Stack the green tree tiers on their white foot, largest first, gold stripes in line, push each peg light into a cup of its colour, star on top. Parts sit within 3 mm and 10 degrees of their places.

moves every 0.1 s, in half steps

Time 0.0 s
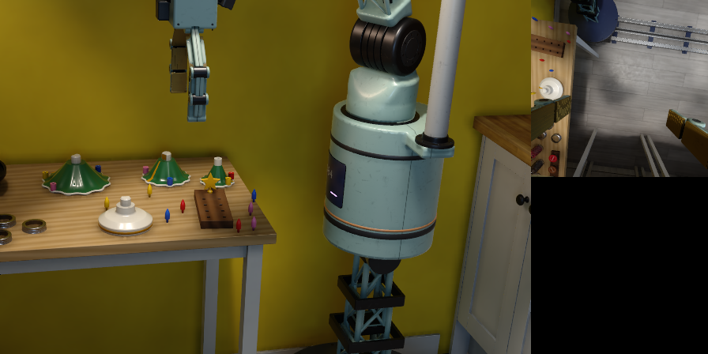C521 R471623655500600500526500403176e534466723

hold
B500502500
B500508500
B500517500
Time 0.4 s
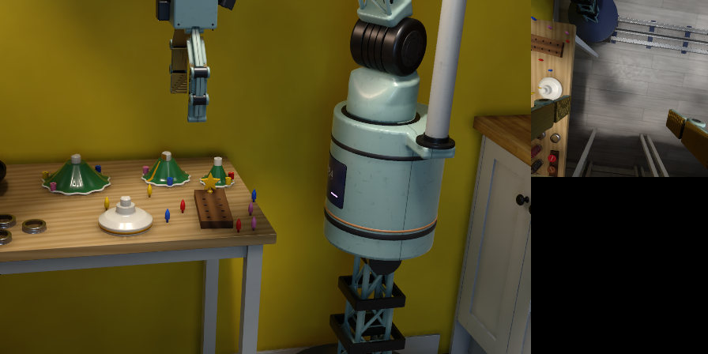C521 R471623654500600500526500403176e535466722

B500525500
B500533500
B500540500
B500547501
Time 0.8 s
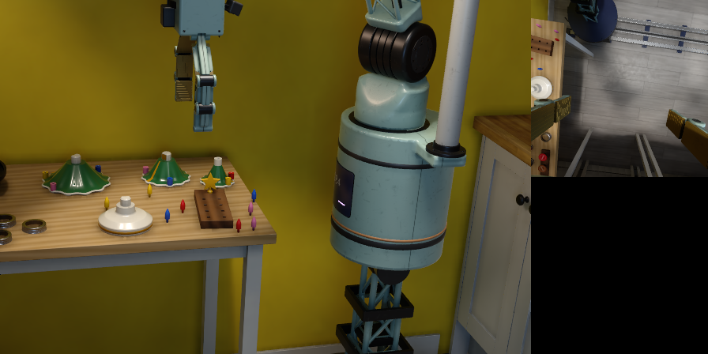C521 R474623641500600500526500403176e538466710

B500553501
B500557500
B500561500
B500564500
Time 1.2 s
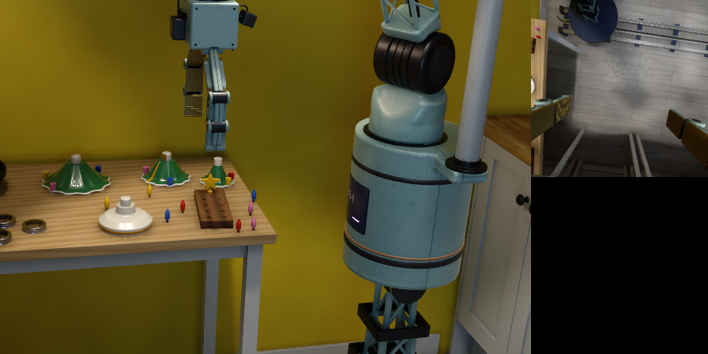C521 R482623614500600500526500403176e544466686

B500566501
B500567501
B500567500
B500566500
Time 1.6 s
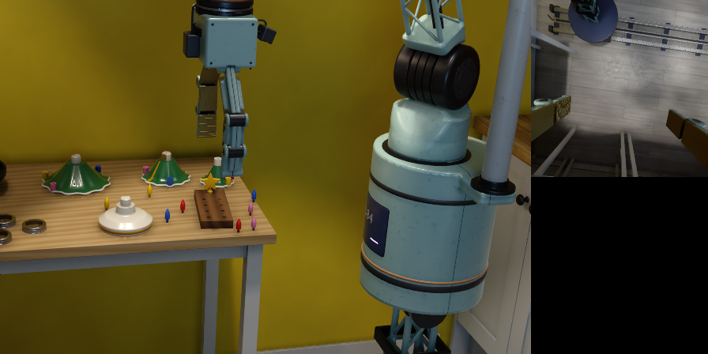C521 R490623586500600500526500403176e552466658

B500563500
B501560501
B501555501
B500550500
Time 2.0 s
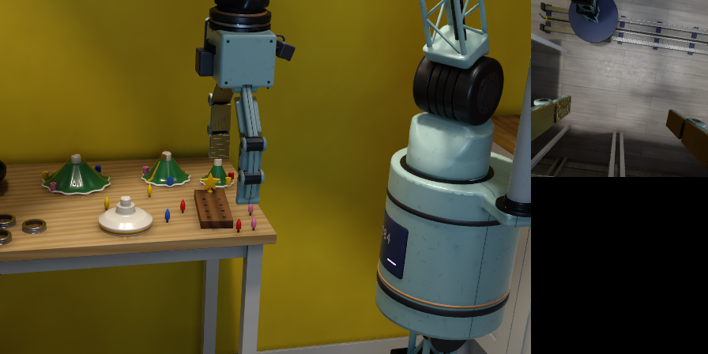C521 R496623561500600500526500404176e559466633

B500545500
B500538500
B500530500
B500522500
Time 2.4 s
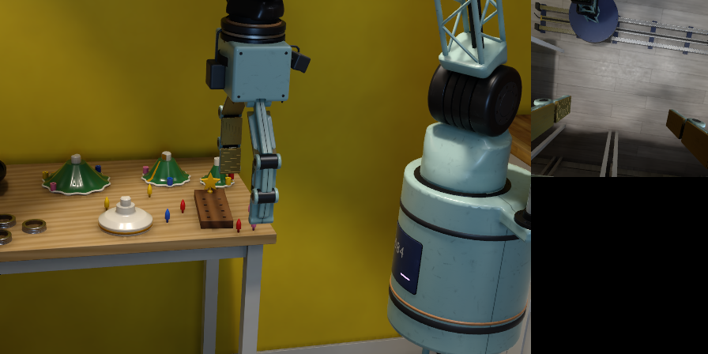C521 R500623547500600501526501404176e563466616

B500514500
B500506500
hold
hold
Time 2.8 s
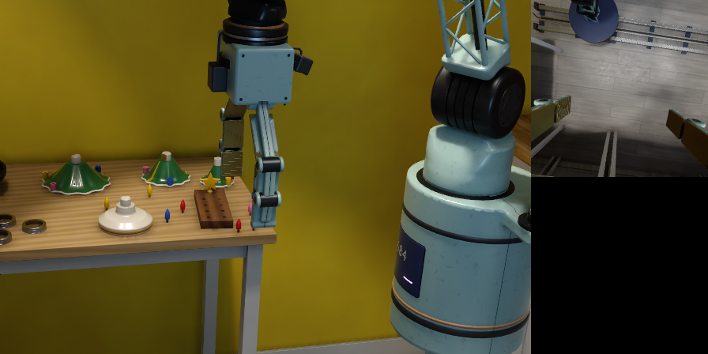C521 R501623544500600500526500404176e564466613

hold
hold
R488508526500498500460
R475516554500496500460
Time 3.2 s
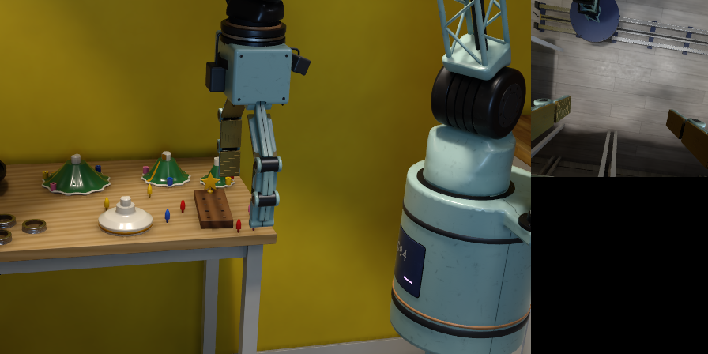C521 R500623546500600500527500404176e564466613

R466522581500494500460
R460524592500492500460
R458528598500492500460
R456530599501492502460
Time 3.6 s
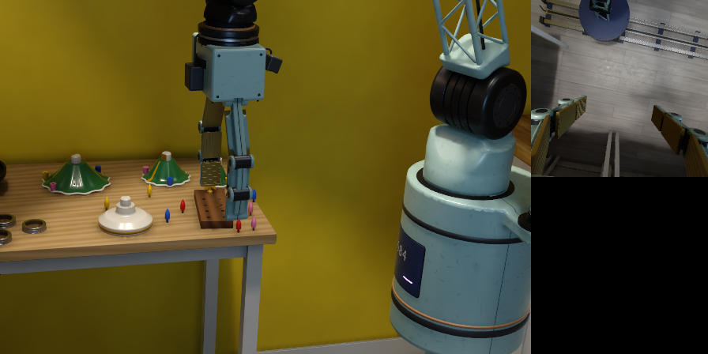C521 R492629565501600499532499405130e559465621

R458528598504494503460
R458528598504494503460
R455528597504492503460
R456528599504492500460
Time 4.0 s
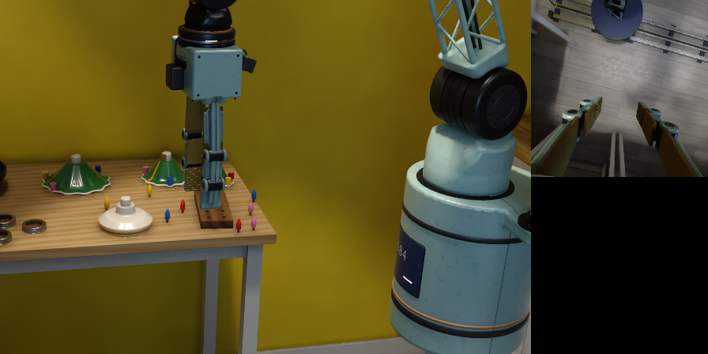C521 R483635586501600498537498407073e553465629

R456528599505492502471
R456530599505492502500
R458528598504492503500
R455528597504494503500
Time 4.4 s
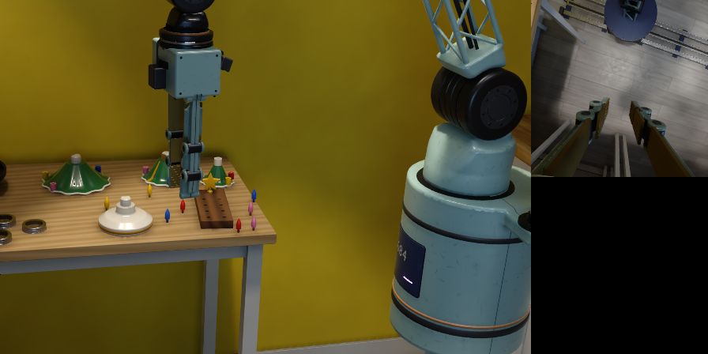C521 R472642610501600498544498410044e544467637

R456530599505494502500
R456530599505492502500
R456528599504492503500
R456528599504492503500
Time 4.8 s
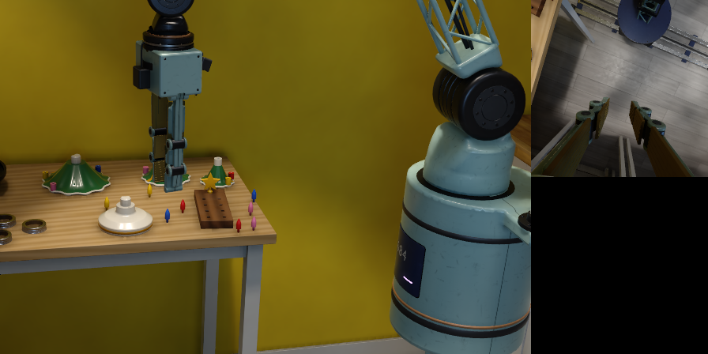C521 R463648631501600498548497413044e535471646

R456528599505492502500
R455528597505492502500
R456530599504492503500
R456530599504492505500
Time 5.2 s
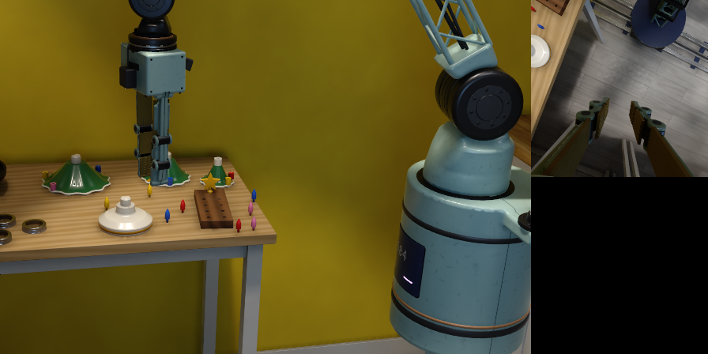C521 R454654652501600498554497416044e526475657

R456530599506492504500
R455528597505494502500
R456528599504494503500
R455528599504492503500
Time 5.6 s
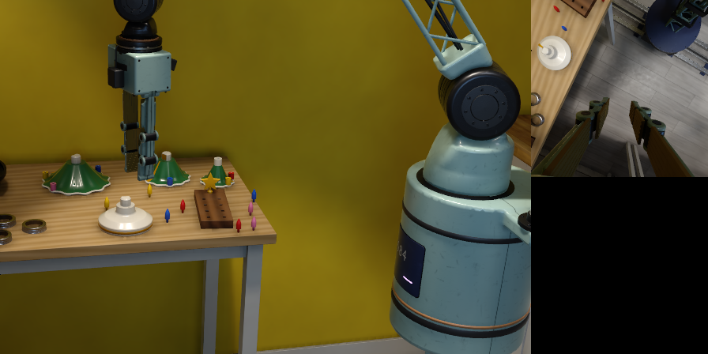C521 R445660673501600498558498419044e517481669

R456530599504492503500
R455530597505492502500
R455530599505492502500
R454528598504492503500
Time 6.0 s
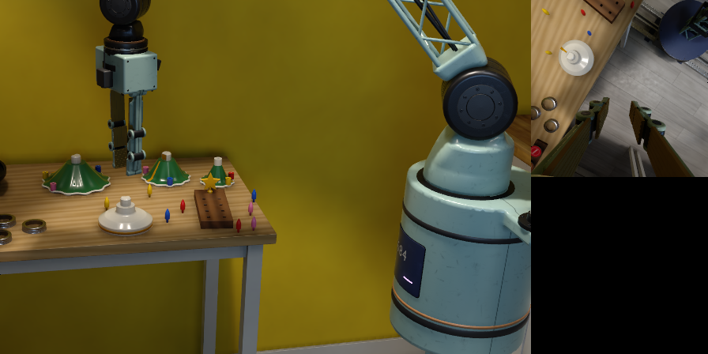C521 R435666694501600499563498423044e508489681

R455528599504492503500
R456530599504492503500
R455530597504492503500
R455530597504494503500
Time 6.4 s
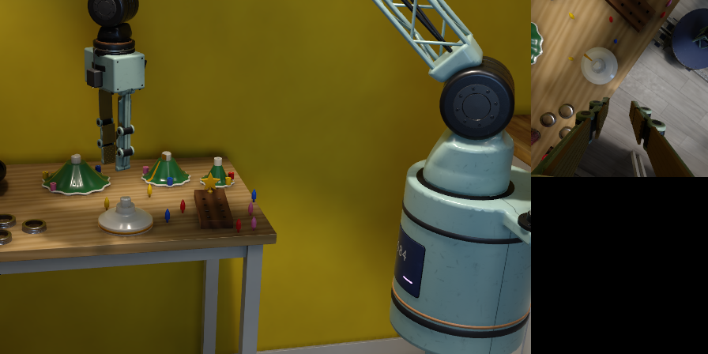C521 R426673715501600498568498427044e501498694

R456530599504494503500
R455530599504492503500
R455530599504492503500
R454528598504492505500
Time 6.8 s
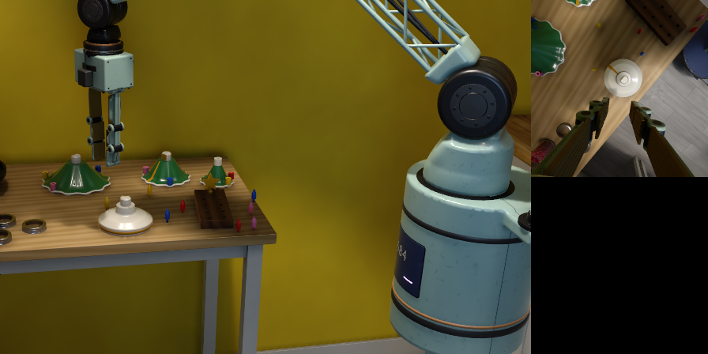C521 R417679736502600498572498430044e494509707

R455530597504492505500
R454530598504492503500
R455530599504492503500
R454530598504492503500
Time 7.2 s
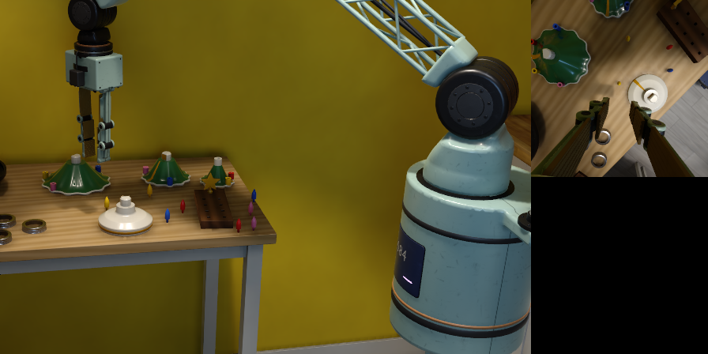C521 R408685757502600498576498435044e489522720

R456530599504492505500
R454532598504492505500
R455530599504492503500
R454530598504494503500
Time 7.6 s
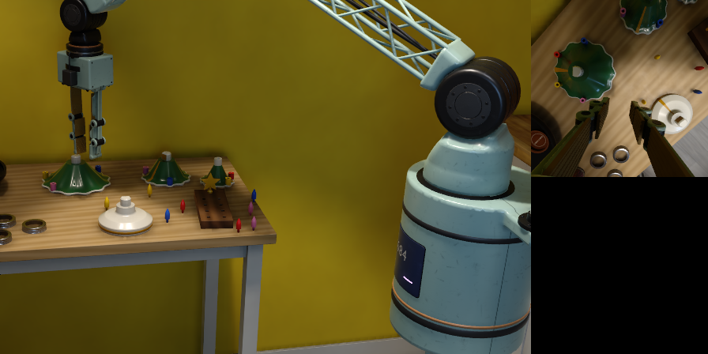C521 R399691778502600498580497440044e484538732

R454532598504494505500
R455530595504492505500
R459526586504492505500
R466524572504494505500
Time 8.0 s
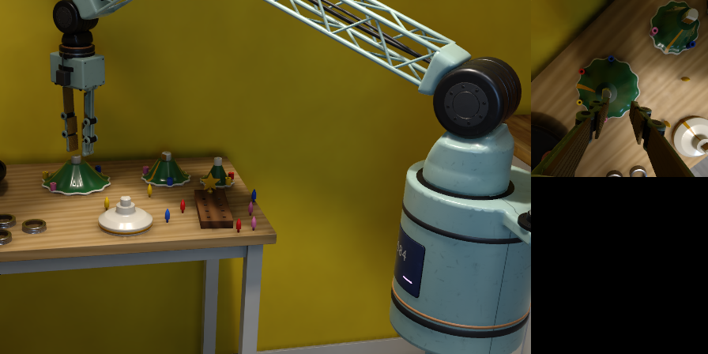C521 R390696797501600498583498444044e480558743

R474516552
R481512534504498503500
R489506514
hold
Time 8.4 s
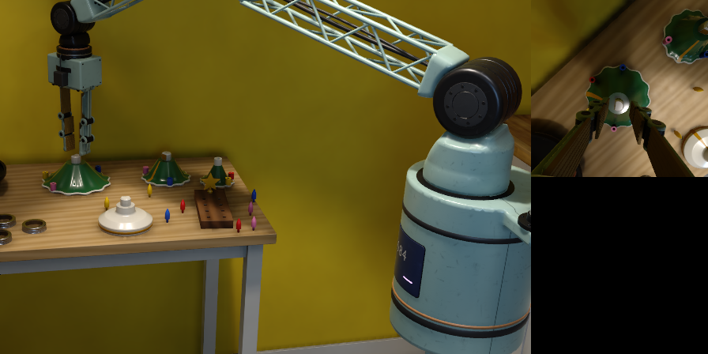C521 R387699804501600499584499445044e479568747

R498498501
hold
R497504499
R498518496
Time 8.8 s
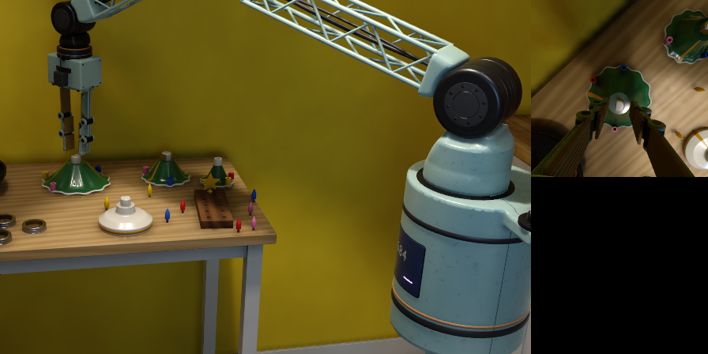C521 R387699804500600500583500445044e479568747

R498530496
R499534498
R499526498
R499516498
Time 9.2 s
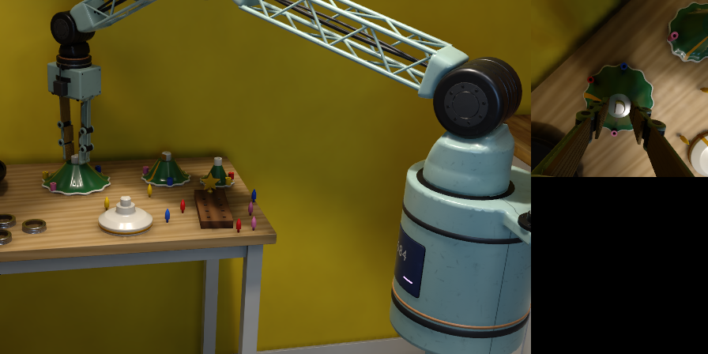C521 R387705803500600500583500445044e478571747

R500506500
hold
R500498500500500500460
R500500500500500500460
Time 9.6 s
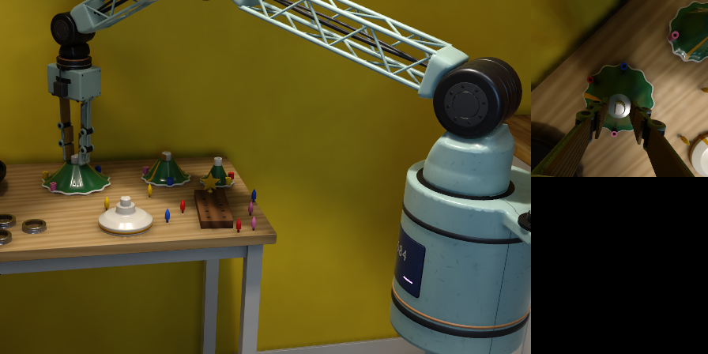C521 R387705803500600500583500445044e478572747

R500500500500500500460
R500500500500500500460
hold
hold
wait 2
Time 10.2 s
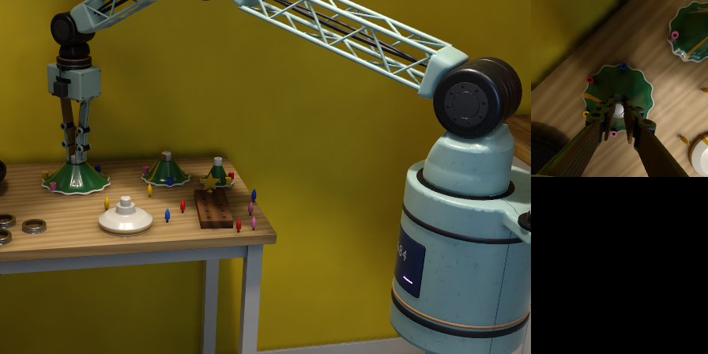C521 R387705803500600500583500445020e478572747

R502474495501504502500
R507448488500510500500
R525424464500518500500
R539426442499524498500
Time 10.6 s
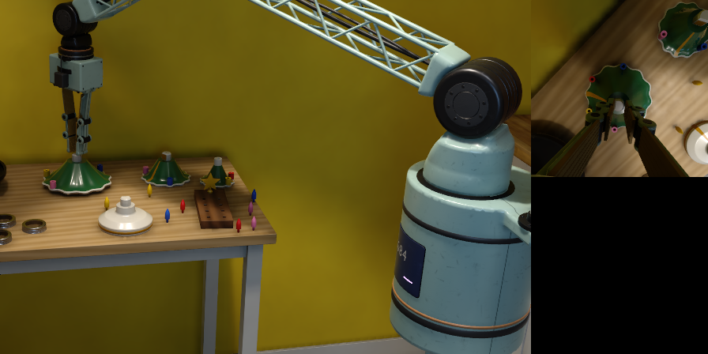C521 R388699801499600500580501441021e481560745

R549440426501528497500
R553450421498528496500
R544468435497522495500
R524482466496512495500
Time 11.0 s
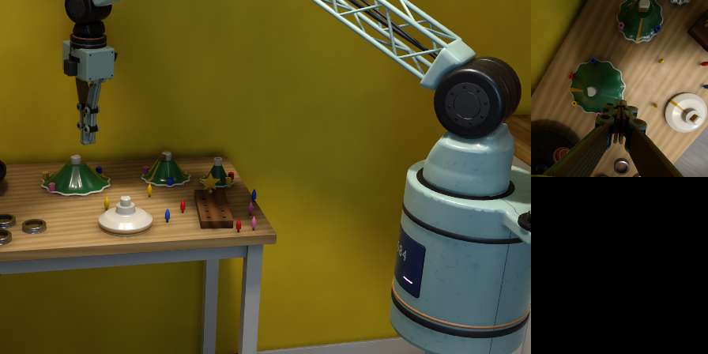C521 R399685784498600502566503425000e487536735

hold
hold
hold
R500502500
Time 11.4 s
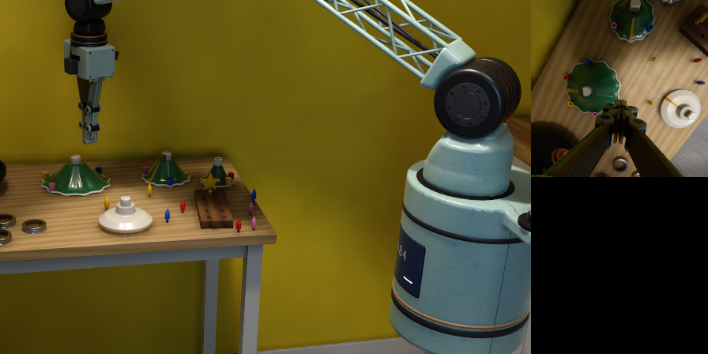C521 R400685783500600500564500424000e487536735

R500500500500500500540
R491506513500496500540
R481516529500488500540
R467534547500482500540
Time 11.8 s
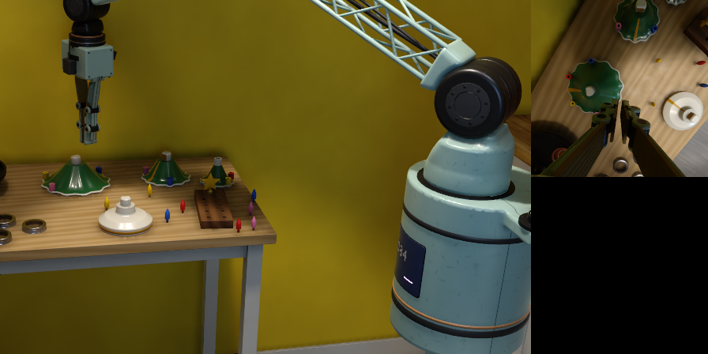C521 R399686785500600500566500425007e485540737

R459540557500478500530
R459538557500478500500
R463536553501480502500
R474524539504486503500
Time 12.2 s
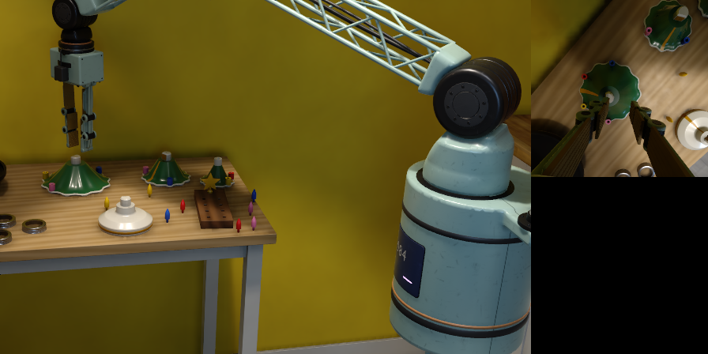C521 R390694798502600499578498438044e480560744

R482518527504490503500
R489510514
hold
hold
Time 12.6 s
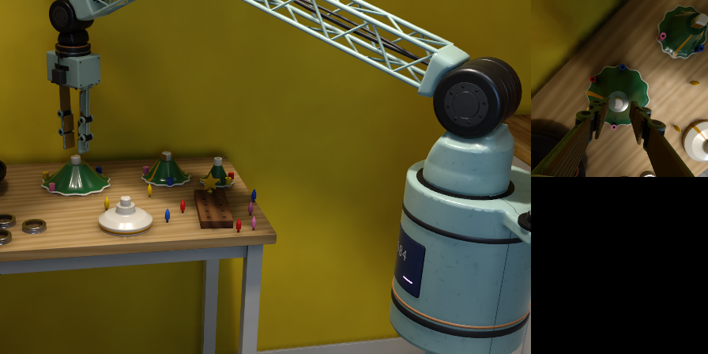C521 R387697802501600500581499441044e479565746

hold
R498522501
R498542501
R500548500
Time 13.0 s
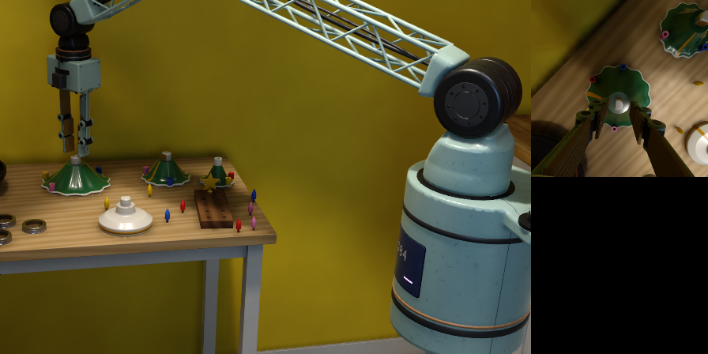C521 R387701802501600500581499441044e478568746

R500534500
R500514500
hold
hold
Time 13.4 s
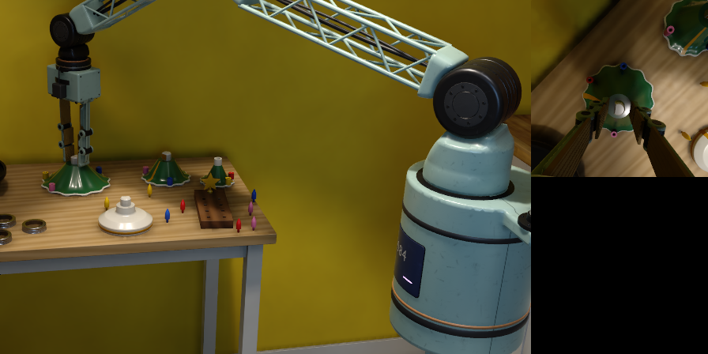C521 R387706802501600500581500441044e478570746

R500500500501500502460
R500502500500500500460
R500500500500500500460
R500500500500500500471
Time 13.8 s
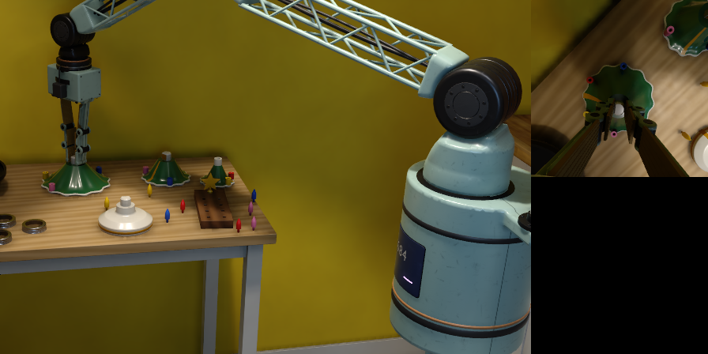C521 R387706802500600500581500441021e478570746

R500500500
hold
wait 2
R503474496500504500500
R507448488500508500500
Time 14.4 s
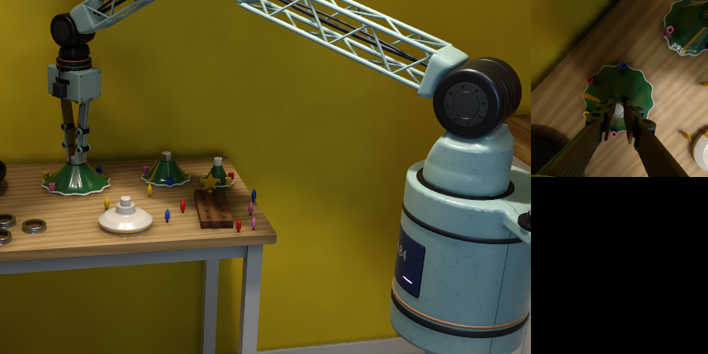C521 R387705801500600500580500440020e478568746

R523426465500516500500
R538426444500524500500
R549434427499526498500
R554442423498526496500
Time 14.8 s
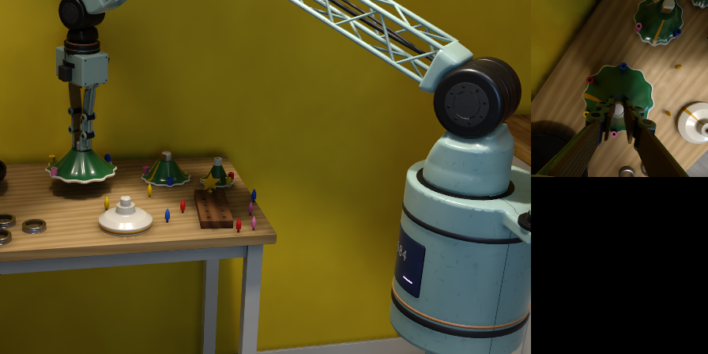C521 R394690791498600502570503428020e484545739

R555454420496526495500
R554460419495526494500
R555466416496526495500
R557474415496526495500
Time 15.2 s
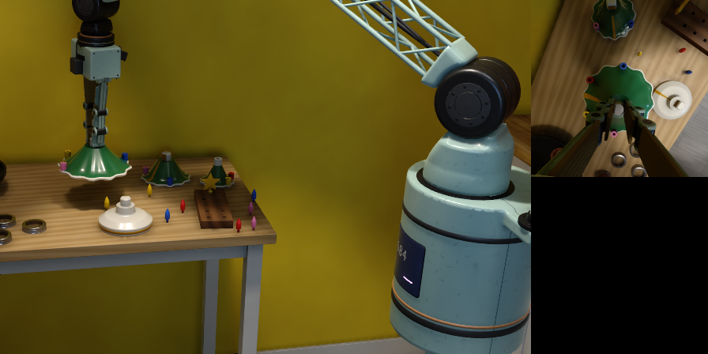C521 R406682773498600501554502416020e491525729

R558480412496528495500
R557486415497528495500
R557496415497526495500
R557502415496524495500
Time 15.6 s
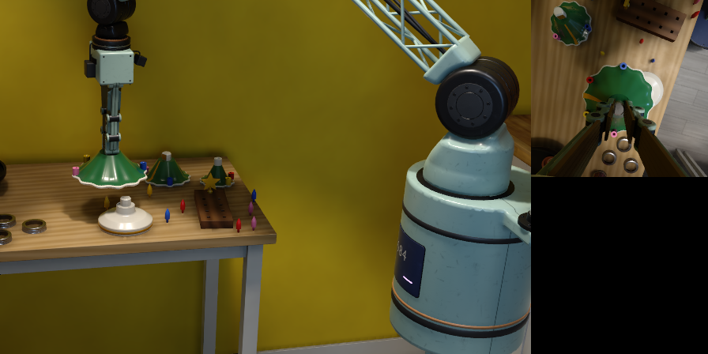C521 R419680755499600502536502407020e496512718

R549506426496522497500
R539508439496518497500
R527510460497514495500
R516512477497510495500
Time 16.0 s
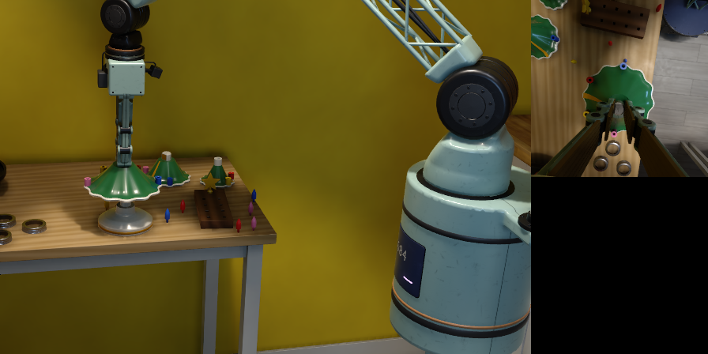C521 R428682741499600501522501402020e498506712

R505508491
R501502497
hold
R500498500
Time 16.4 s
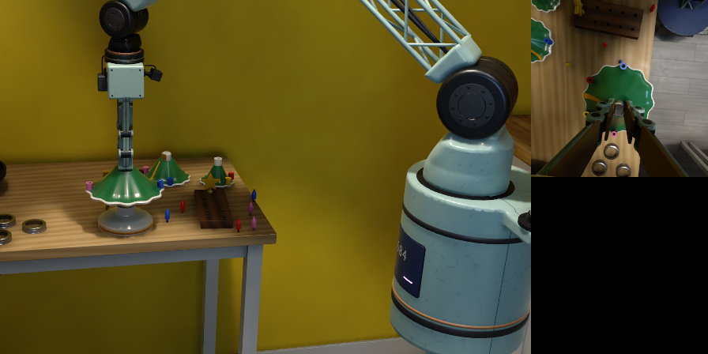C521 R429683740501600500520500402020e497507712

R500500500
R503510501
R503522501
R500528500
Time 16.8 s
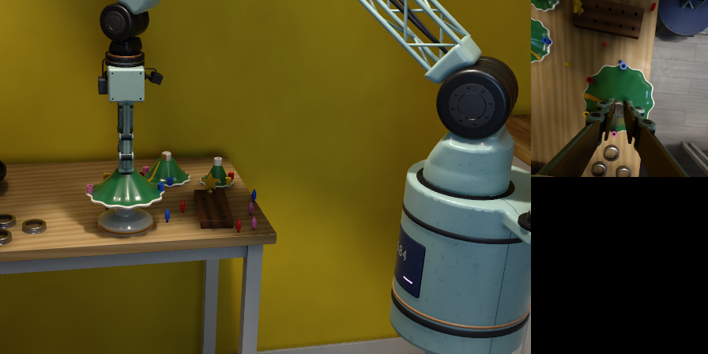C521 R429686740501600500520500402020e496509712

R500526500
R500520500
R500518500
R502510499
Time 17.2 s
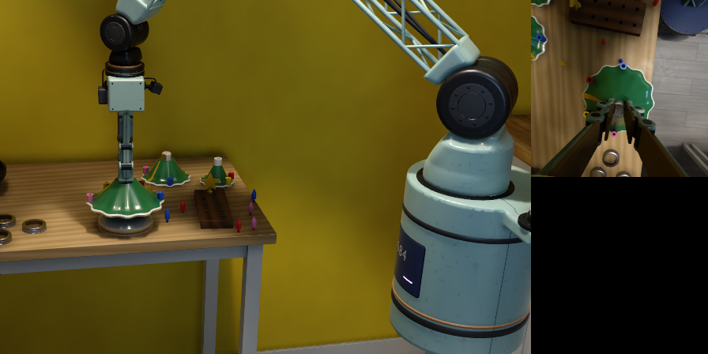C521 R429691740501600500520500402020e494512713

hold
hold
hold
hold
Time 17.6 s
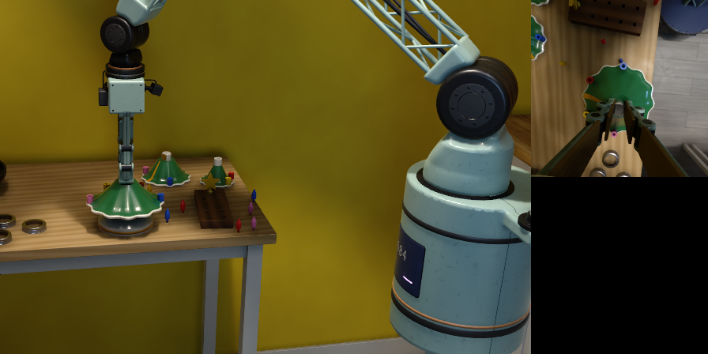C521 R429692740500600500520500402020e494512713

R500502500500500500523
hold
hold
R500500500
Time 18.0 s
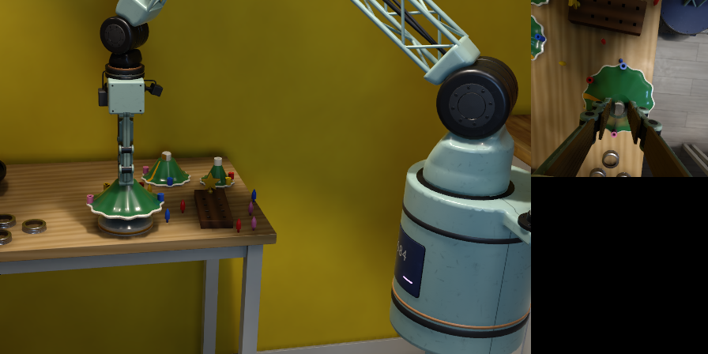C521 R429692740501600500520500402042e493513713

hold
hold
hold
hold
R502474508500496500500
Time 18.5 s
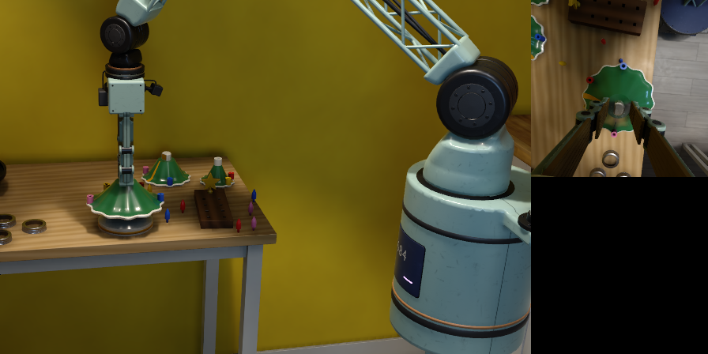C521 R429692740501600500520500402044e493513713

R504452522500492500500
R513452556498488501500
R518472589498482501500
R521486608500478500500
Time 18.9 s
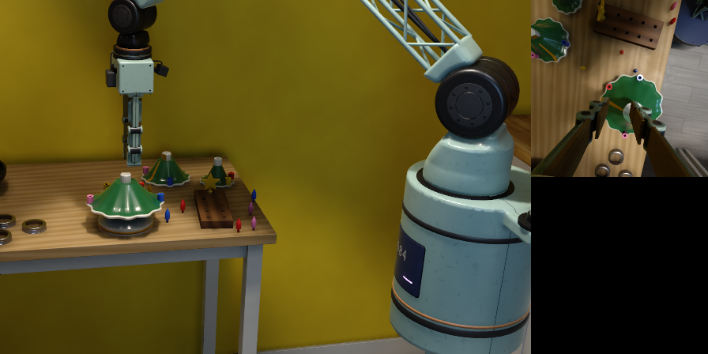C521 R432683754500600500531500405044e500508719

R523492609500478500500
R522504607502480499500
R523512609502480499500
R522518605503480501500
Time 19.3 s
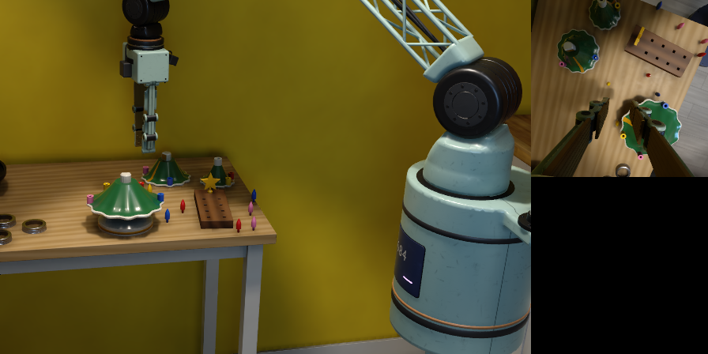C521 R437684777500600499546499411044e504512733

R523524604503478501500
R522526605503478501500
R521530603504480500500
R521534603504480500500
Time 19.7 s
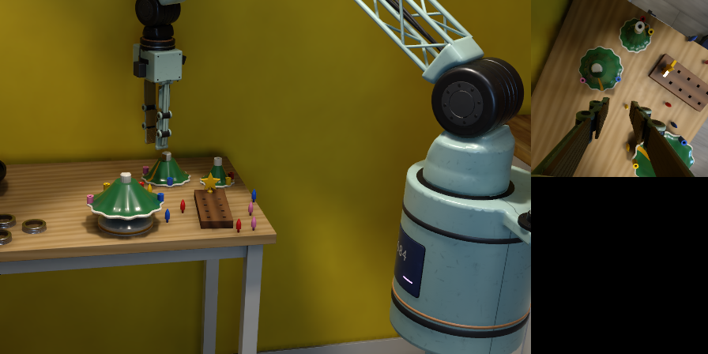C521 R441689797500600498558499419044e506521747

R520536597504480500500
R517532587503482501500
R515528573503484501500
R511520555505488502500
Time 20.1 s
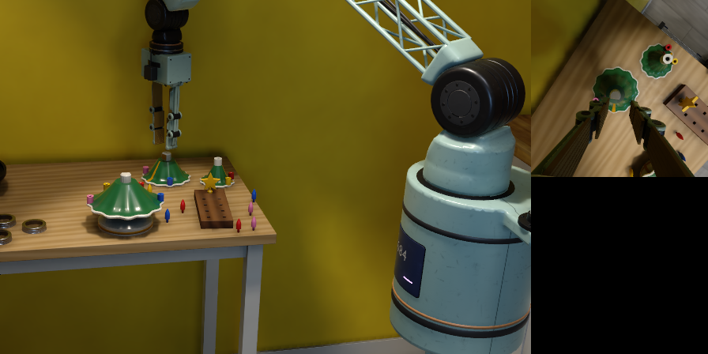C521 R445695816500600498569498428044e508531759

R507516534
R502506514504498500500
R500502504
hold
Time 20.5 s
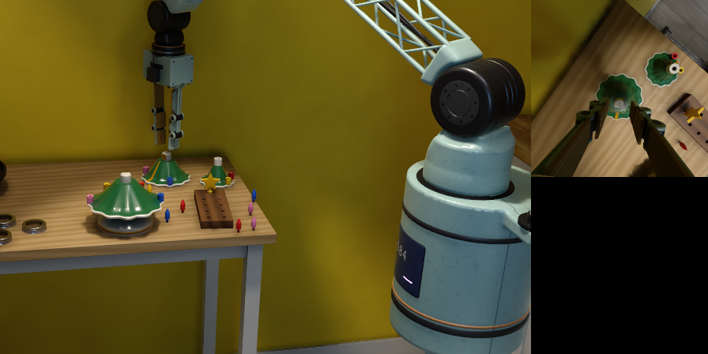C521 R446698821500600500571500430044e509533762

hold
R499522498
R499542498
R500548500
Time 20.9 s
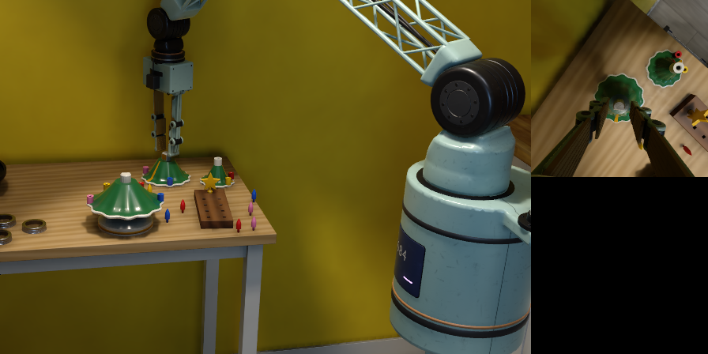C521 R446704820501600500571499430044e507536762

R500532500
R502516499
hold
R500500500
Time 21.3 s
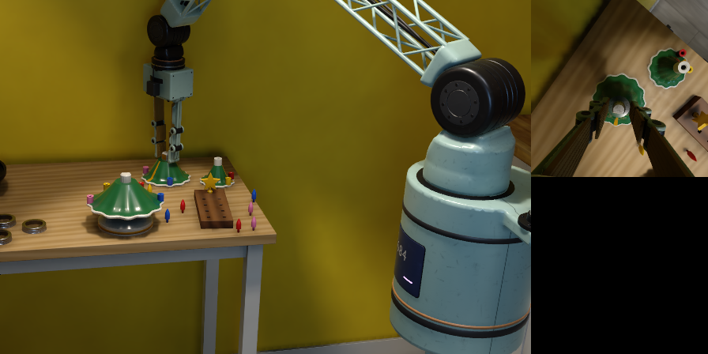C521 R446707820500600500571500430044e506538763

R500498500500500500460
R500500500500500500460
R500500500500500500460
R500500500500500500460
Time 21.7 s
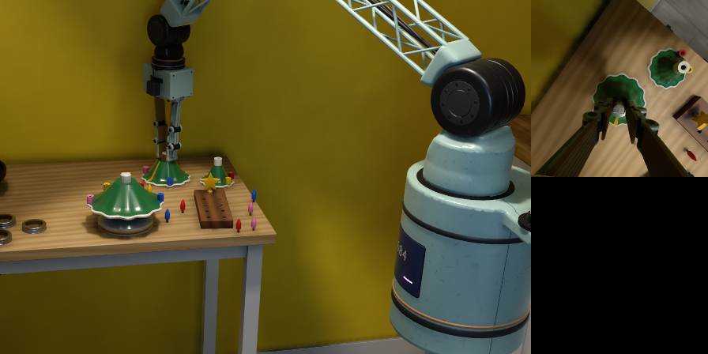C521 R446706820500600500571500430025e506538763

hold
hold
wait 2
R499480498500506500500
R499460494500512500500
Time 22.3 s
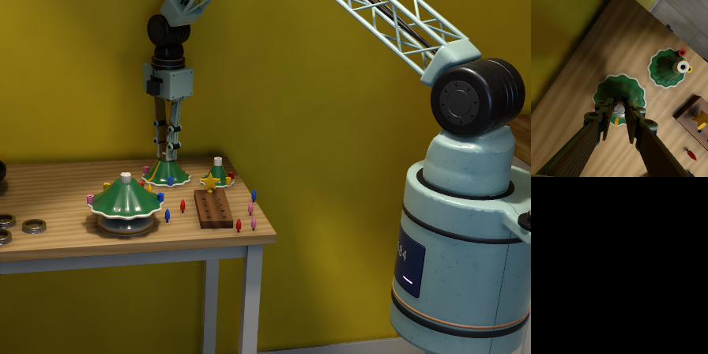C521 R446706820500600500571500429025e507537763

R498444486500524500500
R493446477500532500500
R491450467499536498500
R491452462499536498500
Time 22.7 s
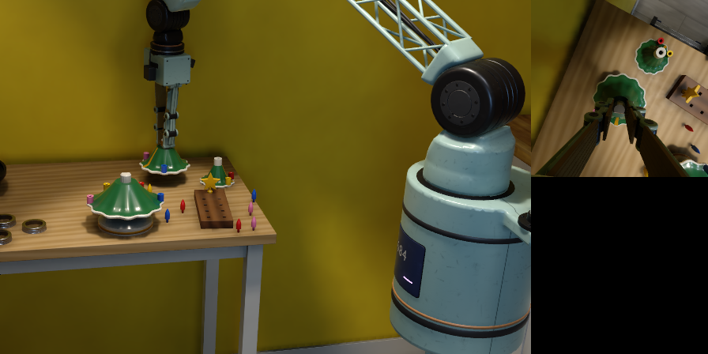C521 R445696816500600501555501417025e508528758

R492456460498538501500
R494458459498538501500
R491458458497536499500
R490460456497536499500
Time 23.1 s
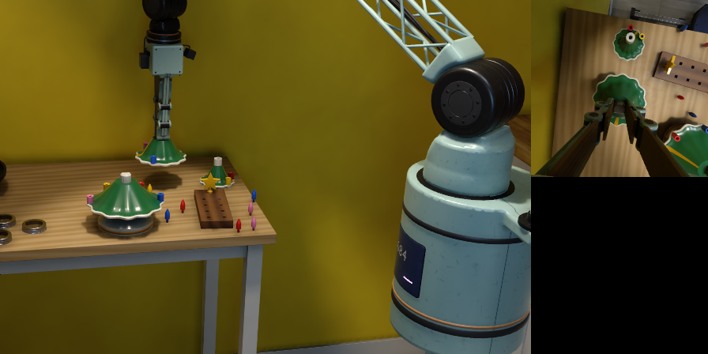C521 R443685807499600501526501404025e509520750

R490462456497536499500
R490462456498536501500
R489462454499536498500
R491464453499536498500
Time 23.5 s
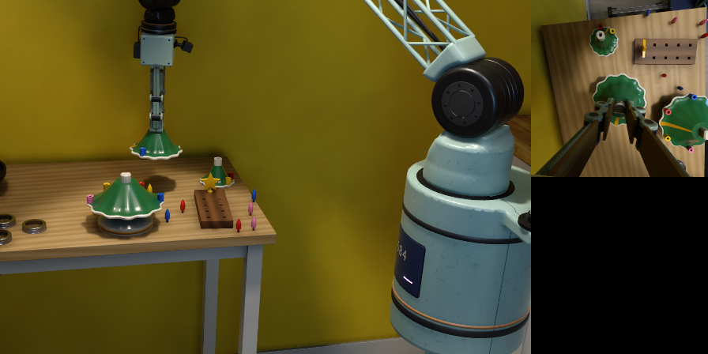C521 R441677797500600501499501400025e510513743

R490466452497536499500
R489468450498538501500
R489472450498538501500
R489472450497536499500
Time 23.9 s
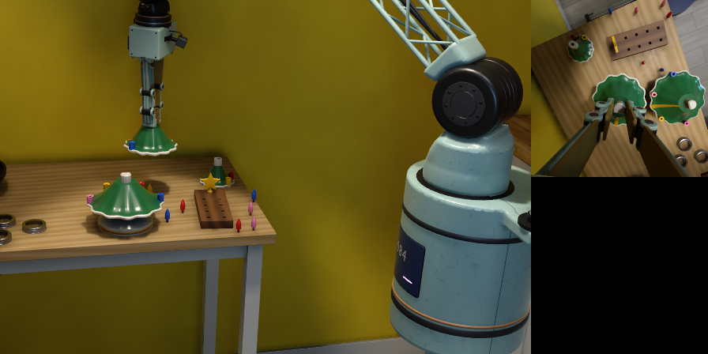C521 R438671786500600501471501404025e511507735

R488476448497536499500
R487478446499536498500
R488480443500536500500
R488486443498536501500
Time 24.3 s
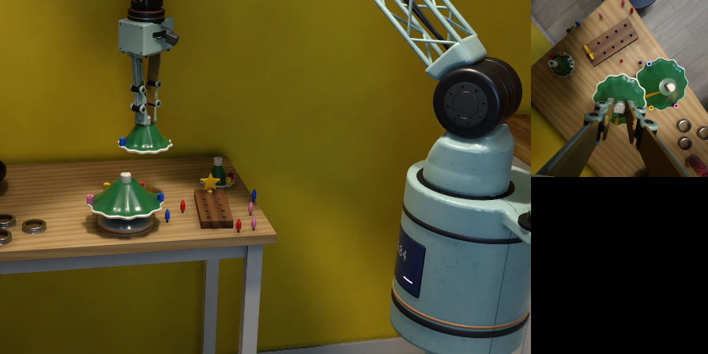C521 R436666775500600501446501416025e510502728

R488490443498536501500
R488490443497538499500
R488496443497538499500
R488500443498536501500
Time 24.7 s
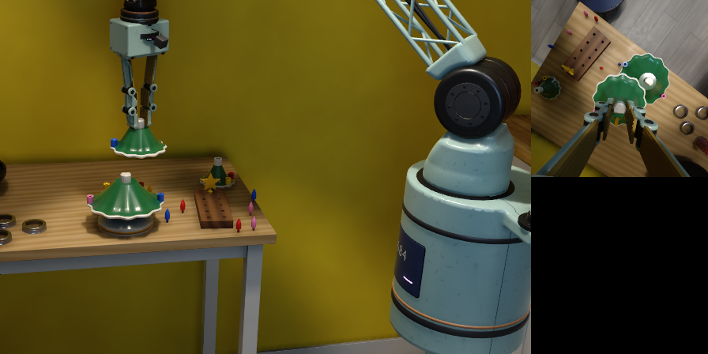C521 R433665762500600501424500435025e509500720

R488502442498536501500
R488502442498536501500
R488504443499536498500
R489504445497536499500
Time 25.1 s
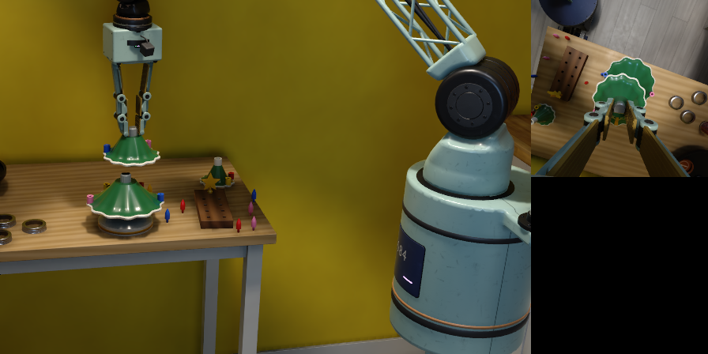C521 R431666750500600501409500458025e507498714

R488506452498532501500
R490510460498526501500
R496510473498518501500
R498510486498512501500
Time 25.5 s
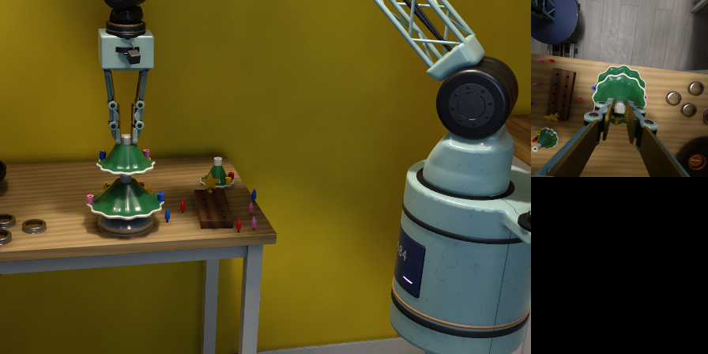C521 R429668741500600501403500477025e505499709

R499504494498506501500
hold
hold
hold
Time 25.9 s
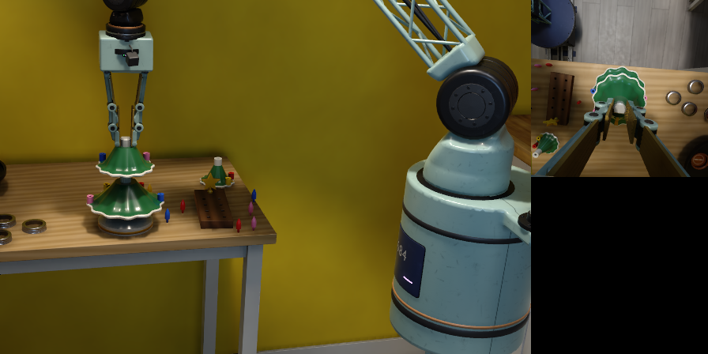C521 R429669740500600500402500480025e504499709

R500512500
R500524500
R500530500
R502526499
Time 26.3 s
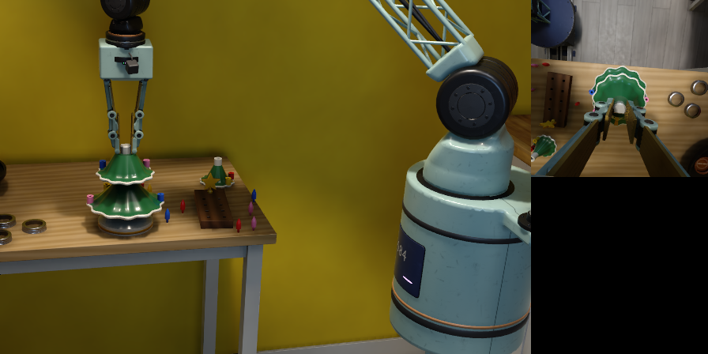C521 R429673740500600500402500480025e502502710

R500522500
R500520500
R500510500
hold
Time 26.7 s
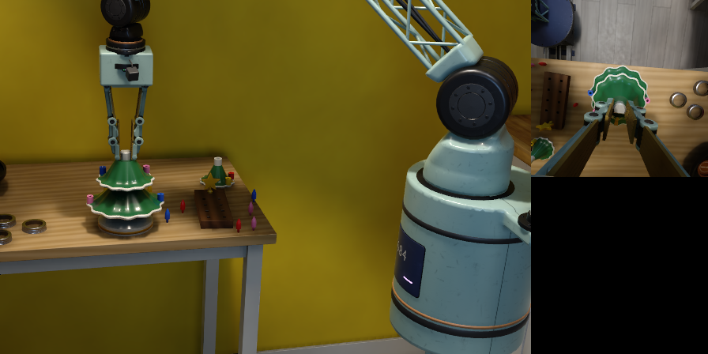C521 R429677740500600500402500480025e501504711

hold
R500502500500500500519
hold
hold
hold
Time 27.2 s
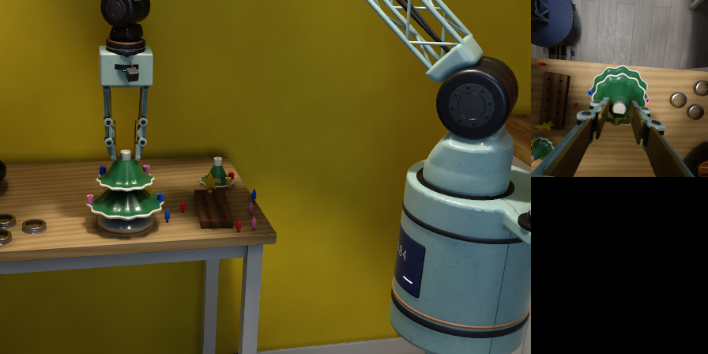C521 R429678740500600500402500480044e500504711

hold
hold
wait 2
R504472505
R512448516
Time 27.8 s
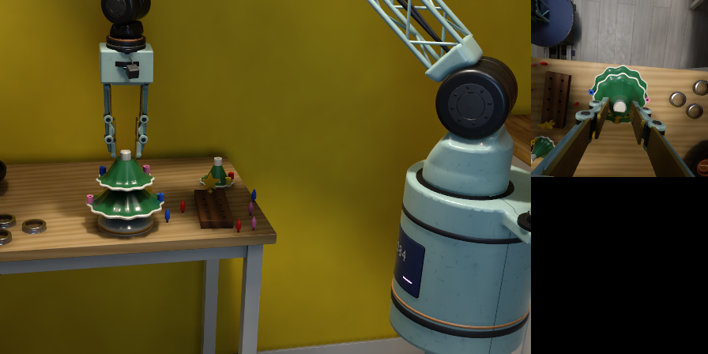C521 R429674741500600500402500480044e502503711

R533452546
R550484576
R560512593
R563522594
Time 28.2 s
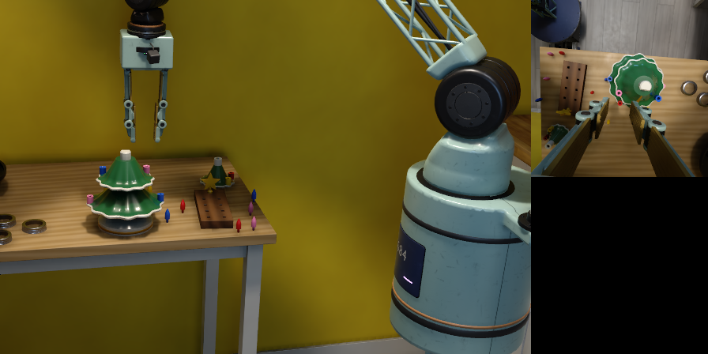C521 R440671757499600499402499480044e509499718

R561532590
R560538589
R560540589
R559540587
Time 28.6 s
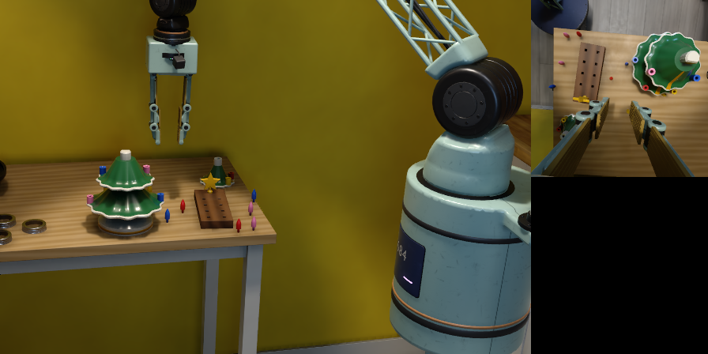C521 R453679776499600498402499480044e514502732

R559540587504500498500
R559540587
R559542587
R559540587
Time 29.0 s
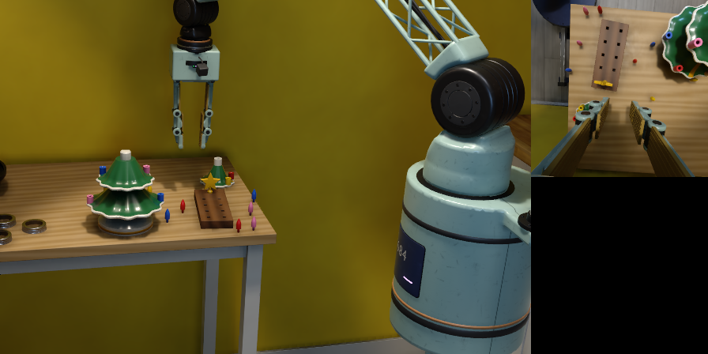C521 R466688795500600499402499480044e518508747

R559540587
R557540586
R552536577
R543530566
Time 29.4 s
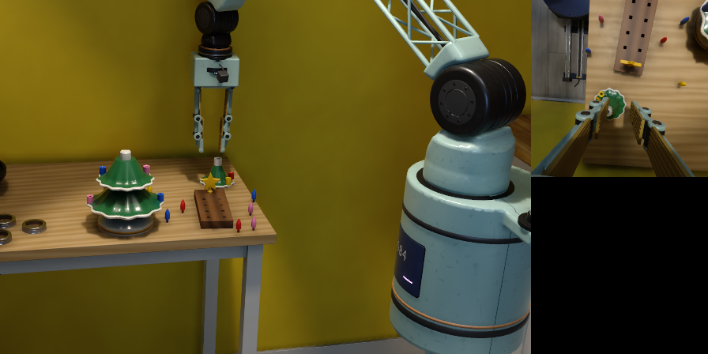C521 R478696812500600498402499480044e524515760

R531522547
R521516530
R509506514
R502500504
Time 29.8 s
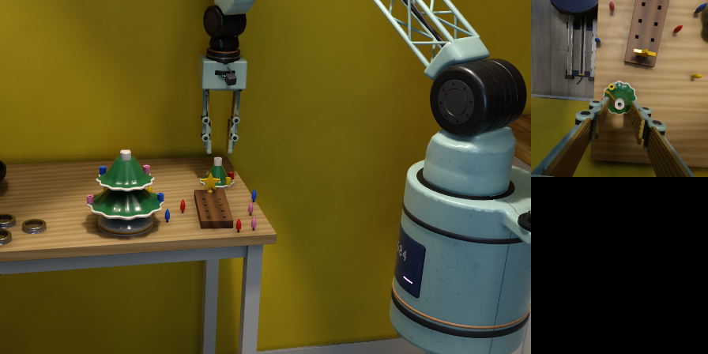C521 R482699818500600499402499480044e527518766

hold
hold
R500520500
R498540501
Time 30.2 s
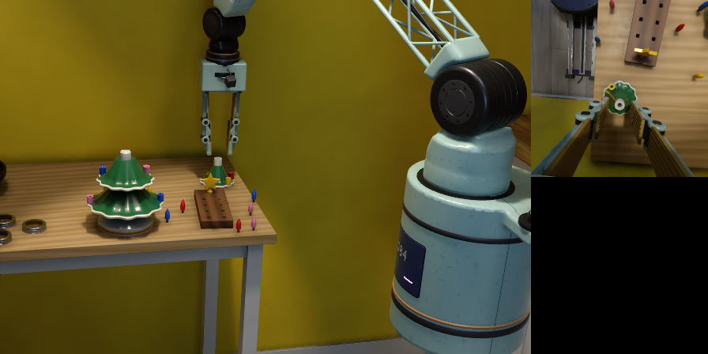C521 R482701818500600500402500480044e526519766

R498548501
R500534500
R500516500
hold
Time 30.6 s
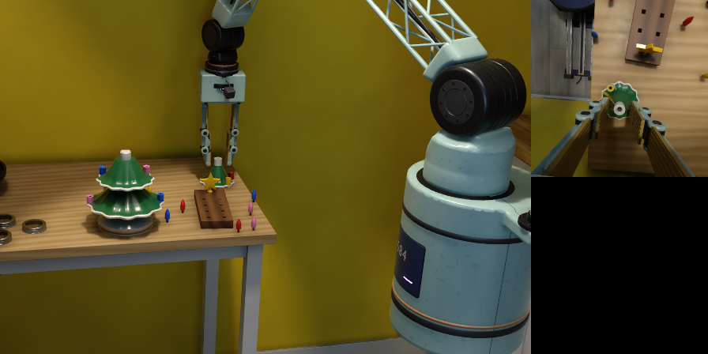C521 R481707818500600500402500480044e523524769

hold
R500500500500500500460
R500500500500500500460
R500500500500500500460
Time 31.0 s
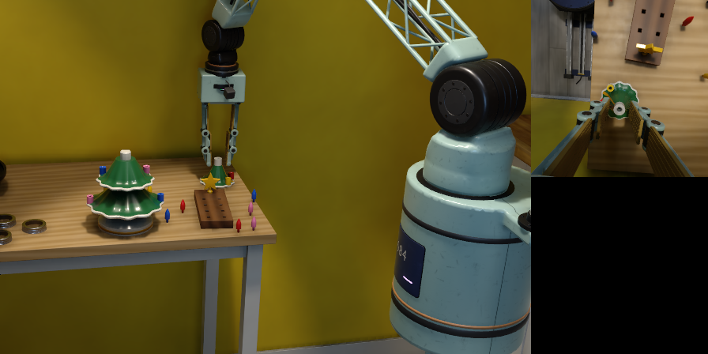C521 R481707818500600500402500480035e523524769

R500500500500500500460
hold
hold
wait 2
R499476498500494500500
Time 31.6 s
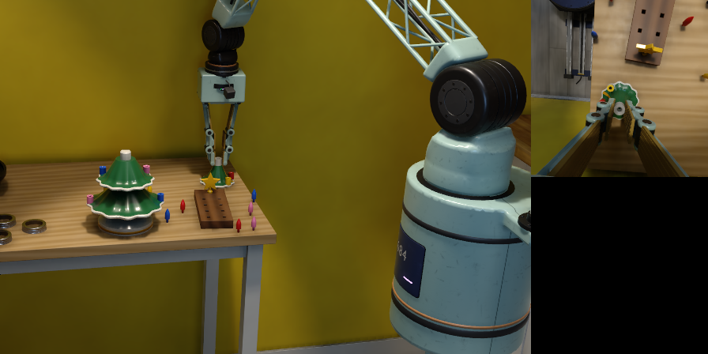C521 R481707818500600500402500480020e523524769

R495452494500486500500
R488436479500474500500
R478436468500466500500
R472438460499462498500
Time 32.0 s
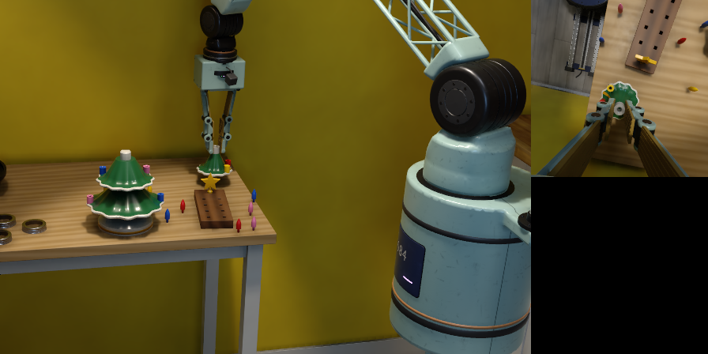C521 R479696814499600501407500463020e525516762

R470440457499462498500
R469444455497462499500
R469446453497462499500
R468446451497462499500
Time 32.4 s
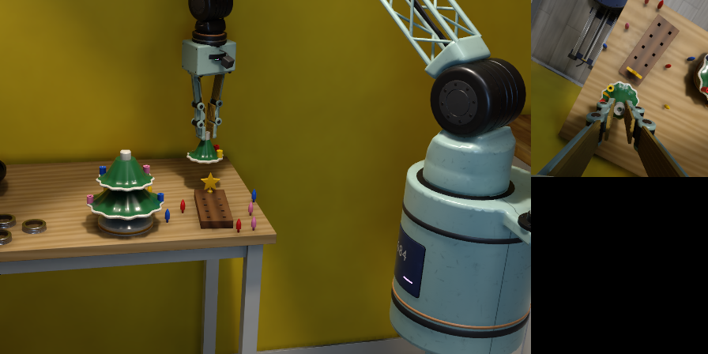C521 R473685806500600501420500441020e525507752

R466450452498462501500
R466450452498462501500
R467452449498462501500
R464452448497462499500
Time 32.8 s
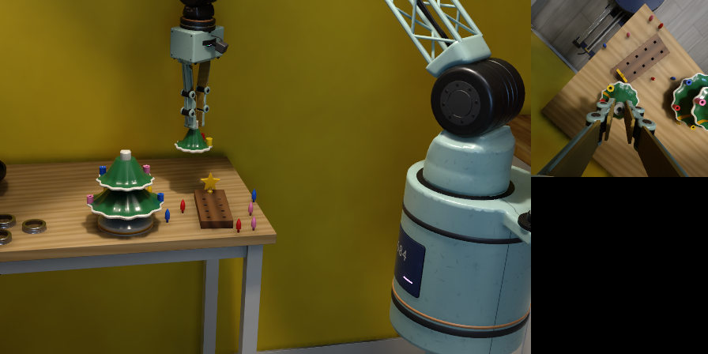C521 R465673794500600501443500418020e524500742

R464454448499462498500
R462458447498462501500
R462462443498462501500
R462464443498462501500
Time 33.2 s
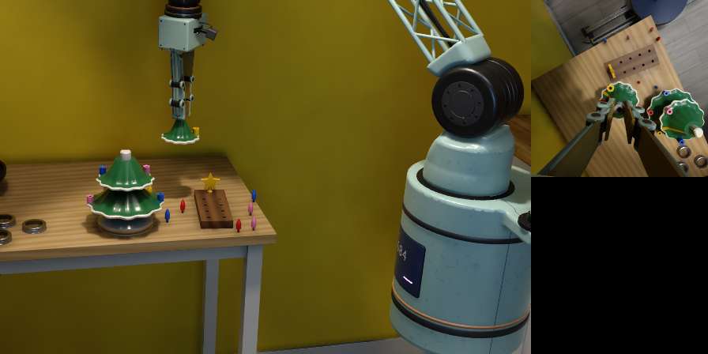C521 R457663782500600501469501405020e523495732

R461466441498462501500
R461470441498462501500
R457476438498462501500
R456480437497462499500
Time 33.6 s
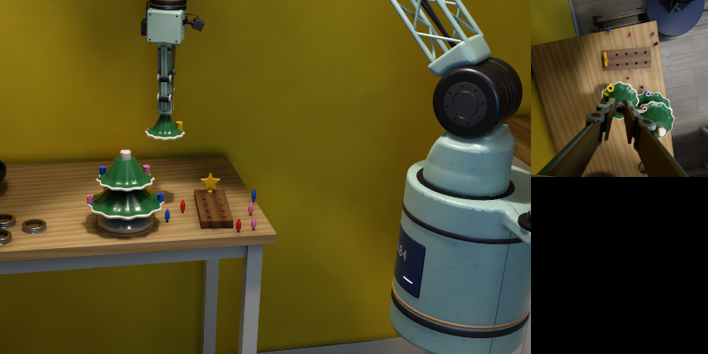C521 R448657769500600501498501400020e521491723

R459484438497462499500
R456488437498462501500
R456490437499462503500
R456492437499462503500
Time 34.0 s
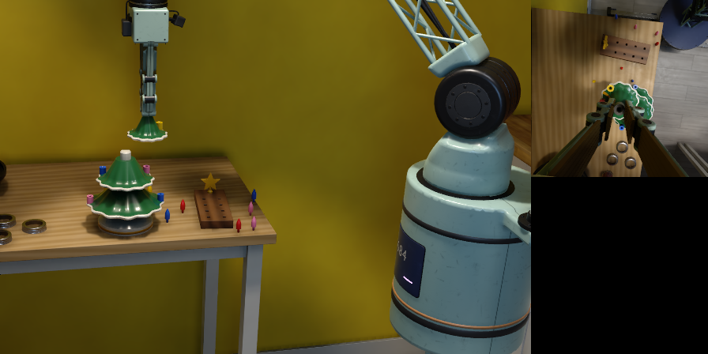C521 R439654755501600501526500404020e516491714

R457494438498462501500
R462498443498466501500
R469502453498472501500
R478506468498480501500
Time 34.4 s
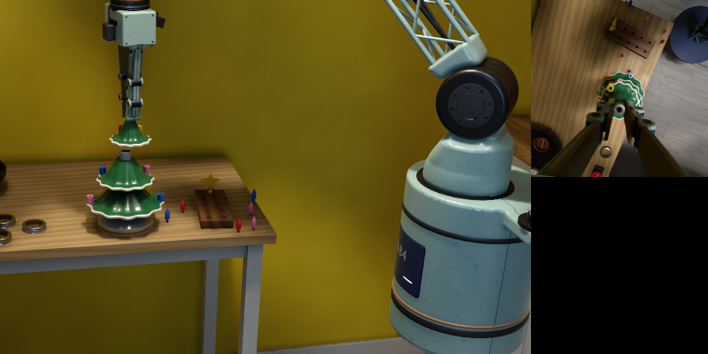C521 R431654743501600501550500413020e512492707

R487510482498488501500
R494508492498494501500
hold
hold
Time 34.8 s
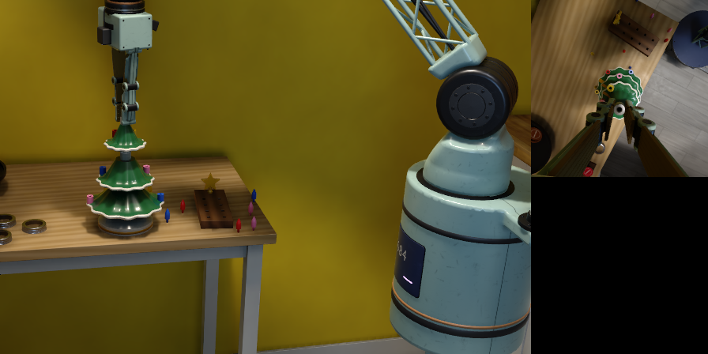C521 R429655741501600500555500417020e510493707

hold
R500512500
R503524501
R503530501
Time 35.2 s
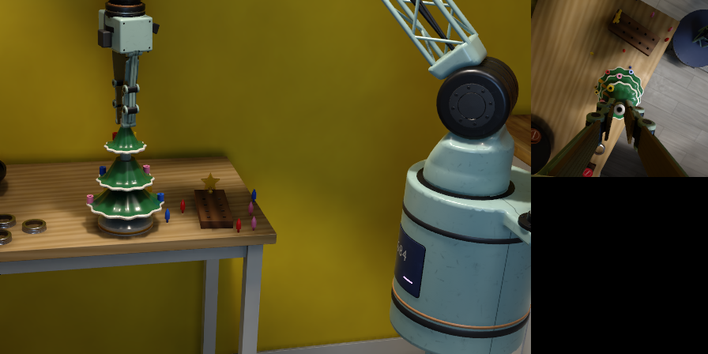C521 R429657741500600500555500417020e509494707

R500526500
R500522500
R500520500
R500512500
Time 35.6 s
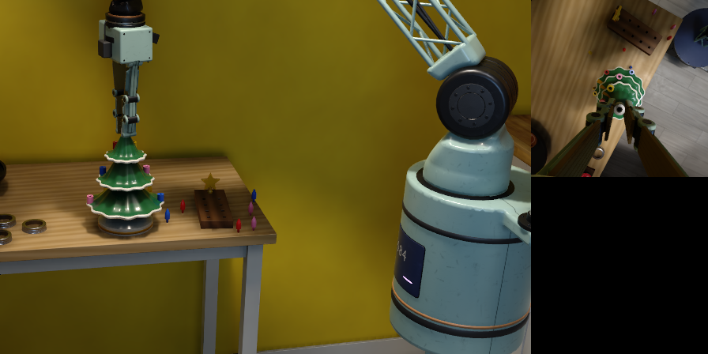C521 R429663741501600500555500417020e507497708

hold
hold
R500502500500500500524
hold
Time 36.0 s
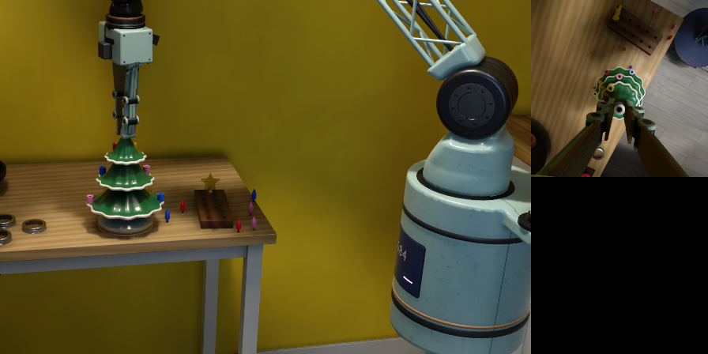C521 R429664741500600500555500416020e507497708

hold
hold
hold
hold
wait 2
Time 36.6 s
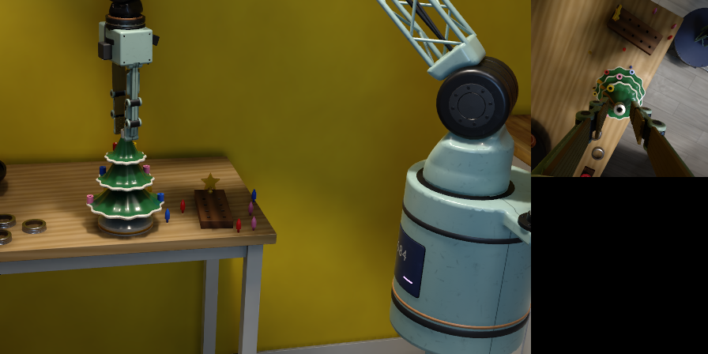C521 R429664741500600500555500416044e507497708

R512480506500500500482
R527468514
R553490528
R573530541500498500500
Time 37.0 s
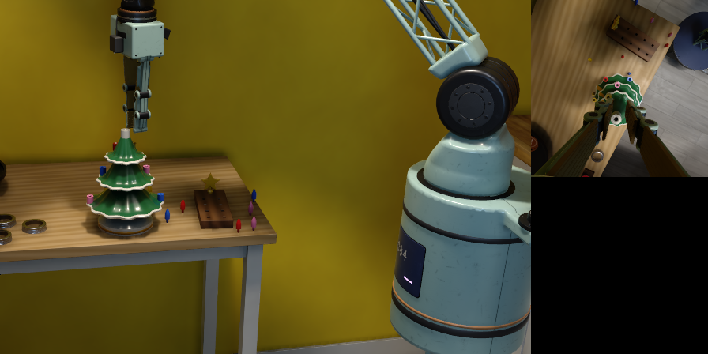C521 R437662745500600500555500417026e511493709

R582554547
R586556545
R583558540
R584558537
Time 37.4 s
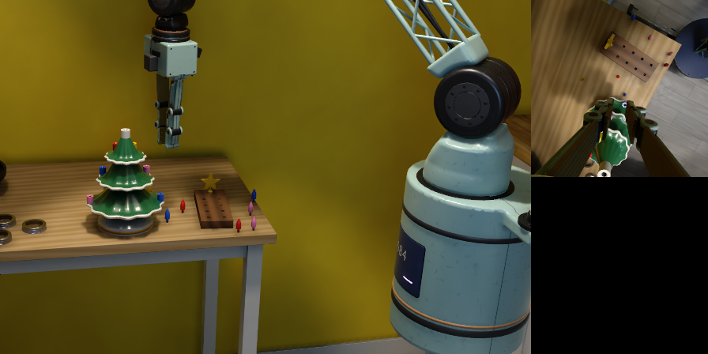C521 R453673753499600500556500417026e515494719

R584558533502498499500
R587558529
R588558527
R589558524501500497500
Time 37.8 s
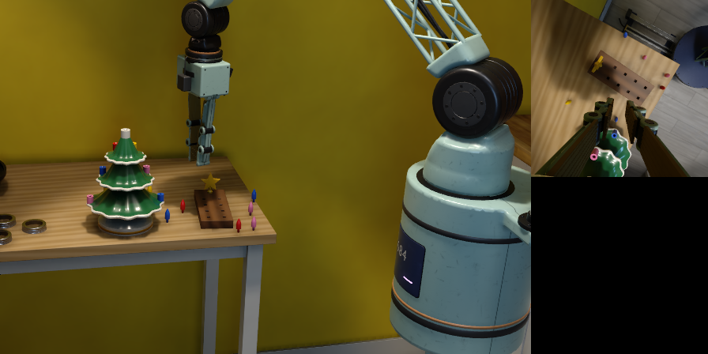C521 R474687761499600500557501418026e518496729

R587558520
R588558518
R590558517501498497500
R587556516
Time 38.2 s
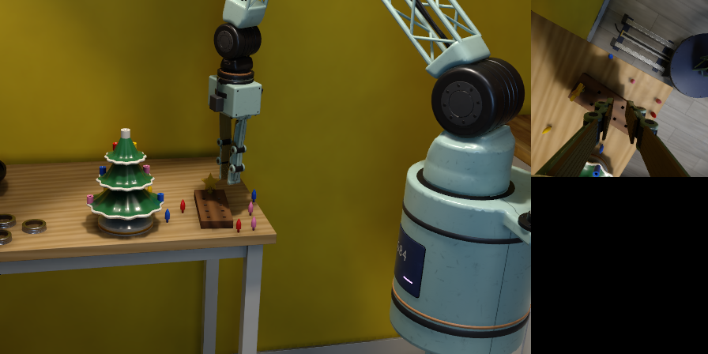C521 R491698764499600500557500418026e520502740

R577550512
R566540508
R549530505
R530520503
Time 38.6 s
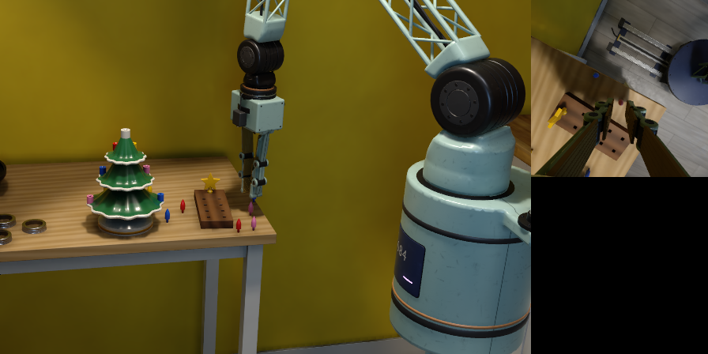C521 R506708766499600500557500418026e523507750

R515510499
R504504500
hold
hold
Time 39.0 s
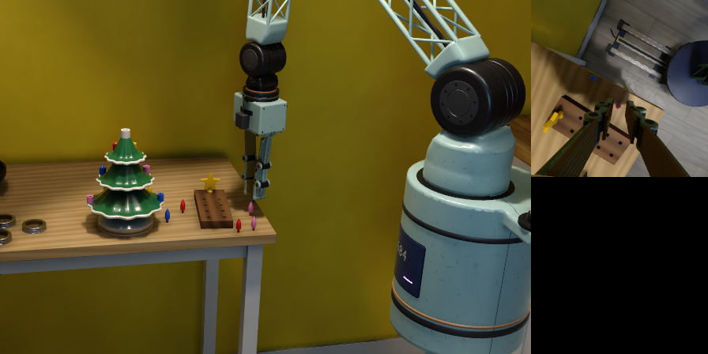C521 R507709766500600500558500418026e523508751

R498516501
R498532501
R498538501
R500534500
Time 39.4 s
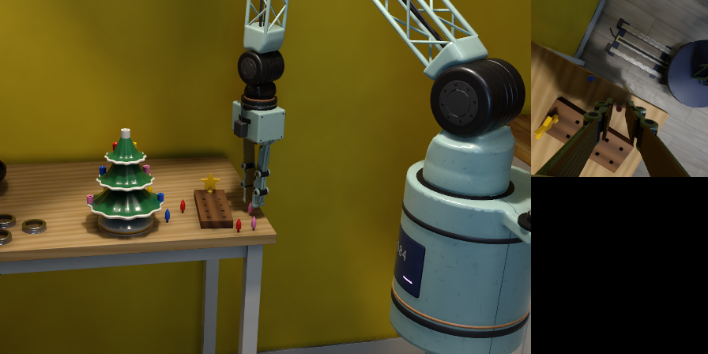C521 R507715767500600500557500418026e520513754

R502528499
R500520500
R500510500
hold
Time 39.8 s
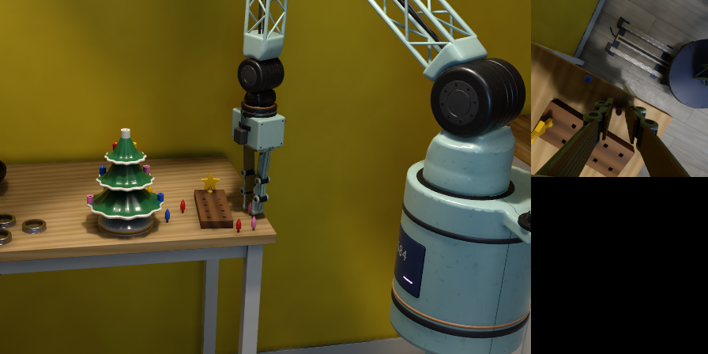C521 R507719767500600500558500418026e518517756

hold
R500498500500500500474
hold
hold
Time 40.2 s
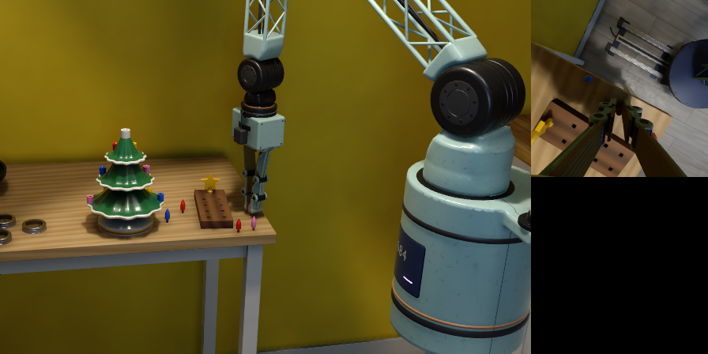C521 R507719767500600500558500418012e518517756

hold
hold
hold
R493472499500498500500
R480444496
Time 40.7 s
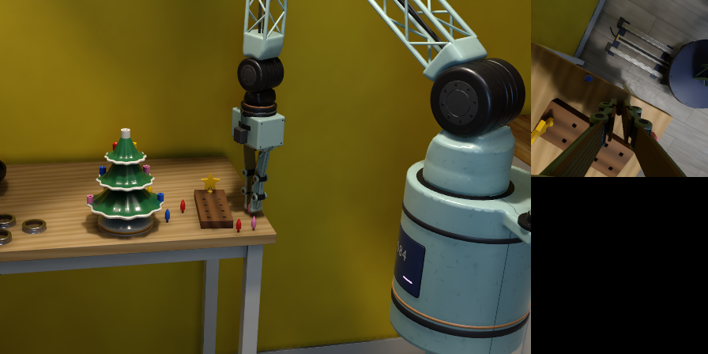C521 R507718767500600500558500418011e518515755

R453430489500496500500
R425434487
R408438484499496498500
R403442482500494500500
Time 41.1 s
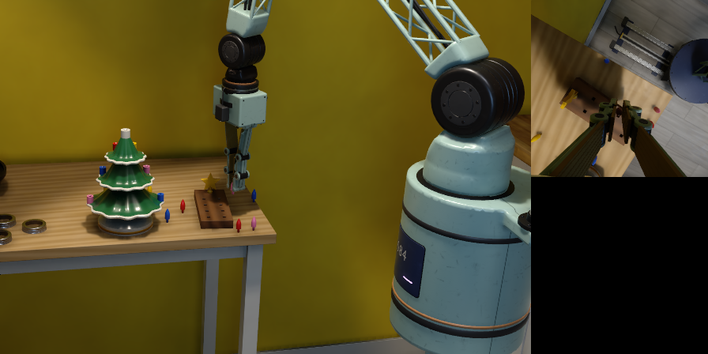C521 R492702764501600501560500420011e518505742

R400450481499494503500
R402452480499496503500
R400452481499496503500
R397452480499494503500
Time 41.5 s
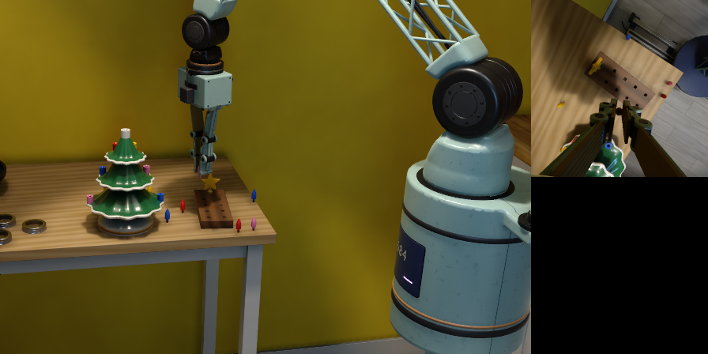C521 R471691760501600501563500422011e514501730

R398456478
R400460477497496504500
R411468476497496504500
R425476478499496503500
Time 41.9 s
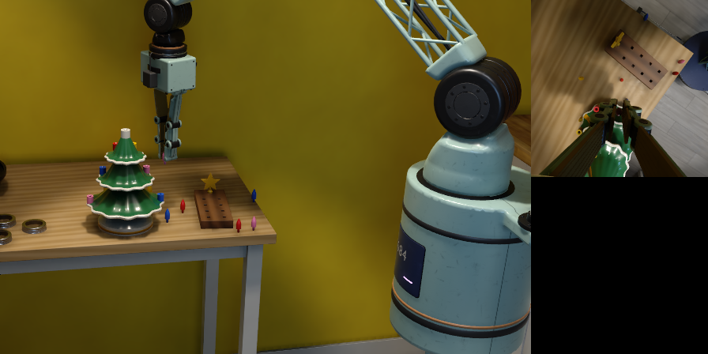C521 R450682755502600500565499424011e509501722

R445488482
R464496486500498504500
R483500493
R496500497
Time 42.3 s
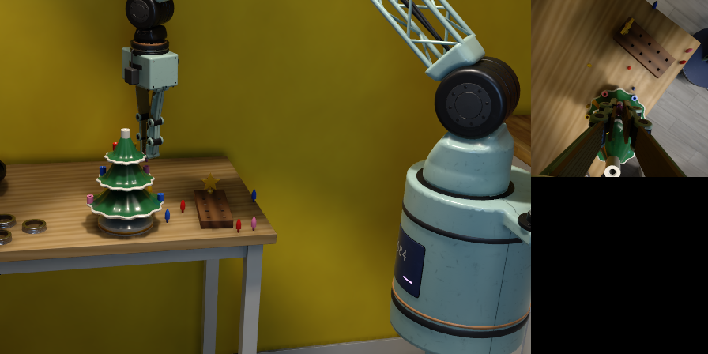C521 R441680752500600501567500425011e506502719

hold
hold
R500508500
R500516500
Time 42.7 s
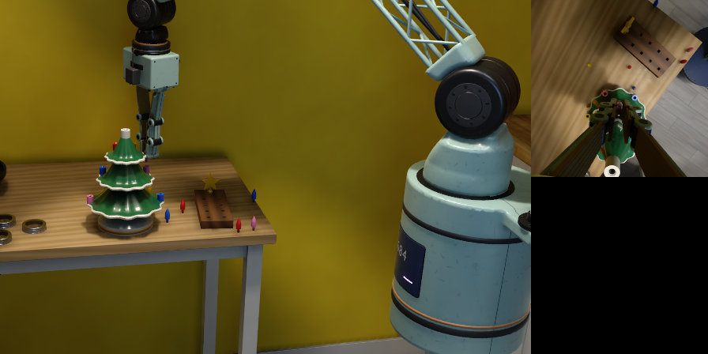C521 R442681752500600500567500425011e506502719

R500520500
R500518500
R500516500
R500516500
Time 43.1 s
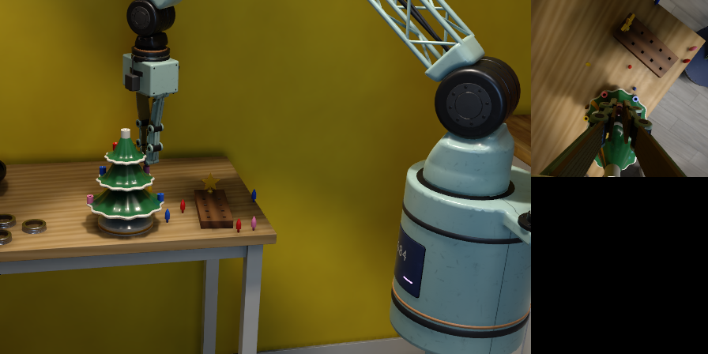C521 R442685752500600500566500425011e504505720

hold
R500502500
hold
hold
R500500500500500500515
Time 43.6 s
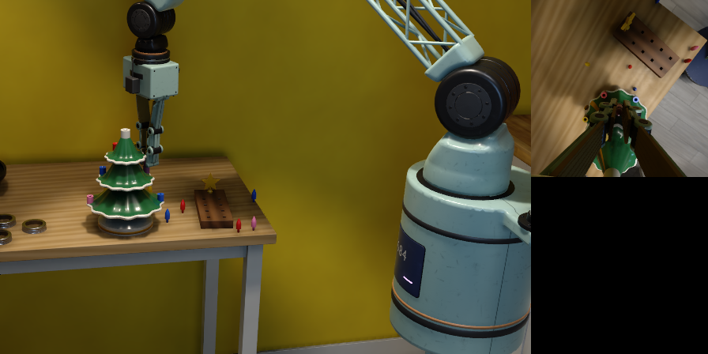C521 R442686752500600500566500425011e503505720

hold
hold
hold
hold
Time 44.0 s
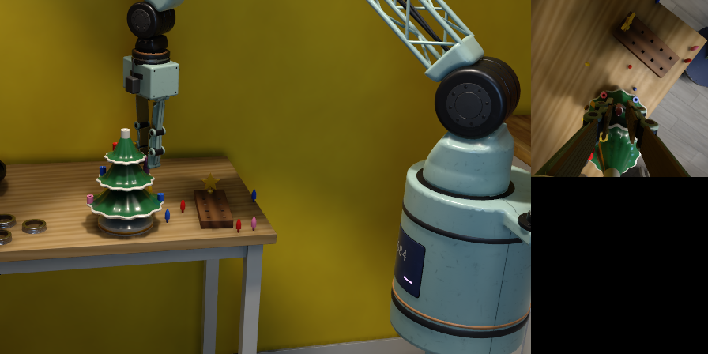C521 R442686752500600500567500425026e503505720

hold
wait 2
R519494511498506501500
R539494521495512504500
R553520514492520511500
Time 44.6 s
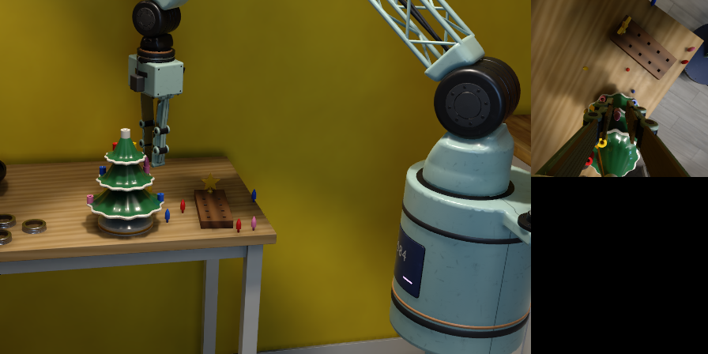C521 R446685754498600499563500422027e506504723

R556552496489524514500
R543560488491522513500
R532548489492520511500
R523542489494516510500
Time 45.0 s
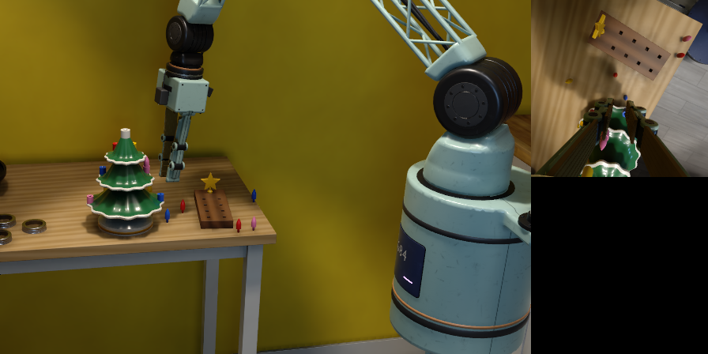C521 R455696753488599494549500413027e509506730

R520540490495514509500
R515534490496512506500
R509530491495510504500
R508530494496510506500
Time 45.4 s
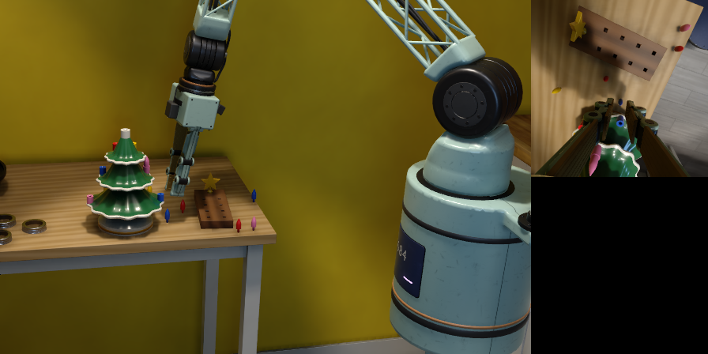C521 R458704751482598492541500409027e507510735

R506526495498510505500
R502526495498510505500
R499522498497508504500
R501510502
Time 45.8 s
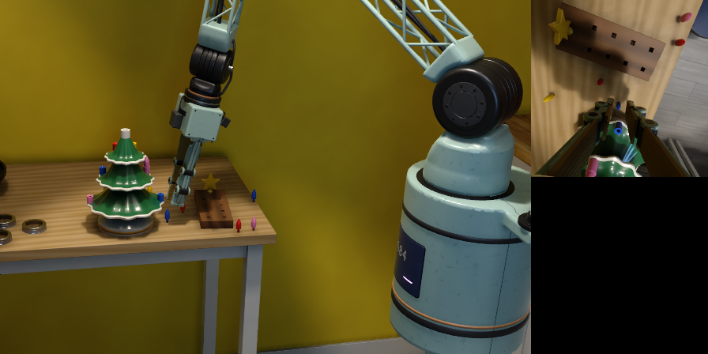C521 R459709750478597492535500406027e505514737

hold
hold
hold
R495516498
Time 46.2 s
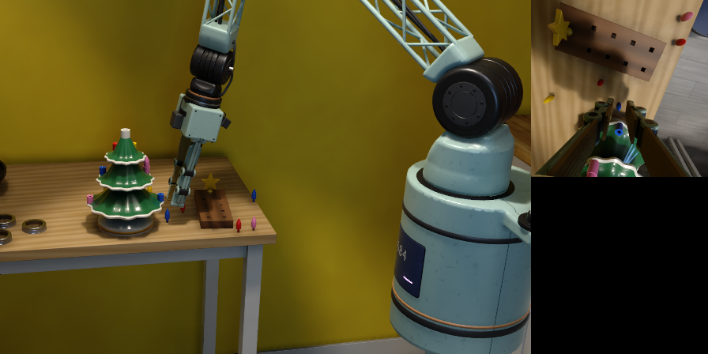C521 R459709750478597492534500406027e506514738

R492530497
R490538498
R492534497
R492526497501500502500
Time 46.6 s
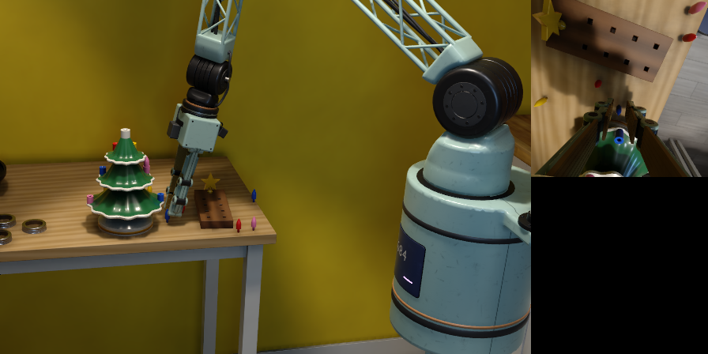C521 R457716749478597491534499406027e501520739

R495520498
hold
R498502501
hold
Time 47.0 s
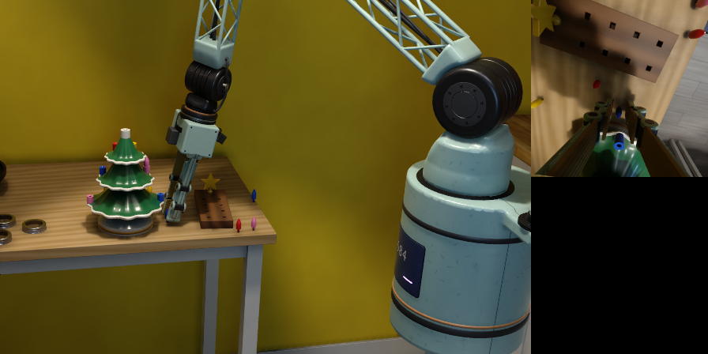C521 R457719749478597492534500406027e500522740

R500500500500500500474
hold
hold
hold
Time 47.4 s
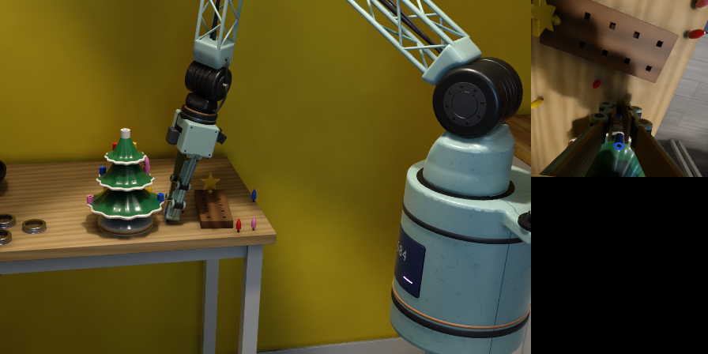C521 R457719749478597492534500406012e500522740

hold
hold
R508474503500504500500
R517446503500508500500
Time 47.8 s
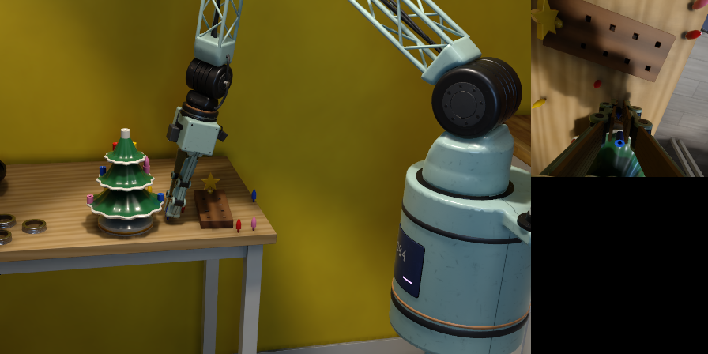C521 R458715750477597492532500405011e501521739

R519418498500510500500
R508412494500512500500
R492426484499514498500
R473444482499512498500
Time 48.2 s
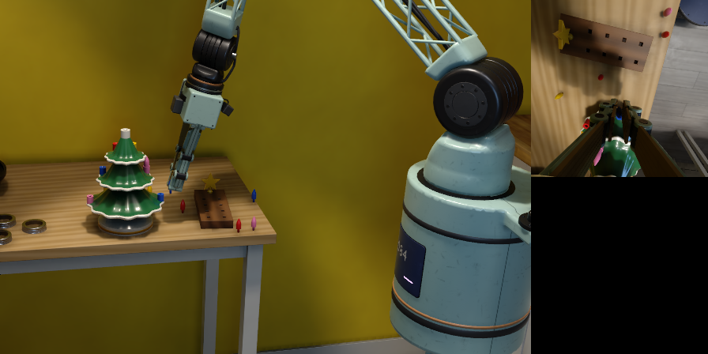C521 R458698748476597495523501403011e510505732

R467474482499508498500
R472494489499504498500
R480500496
hold
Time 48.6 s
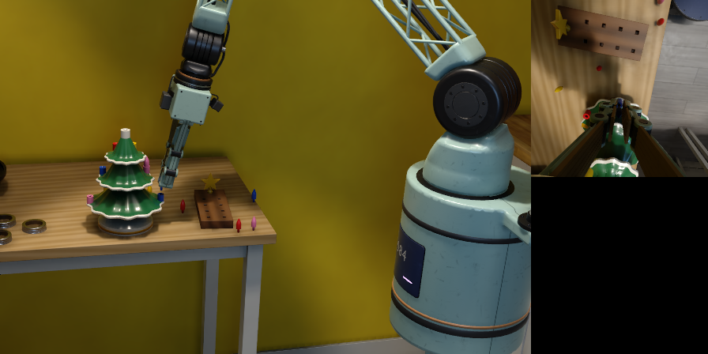C521 R453696746478597495521500402011e509504727

hold
hold
R500510500
R500518500499500503500
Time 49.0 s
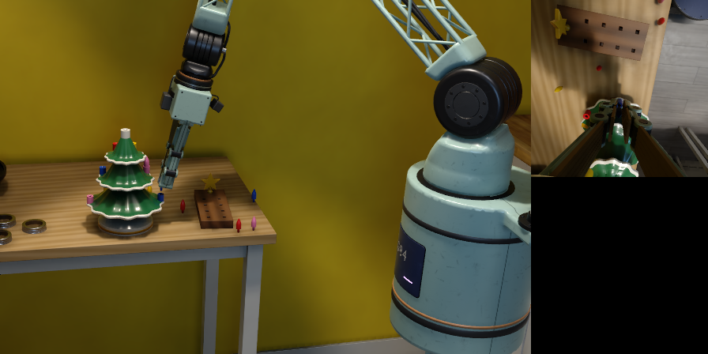C521 R453697746477597495521500402011e509504728

R498520501
R498516501
R500514500
R500514500
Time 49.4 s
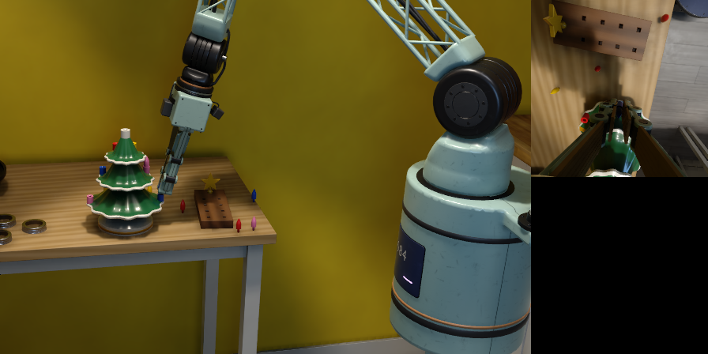C521 R453701746476597495521500402011e507507730

R500508500
hold
hold
R500500500502500499515
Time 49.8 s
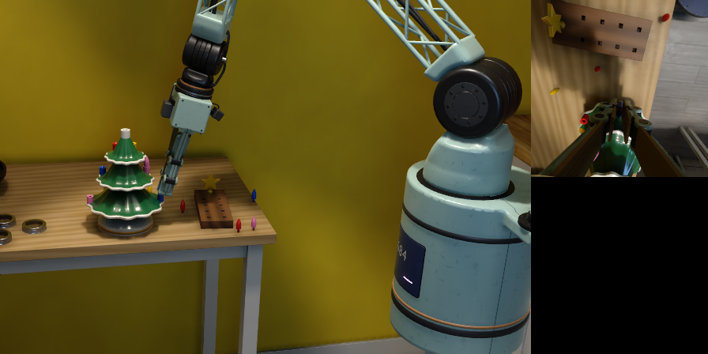C521 R453701746476597495521500402011e506508730

hold
hold
hold
hold
hold
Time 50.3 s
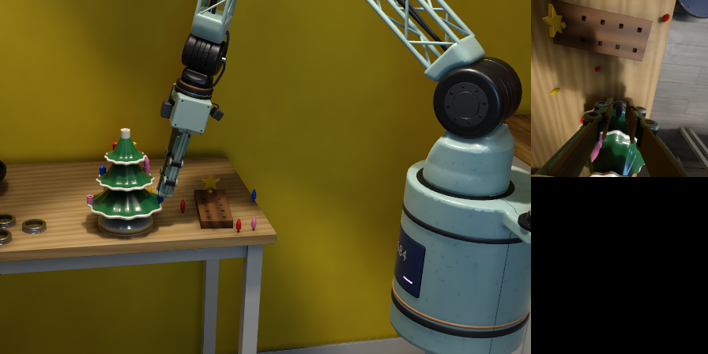C521 R453701746476597495521501402027e506508729

R525492510499506498500
R554486525500510496500
R575490546501514493500
R582504560501520488500
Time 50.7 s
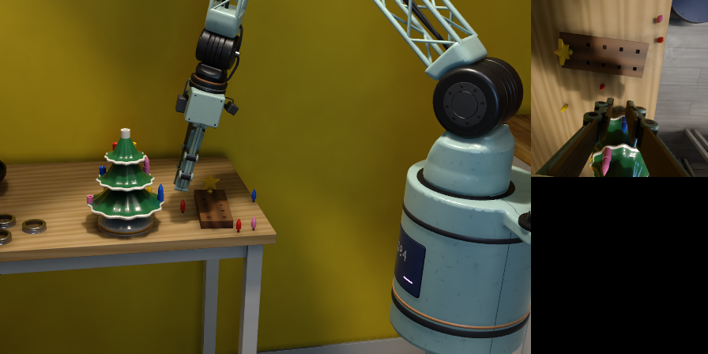C521 R464699753479598498512500401027e511505733

R584514564500522487500
R583516562500520487500
R578518560500520487500
R575522559503520488500
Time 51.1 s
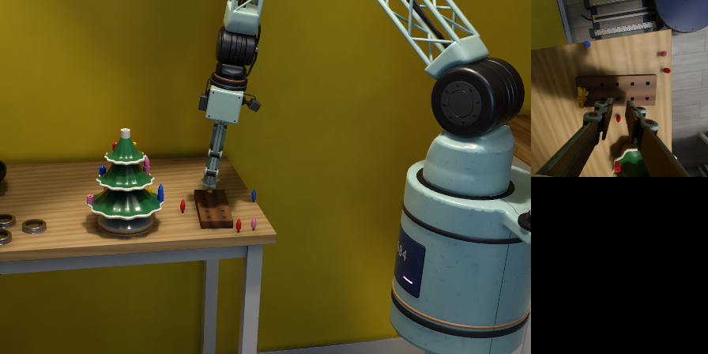C521 R481702767487599499497499400027e518505743

R576522561503520488500
R580524566500522487500
R582524569499522485500
R574522562500520487500
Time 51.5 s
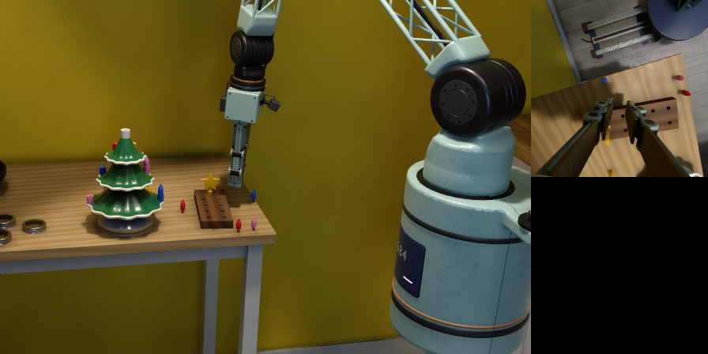C521 R497706781495600499482498402027e525509754

R560516551501516488500
R544510537502510490500
R526508523501506493500
R511504510
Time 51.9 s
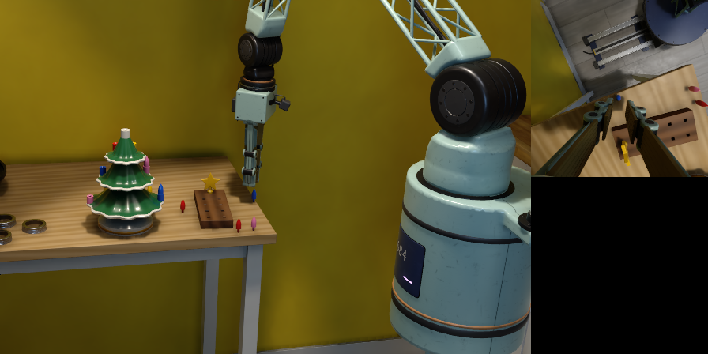C521 R505709787499600499475499403027e529511761

hold
hold
R498516501
R499532503
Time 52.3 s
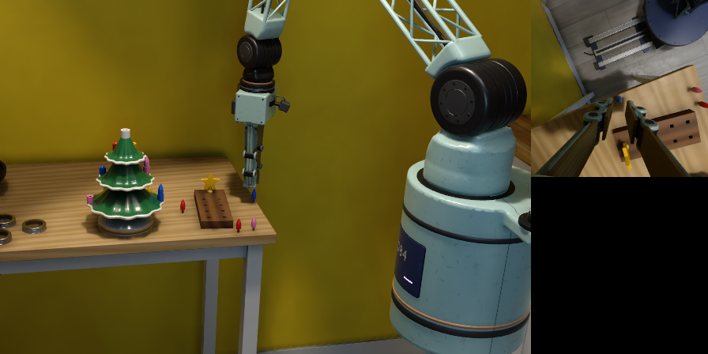C521 R505711787500600499475499403027e528512761

R499540503
R501534502
R502528499
R500520500
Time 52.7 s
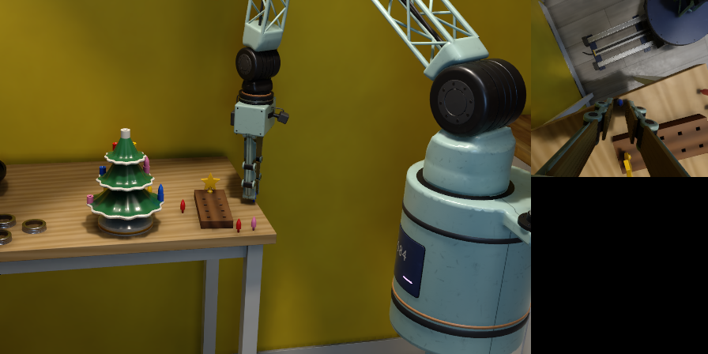C521 R505718788500600499475499403027e525519765

R500510500
hold
hold
R500500500500500500474
R500500500
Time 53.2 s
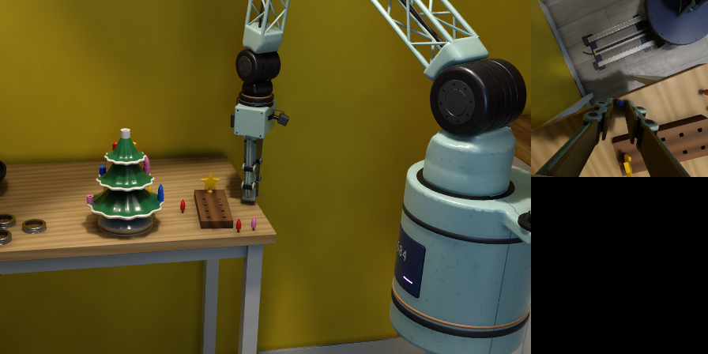C521 R505719788500600500475500403027e524520765

hold
hold
hold
hold
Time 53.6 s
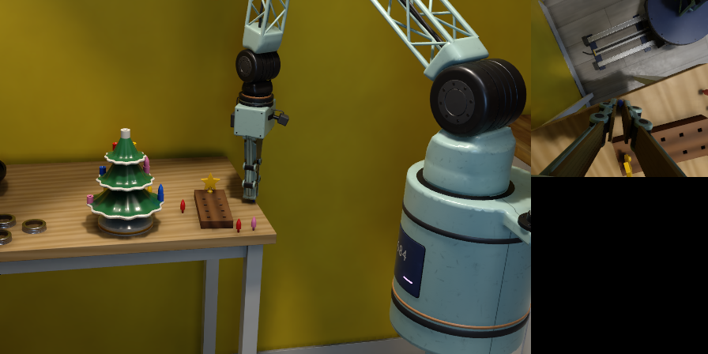C521 R505719788500600500475500403011e524520765

hold
hold
R497470499
R490440498
R470418497500502500500
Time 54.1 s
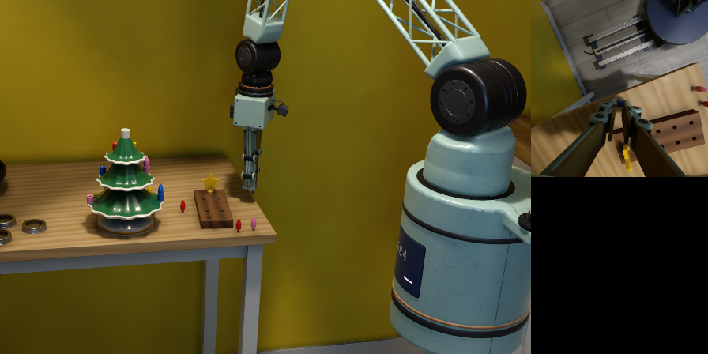C521 R504712788500600500475500403011e527515762

R445418496
R421424493499502498500
R409436490
R400450490
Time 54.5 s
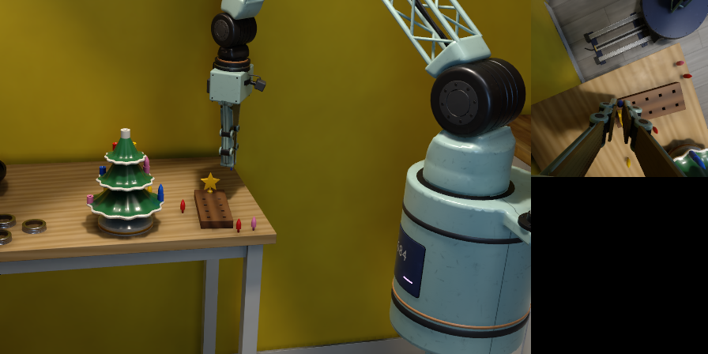C521 R489696786500600500473501404011e525505750

R397456489498502501500
R395462488
R393466485
R394470478
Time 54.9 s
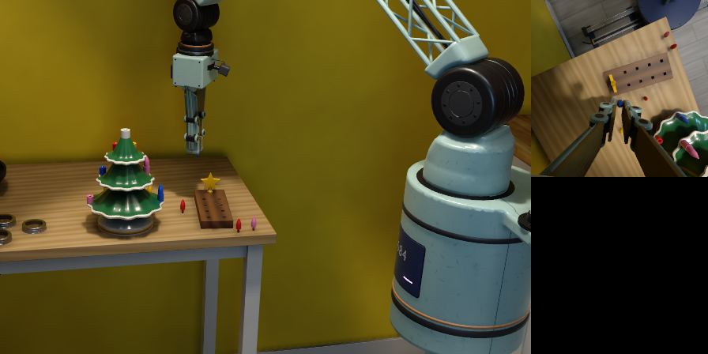C521 R464686783502600500472500404011e517505742

R396472472502502504500
R396476468
R397478461499502503500
R400482453
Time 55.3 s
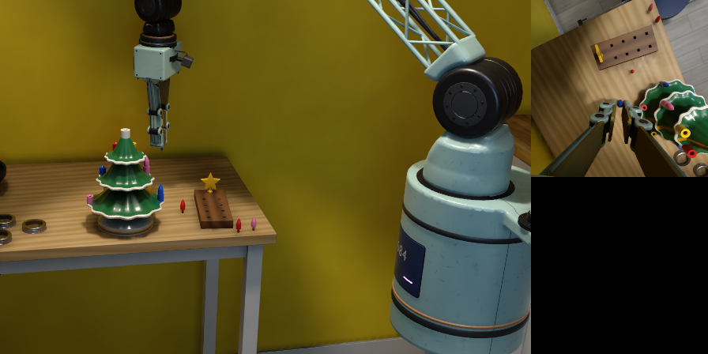C521 R442681776502600500471501404011e508508733

R402486447
R406490443500502504500
R408494438
R413496433500502504500
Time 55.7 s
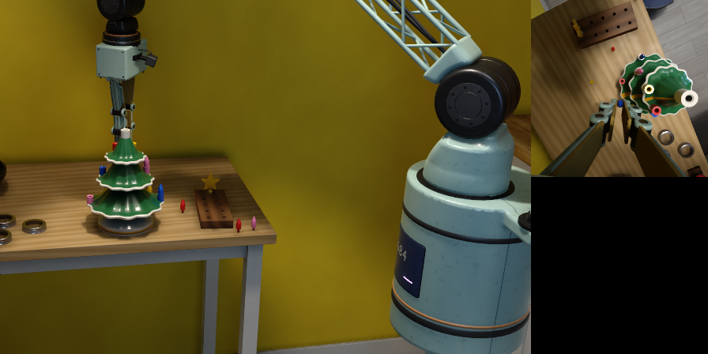C521 R422679763502600500470501405011e498513724

R420498430
R438502430
R462506434
R491508453499502503500
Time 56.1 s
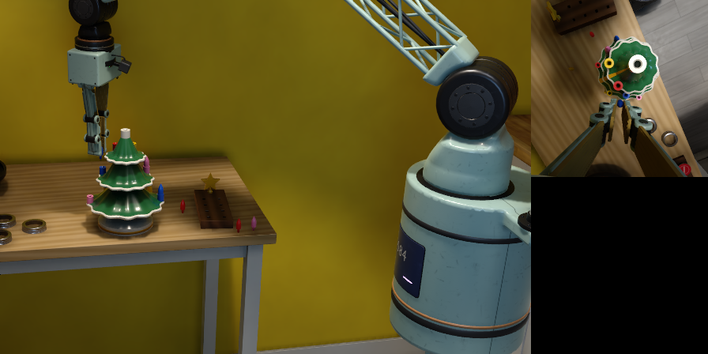C521 R410679748501600501469501405011e491516715

R514506473
R515506490
hold
R500500500
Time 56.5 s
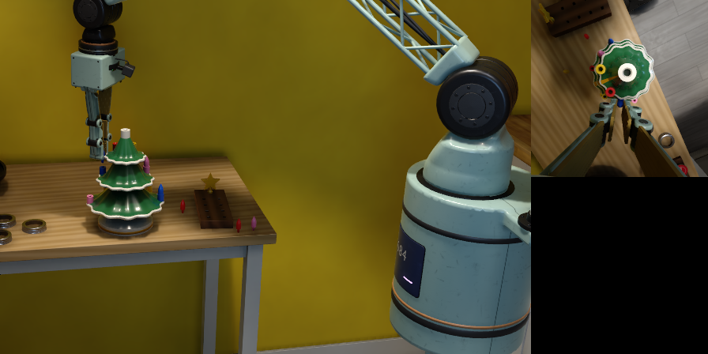C521 R412680746500600500468500405011e492514713

hold
R502500499
R500508500
R500516500
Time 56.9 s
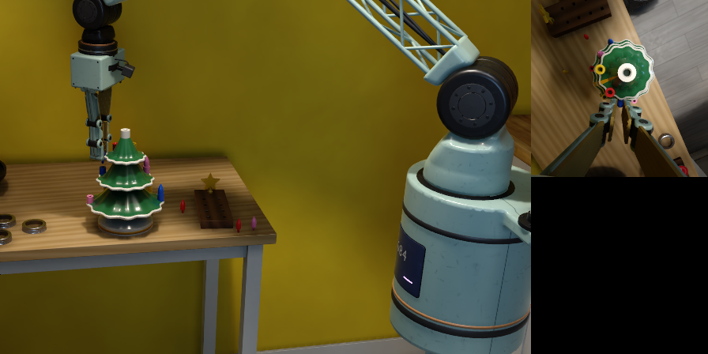C521 R412681746500600500468500405011e492515714

R500520500
R500518500
R500516500
R500514500
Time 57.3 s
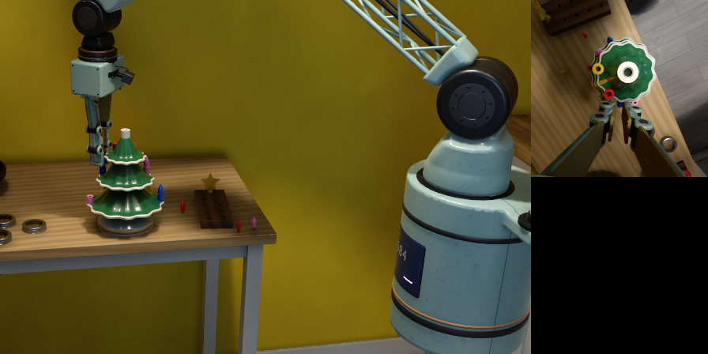C521 R412685746500600500468500405011e490517714

R500508500
R500502500
hold
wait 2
R500502500500500500515
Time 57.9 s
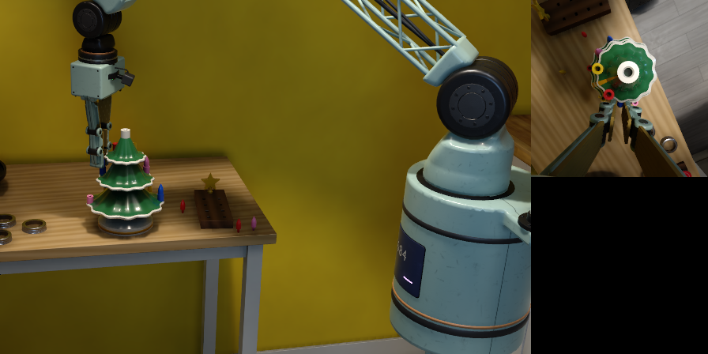C521 R412686746500600500468500405011e490518714

hold
hold
hold
hold
hold
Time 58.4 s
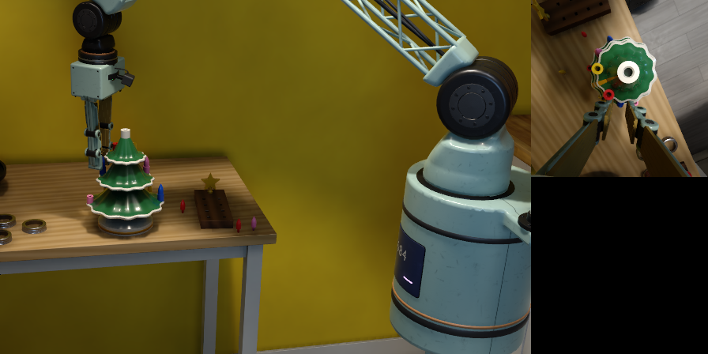C521 R412686746500600500468500405027e490518714

R480492514498506496500
R463490533497514493500
R468514558494524487500
R488544572493532486500
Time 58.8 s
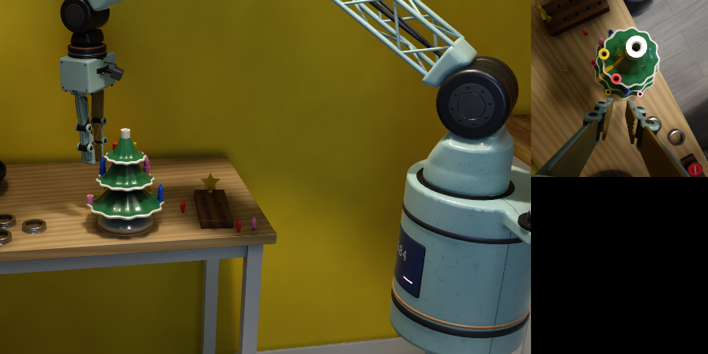C521 R407685753506600498459500409027e486526719

R501568572491536486500
R511578559491536486500
R514580538492532488500
R511574519491526491500
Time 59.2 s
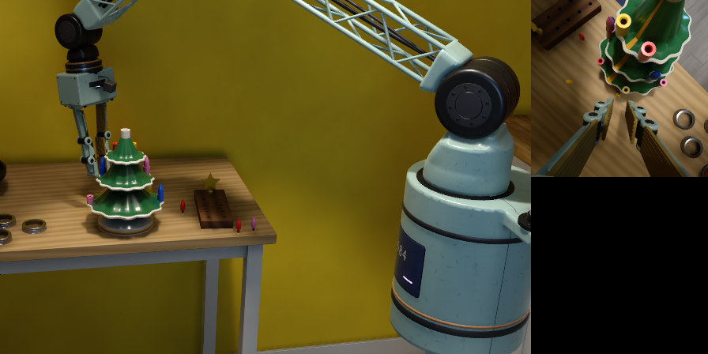C521 R409701765515598488437500422027e480547732

R510554506495518494500
R506536499496512497500
R503516496500506500500
hold
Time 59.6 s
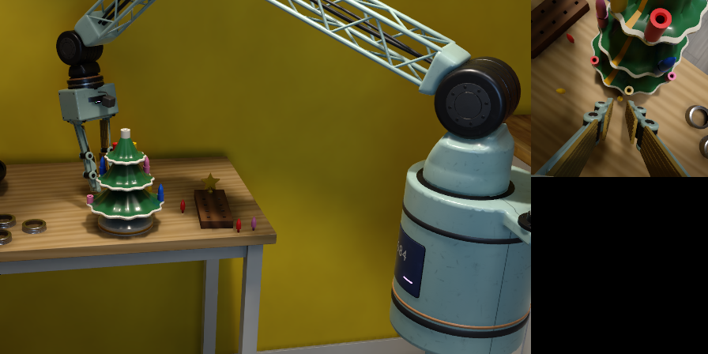C521 R410709766517597483430500429027e478555736

hold
hold
R503516496
R505532493
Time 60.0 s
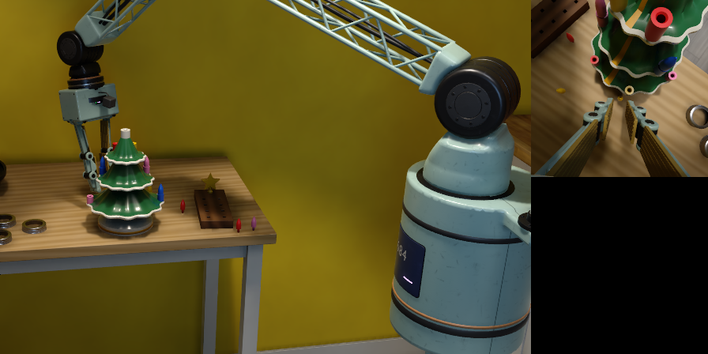C521 R410709766517597483430500429027e478555736

R505540493
R506534495
R505526496
R503520496
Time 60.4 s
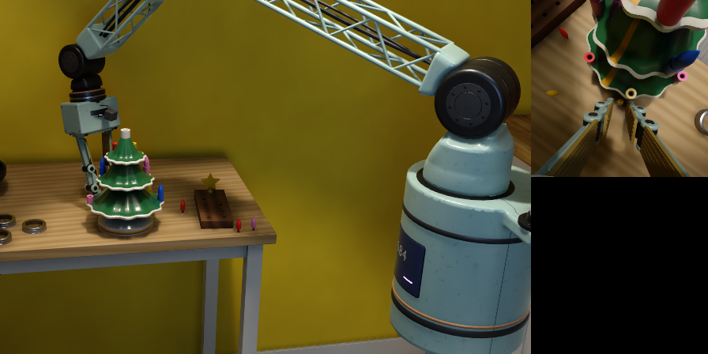C521 R411718764517597483430500429027e476559736

hold
hold
R500500500
R500500500500500500473
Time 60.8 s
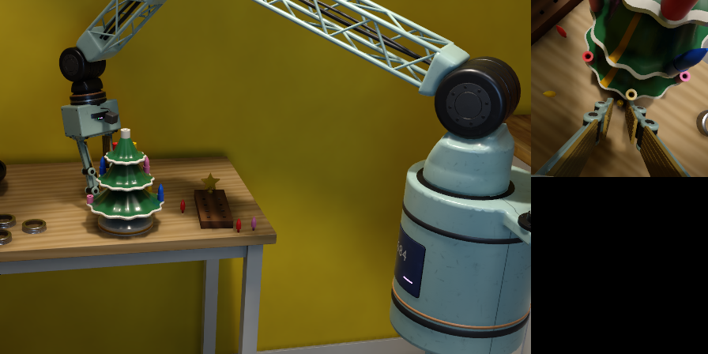C521 R412719764517597483430500429027e476559736

hold
hold
hold
hold
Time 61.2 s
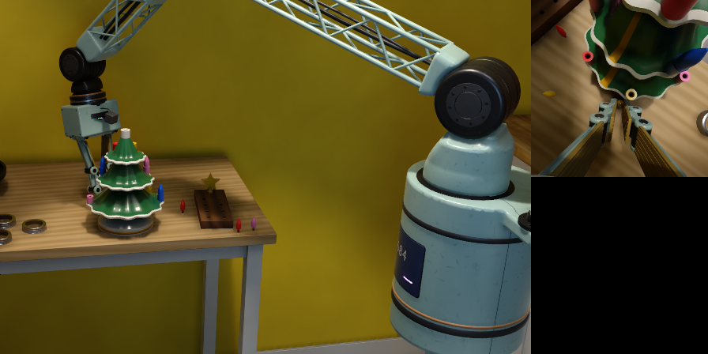C521 R412719764517597483430500429012e476559736

hold
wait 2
R495476507500502500500
R489448514500504500500
R487418511500504500500
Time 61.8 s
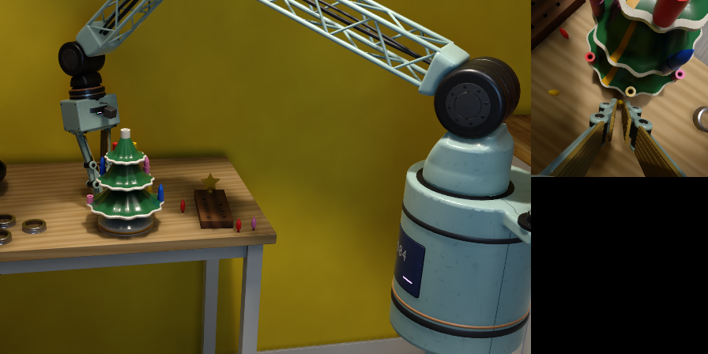C521 R410713765517597483429500430011e477557736

R491410500500506500500
R500420482499506498500
R510440471
R516472468499502498500
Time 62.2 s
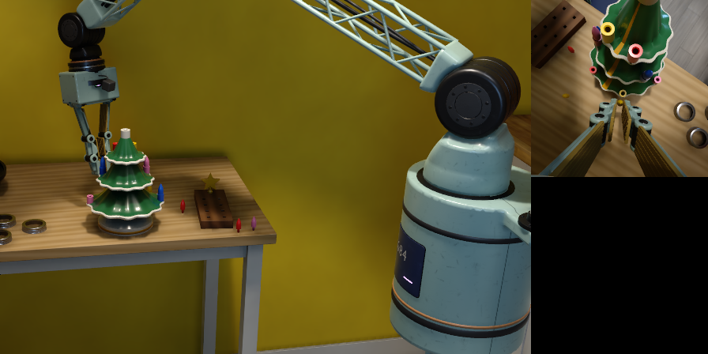C521 R410697762515597483426500432011e481544733

R518492473
R511502486496502497500
hold
hold
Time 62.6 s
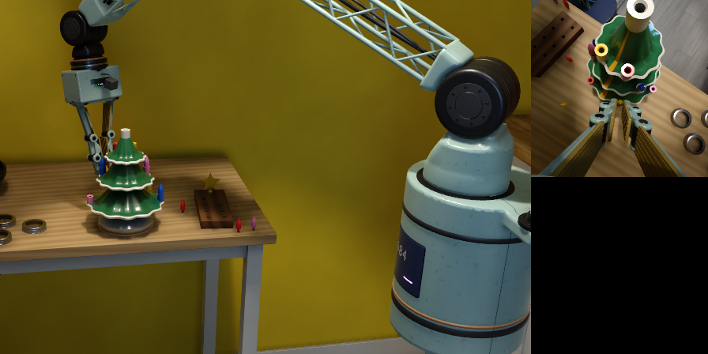C521 R413696759516597482425500433011e482541731

hold
R500510500501500502500
R500518500
R500520500
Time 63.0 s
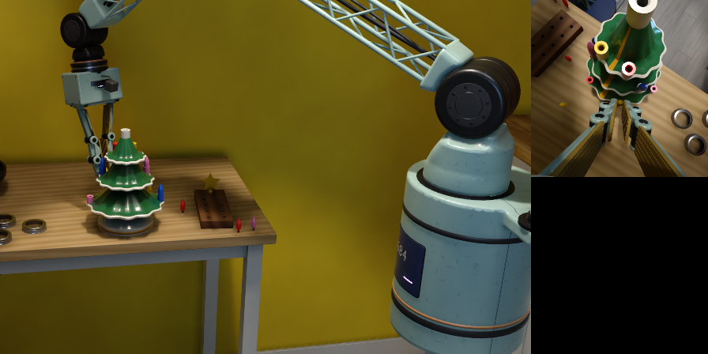C521 R413698759516597482425500433011e482542732

R500516500
R500516500
R500514500
R501508502
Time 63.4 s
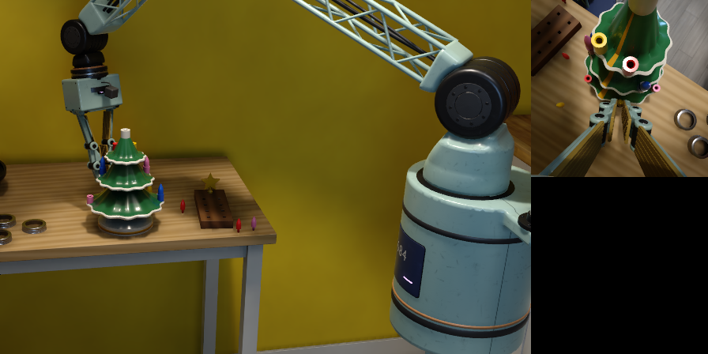C521 R413701759516597482425500433011e481545732

hold
hold
R500502500502500499515
hold
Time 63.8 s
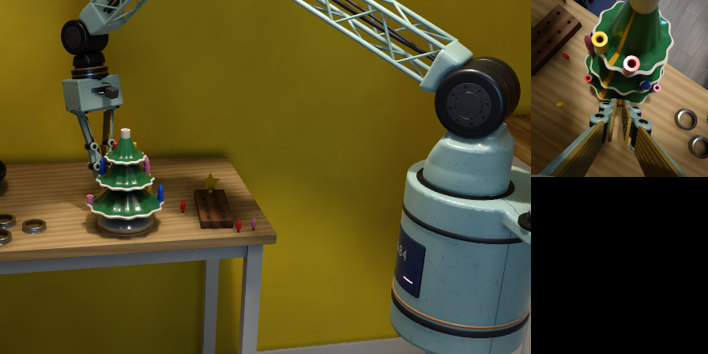C521 R413701759516597482425500433012e481545732

hold
hold
hold
hold
R485490525501500502500
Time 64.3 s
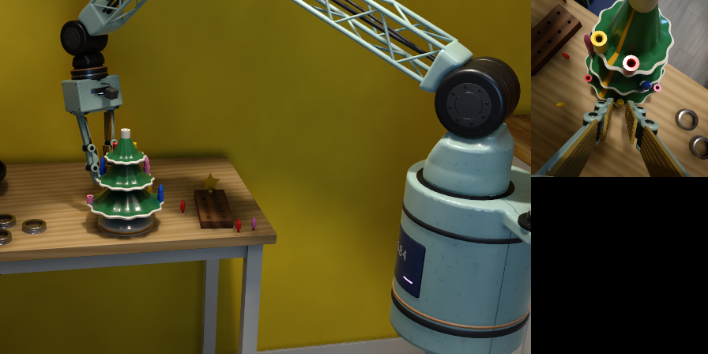C521 R413702759516597483425500433026e481545732

R478480551504500505500
R509486569505502506500
R552498571508502507500
R584510560509502509500
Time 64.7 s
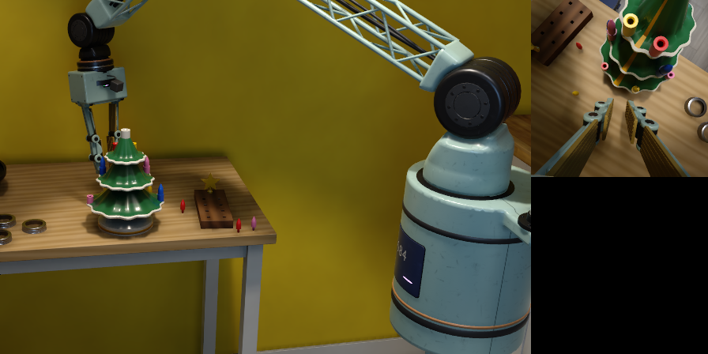C521 R413699770513598485425500434026e485543738

R600516537509500509500
R607522511510500506500
R608520488512502506500
R606520471512502506500
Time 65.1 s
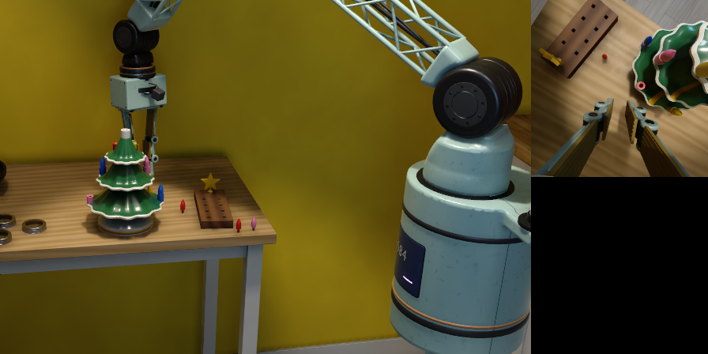C521 R437704776505600492424499435026e496528741

R602520462509500505500
R587518460508500503500
R570516462507500501500
R552510469
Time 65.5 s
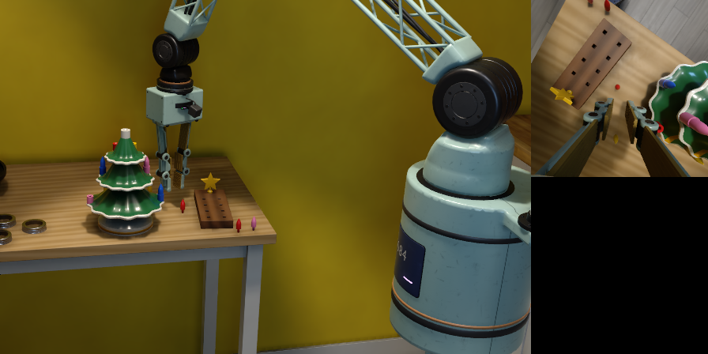C521 R456708768499600499424499435026e502518738

R533508480501500497500
R515504490
hold
hold
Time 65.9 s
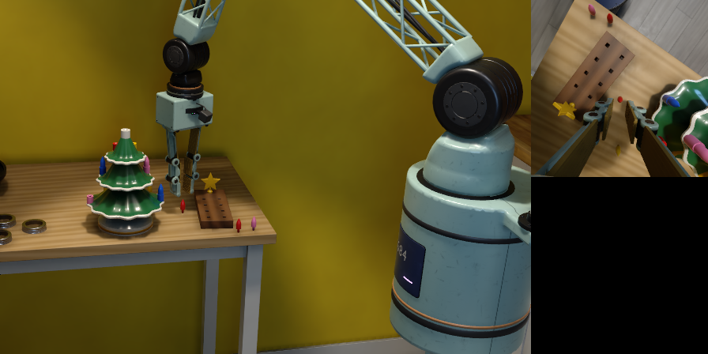C521 R461709765499600500424500435026e503517737

hold
R498516501
R499532503
R499540503
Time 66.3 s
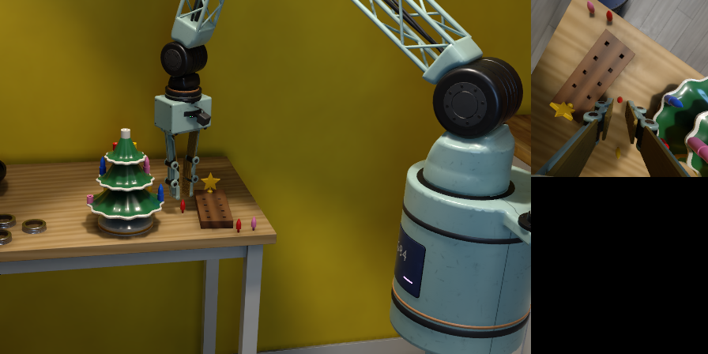C521 R460712765500600500424500435026e501520739

R500534500
R500526500
R500520500
R500512500
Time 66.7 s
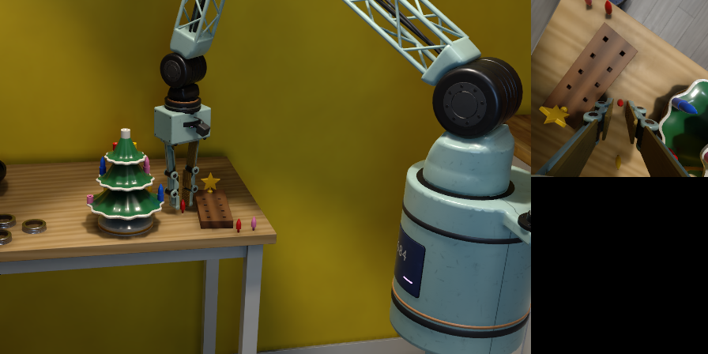C521 R461718766501600500424500435026e498525740

hold
hold
R500498500501500502474
hold
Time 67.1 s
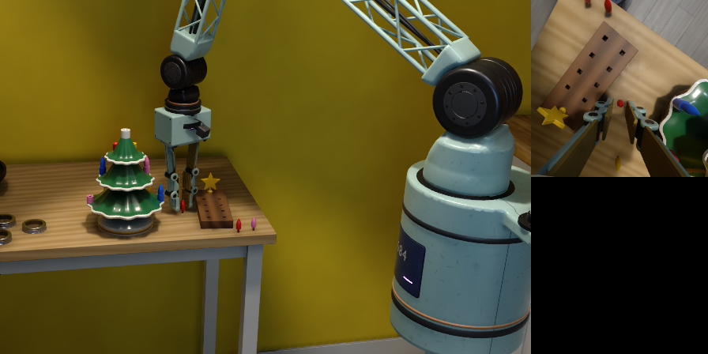C521 R460719765500600500424500435026e498525740

hold
hold
hold
hold
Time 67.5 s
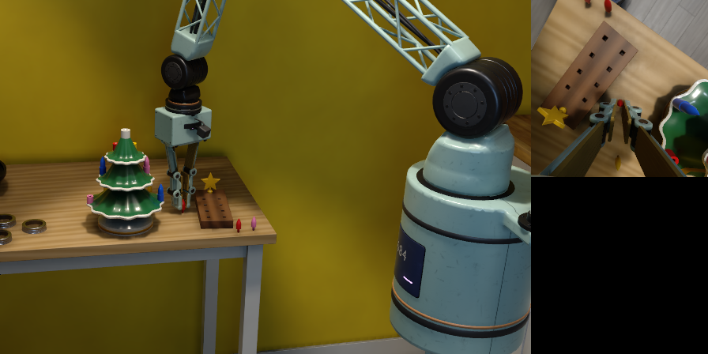C521 R460719766500600500424500435011e498525740

hold
hold
R497472499
R491442500
R478416500499500498500
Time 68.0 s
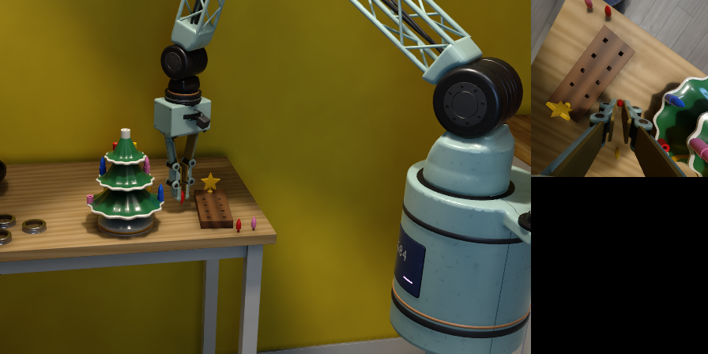C521 R459710765499600501424500435011e500520738

R461410501
R447408501
R441408502499498498500
R437412499
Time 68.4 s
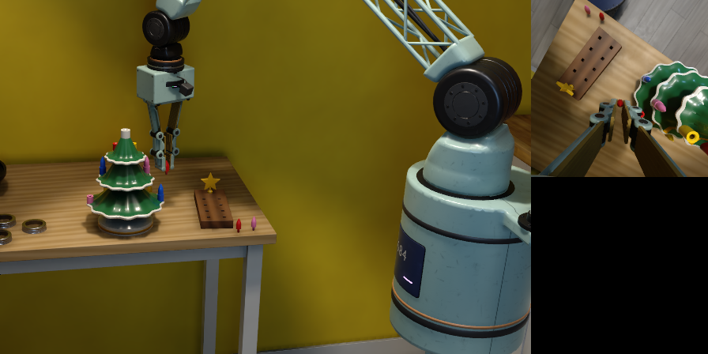C521 R450693766500600500424500435011e505510731

R433414494
R431418486
R428424479
R427428468499498503500
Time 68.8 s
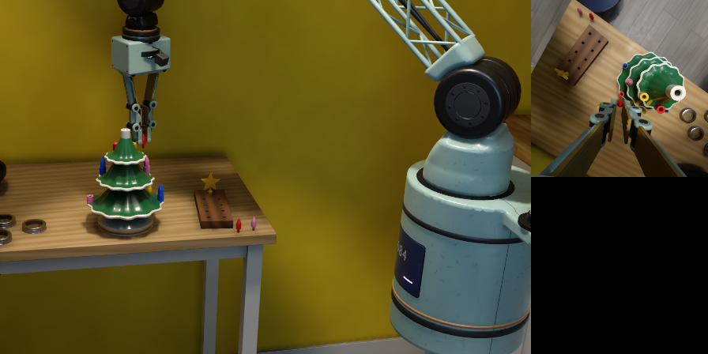C521 R433673762501600500424501435011e505505723

R429436459
R437454452
R448470452500498500500
R470494461
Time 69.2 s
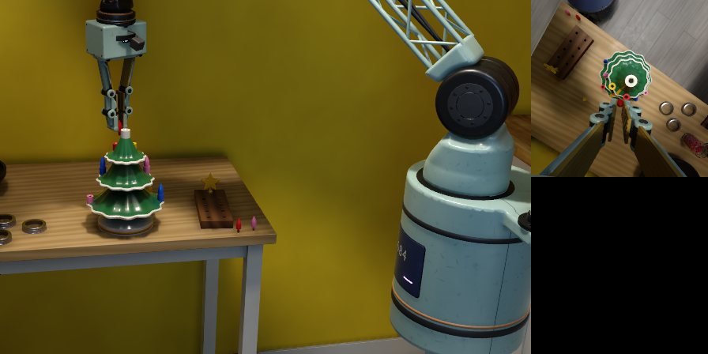C521 R421664752501600501425501434011e503503715

R488510475
R499514489
hold
hold
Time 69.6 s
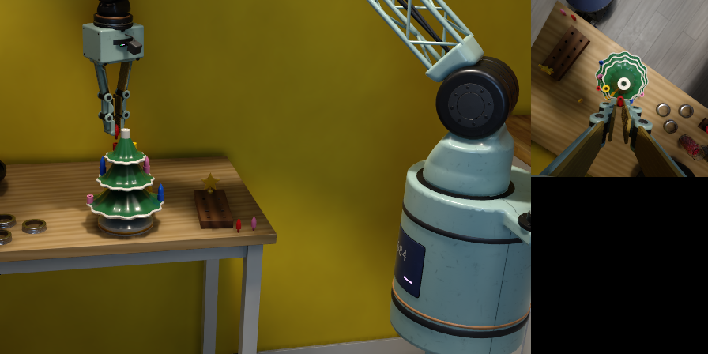C521 R421666750500600500425500433011e502504714

hold
R499508498
R499516498
R498520501
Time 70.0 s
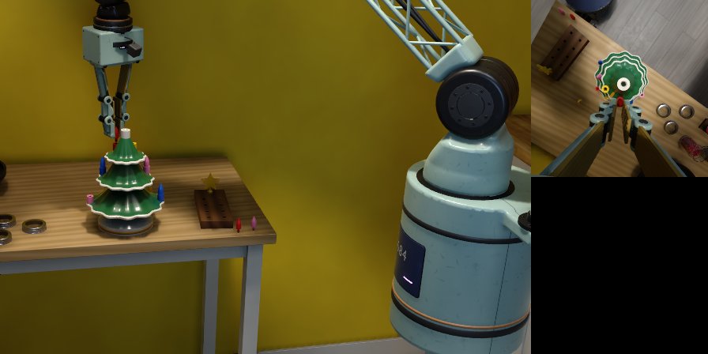C521 R421667750500600500425500433011e501505714

R500518500
R500516500
R500514500
hold
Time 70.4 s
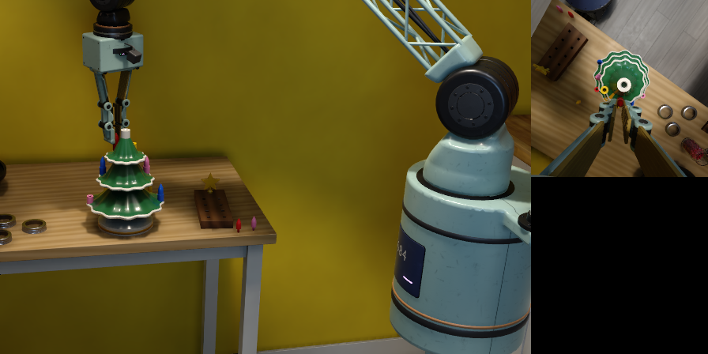C521 R420671750500600500425500433011e499506715

hold
hold
R500502500500500500515
hold
hold
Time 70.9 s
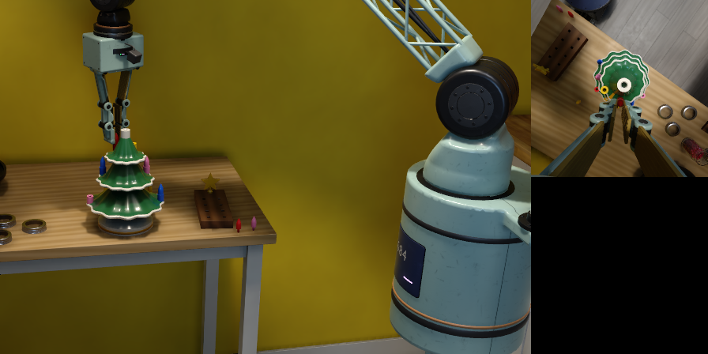C521 R421671750500600500425500433013e499506715

hold
hold
hold
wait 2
R490492525
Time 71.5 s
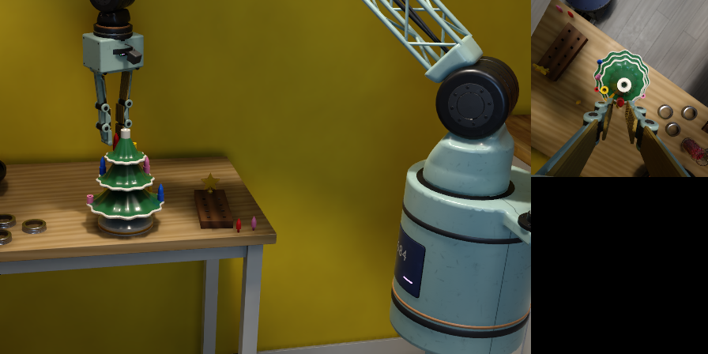C521 R421671750500600500425500433026e499507715

R487488551500502500500
R524504564
R566526559498504501500
R593538546
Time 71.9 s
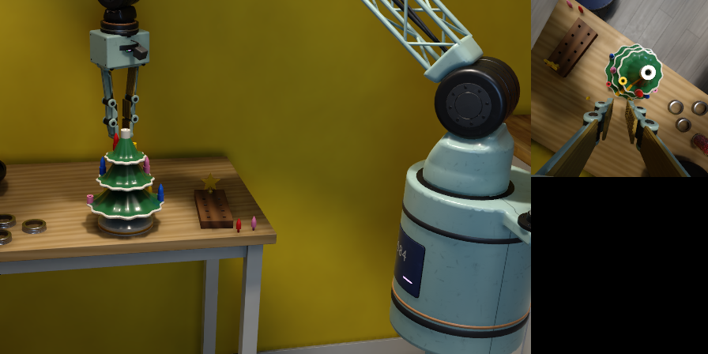C521 R423671760501600500425500434026e502508722

R601542534501504502500
R602546518502504499500
R602546509
R600546496501504497500
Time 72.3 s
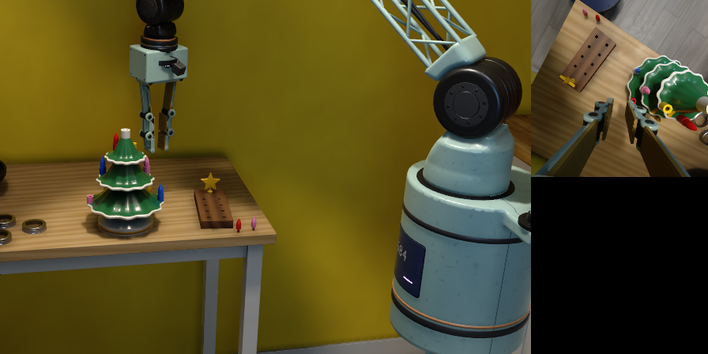C521 R447682767499600499423499437026e509504729

R600548483501504497500
R597548471501504497500
R595548461
R590546452500504496500
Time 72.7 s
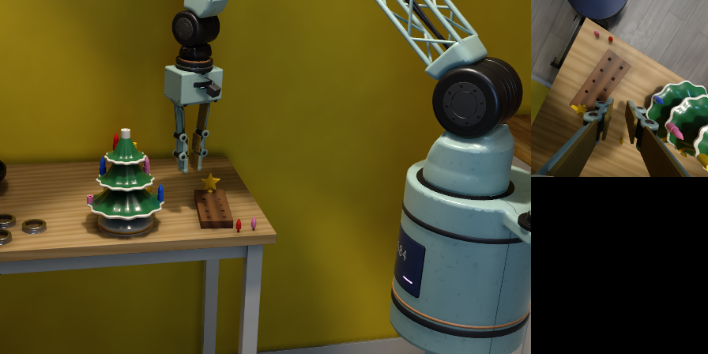C521 R468693761498600500421499439026e513503732

R588546447
R585546441498504496500
R582544439
R571540444499502498500
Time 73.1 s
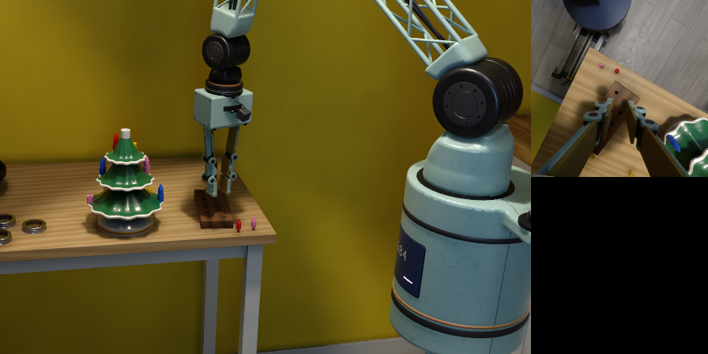C521 R487703749499600500419499441026e512504732

R558534450498502496500
R543524464498502496500
R528516475
R514508489
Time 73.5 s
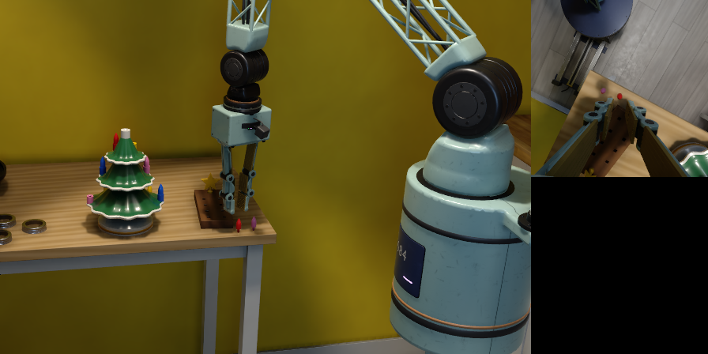C521 R496708741499600501419500442026e509507732

hold
R500500500
hold
R500502500
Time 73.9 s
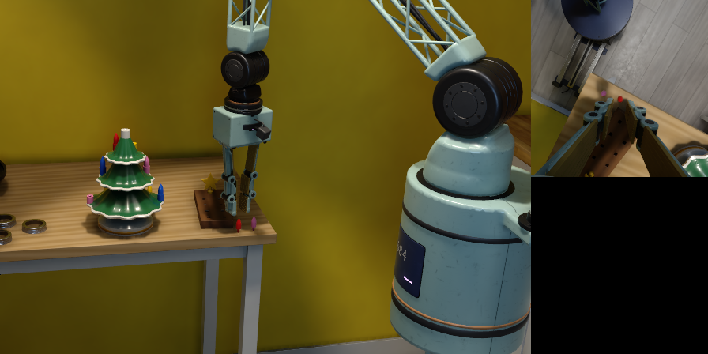C521 R497709740500600500419500442026e509507733

R500516500
R498530501
R498538501
R498534501
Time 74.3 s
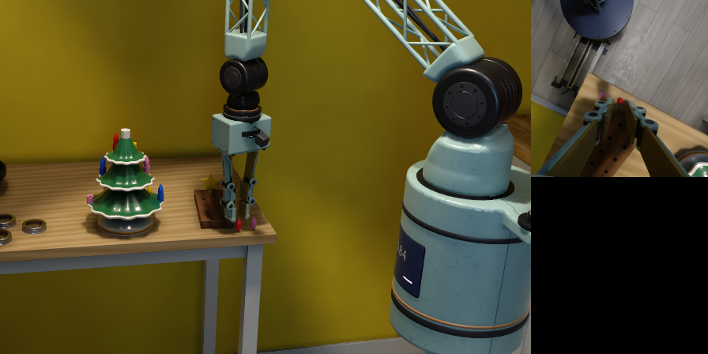C521 R497714741500600500419500442026e506512735

R500528500
R500520500
R500510500
hold
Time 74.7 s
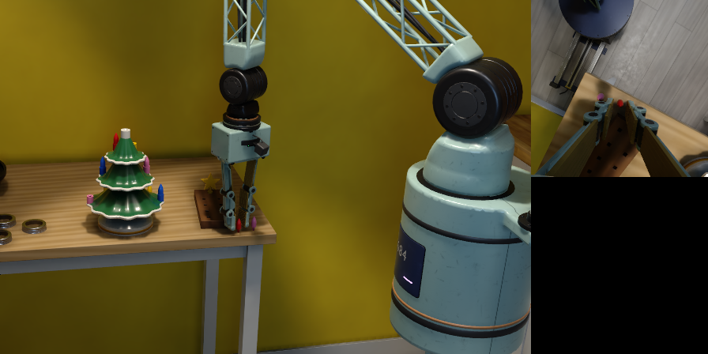C521 R497718741500600500419500442026e503516737

hold
R502500499500502500474
hold
R500500500500500500500
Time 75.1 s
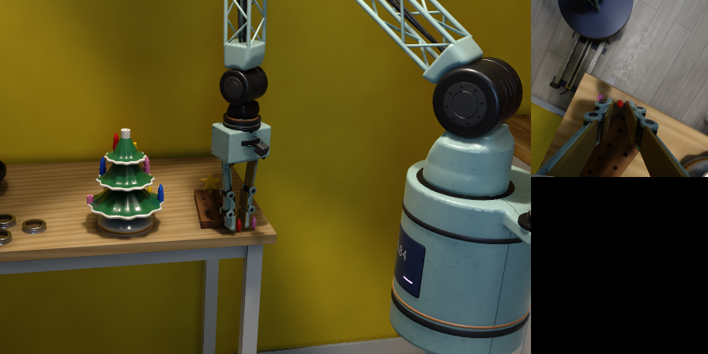C521 R497719740500600500418500443022e503516737

hold
hold
hold
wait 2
R493474503500506500500
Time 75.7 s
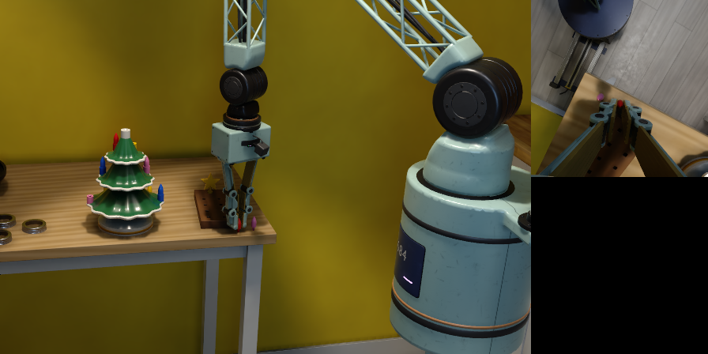C521 R497719741500600500418500442011e503516737

R480450510500514500500
R454442520500524500500
R429452532500534500500
R413462540499538498500
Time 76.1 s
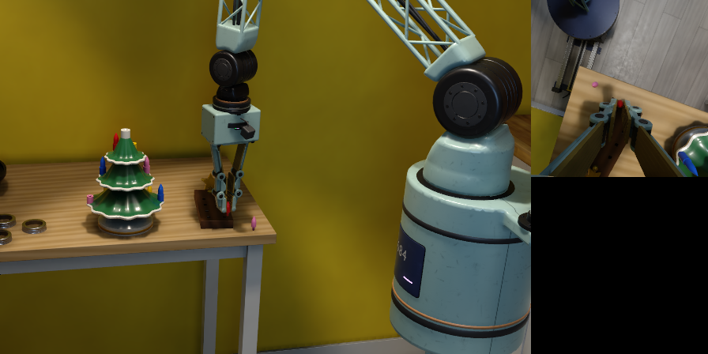C521 R488708745500600500410500457011e508508732

R412468542500538500500
R409474541501538502500
R409476541502540504500
R407478542502538504500
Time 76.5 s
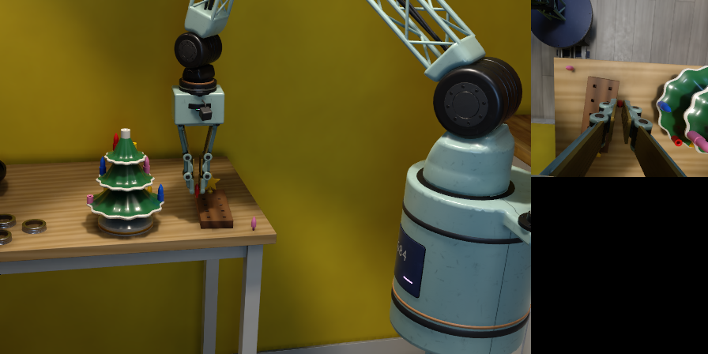C521 R471702752502600499402502482011e506508730

R408482540502538504500
R407480538502538504500
R407480533503538505500
R417486526502534504500
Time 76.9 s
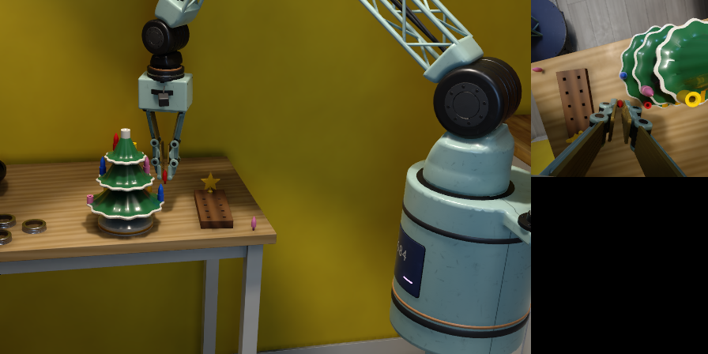C521 R449697762502600499401502514011e502513730

R428490517502528504500
R448496503502520504500
R468500493502512504500
R486504494502506504500
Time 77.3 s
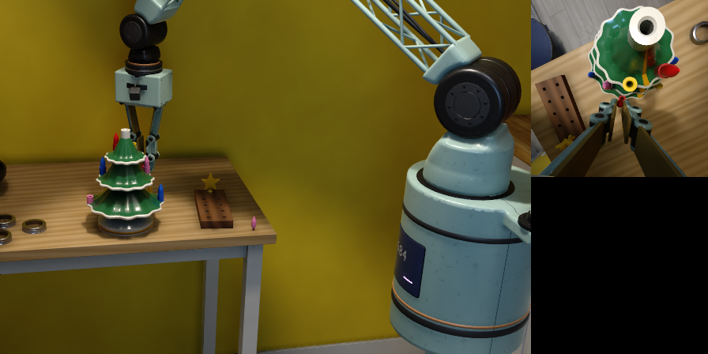C521 R437695763502600499405502530011e498517729

R496500497
hold
R500500500
R500504500
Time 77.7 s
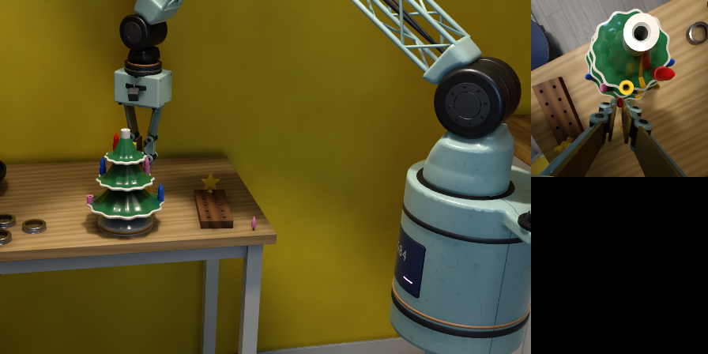C521 R436695763500600500405500531011e498516728

R500510500
R500516500
R500518500
R500516500
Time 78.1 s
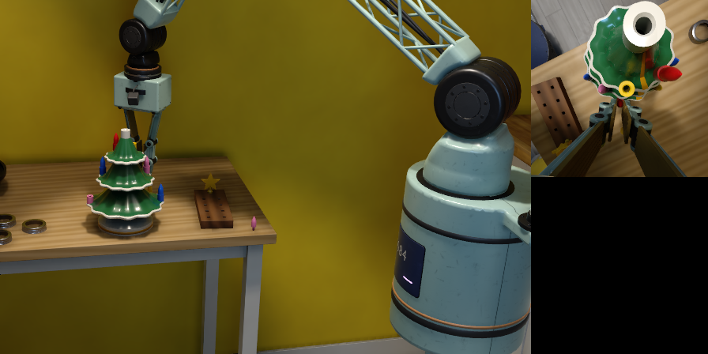C521 R436698763500600500405500531011e496518729

R500516500
R500516500
hold
hold
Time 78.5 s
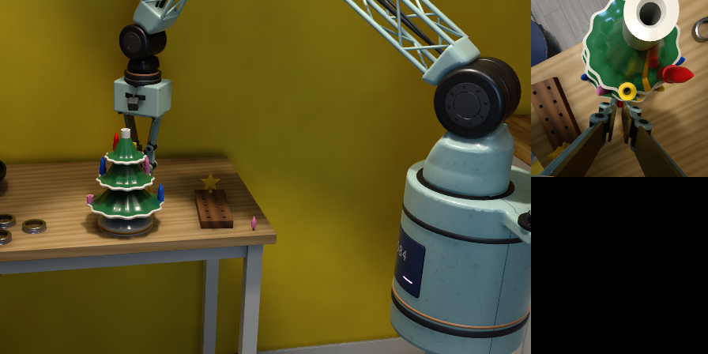C521 R436701763500600500405500531011e495520730

hold
R500502500
R500500500500500500515
hold
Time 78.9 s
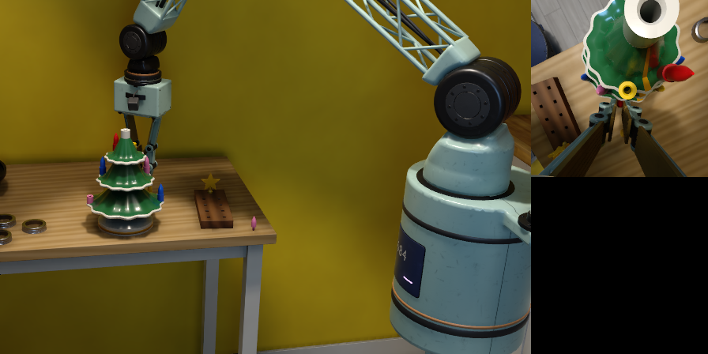C521 R436701763500600500405500531017e495520730

hold
hold
hold
hold
R507494523
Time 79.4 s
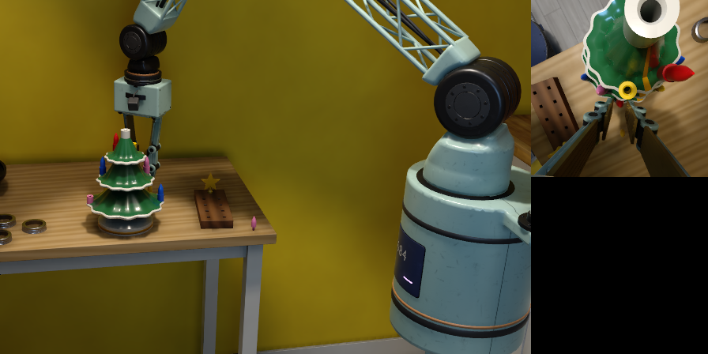C521 R436701763500600500405500531027e495520730

R511490550
R512504576500502500500
R509526584500504500500
R507538579
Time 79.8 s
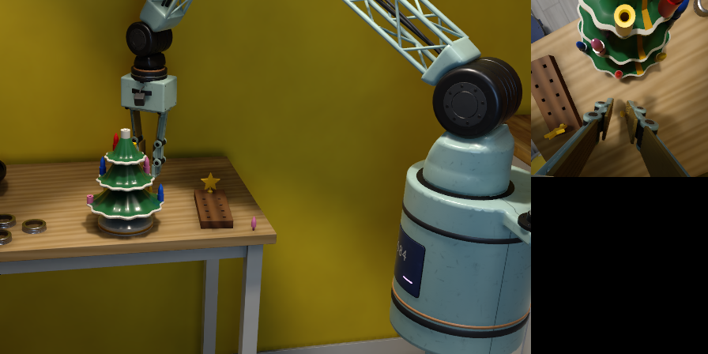C521 R438704779500600499406501533027e498524739

R504532564501502502500
R502524546503502501500
R501518530
R500510513
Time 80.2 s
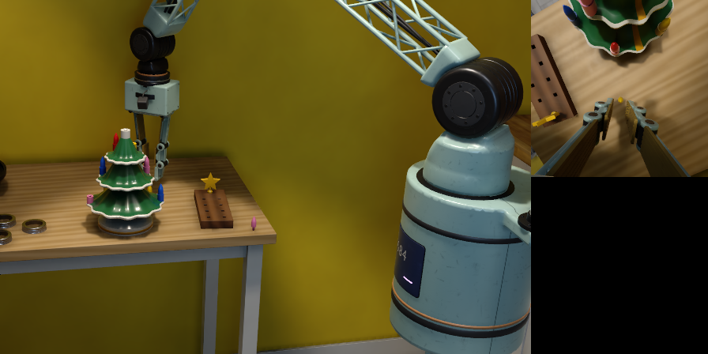C521 R439709788501600499406501534027e498531746

hold
hold
hold
R500516500
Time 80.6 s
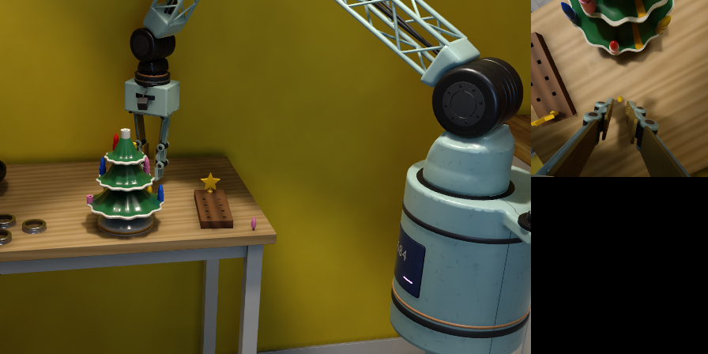C521 R439709788500600500406500534027e498531746

R498532501
R498540501
R500534500
R500526500
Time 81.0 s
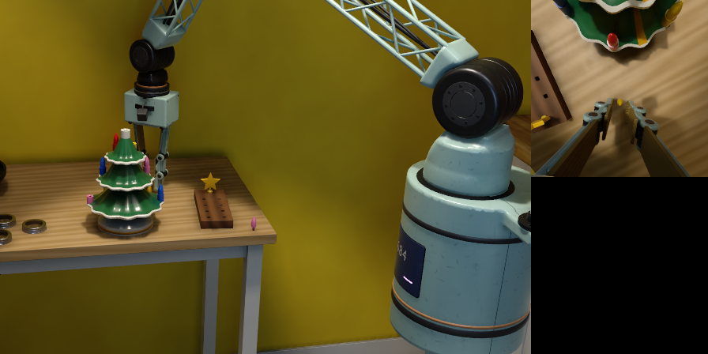C521 R439716788501600500406501534027e495536748

R500520500
R500512500
hold
hold
R500500500500500500473
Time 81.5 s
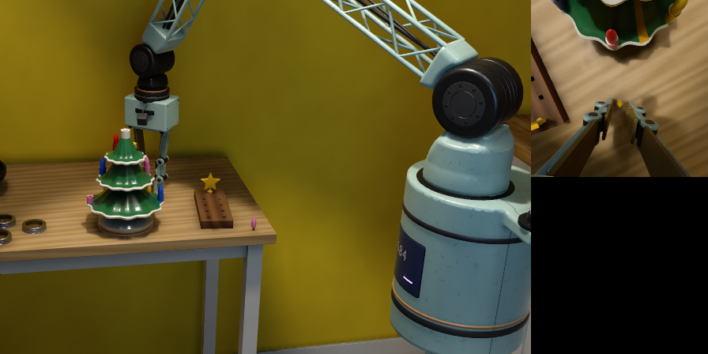C521 R439719788500600500406500534027e494538748

R500500500
hold
hold
hold
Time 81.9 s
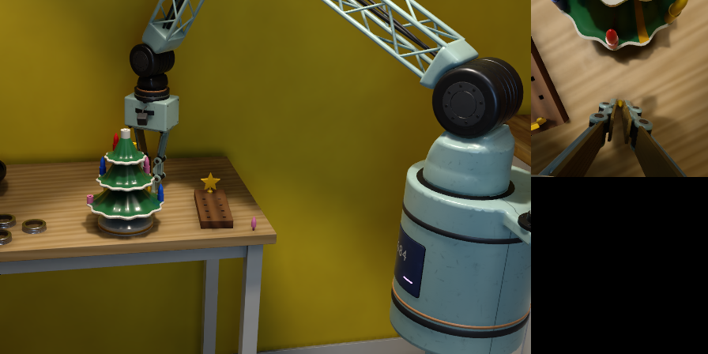C521 R439719788500600500406500534012e494538748

hold
hold
hold
R500470496
R500438491
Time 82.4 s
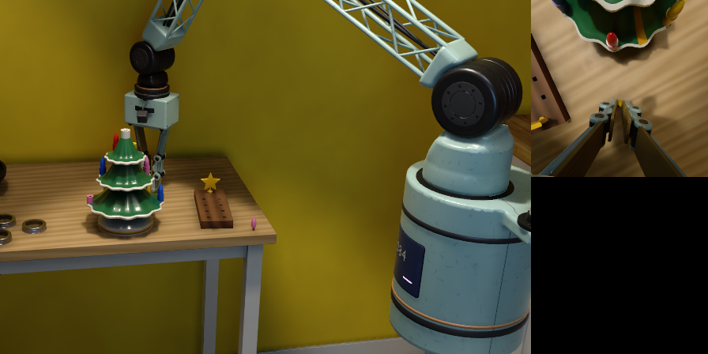C521 R439715788500600500406500534011e495536748

R498410477
R495404462
R495400452499498498500
R495400447
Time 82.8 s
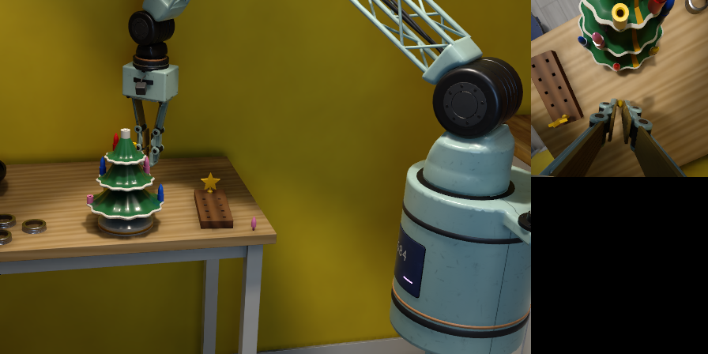C521 R438694780499600501406498533011e501520739

R491402444
R492404442496498497500
R491408435
R489418430
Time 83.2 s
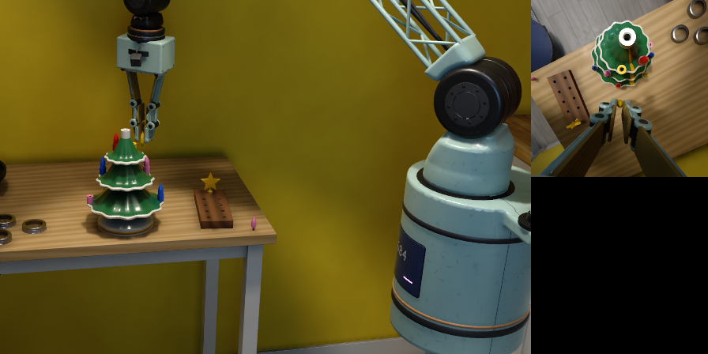C521 R436674766499600501405499532011e507505726

R484436430
R484456434
R487480449
R489494463497498499500
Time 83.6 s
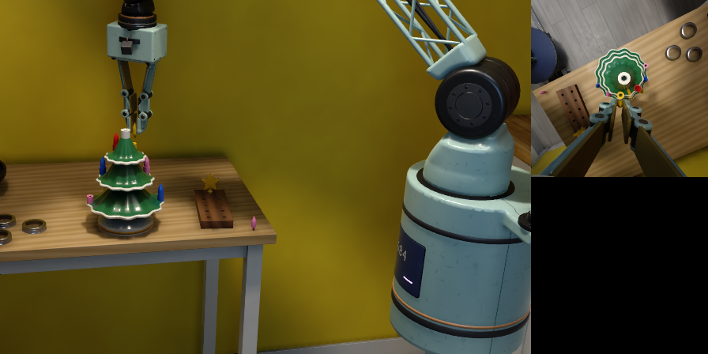C521 R433666754500600501405500532011e509498716

R493500481
hold
hold
hold
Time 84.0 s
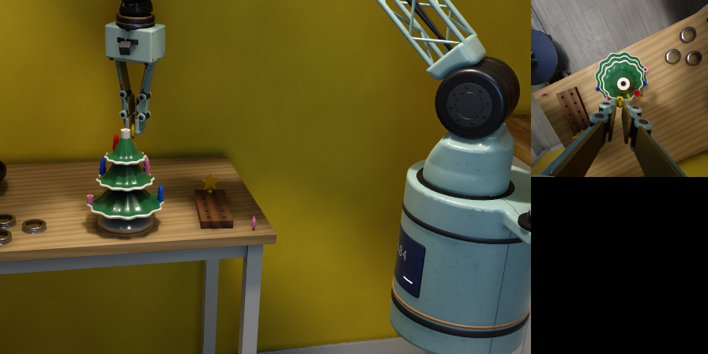C521 R433666752500600500405500531011e508498715

R500508500
R500518500
R500522500
R500518500
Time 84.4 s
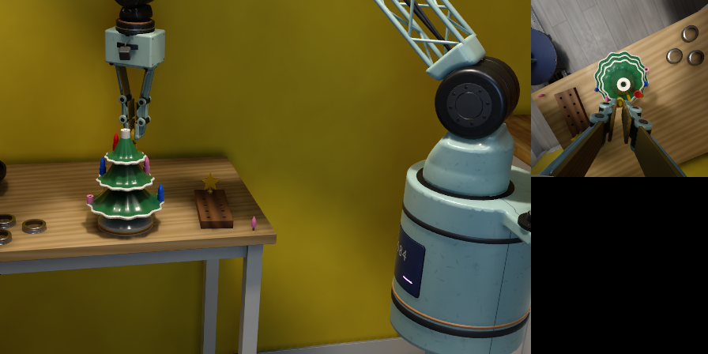C521 R433669752500600500405500531011e507500716

R500514500
R500514500
R500510500
hold
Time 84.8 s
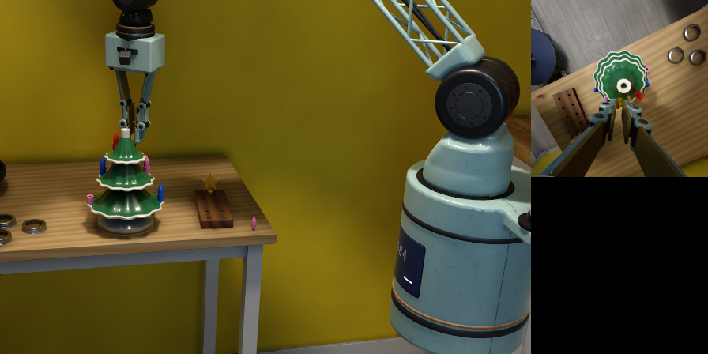C521 R433671752500600500405500531011e506501717

hold
hold
R500500500500500500515
hold
hold
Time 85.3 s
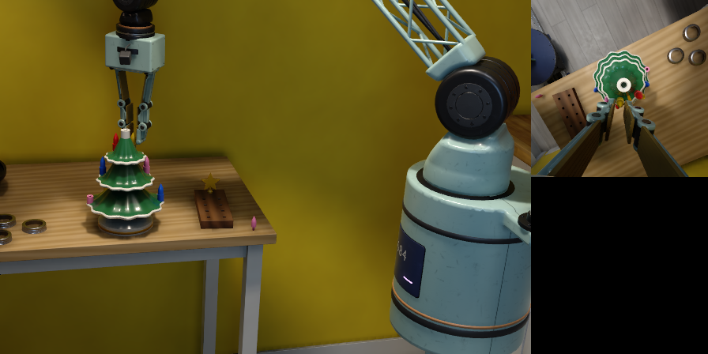C521 R433671752500600500405500531025e506501717

hold
hold
hold
R517496521500508500500
R536494538500516500500
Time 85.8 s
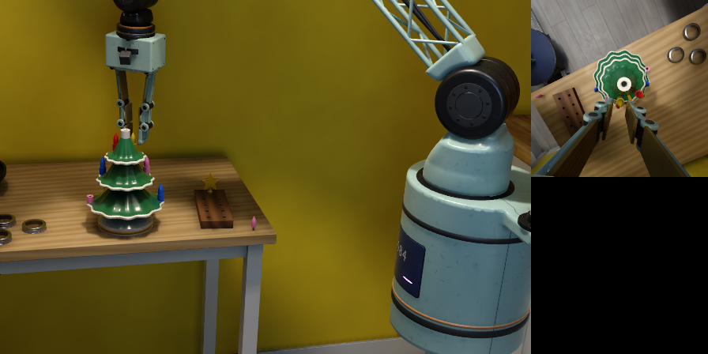C521 R433671753500600500405500532027e507501717

R566508535500524500500
R586528517500530500500
R595542499500534500500
R597546489500536500500
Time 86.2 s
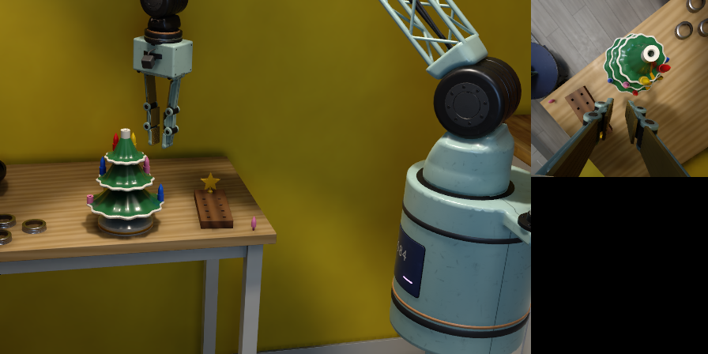C521 R450676758499600500415499553027e513497722

R594550479501536497500
R591552476500536496500
R589554473500534496500
R589556473499534498500
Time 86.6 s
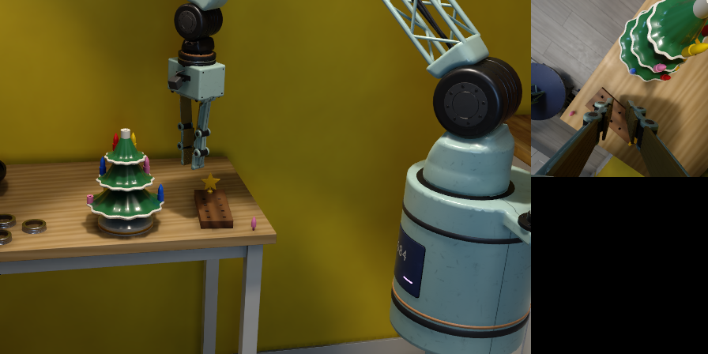C521 R470687753499600500432499573027e515497725

R588554471499534498500
R589552473498534496500
R588552471498534496500
R586552472499534498500
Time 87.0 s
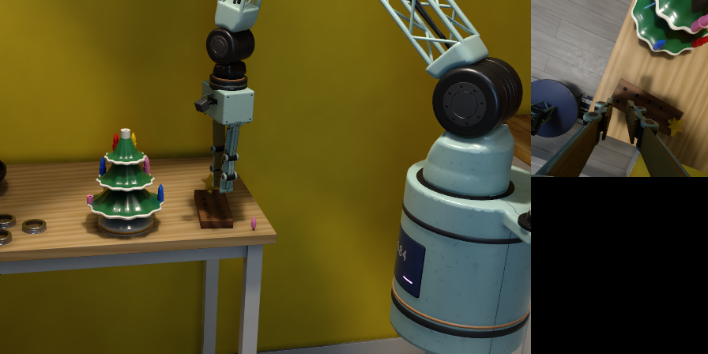C521 R489699747499600500453499588027e515500731

R576546474499530498500
R561538480499526498500
R544528486498518496500
R531520490498512496500
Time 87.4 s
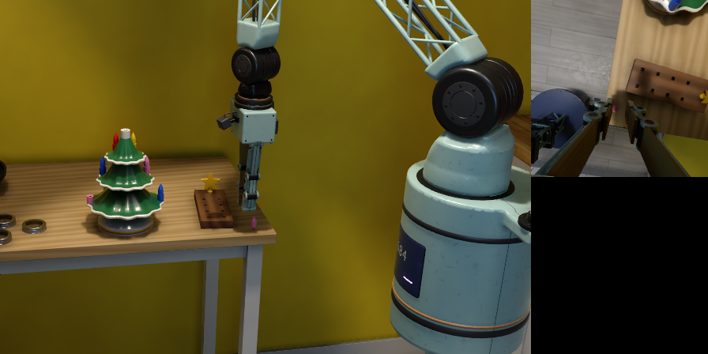C521 R502706743499600501470499596027e513505736

R517512494
R507504497
hold
hold
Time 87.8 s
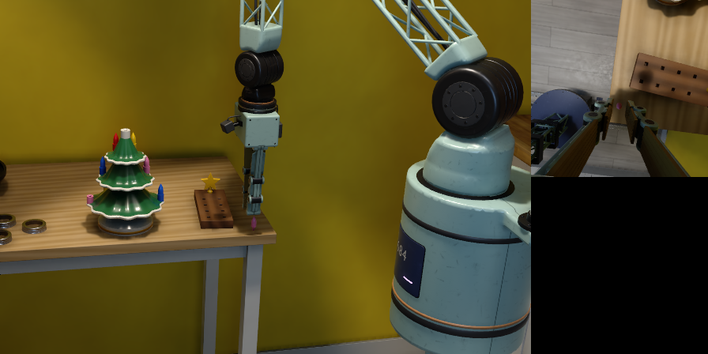C521 R505708742500600500474500597027e513506737

R500516500
R501532502
R501540502
R500536500
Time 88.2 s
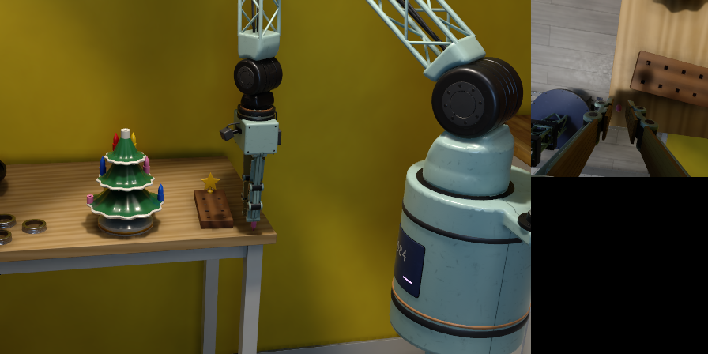C521 R505713743501600500474500596027e509511739

R500528500
R500520500
R502508499
hold
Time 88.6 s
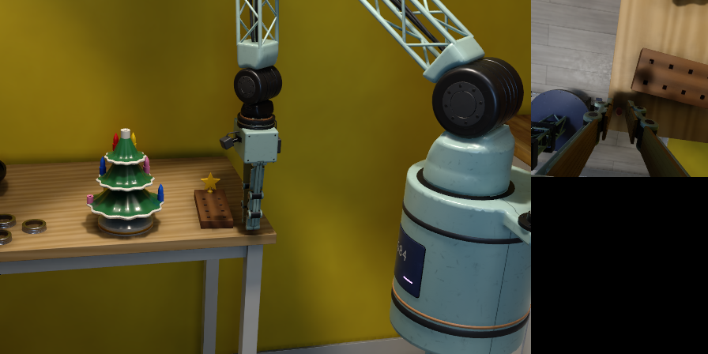C521 R505718742500600500474500596027e506516742

hold
R500500500501500502474
hold
hold
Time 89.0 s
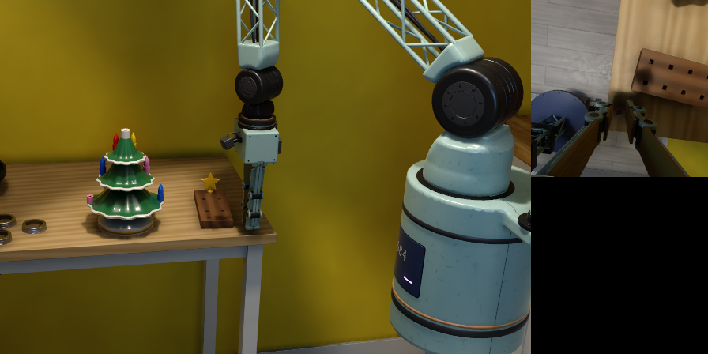C521 R505718742500600500474500596018e506516742

hold
hold
hold
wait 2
R494472496
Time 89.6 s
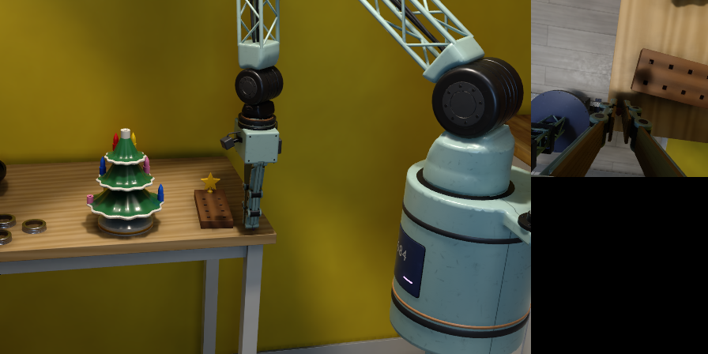C521 R505718742500600500474500596011e506516742

R481444489
R460428473499502498500
R436430460
R423434450
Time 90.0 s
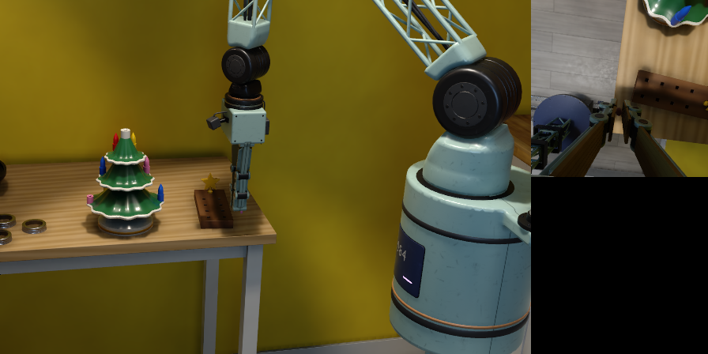C521 R495703736500600500475500597011e510503729

R419438450500500500500
R415444448
R412444447498502501500
R411446448
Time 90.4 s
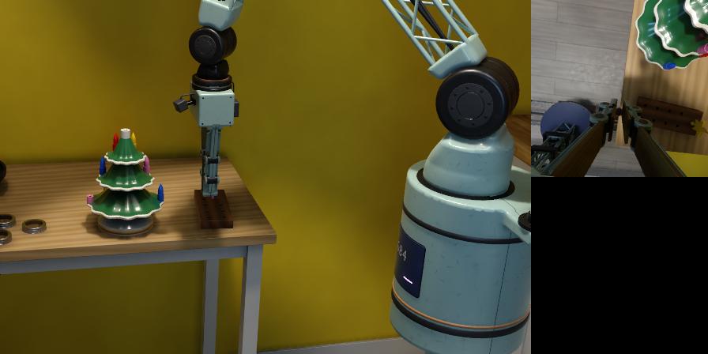C521 R477690725501600501476499597011e510495711

R410452450497502504500
R406458456
R398464463
R392472474
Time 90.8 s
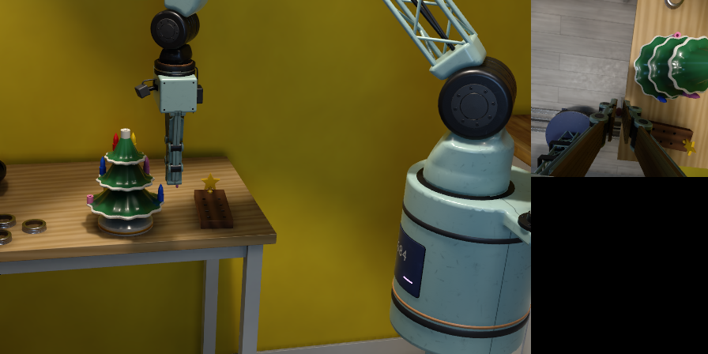C521 R457681716501600501476499597011e509492700

R389480482497502504500
R386492495
R385502506499502503500
R388512521
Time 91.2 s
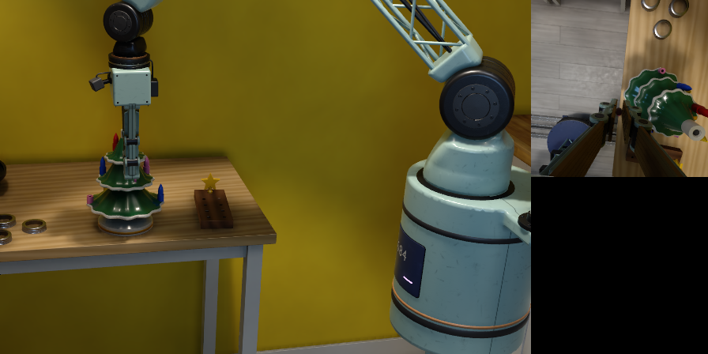C521 R433680716502600500478501597011e500499697

R391520528
R395530535501502506500
R398536542
R404542550
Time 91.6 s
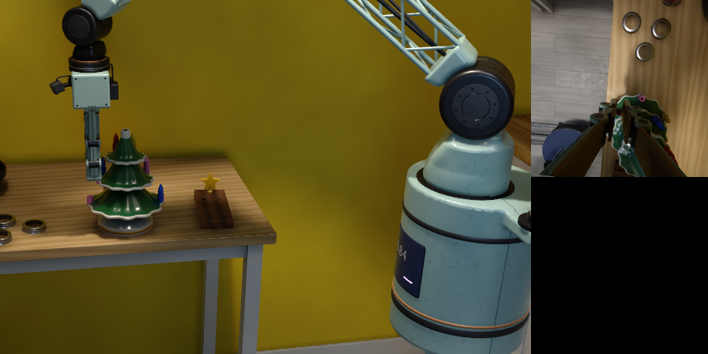C521 R410686724503600499479501598011e488514700

R415544554
R453546556501502506500
R494542552
R519528535
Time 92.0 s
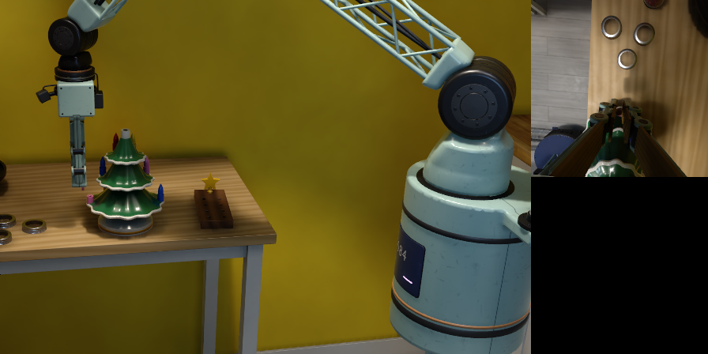C521 R403694735501600499479501598011e481527708

R527514518
R520504506
R508502503502500499500
hold
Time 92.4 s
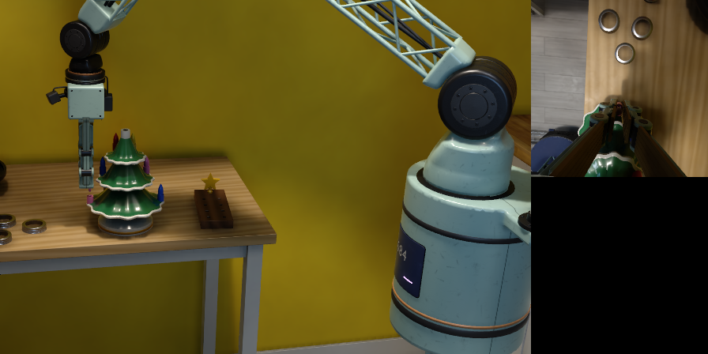C521 R406695736499600500479500598011e483525710

hold
R499508498
R499516498
R500520500
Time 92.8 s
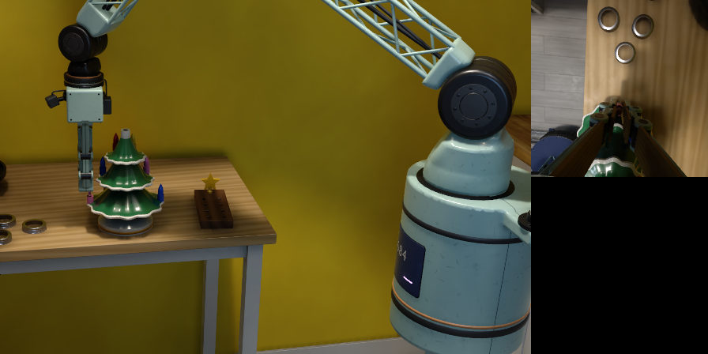C521 R406698736500600500479500598011e482526710

R500518500
R500516500
R500516500
hold
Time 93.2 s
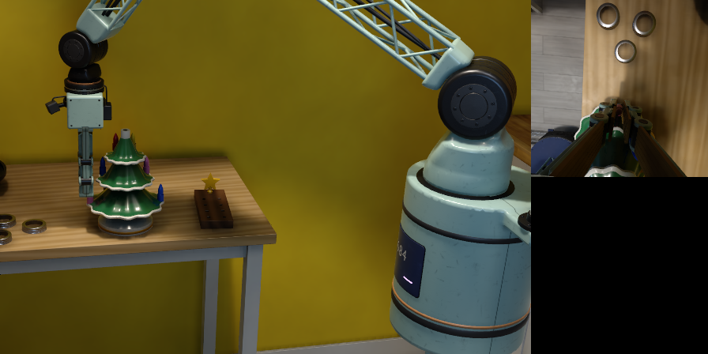C521 R406701736500600500479500598011e481528710

hold
hold
hold
R500502500500500500515
hold
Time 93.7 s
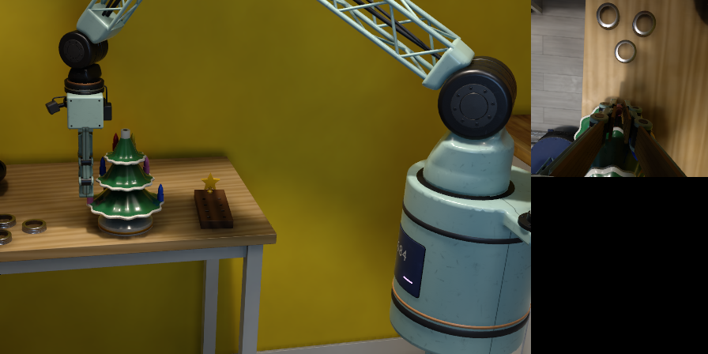C521 R406701736500600500479500598011e480529710

hold
hold
hold
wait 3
R474490497
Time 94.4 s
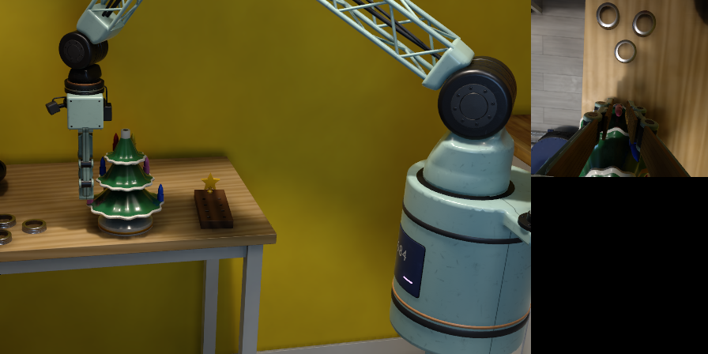C521 R406701736500600500479500598026e480529710

R451478499
R448462521
R464450550
R500450573
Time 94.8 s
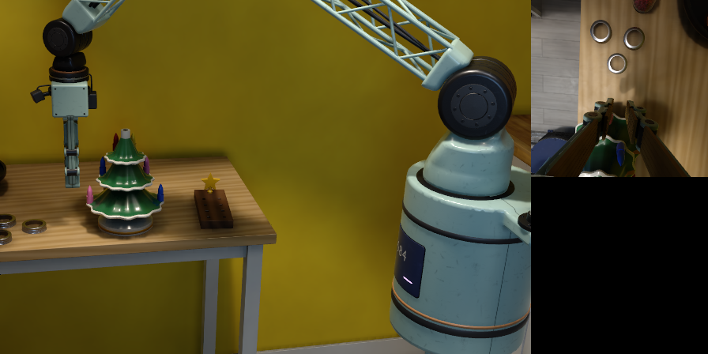C521 R397694741501600500479500598027e479531711

R531460583
R552468586
R562472583501502502500
R569480575
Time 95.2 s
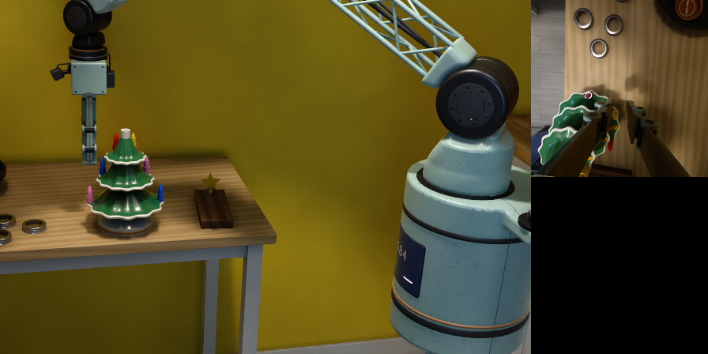C521 R406686758499600500480500598027e488524721

R577484572
R583492567
R586500559
R590506550
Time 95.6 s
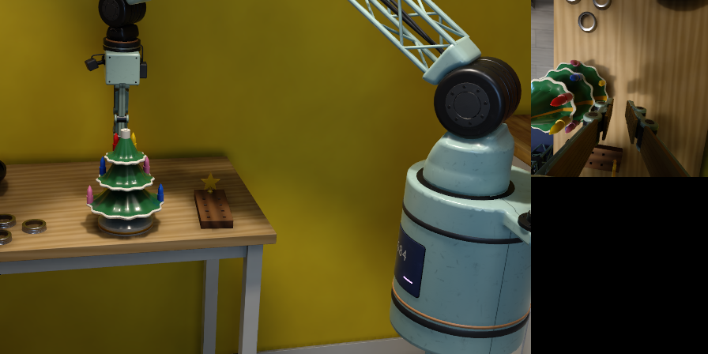C521 R424684772498600500480500598027e498517731

R594512544
R598516537
R599522530
R598526524500502496500
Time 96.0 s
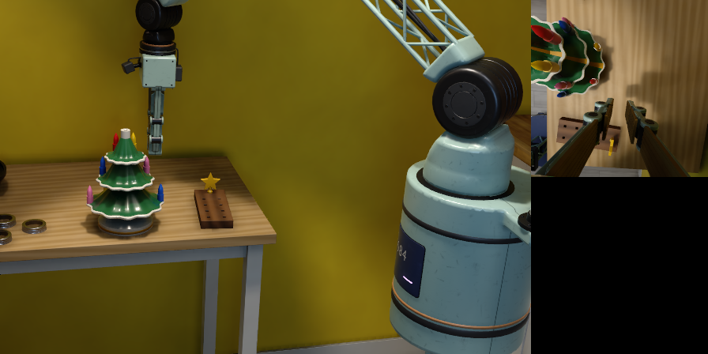C521 R442687780498600500480500598027e507512738

R600530519
R596532516
R595530512
R584528513
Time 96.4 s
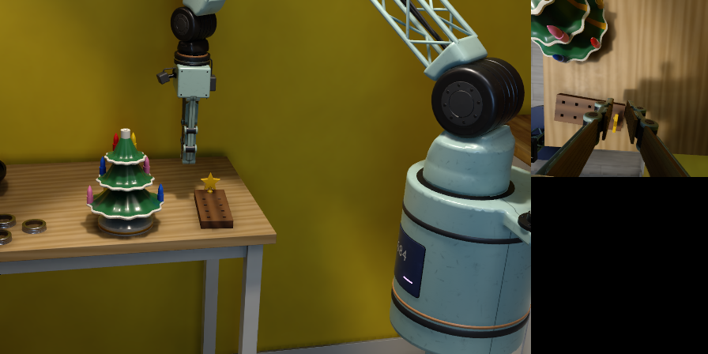C521 R463694784499600500481500598027e515510745

R571524508
R550516507
R533510504
R516506501
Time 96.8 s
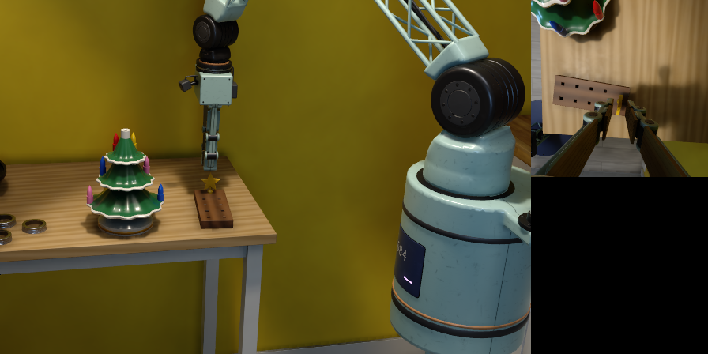C521 R477698786499600500481500598027e519510749

R504502500
hold
hold
R499520503500504500500
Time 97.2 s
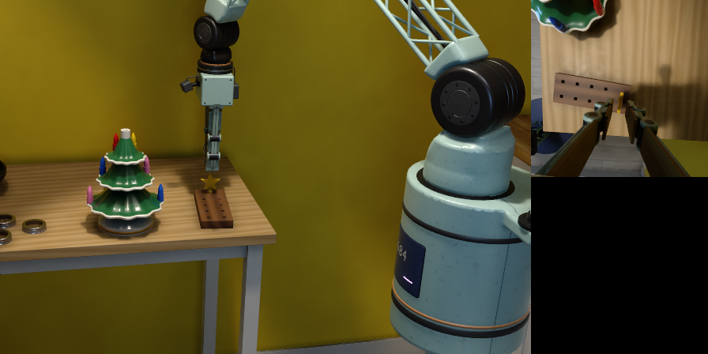C521 R478699786500600500481500598027e519510749

R499542503500508500500
R499552503
R500546500
R500534500
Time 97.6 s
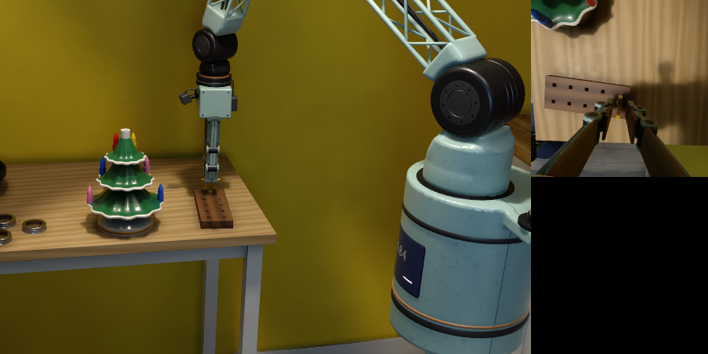C521 R478708787500600499485501599026e515517753

R500528500
R502514499
hold
hold
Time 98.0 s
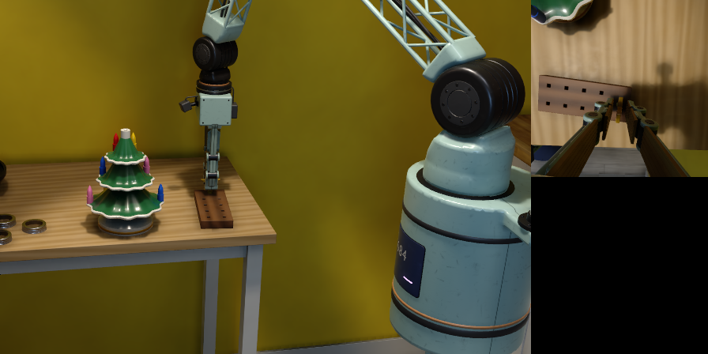C521 R478712787500600500484500599026e514519754

R500500500500502500474
hold
hold
hold
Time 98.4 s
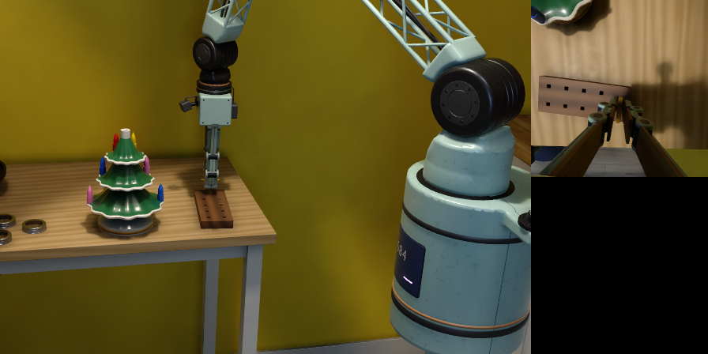C521 R478712787500600500485500599008e514519754

hold
hold
hold
hold
R500480500
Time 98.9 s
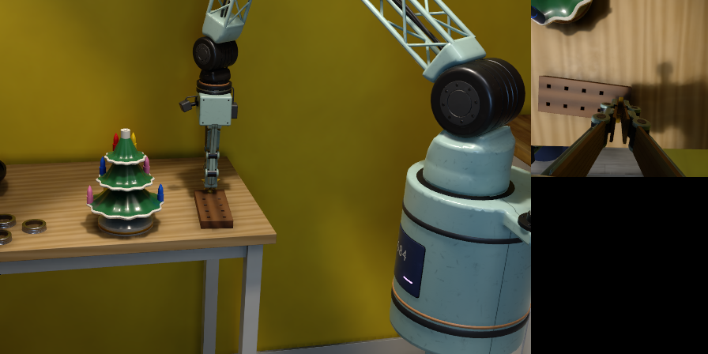C521 R478712787500600500485500599007e514519754

R496458497
R484438485500498500500
R469432473
R457426461
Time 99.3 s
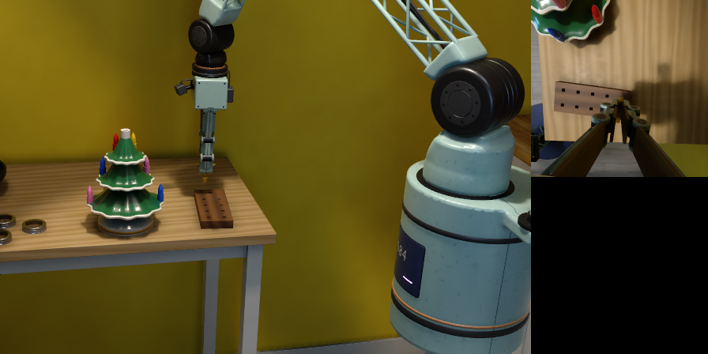C521 R474698783500600500485500599007e516511748

R448422452499498498500
R444422447
R443426445498498501500
R443428445498498501500
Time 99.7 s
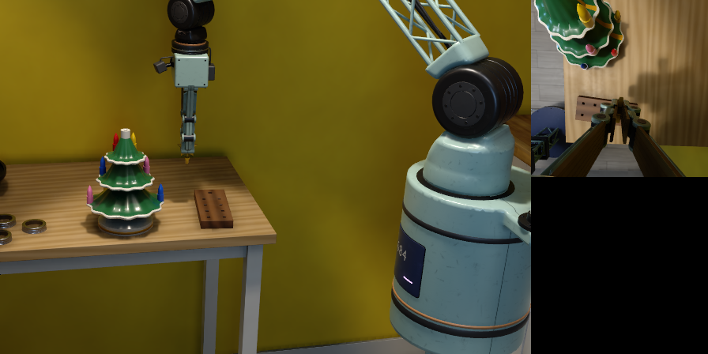C521 R463684773500600501483499599007e516501733

R440426444498498501500
R440428444497498499500
R440428444
R438430445496496502500
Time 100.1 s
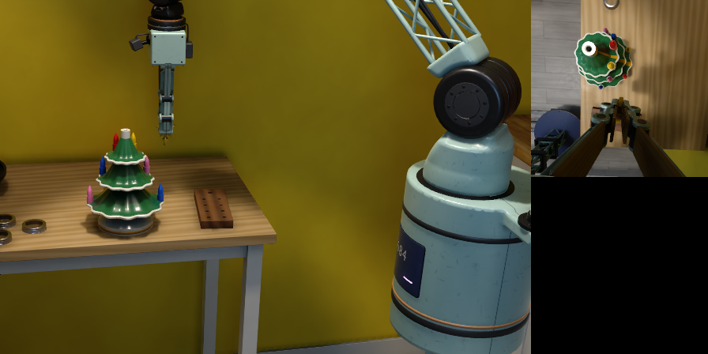C521 R449666759500600501482499598007e516494721

R437430444
R437434444
R437436444498498501500
R444448447
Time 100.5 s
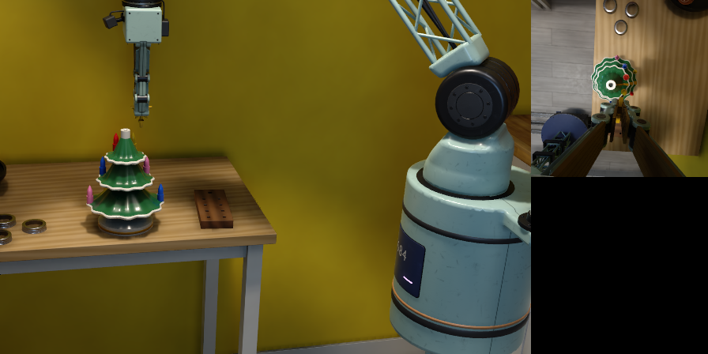C521 R435651747500600501480499598007e516489710

R452464454498498501500
R465488468
R478504482
R489510492
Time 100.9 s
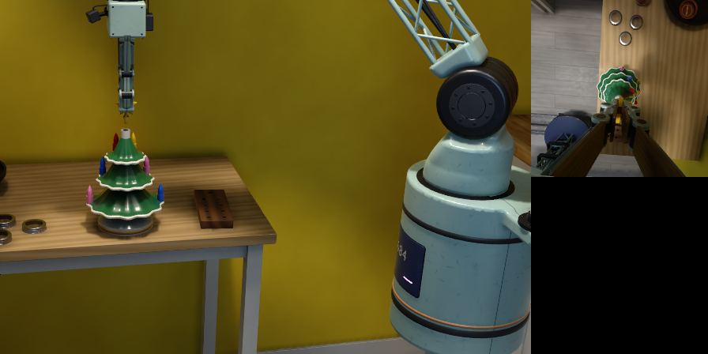C521 R429649741500600500479500598007e514490705

hold
hold
hold
R500510500
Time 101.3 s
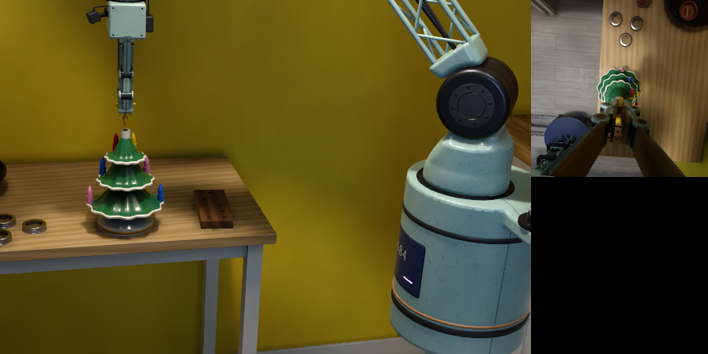C521 R429649741500600500479500598007e514490705

R500520500
R500524500
R500520500
R500518500
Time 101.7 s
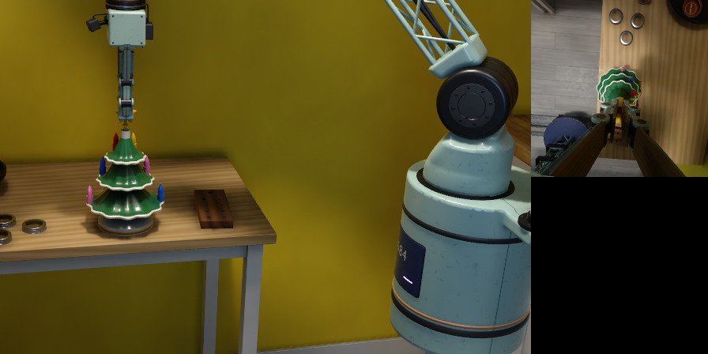C521 R429654741500600500479500598007e511492706

R500518500
R500510500
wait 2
R500502500500500500533
hold
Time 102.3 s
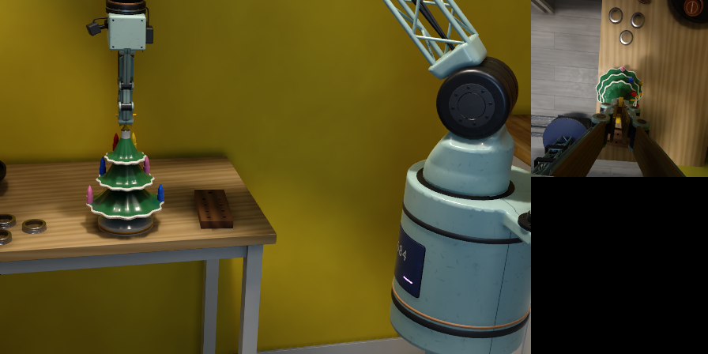C521 R429656741500600500479500598007e511493707

hold
hold
hold
hold
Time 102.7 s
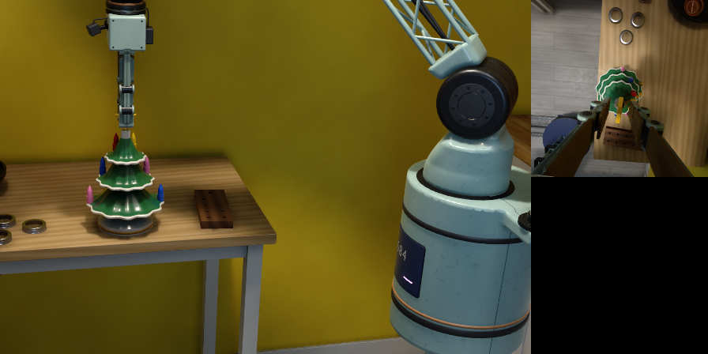C521 R429656741500600500479500598040e510493707

hold
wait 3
R500470500
R500438500
R500408500
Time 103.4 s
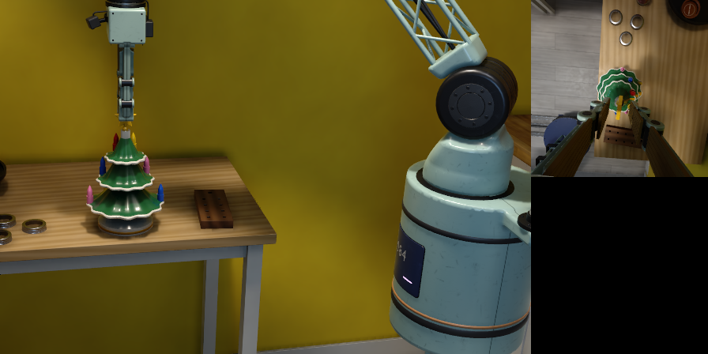C521 R429649741500600500479500598041e513490705

R500400500
R500406500
R500418500
R500442500
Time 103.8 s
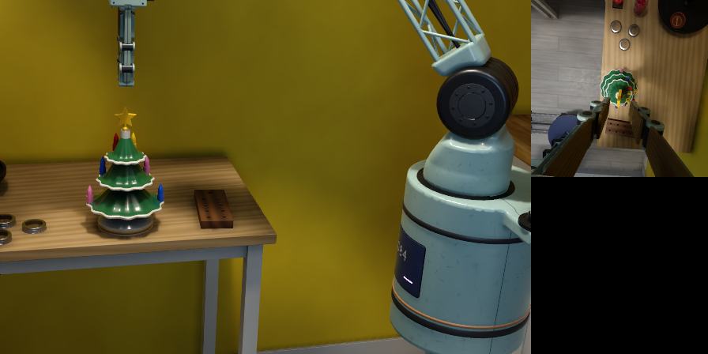C521 R429629741499600500479499598041e522482702

R500464500
R500482500
hold
hold
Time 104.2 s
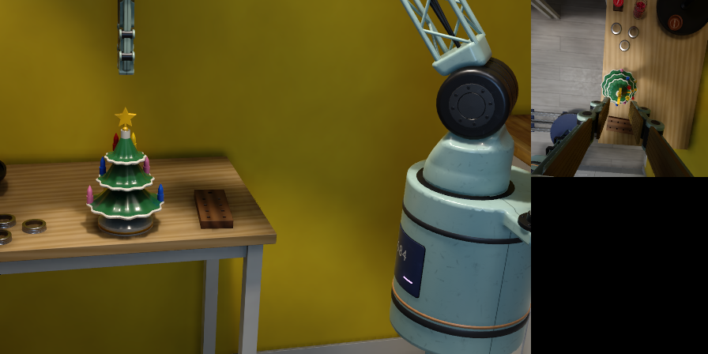C521 R429624741500600500479500598041e524481701

hold
hold
hold
hold
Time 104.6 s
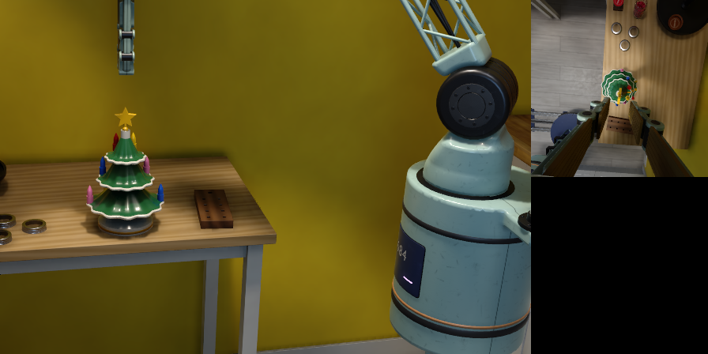C521 R429624741500600500479500598041e524481701

hold
hold
hold
hold
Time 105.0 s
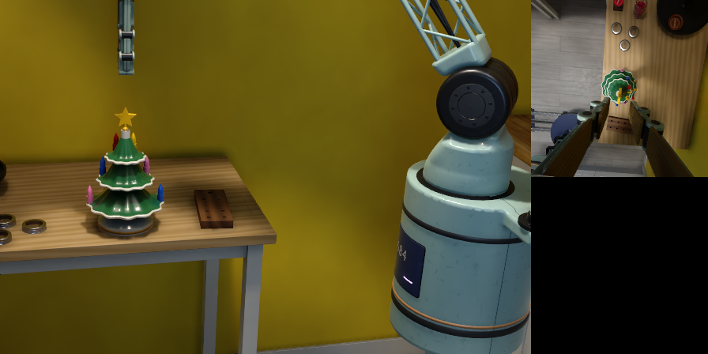C521 R429624741500600500479500598041e524481701

done
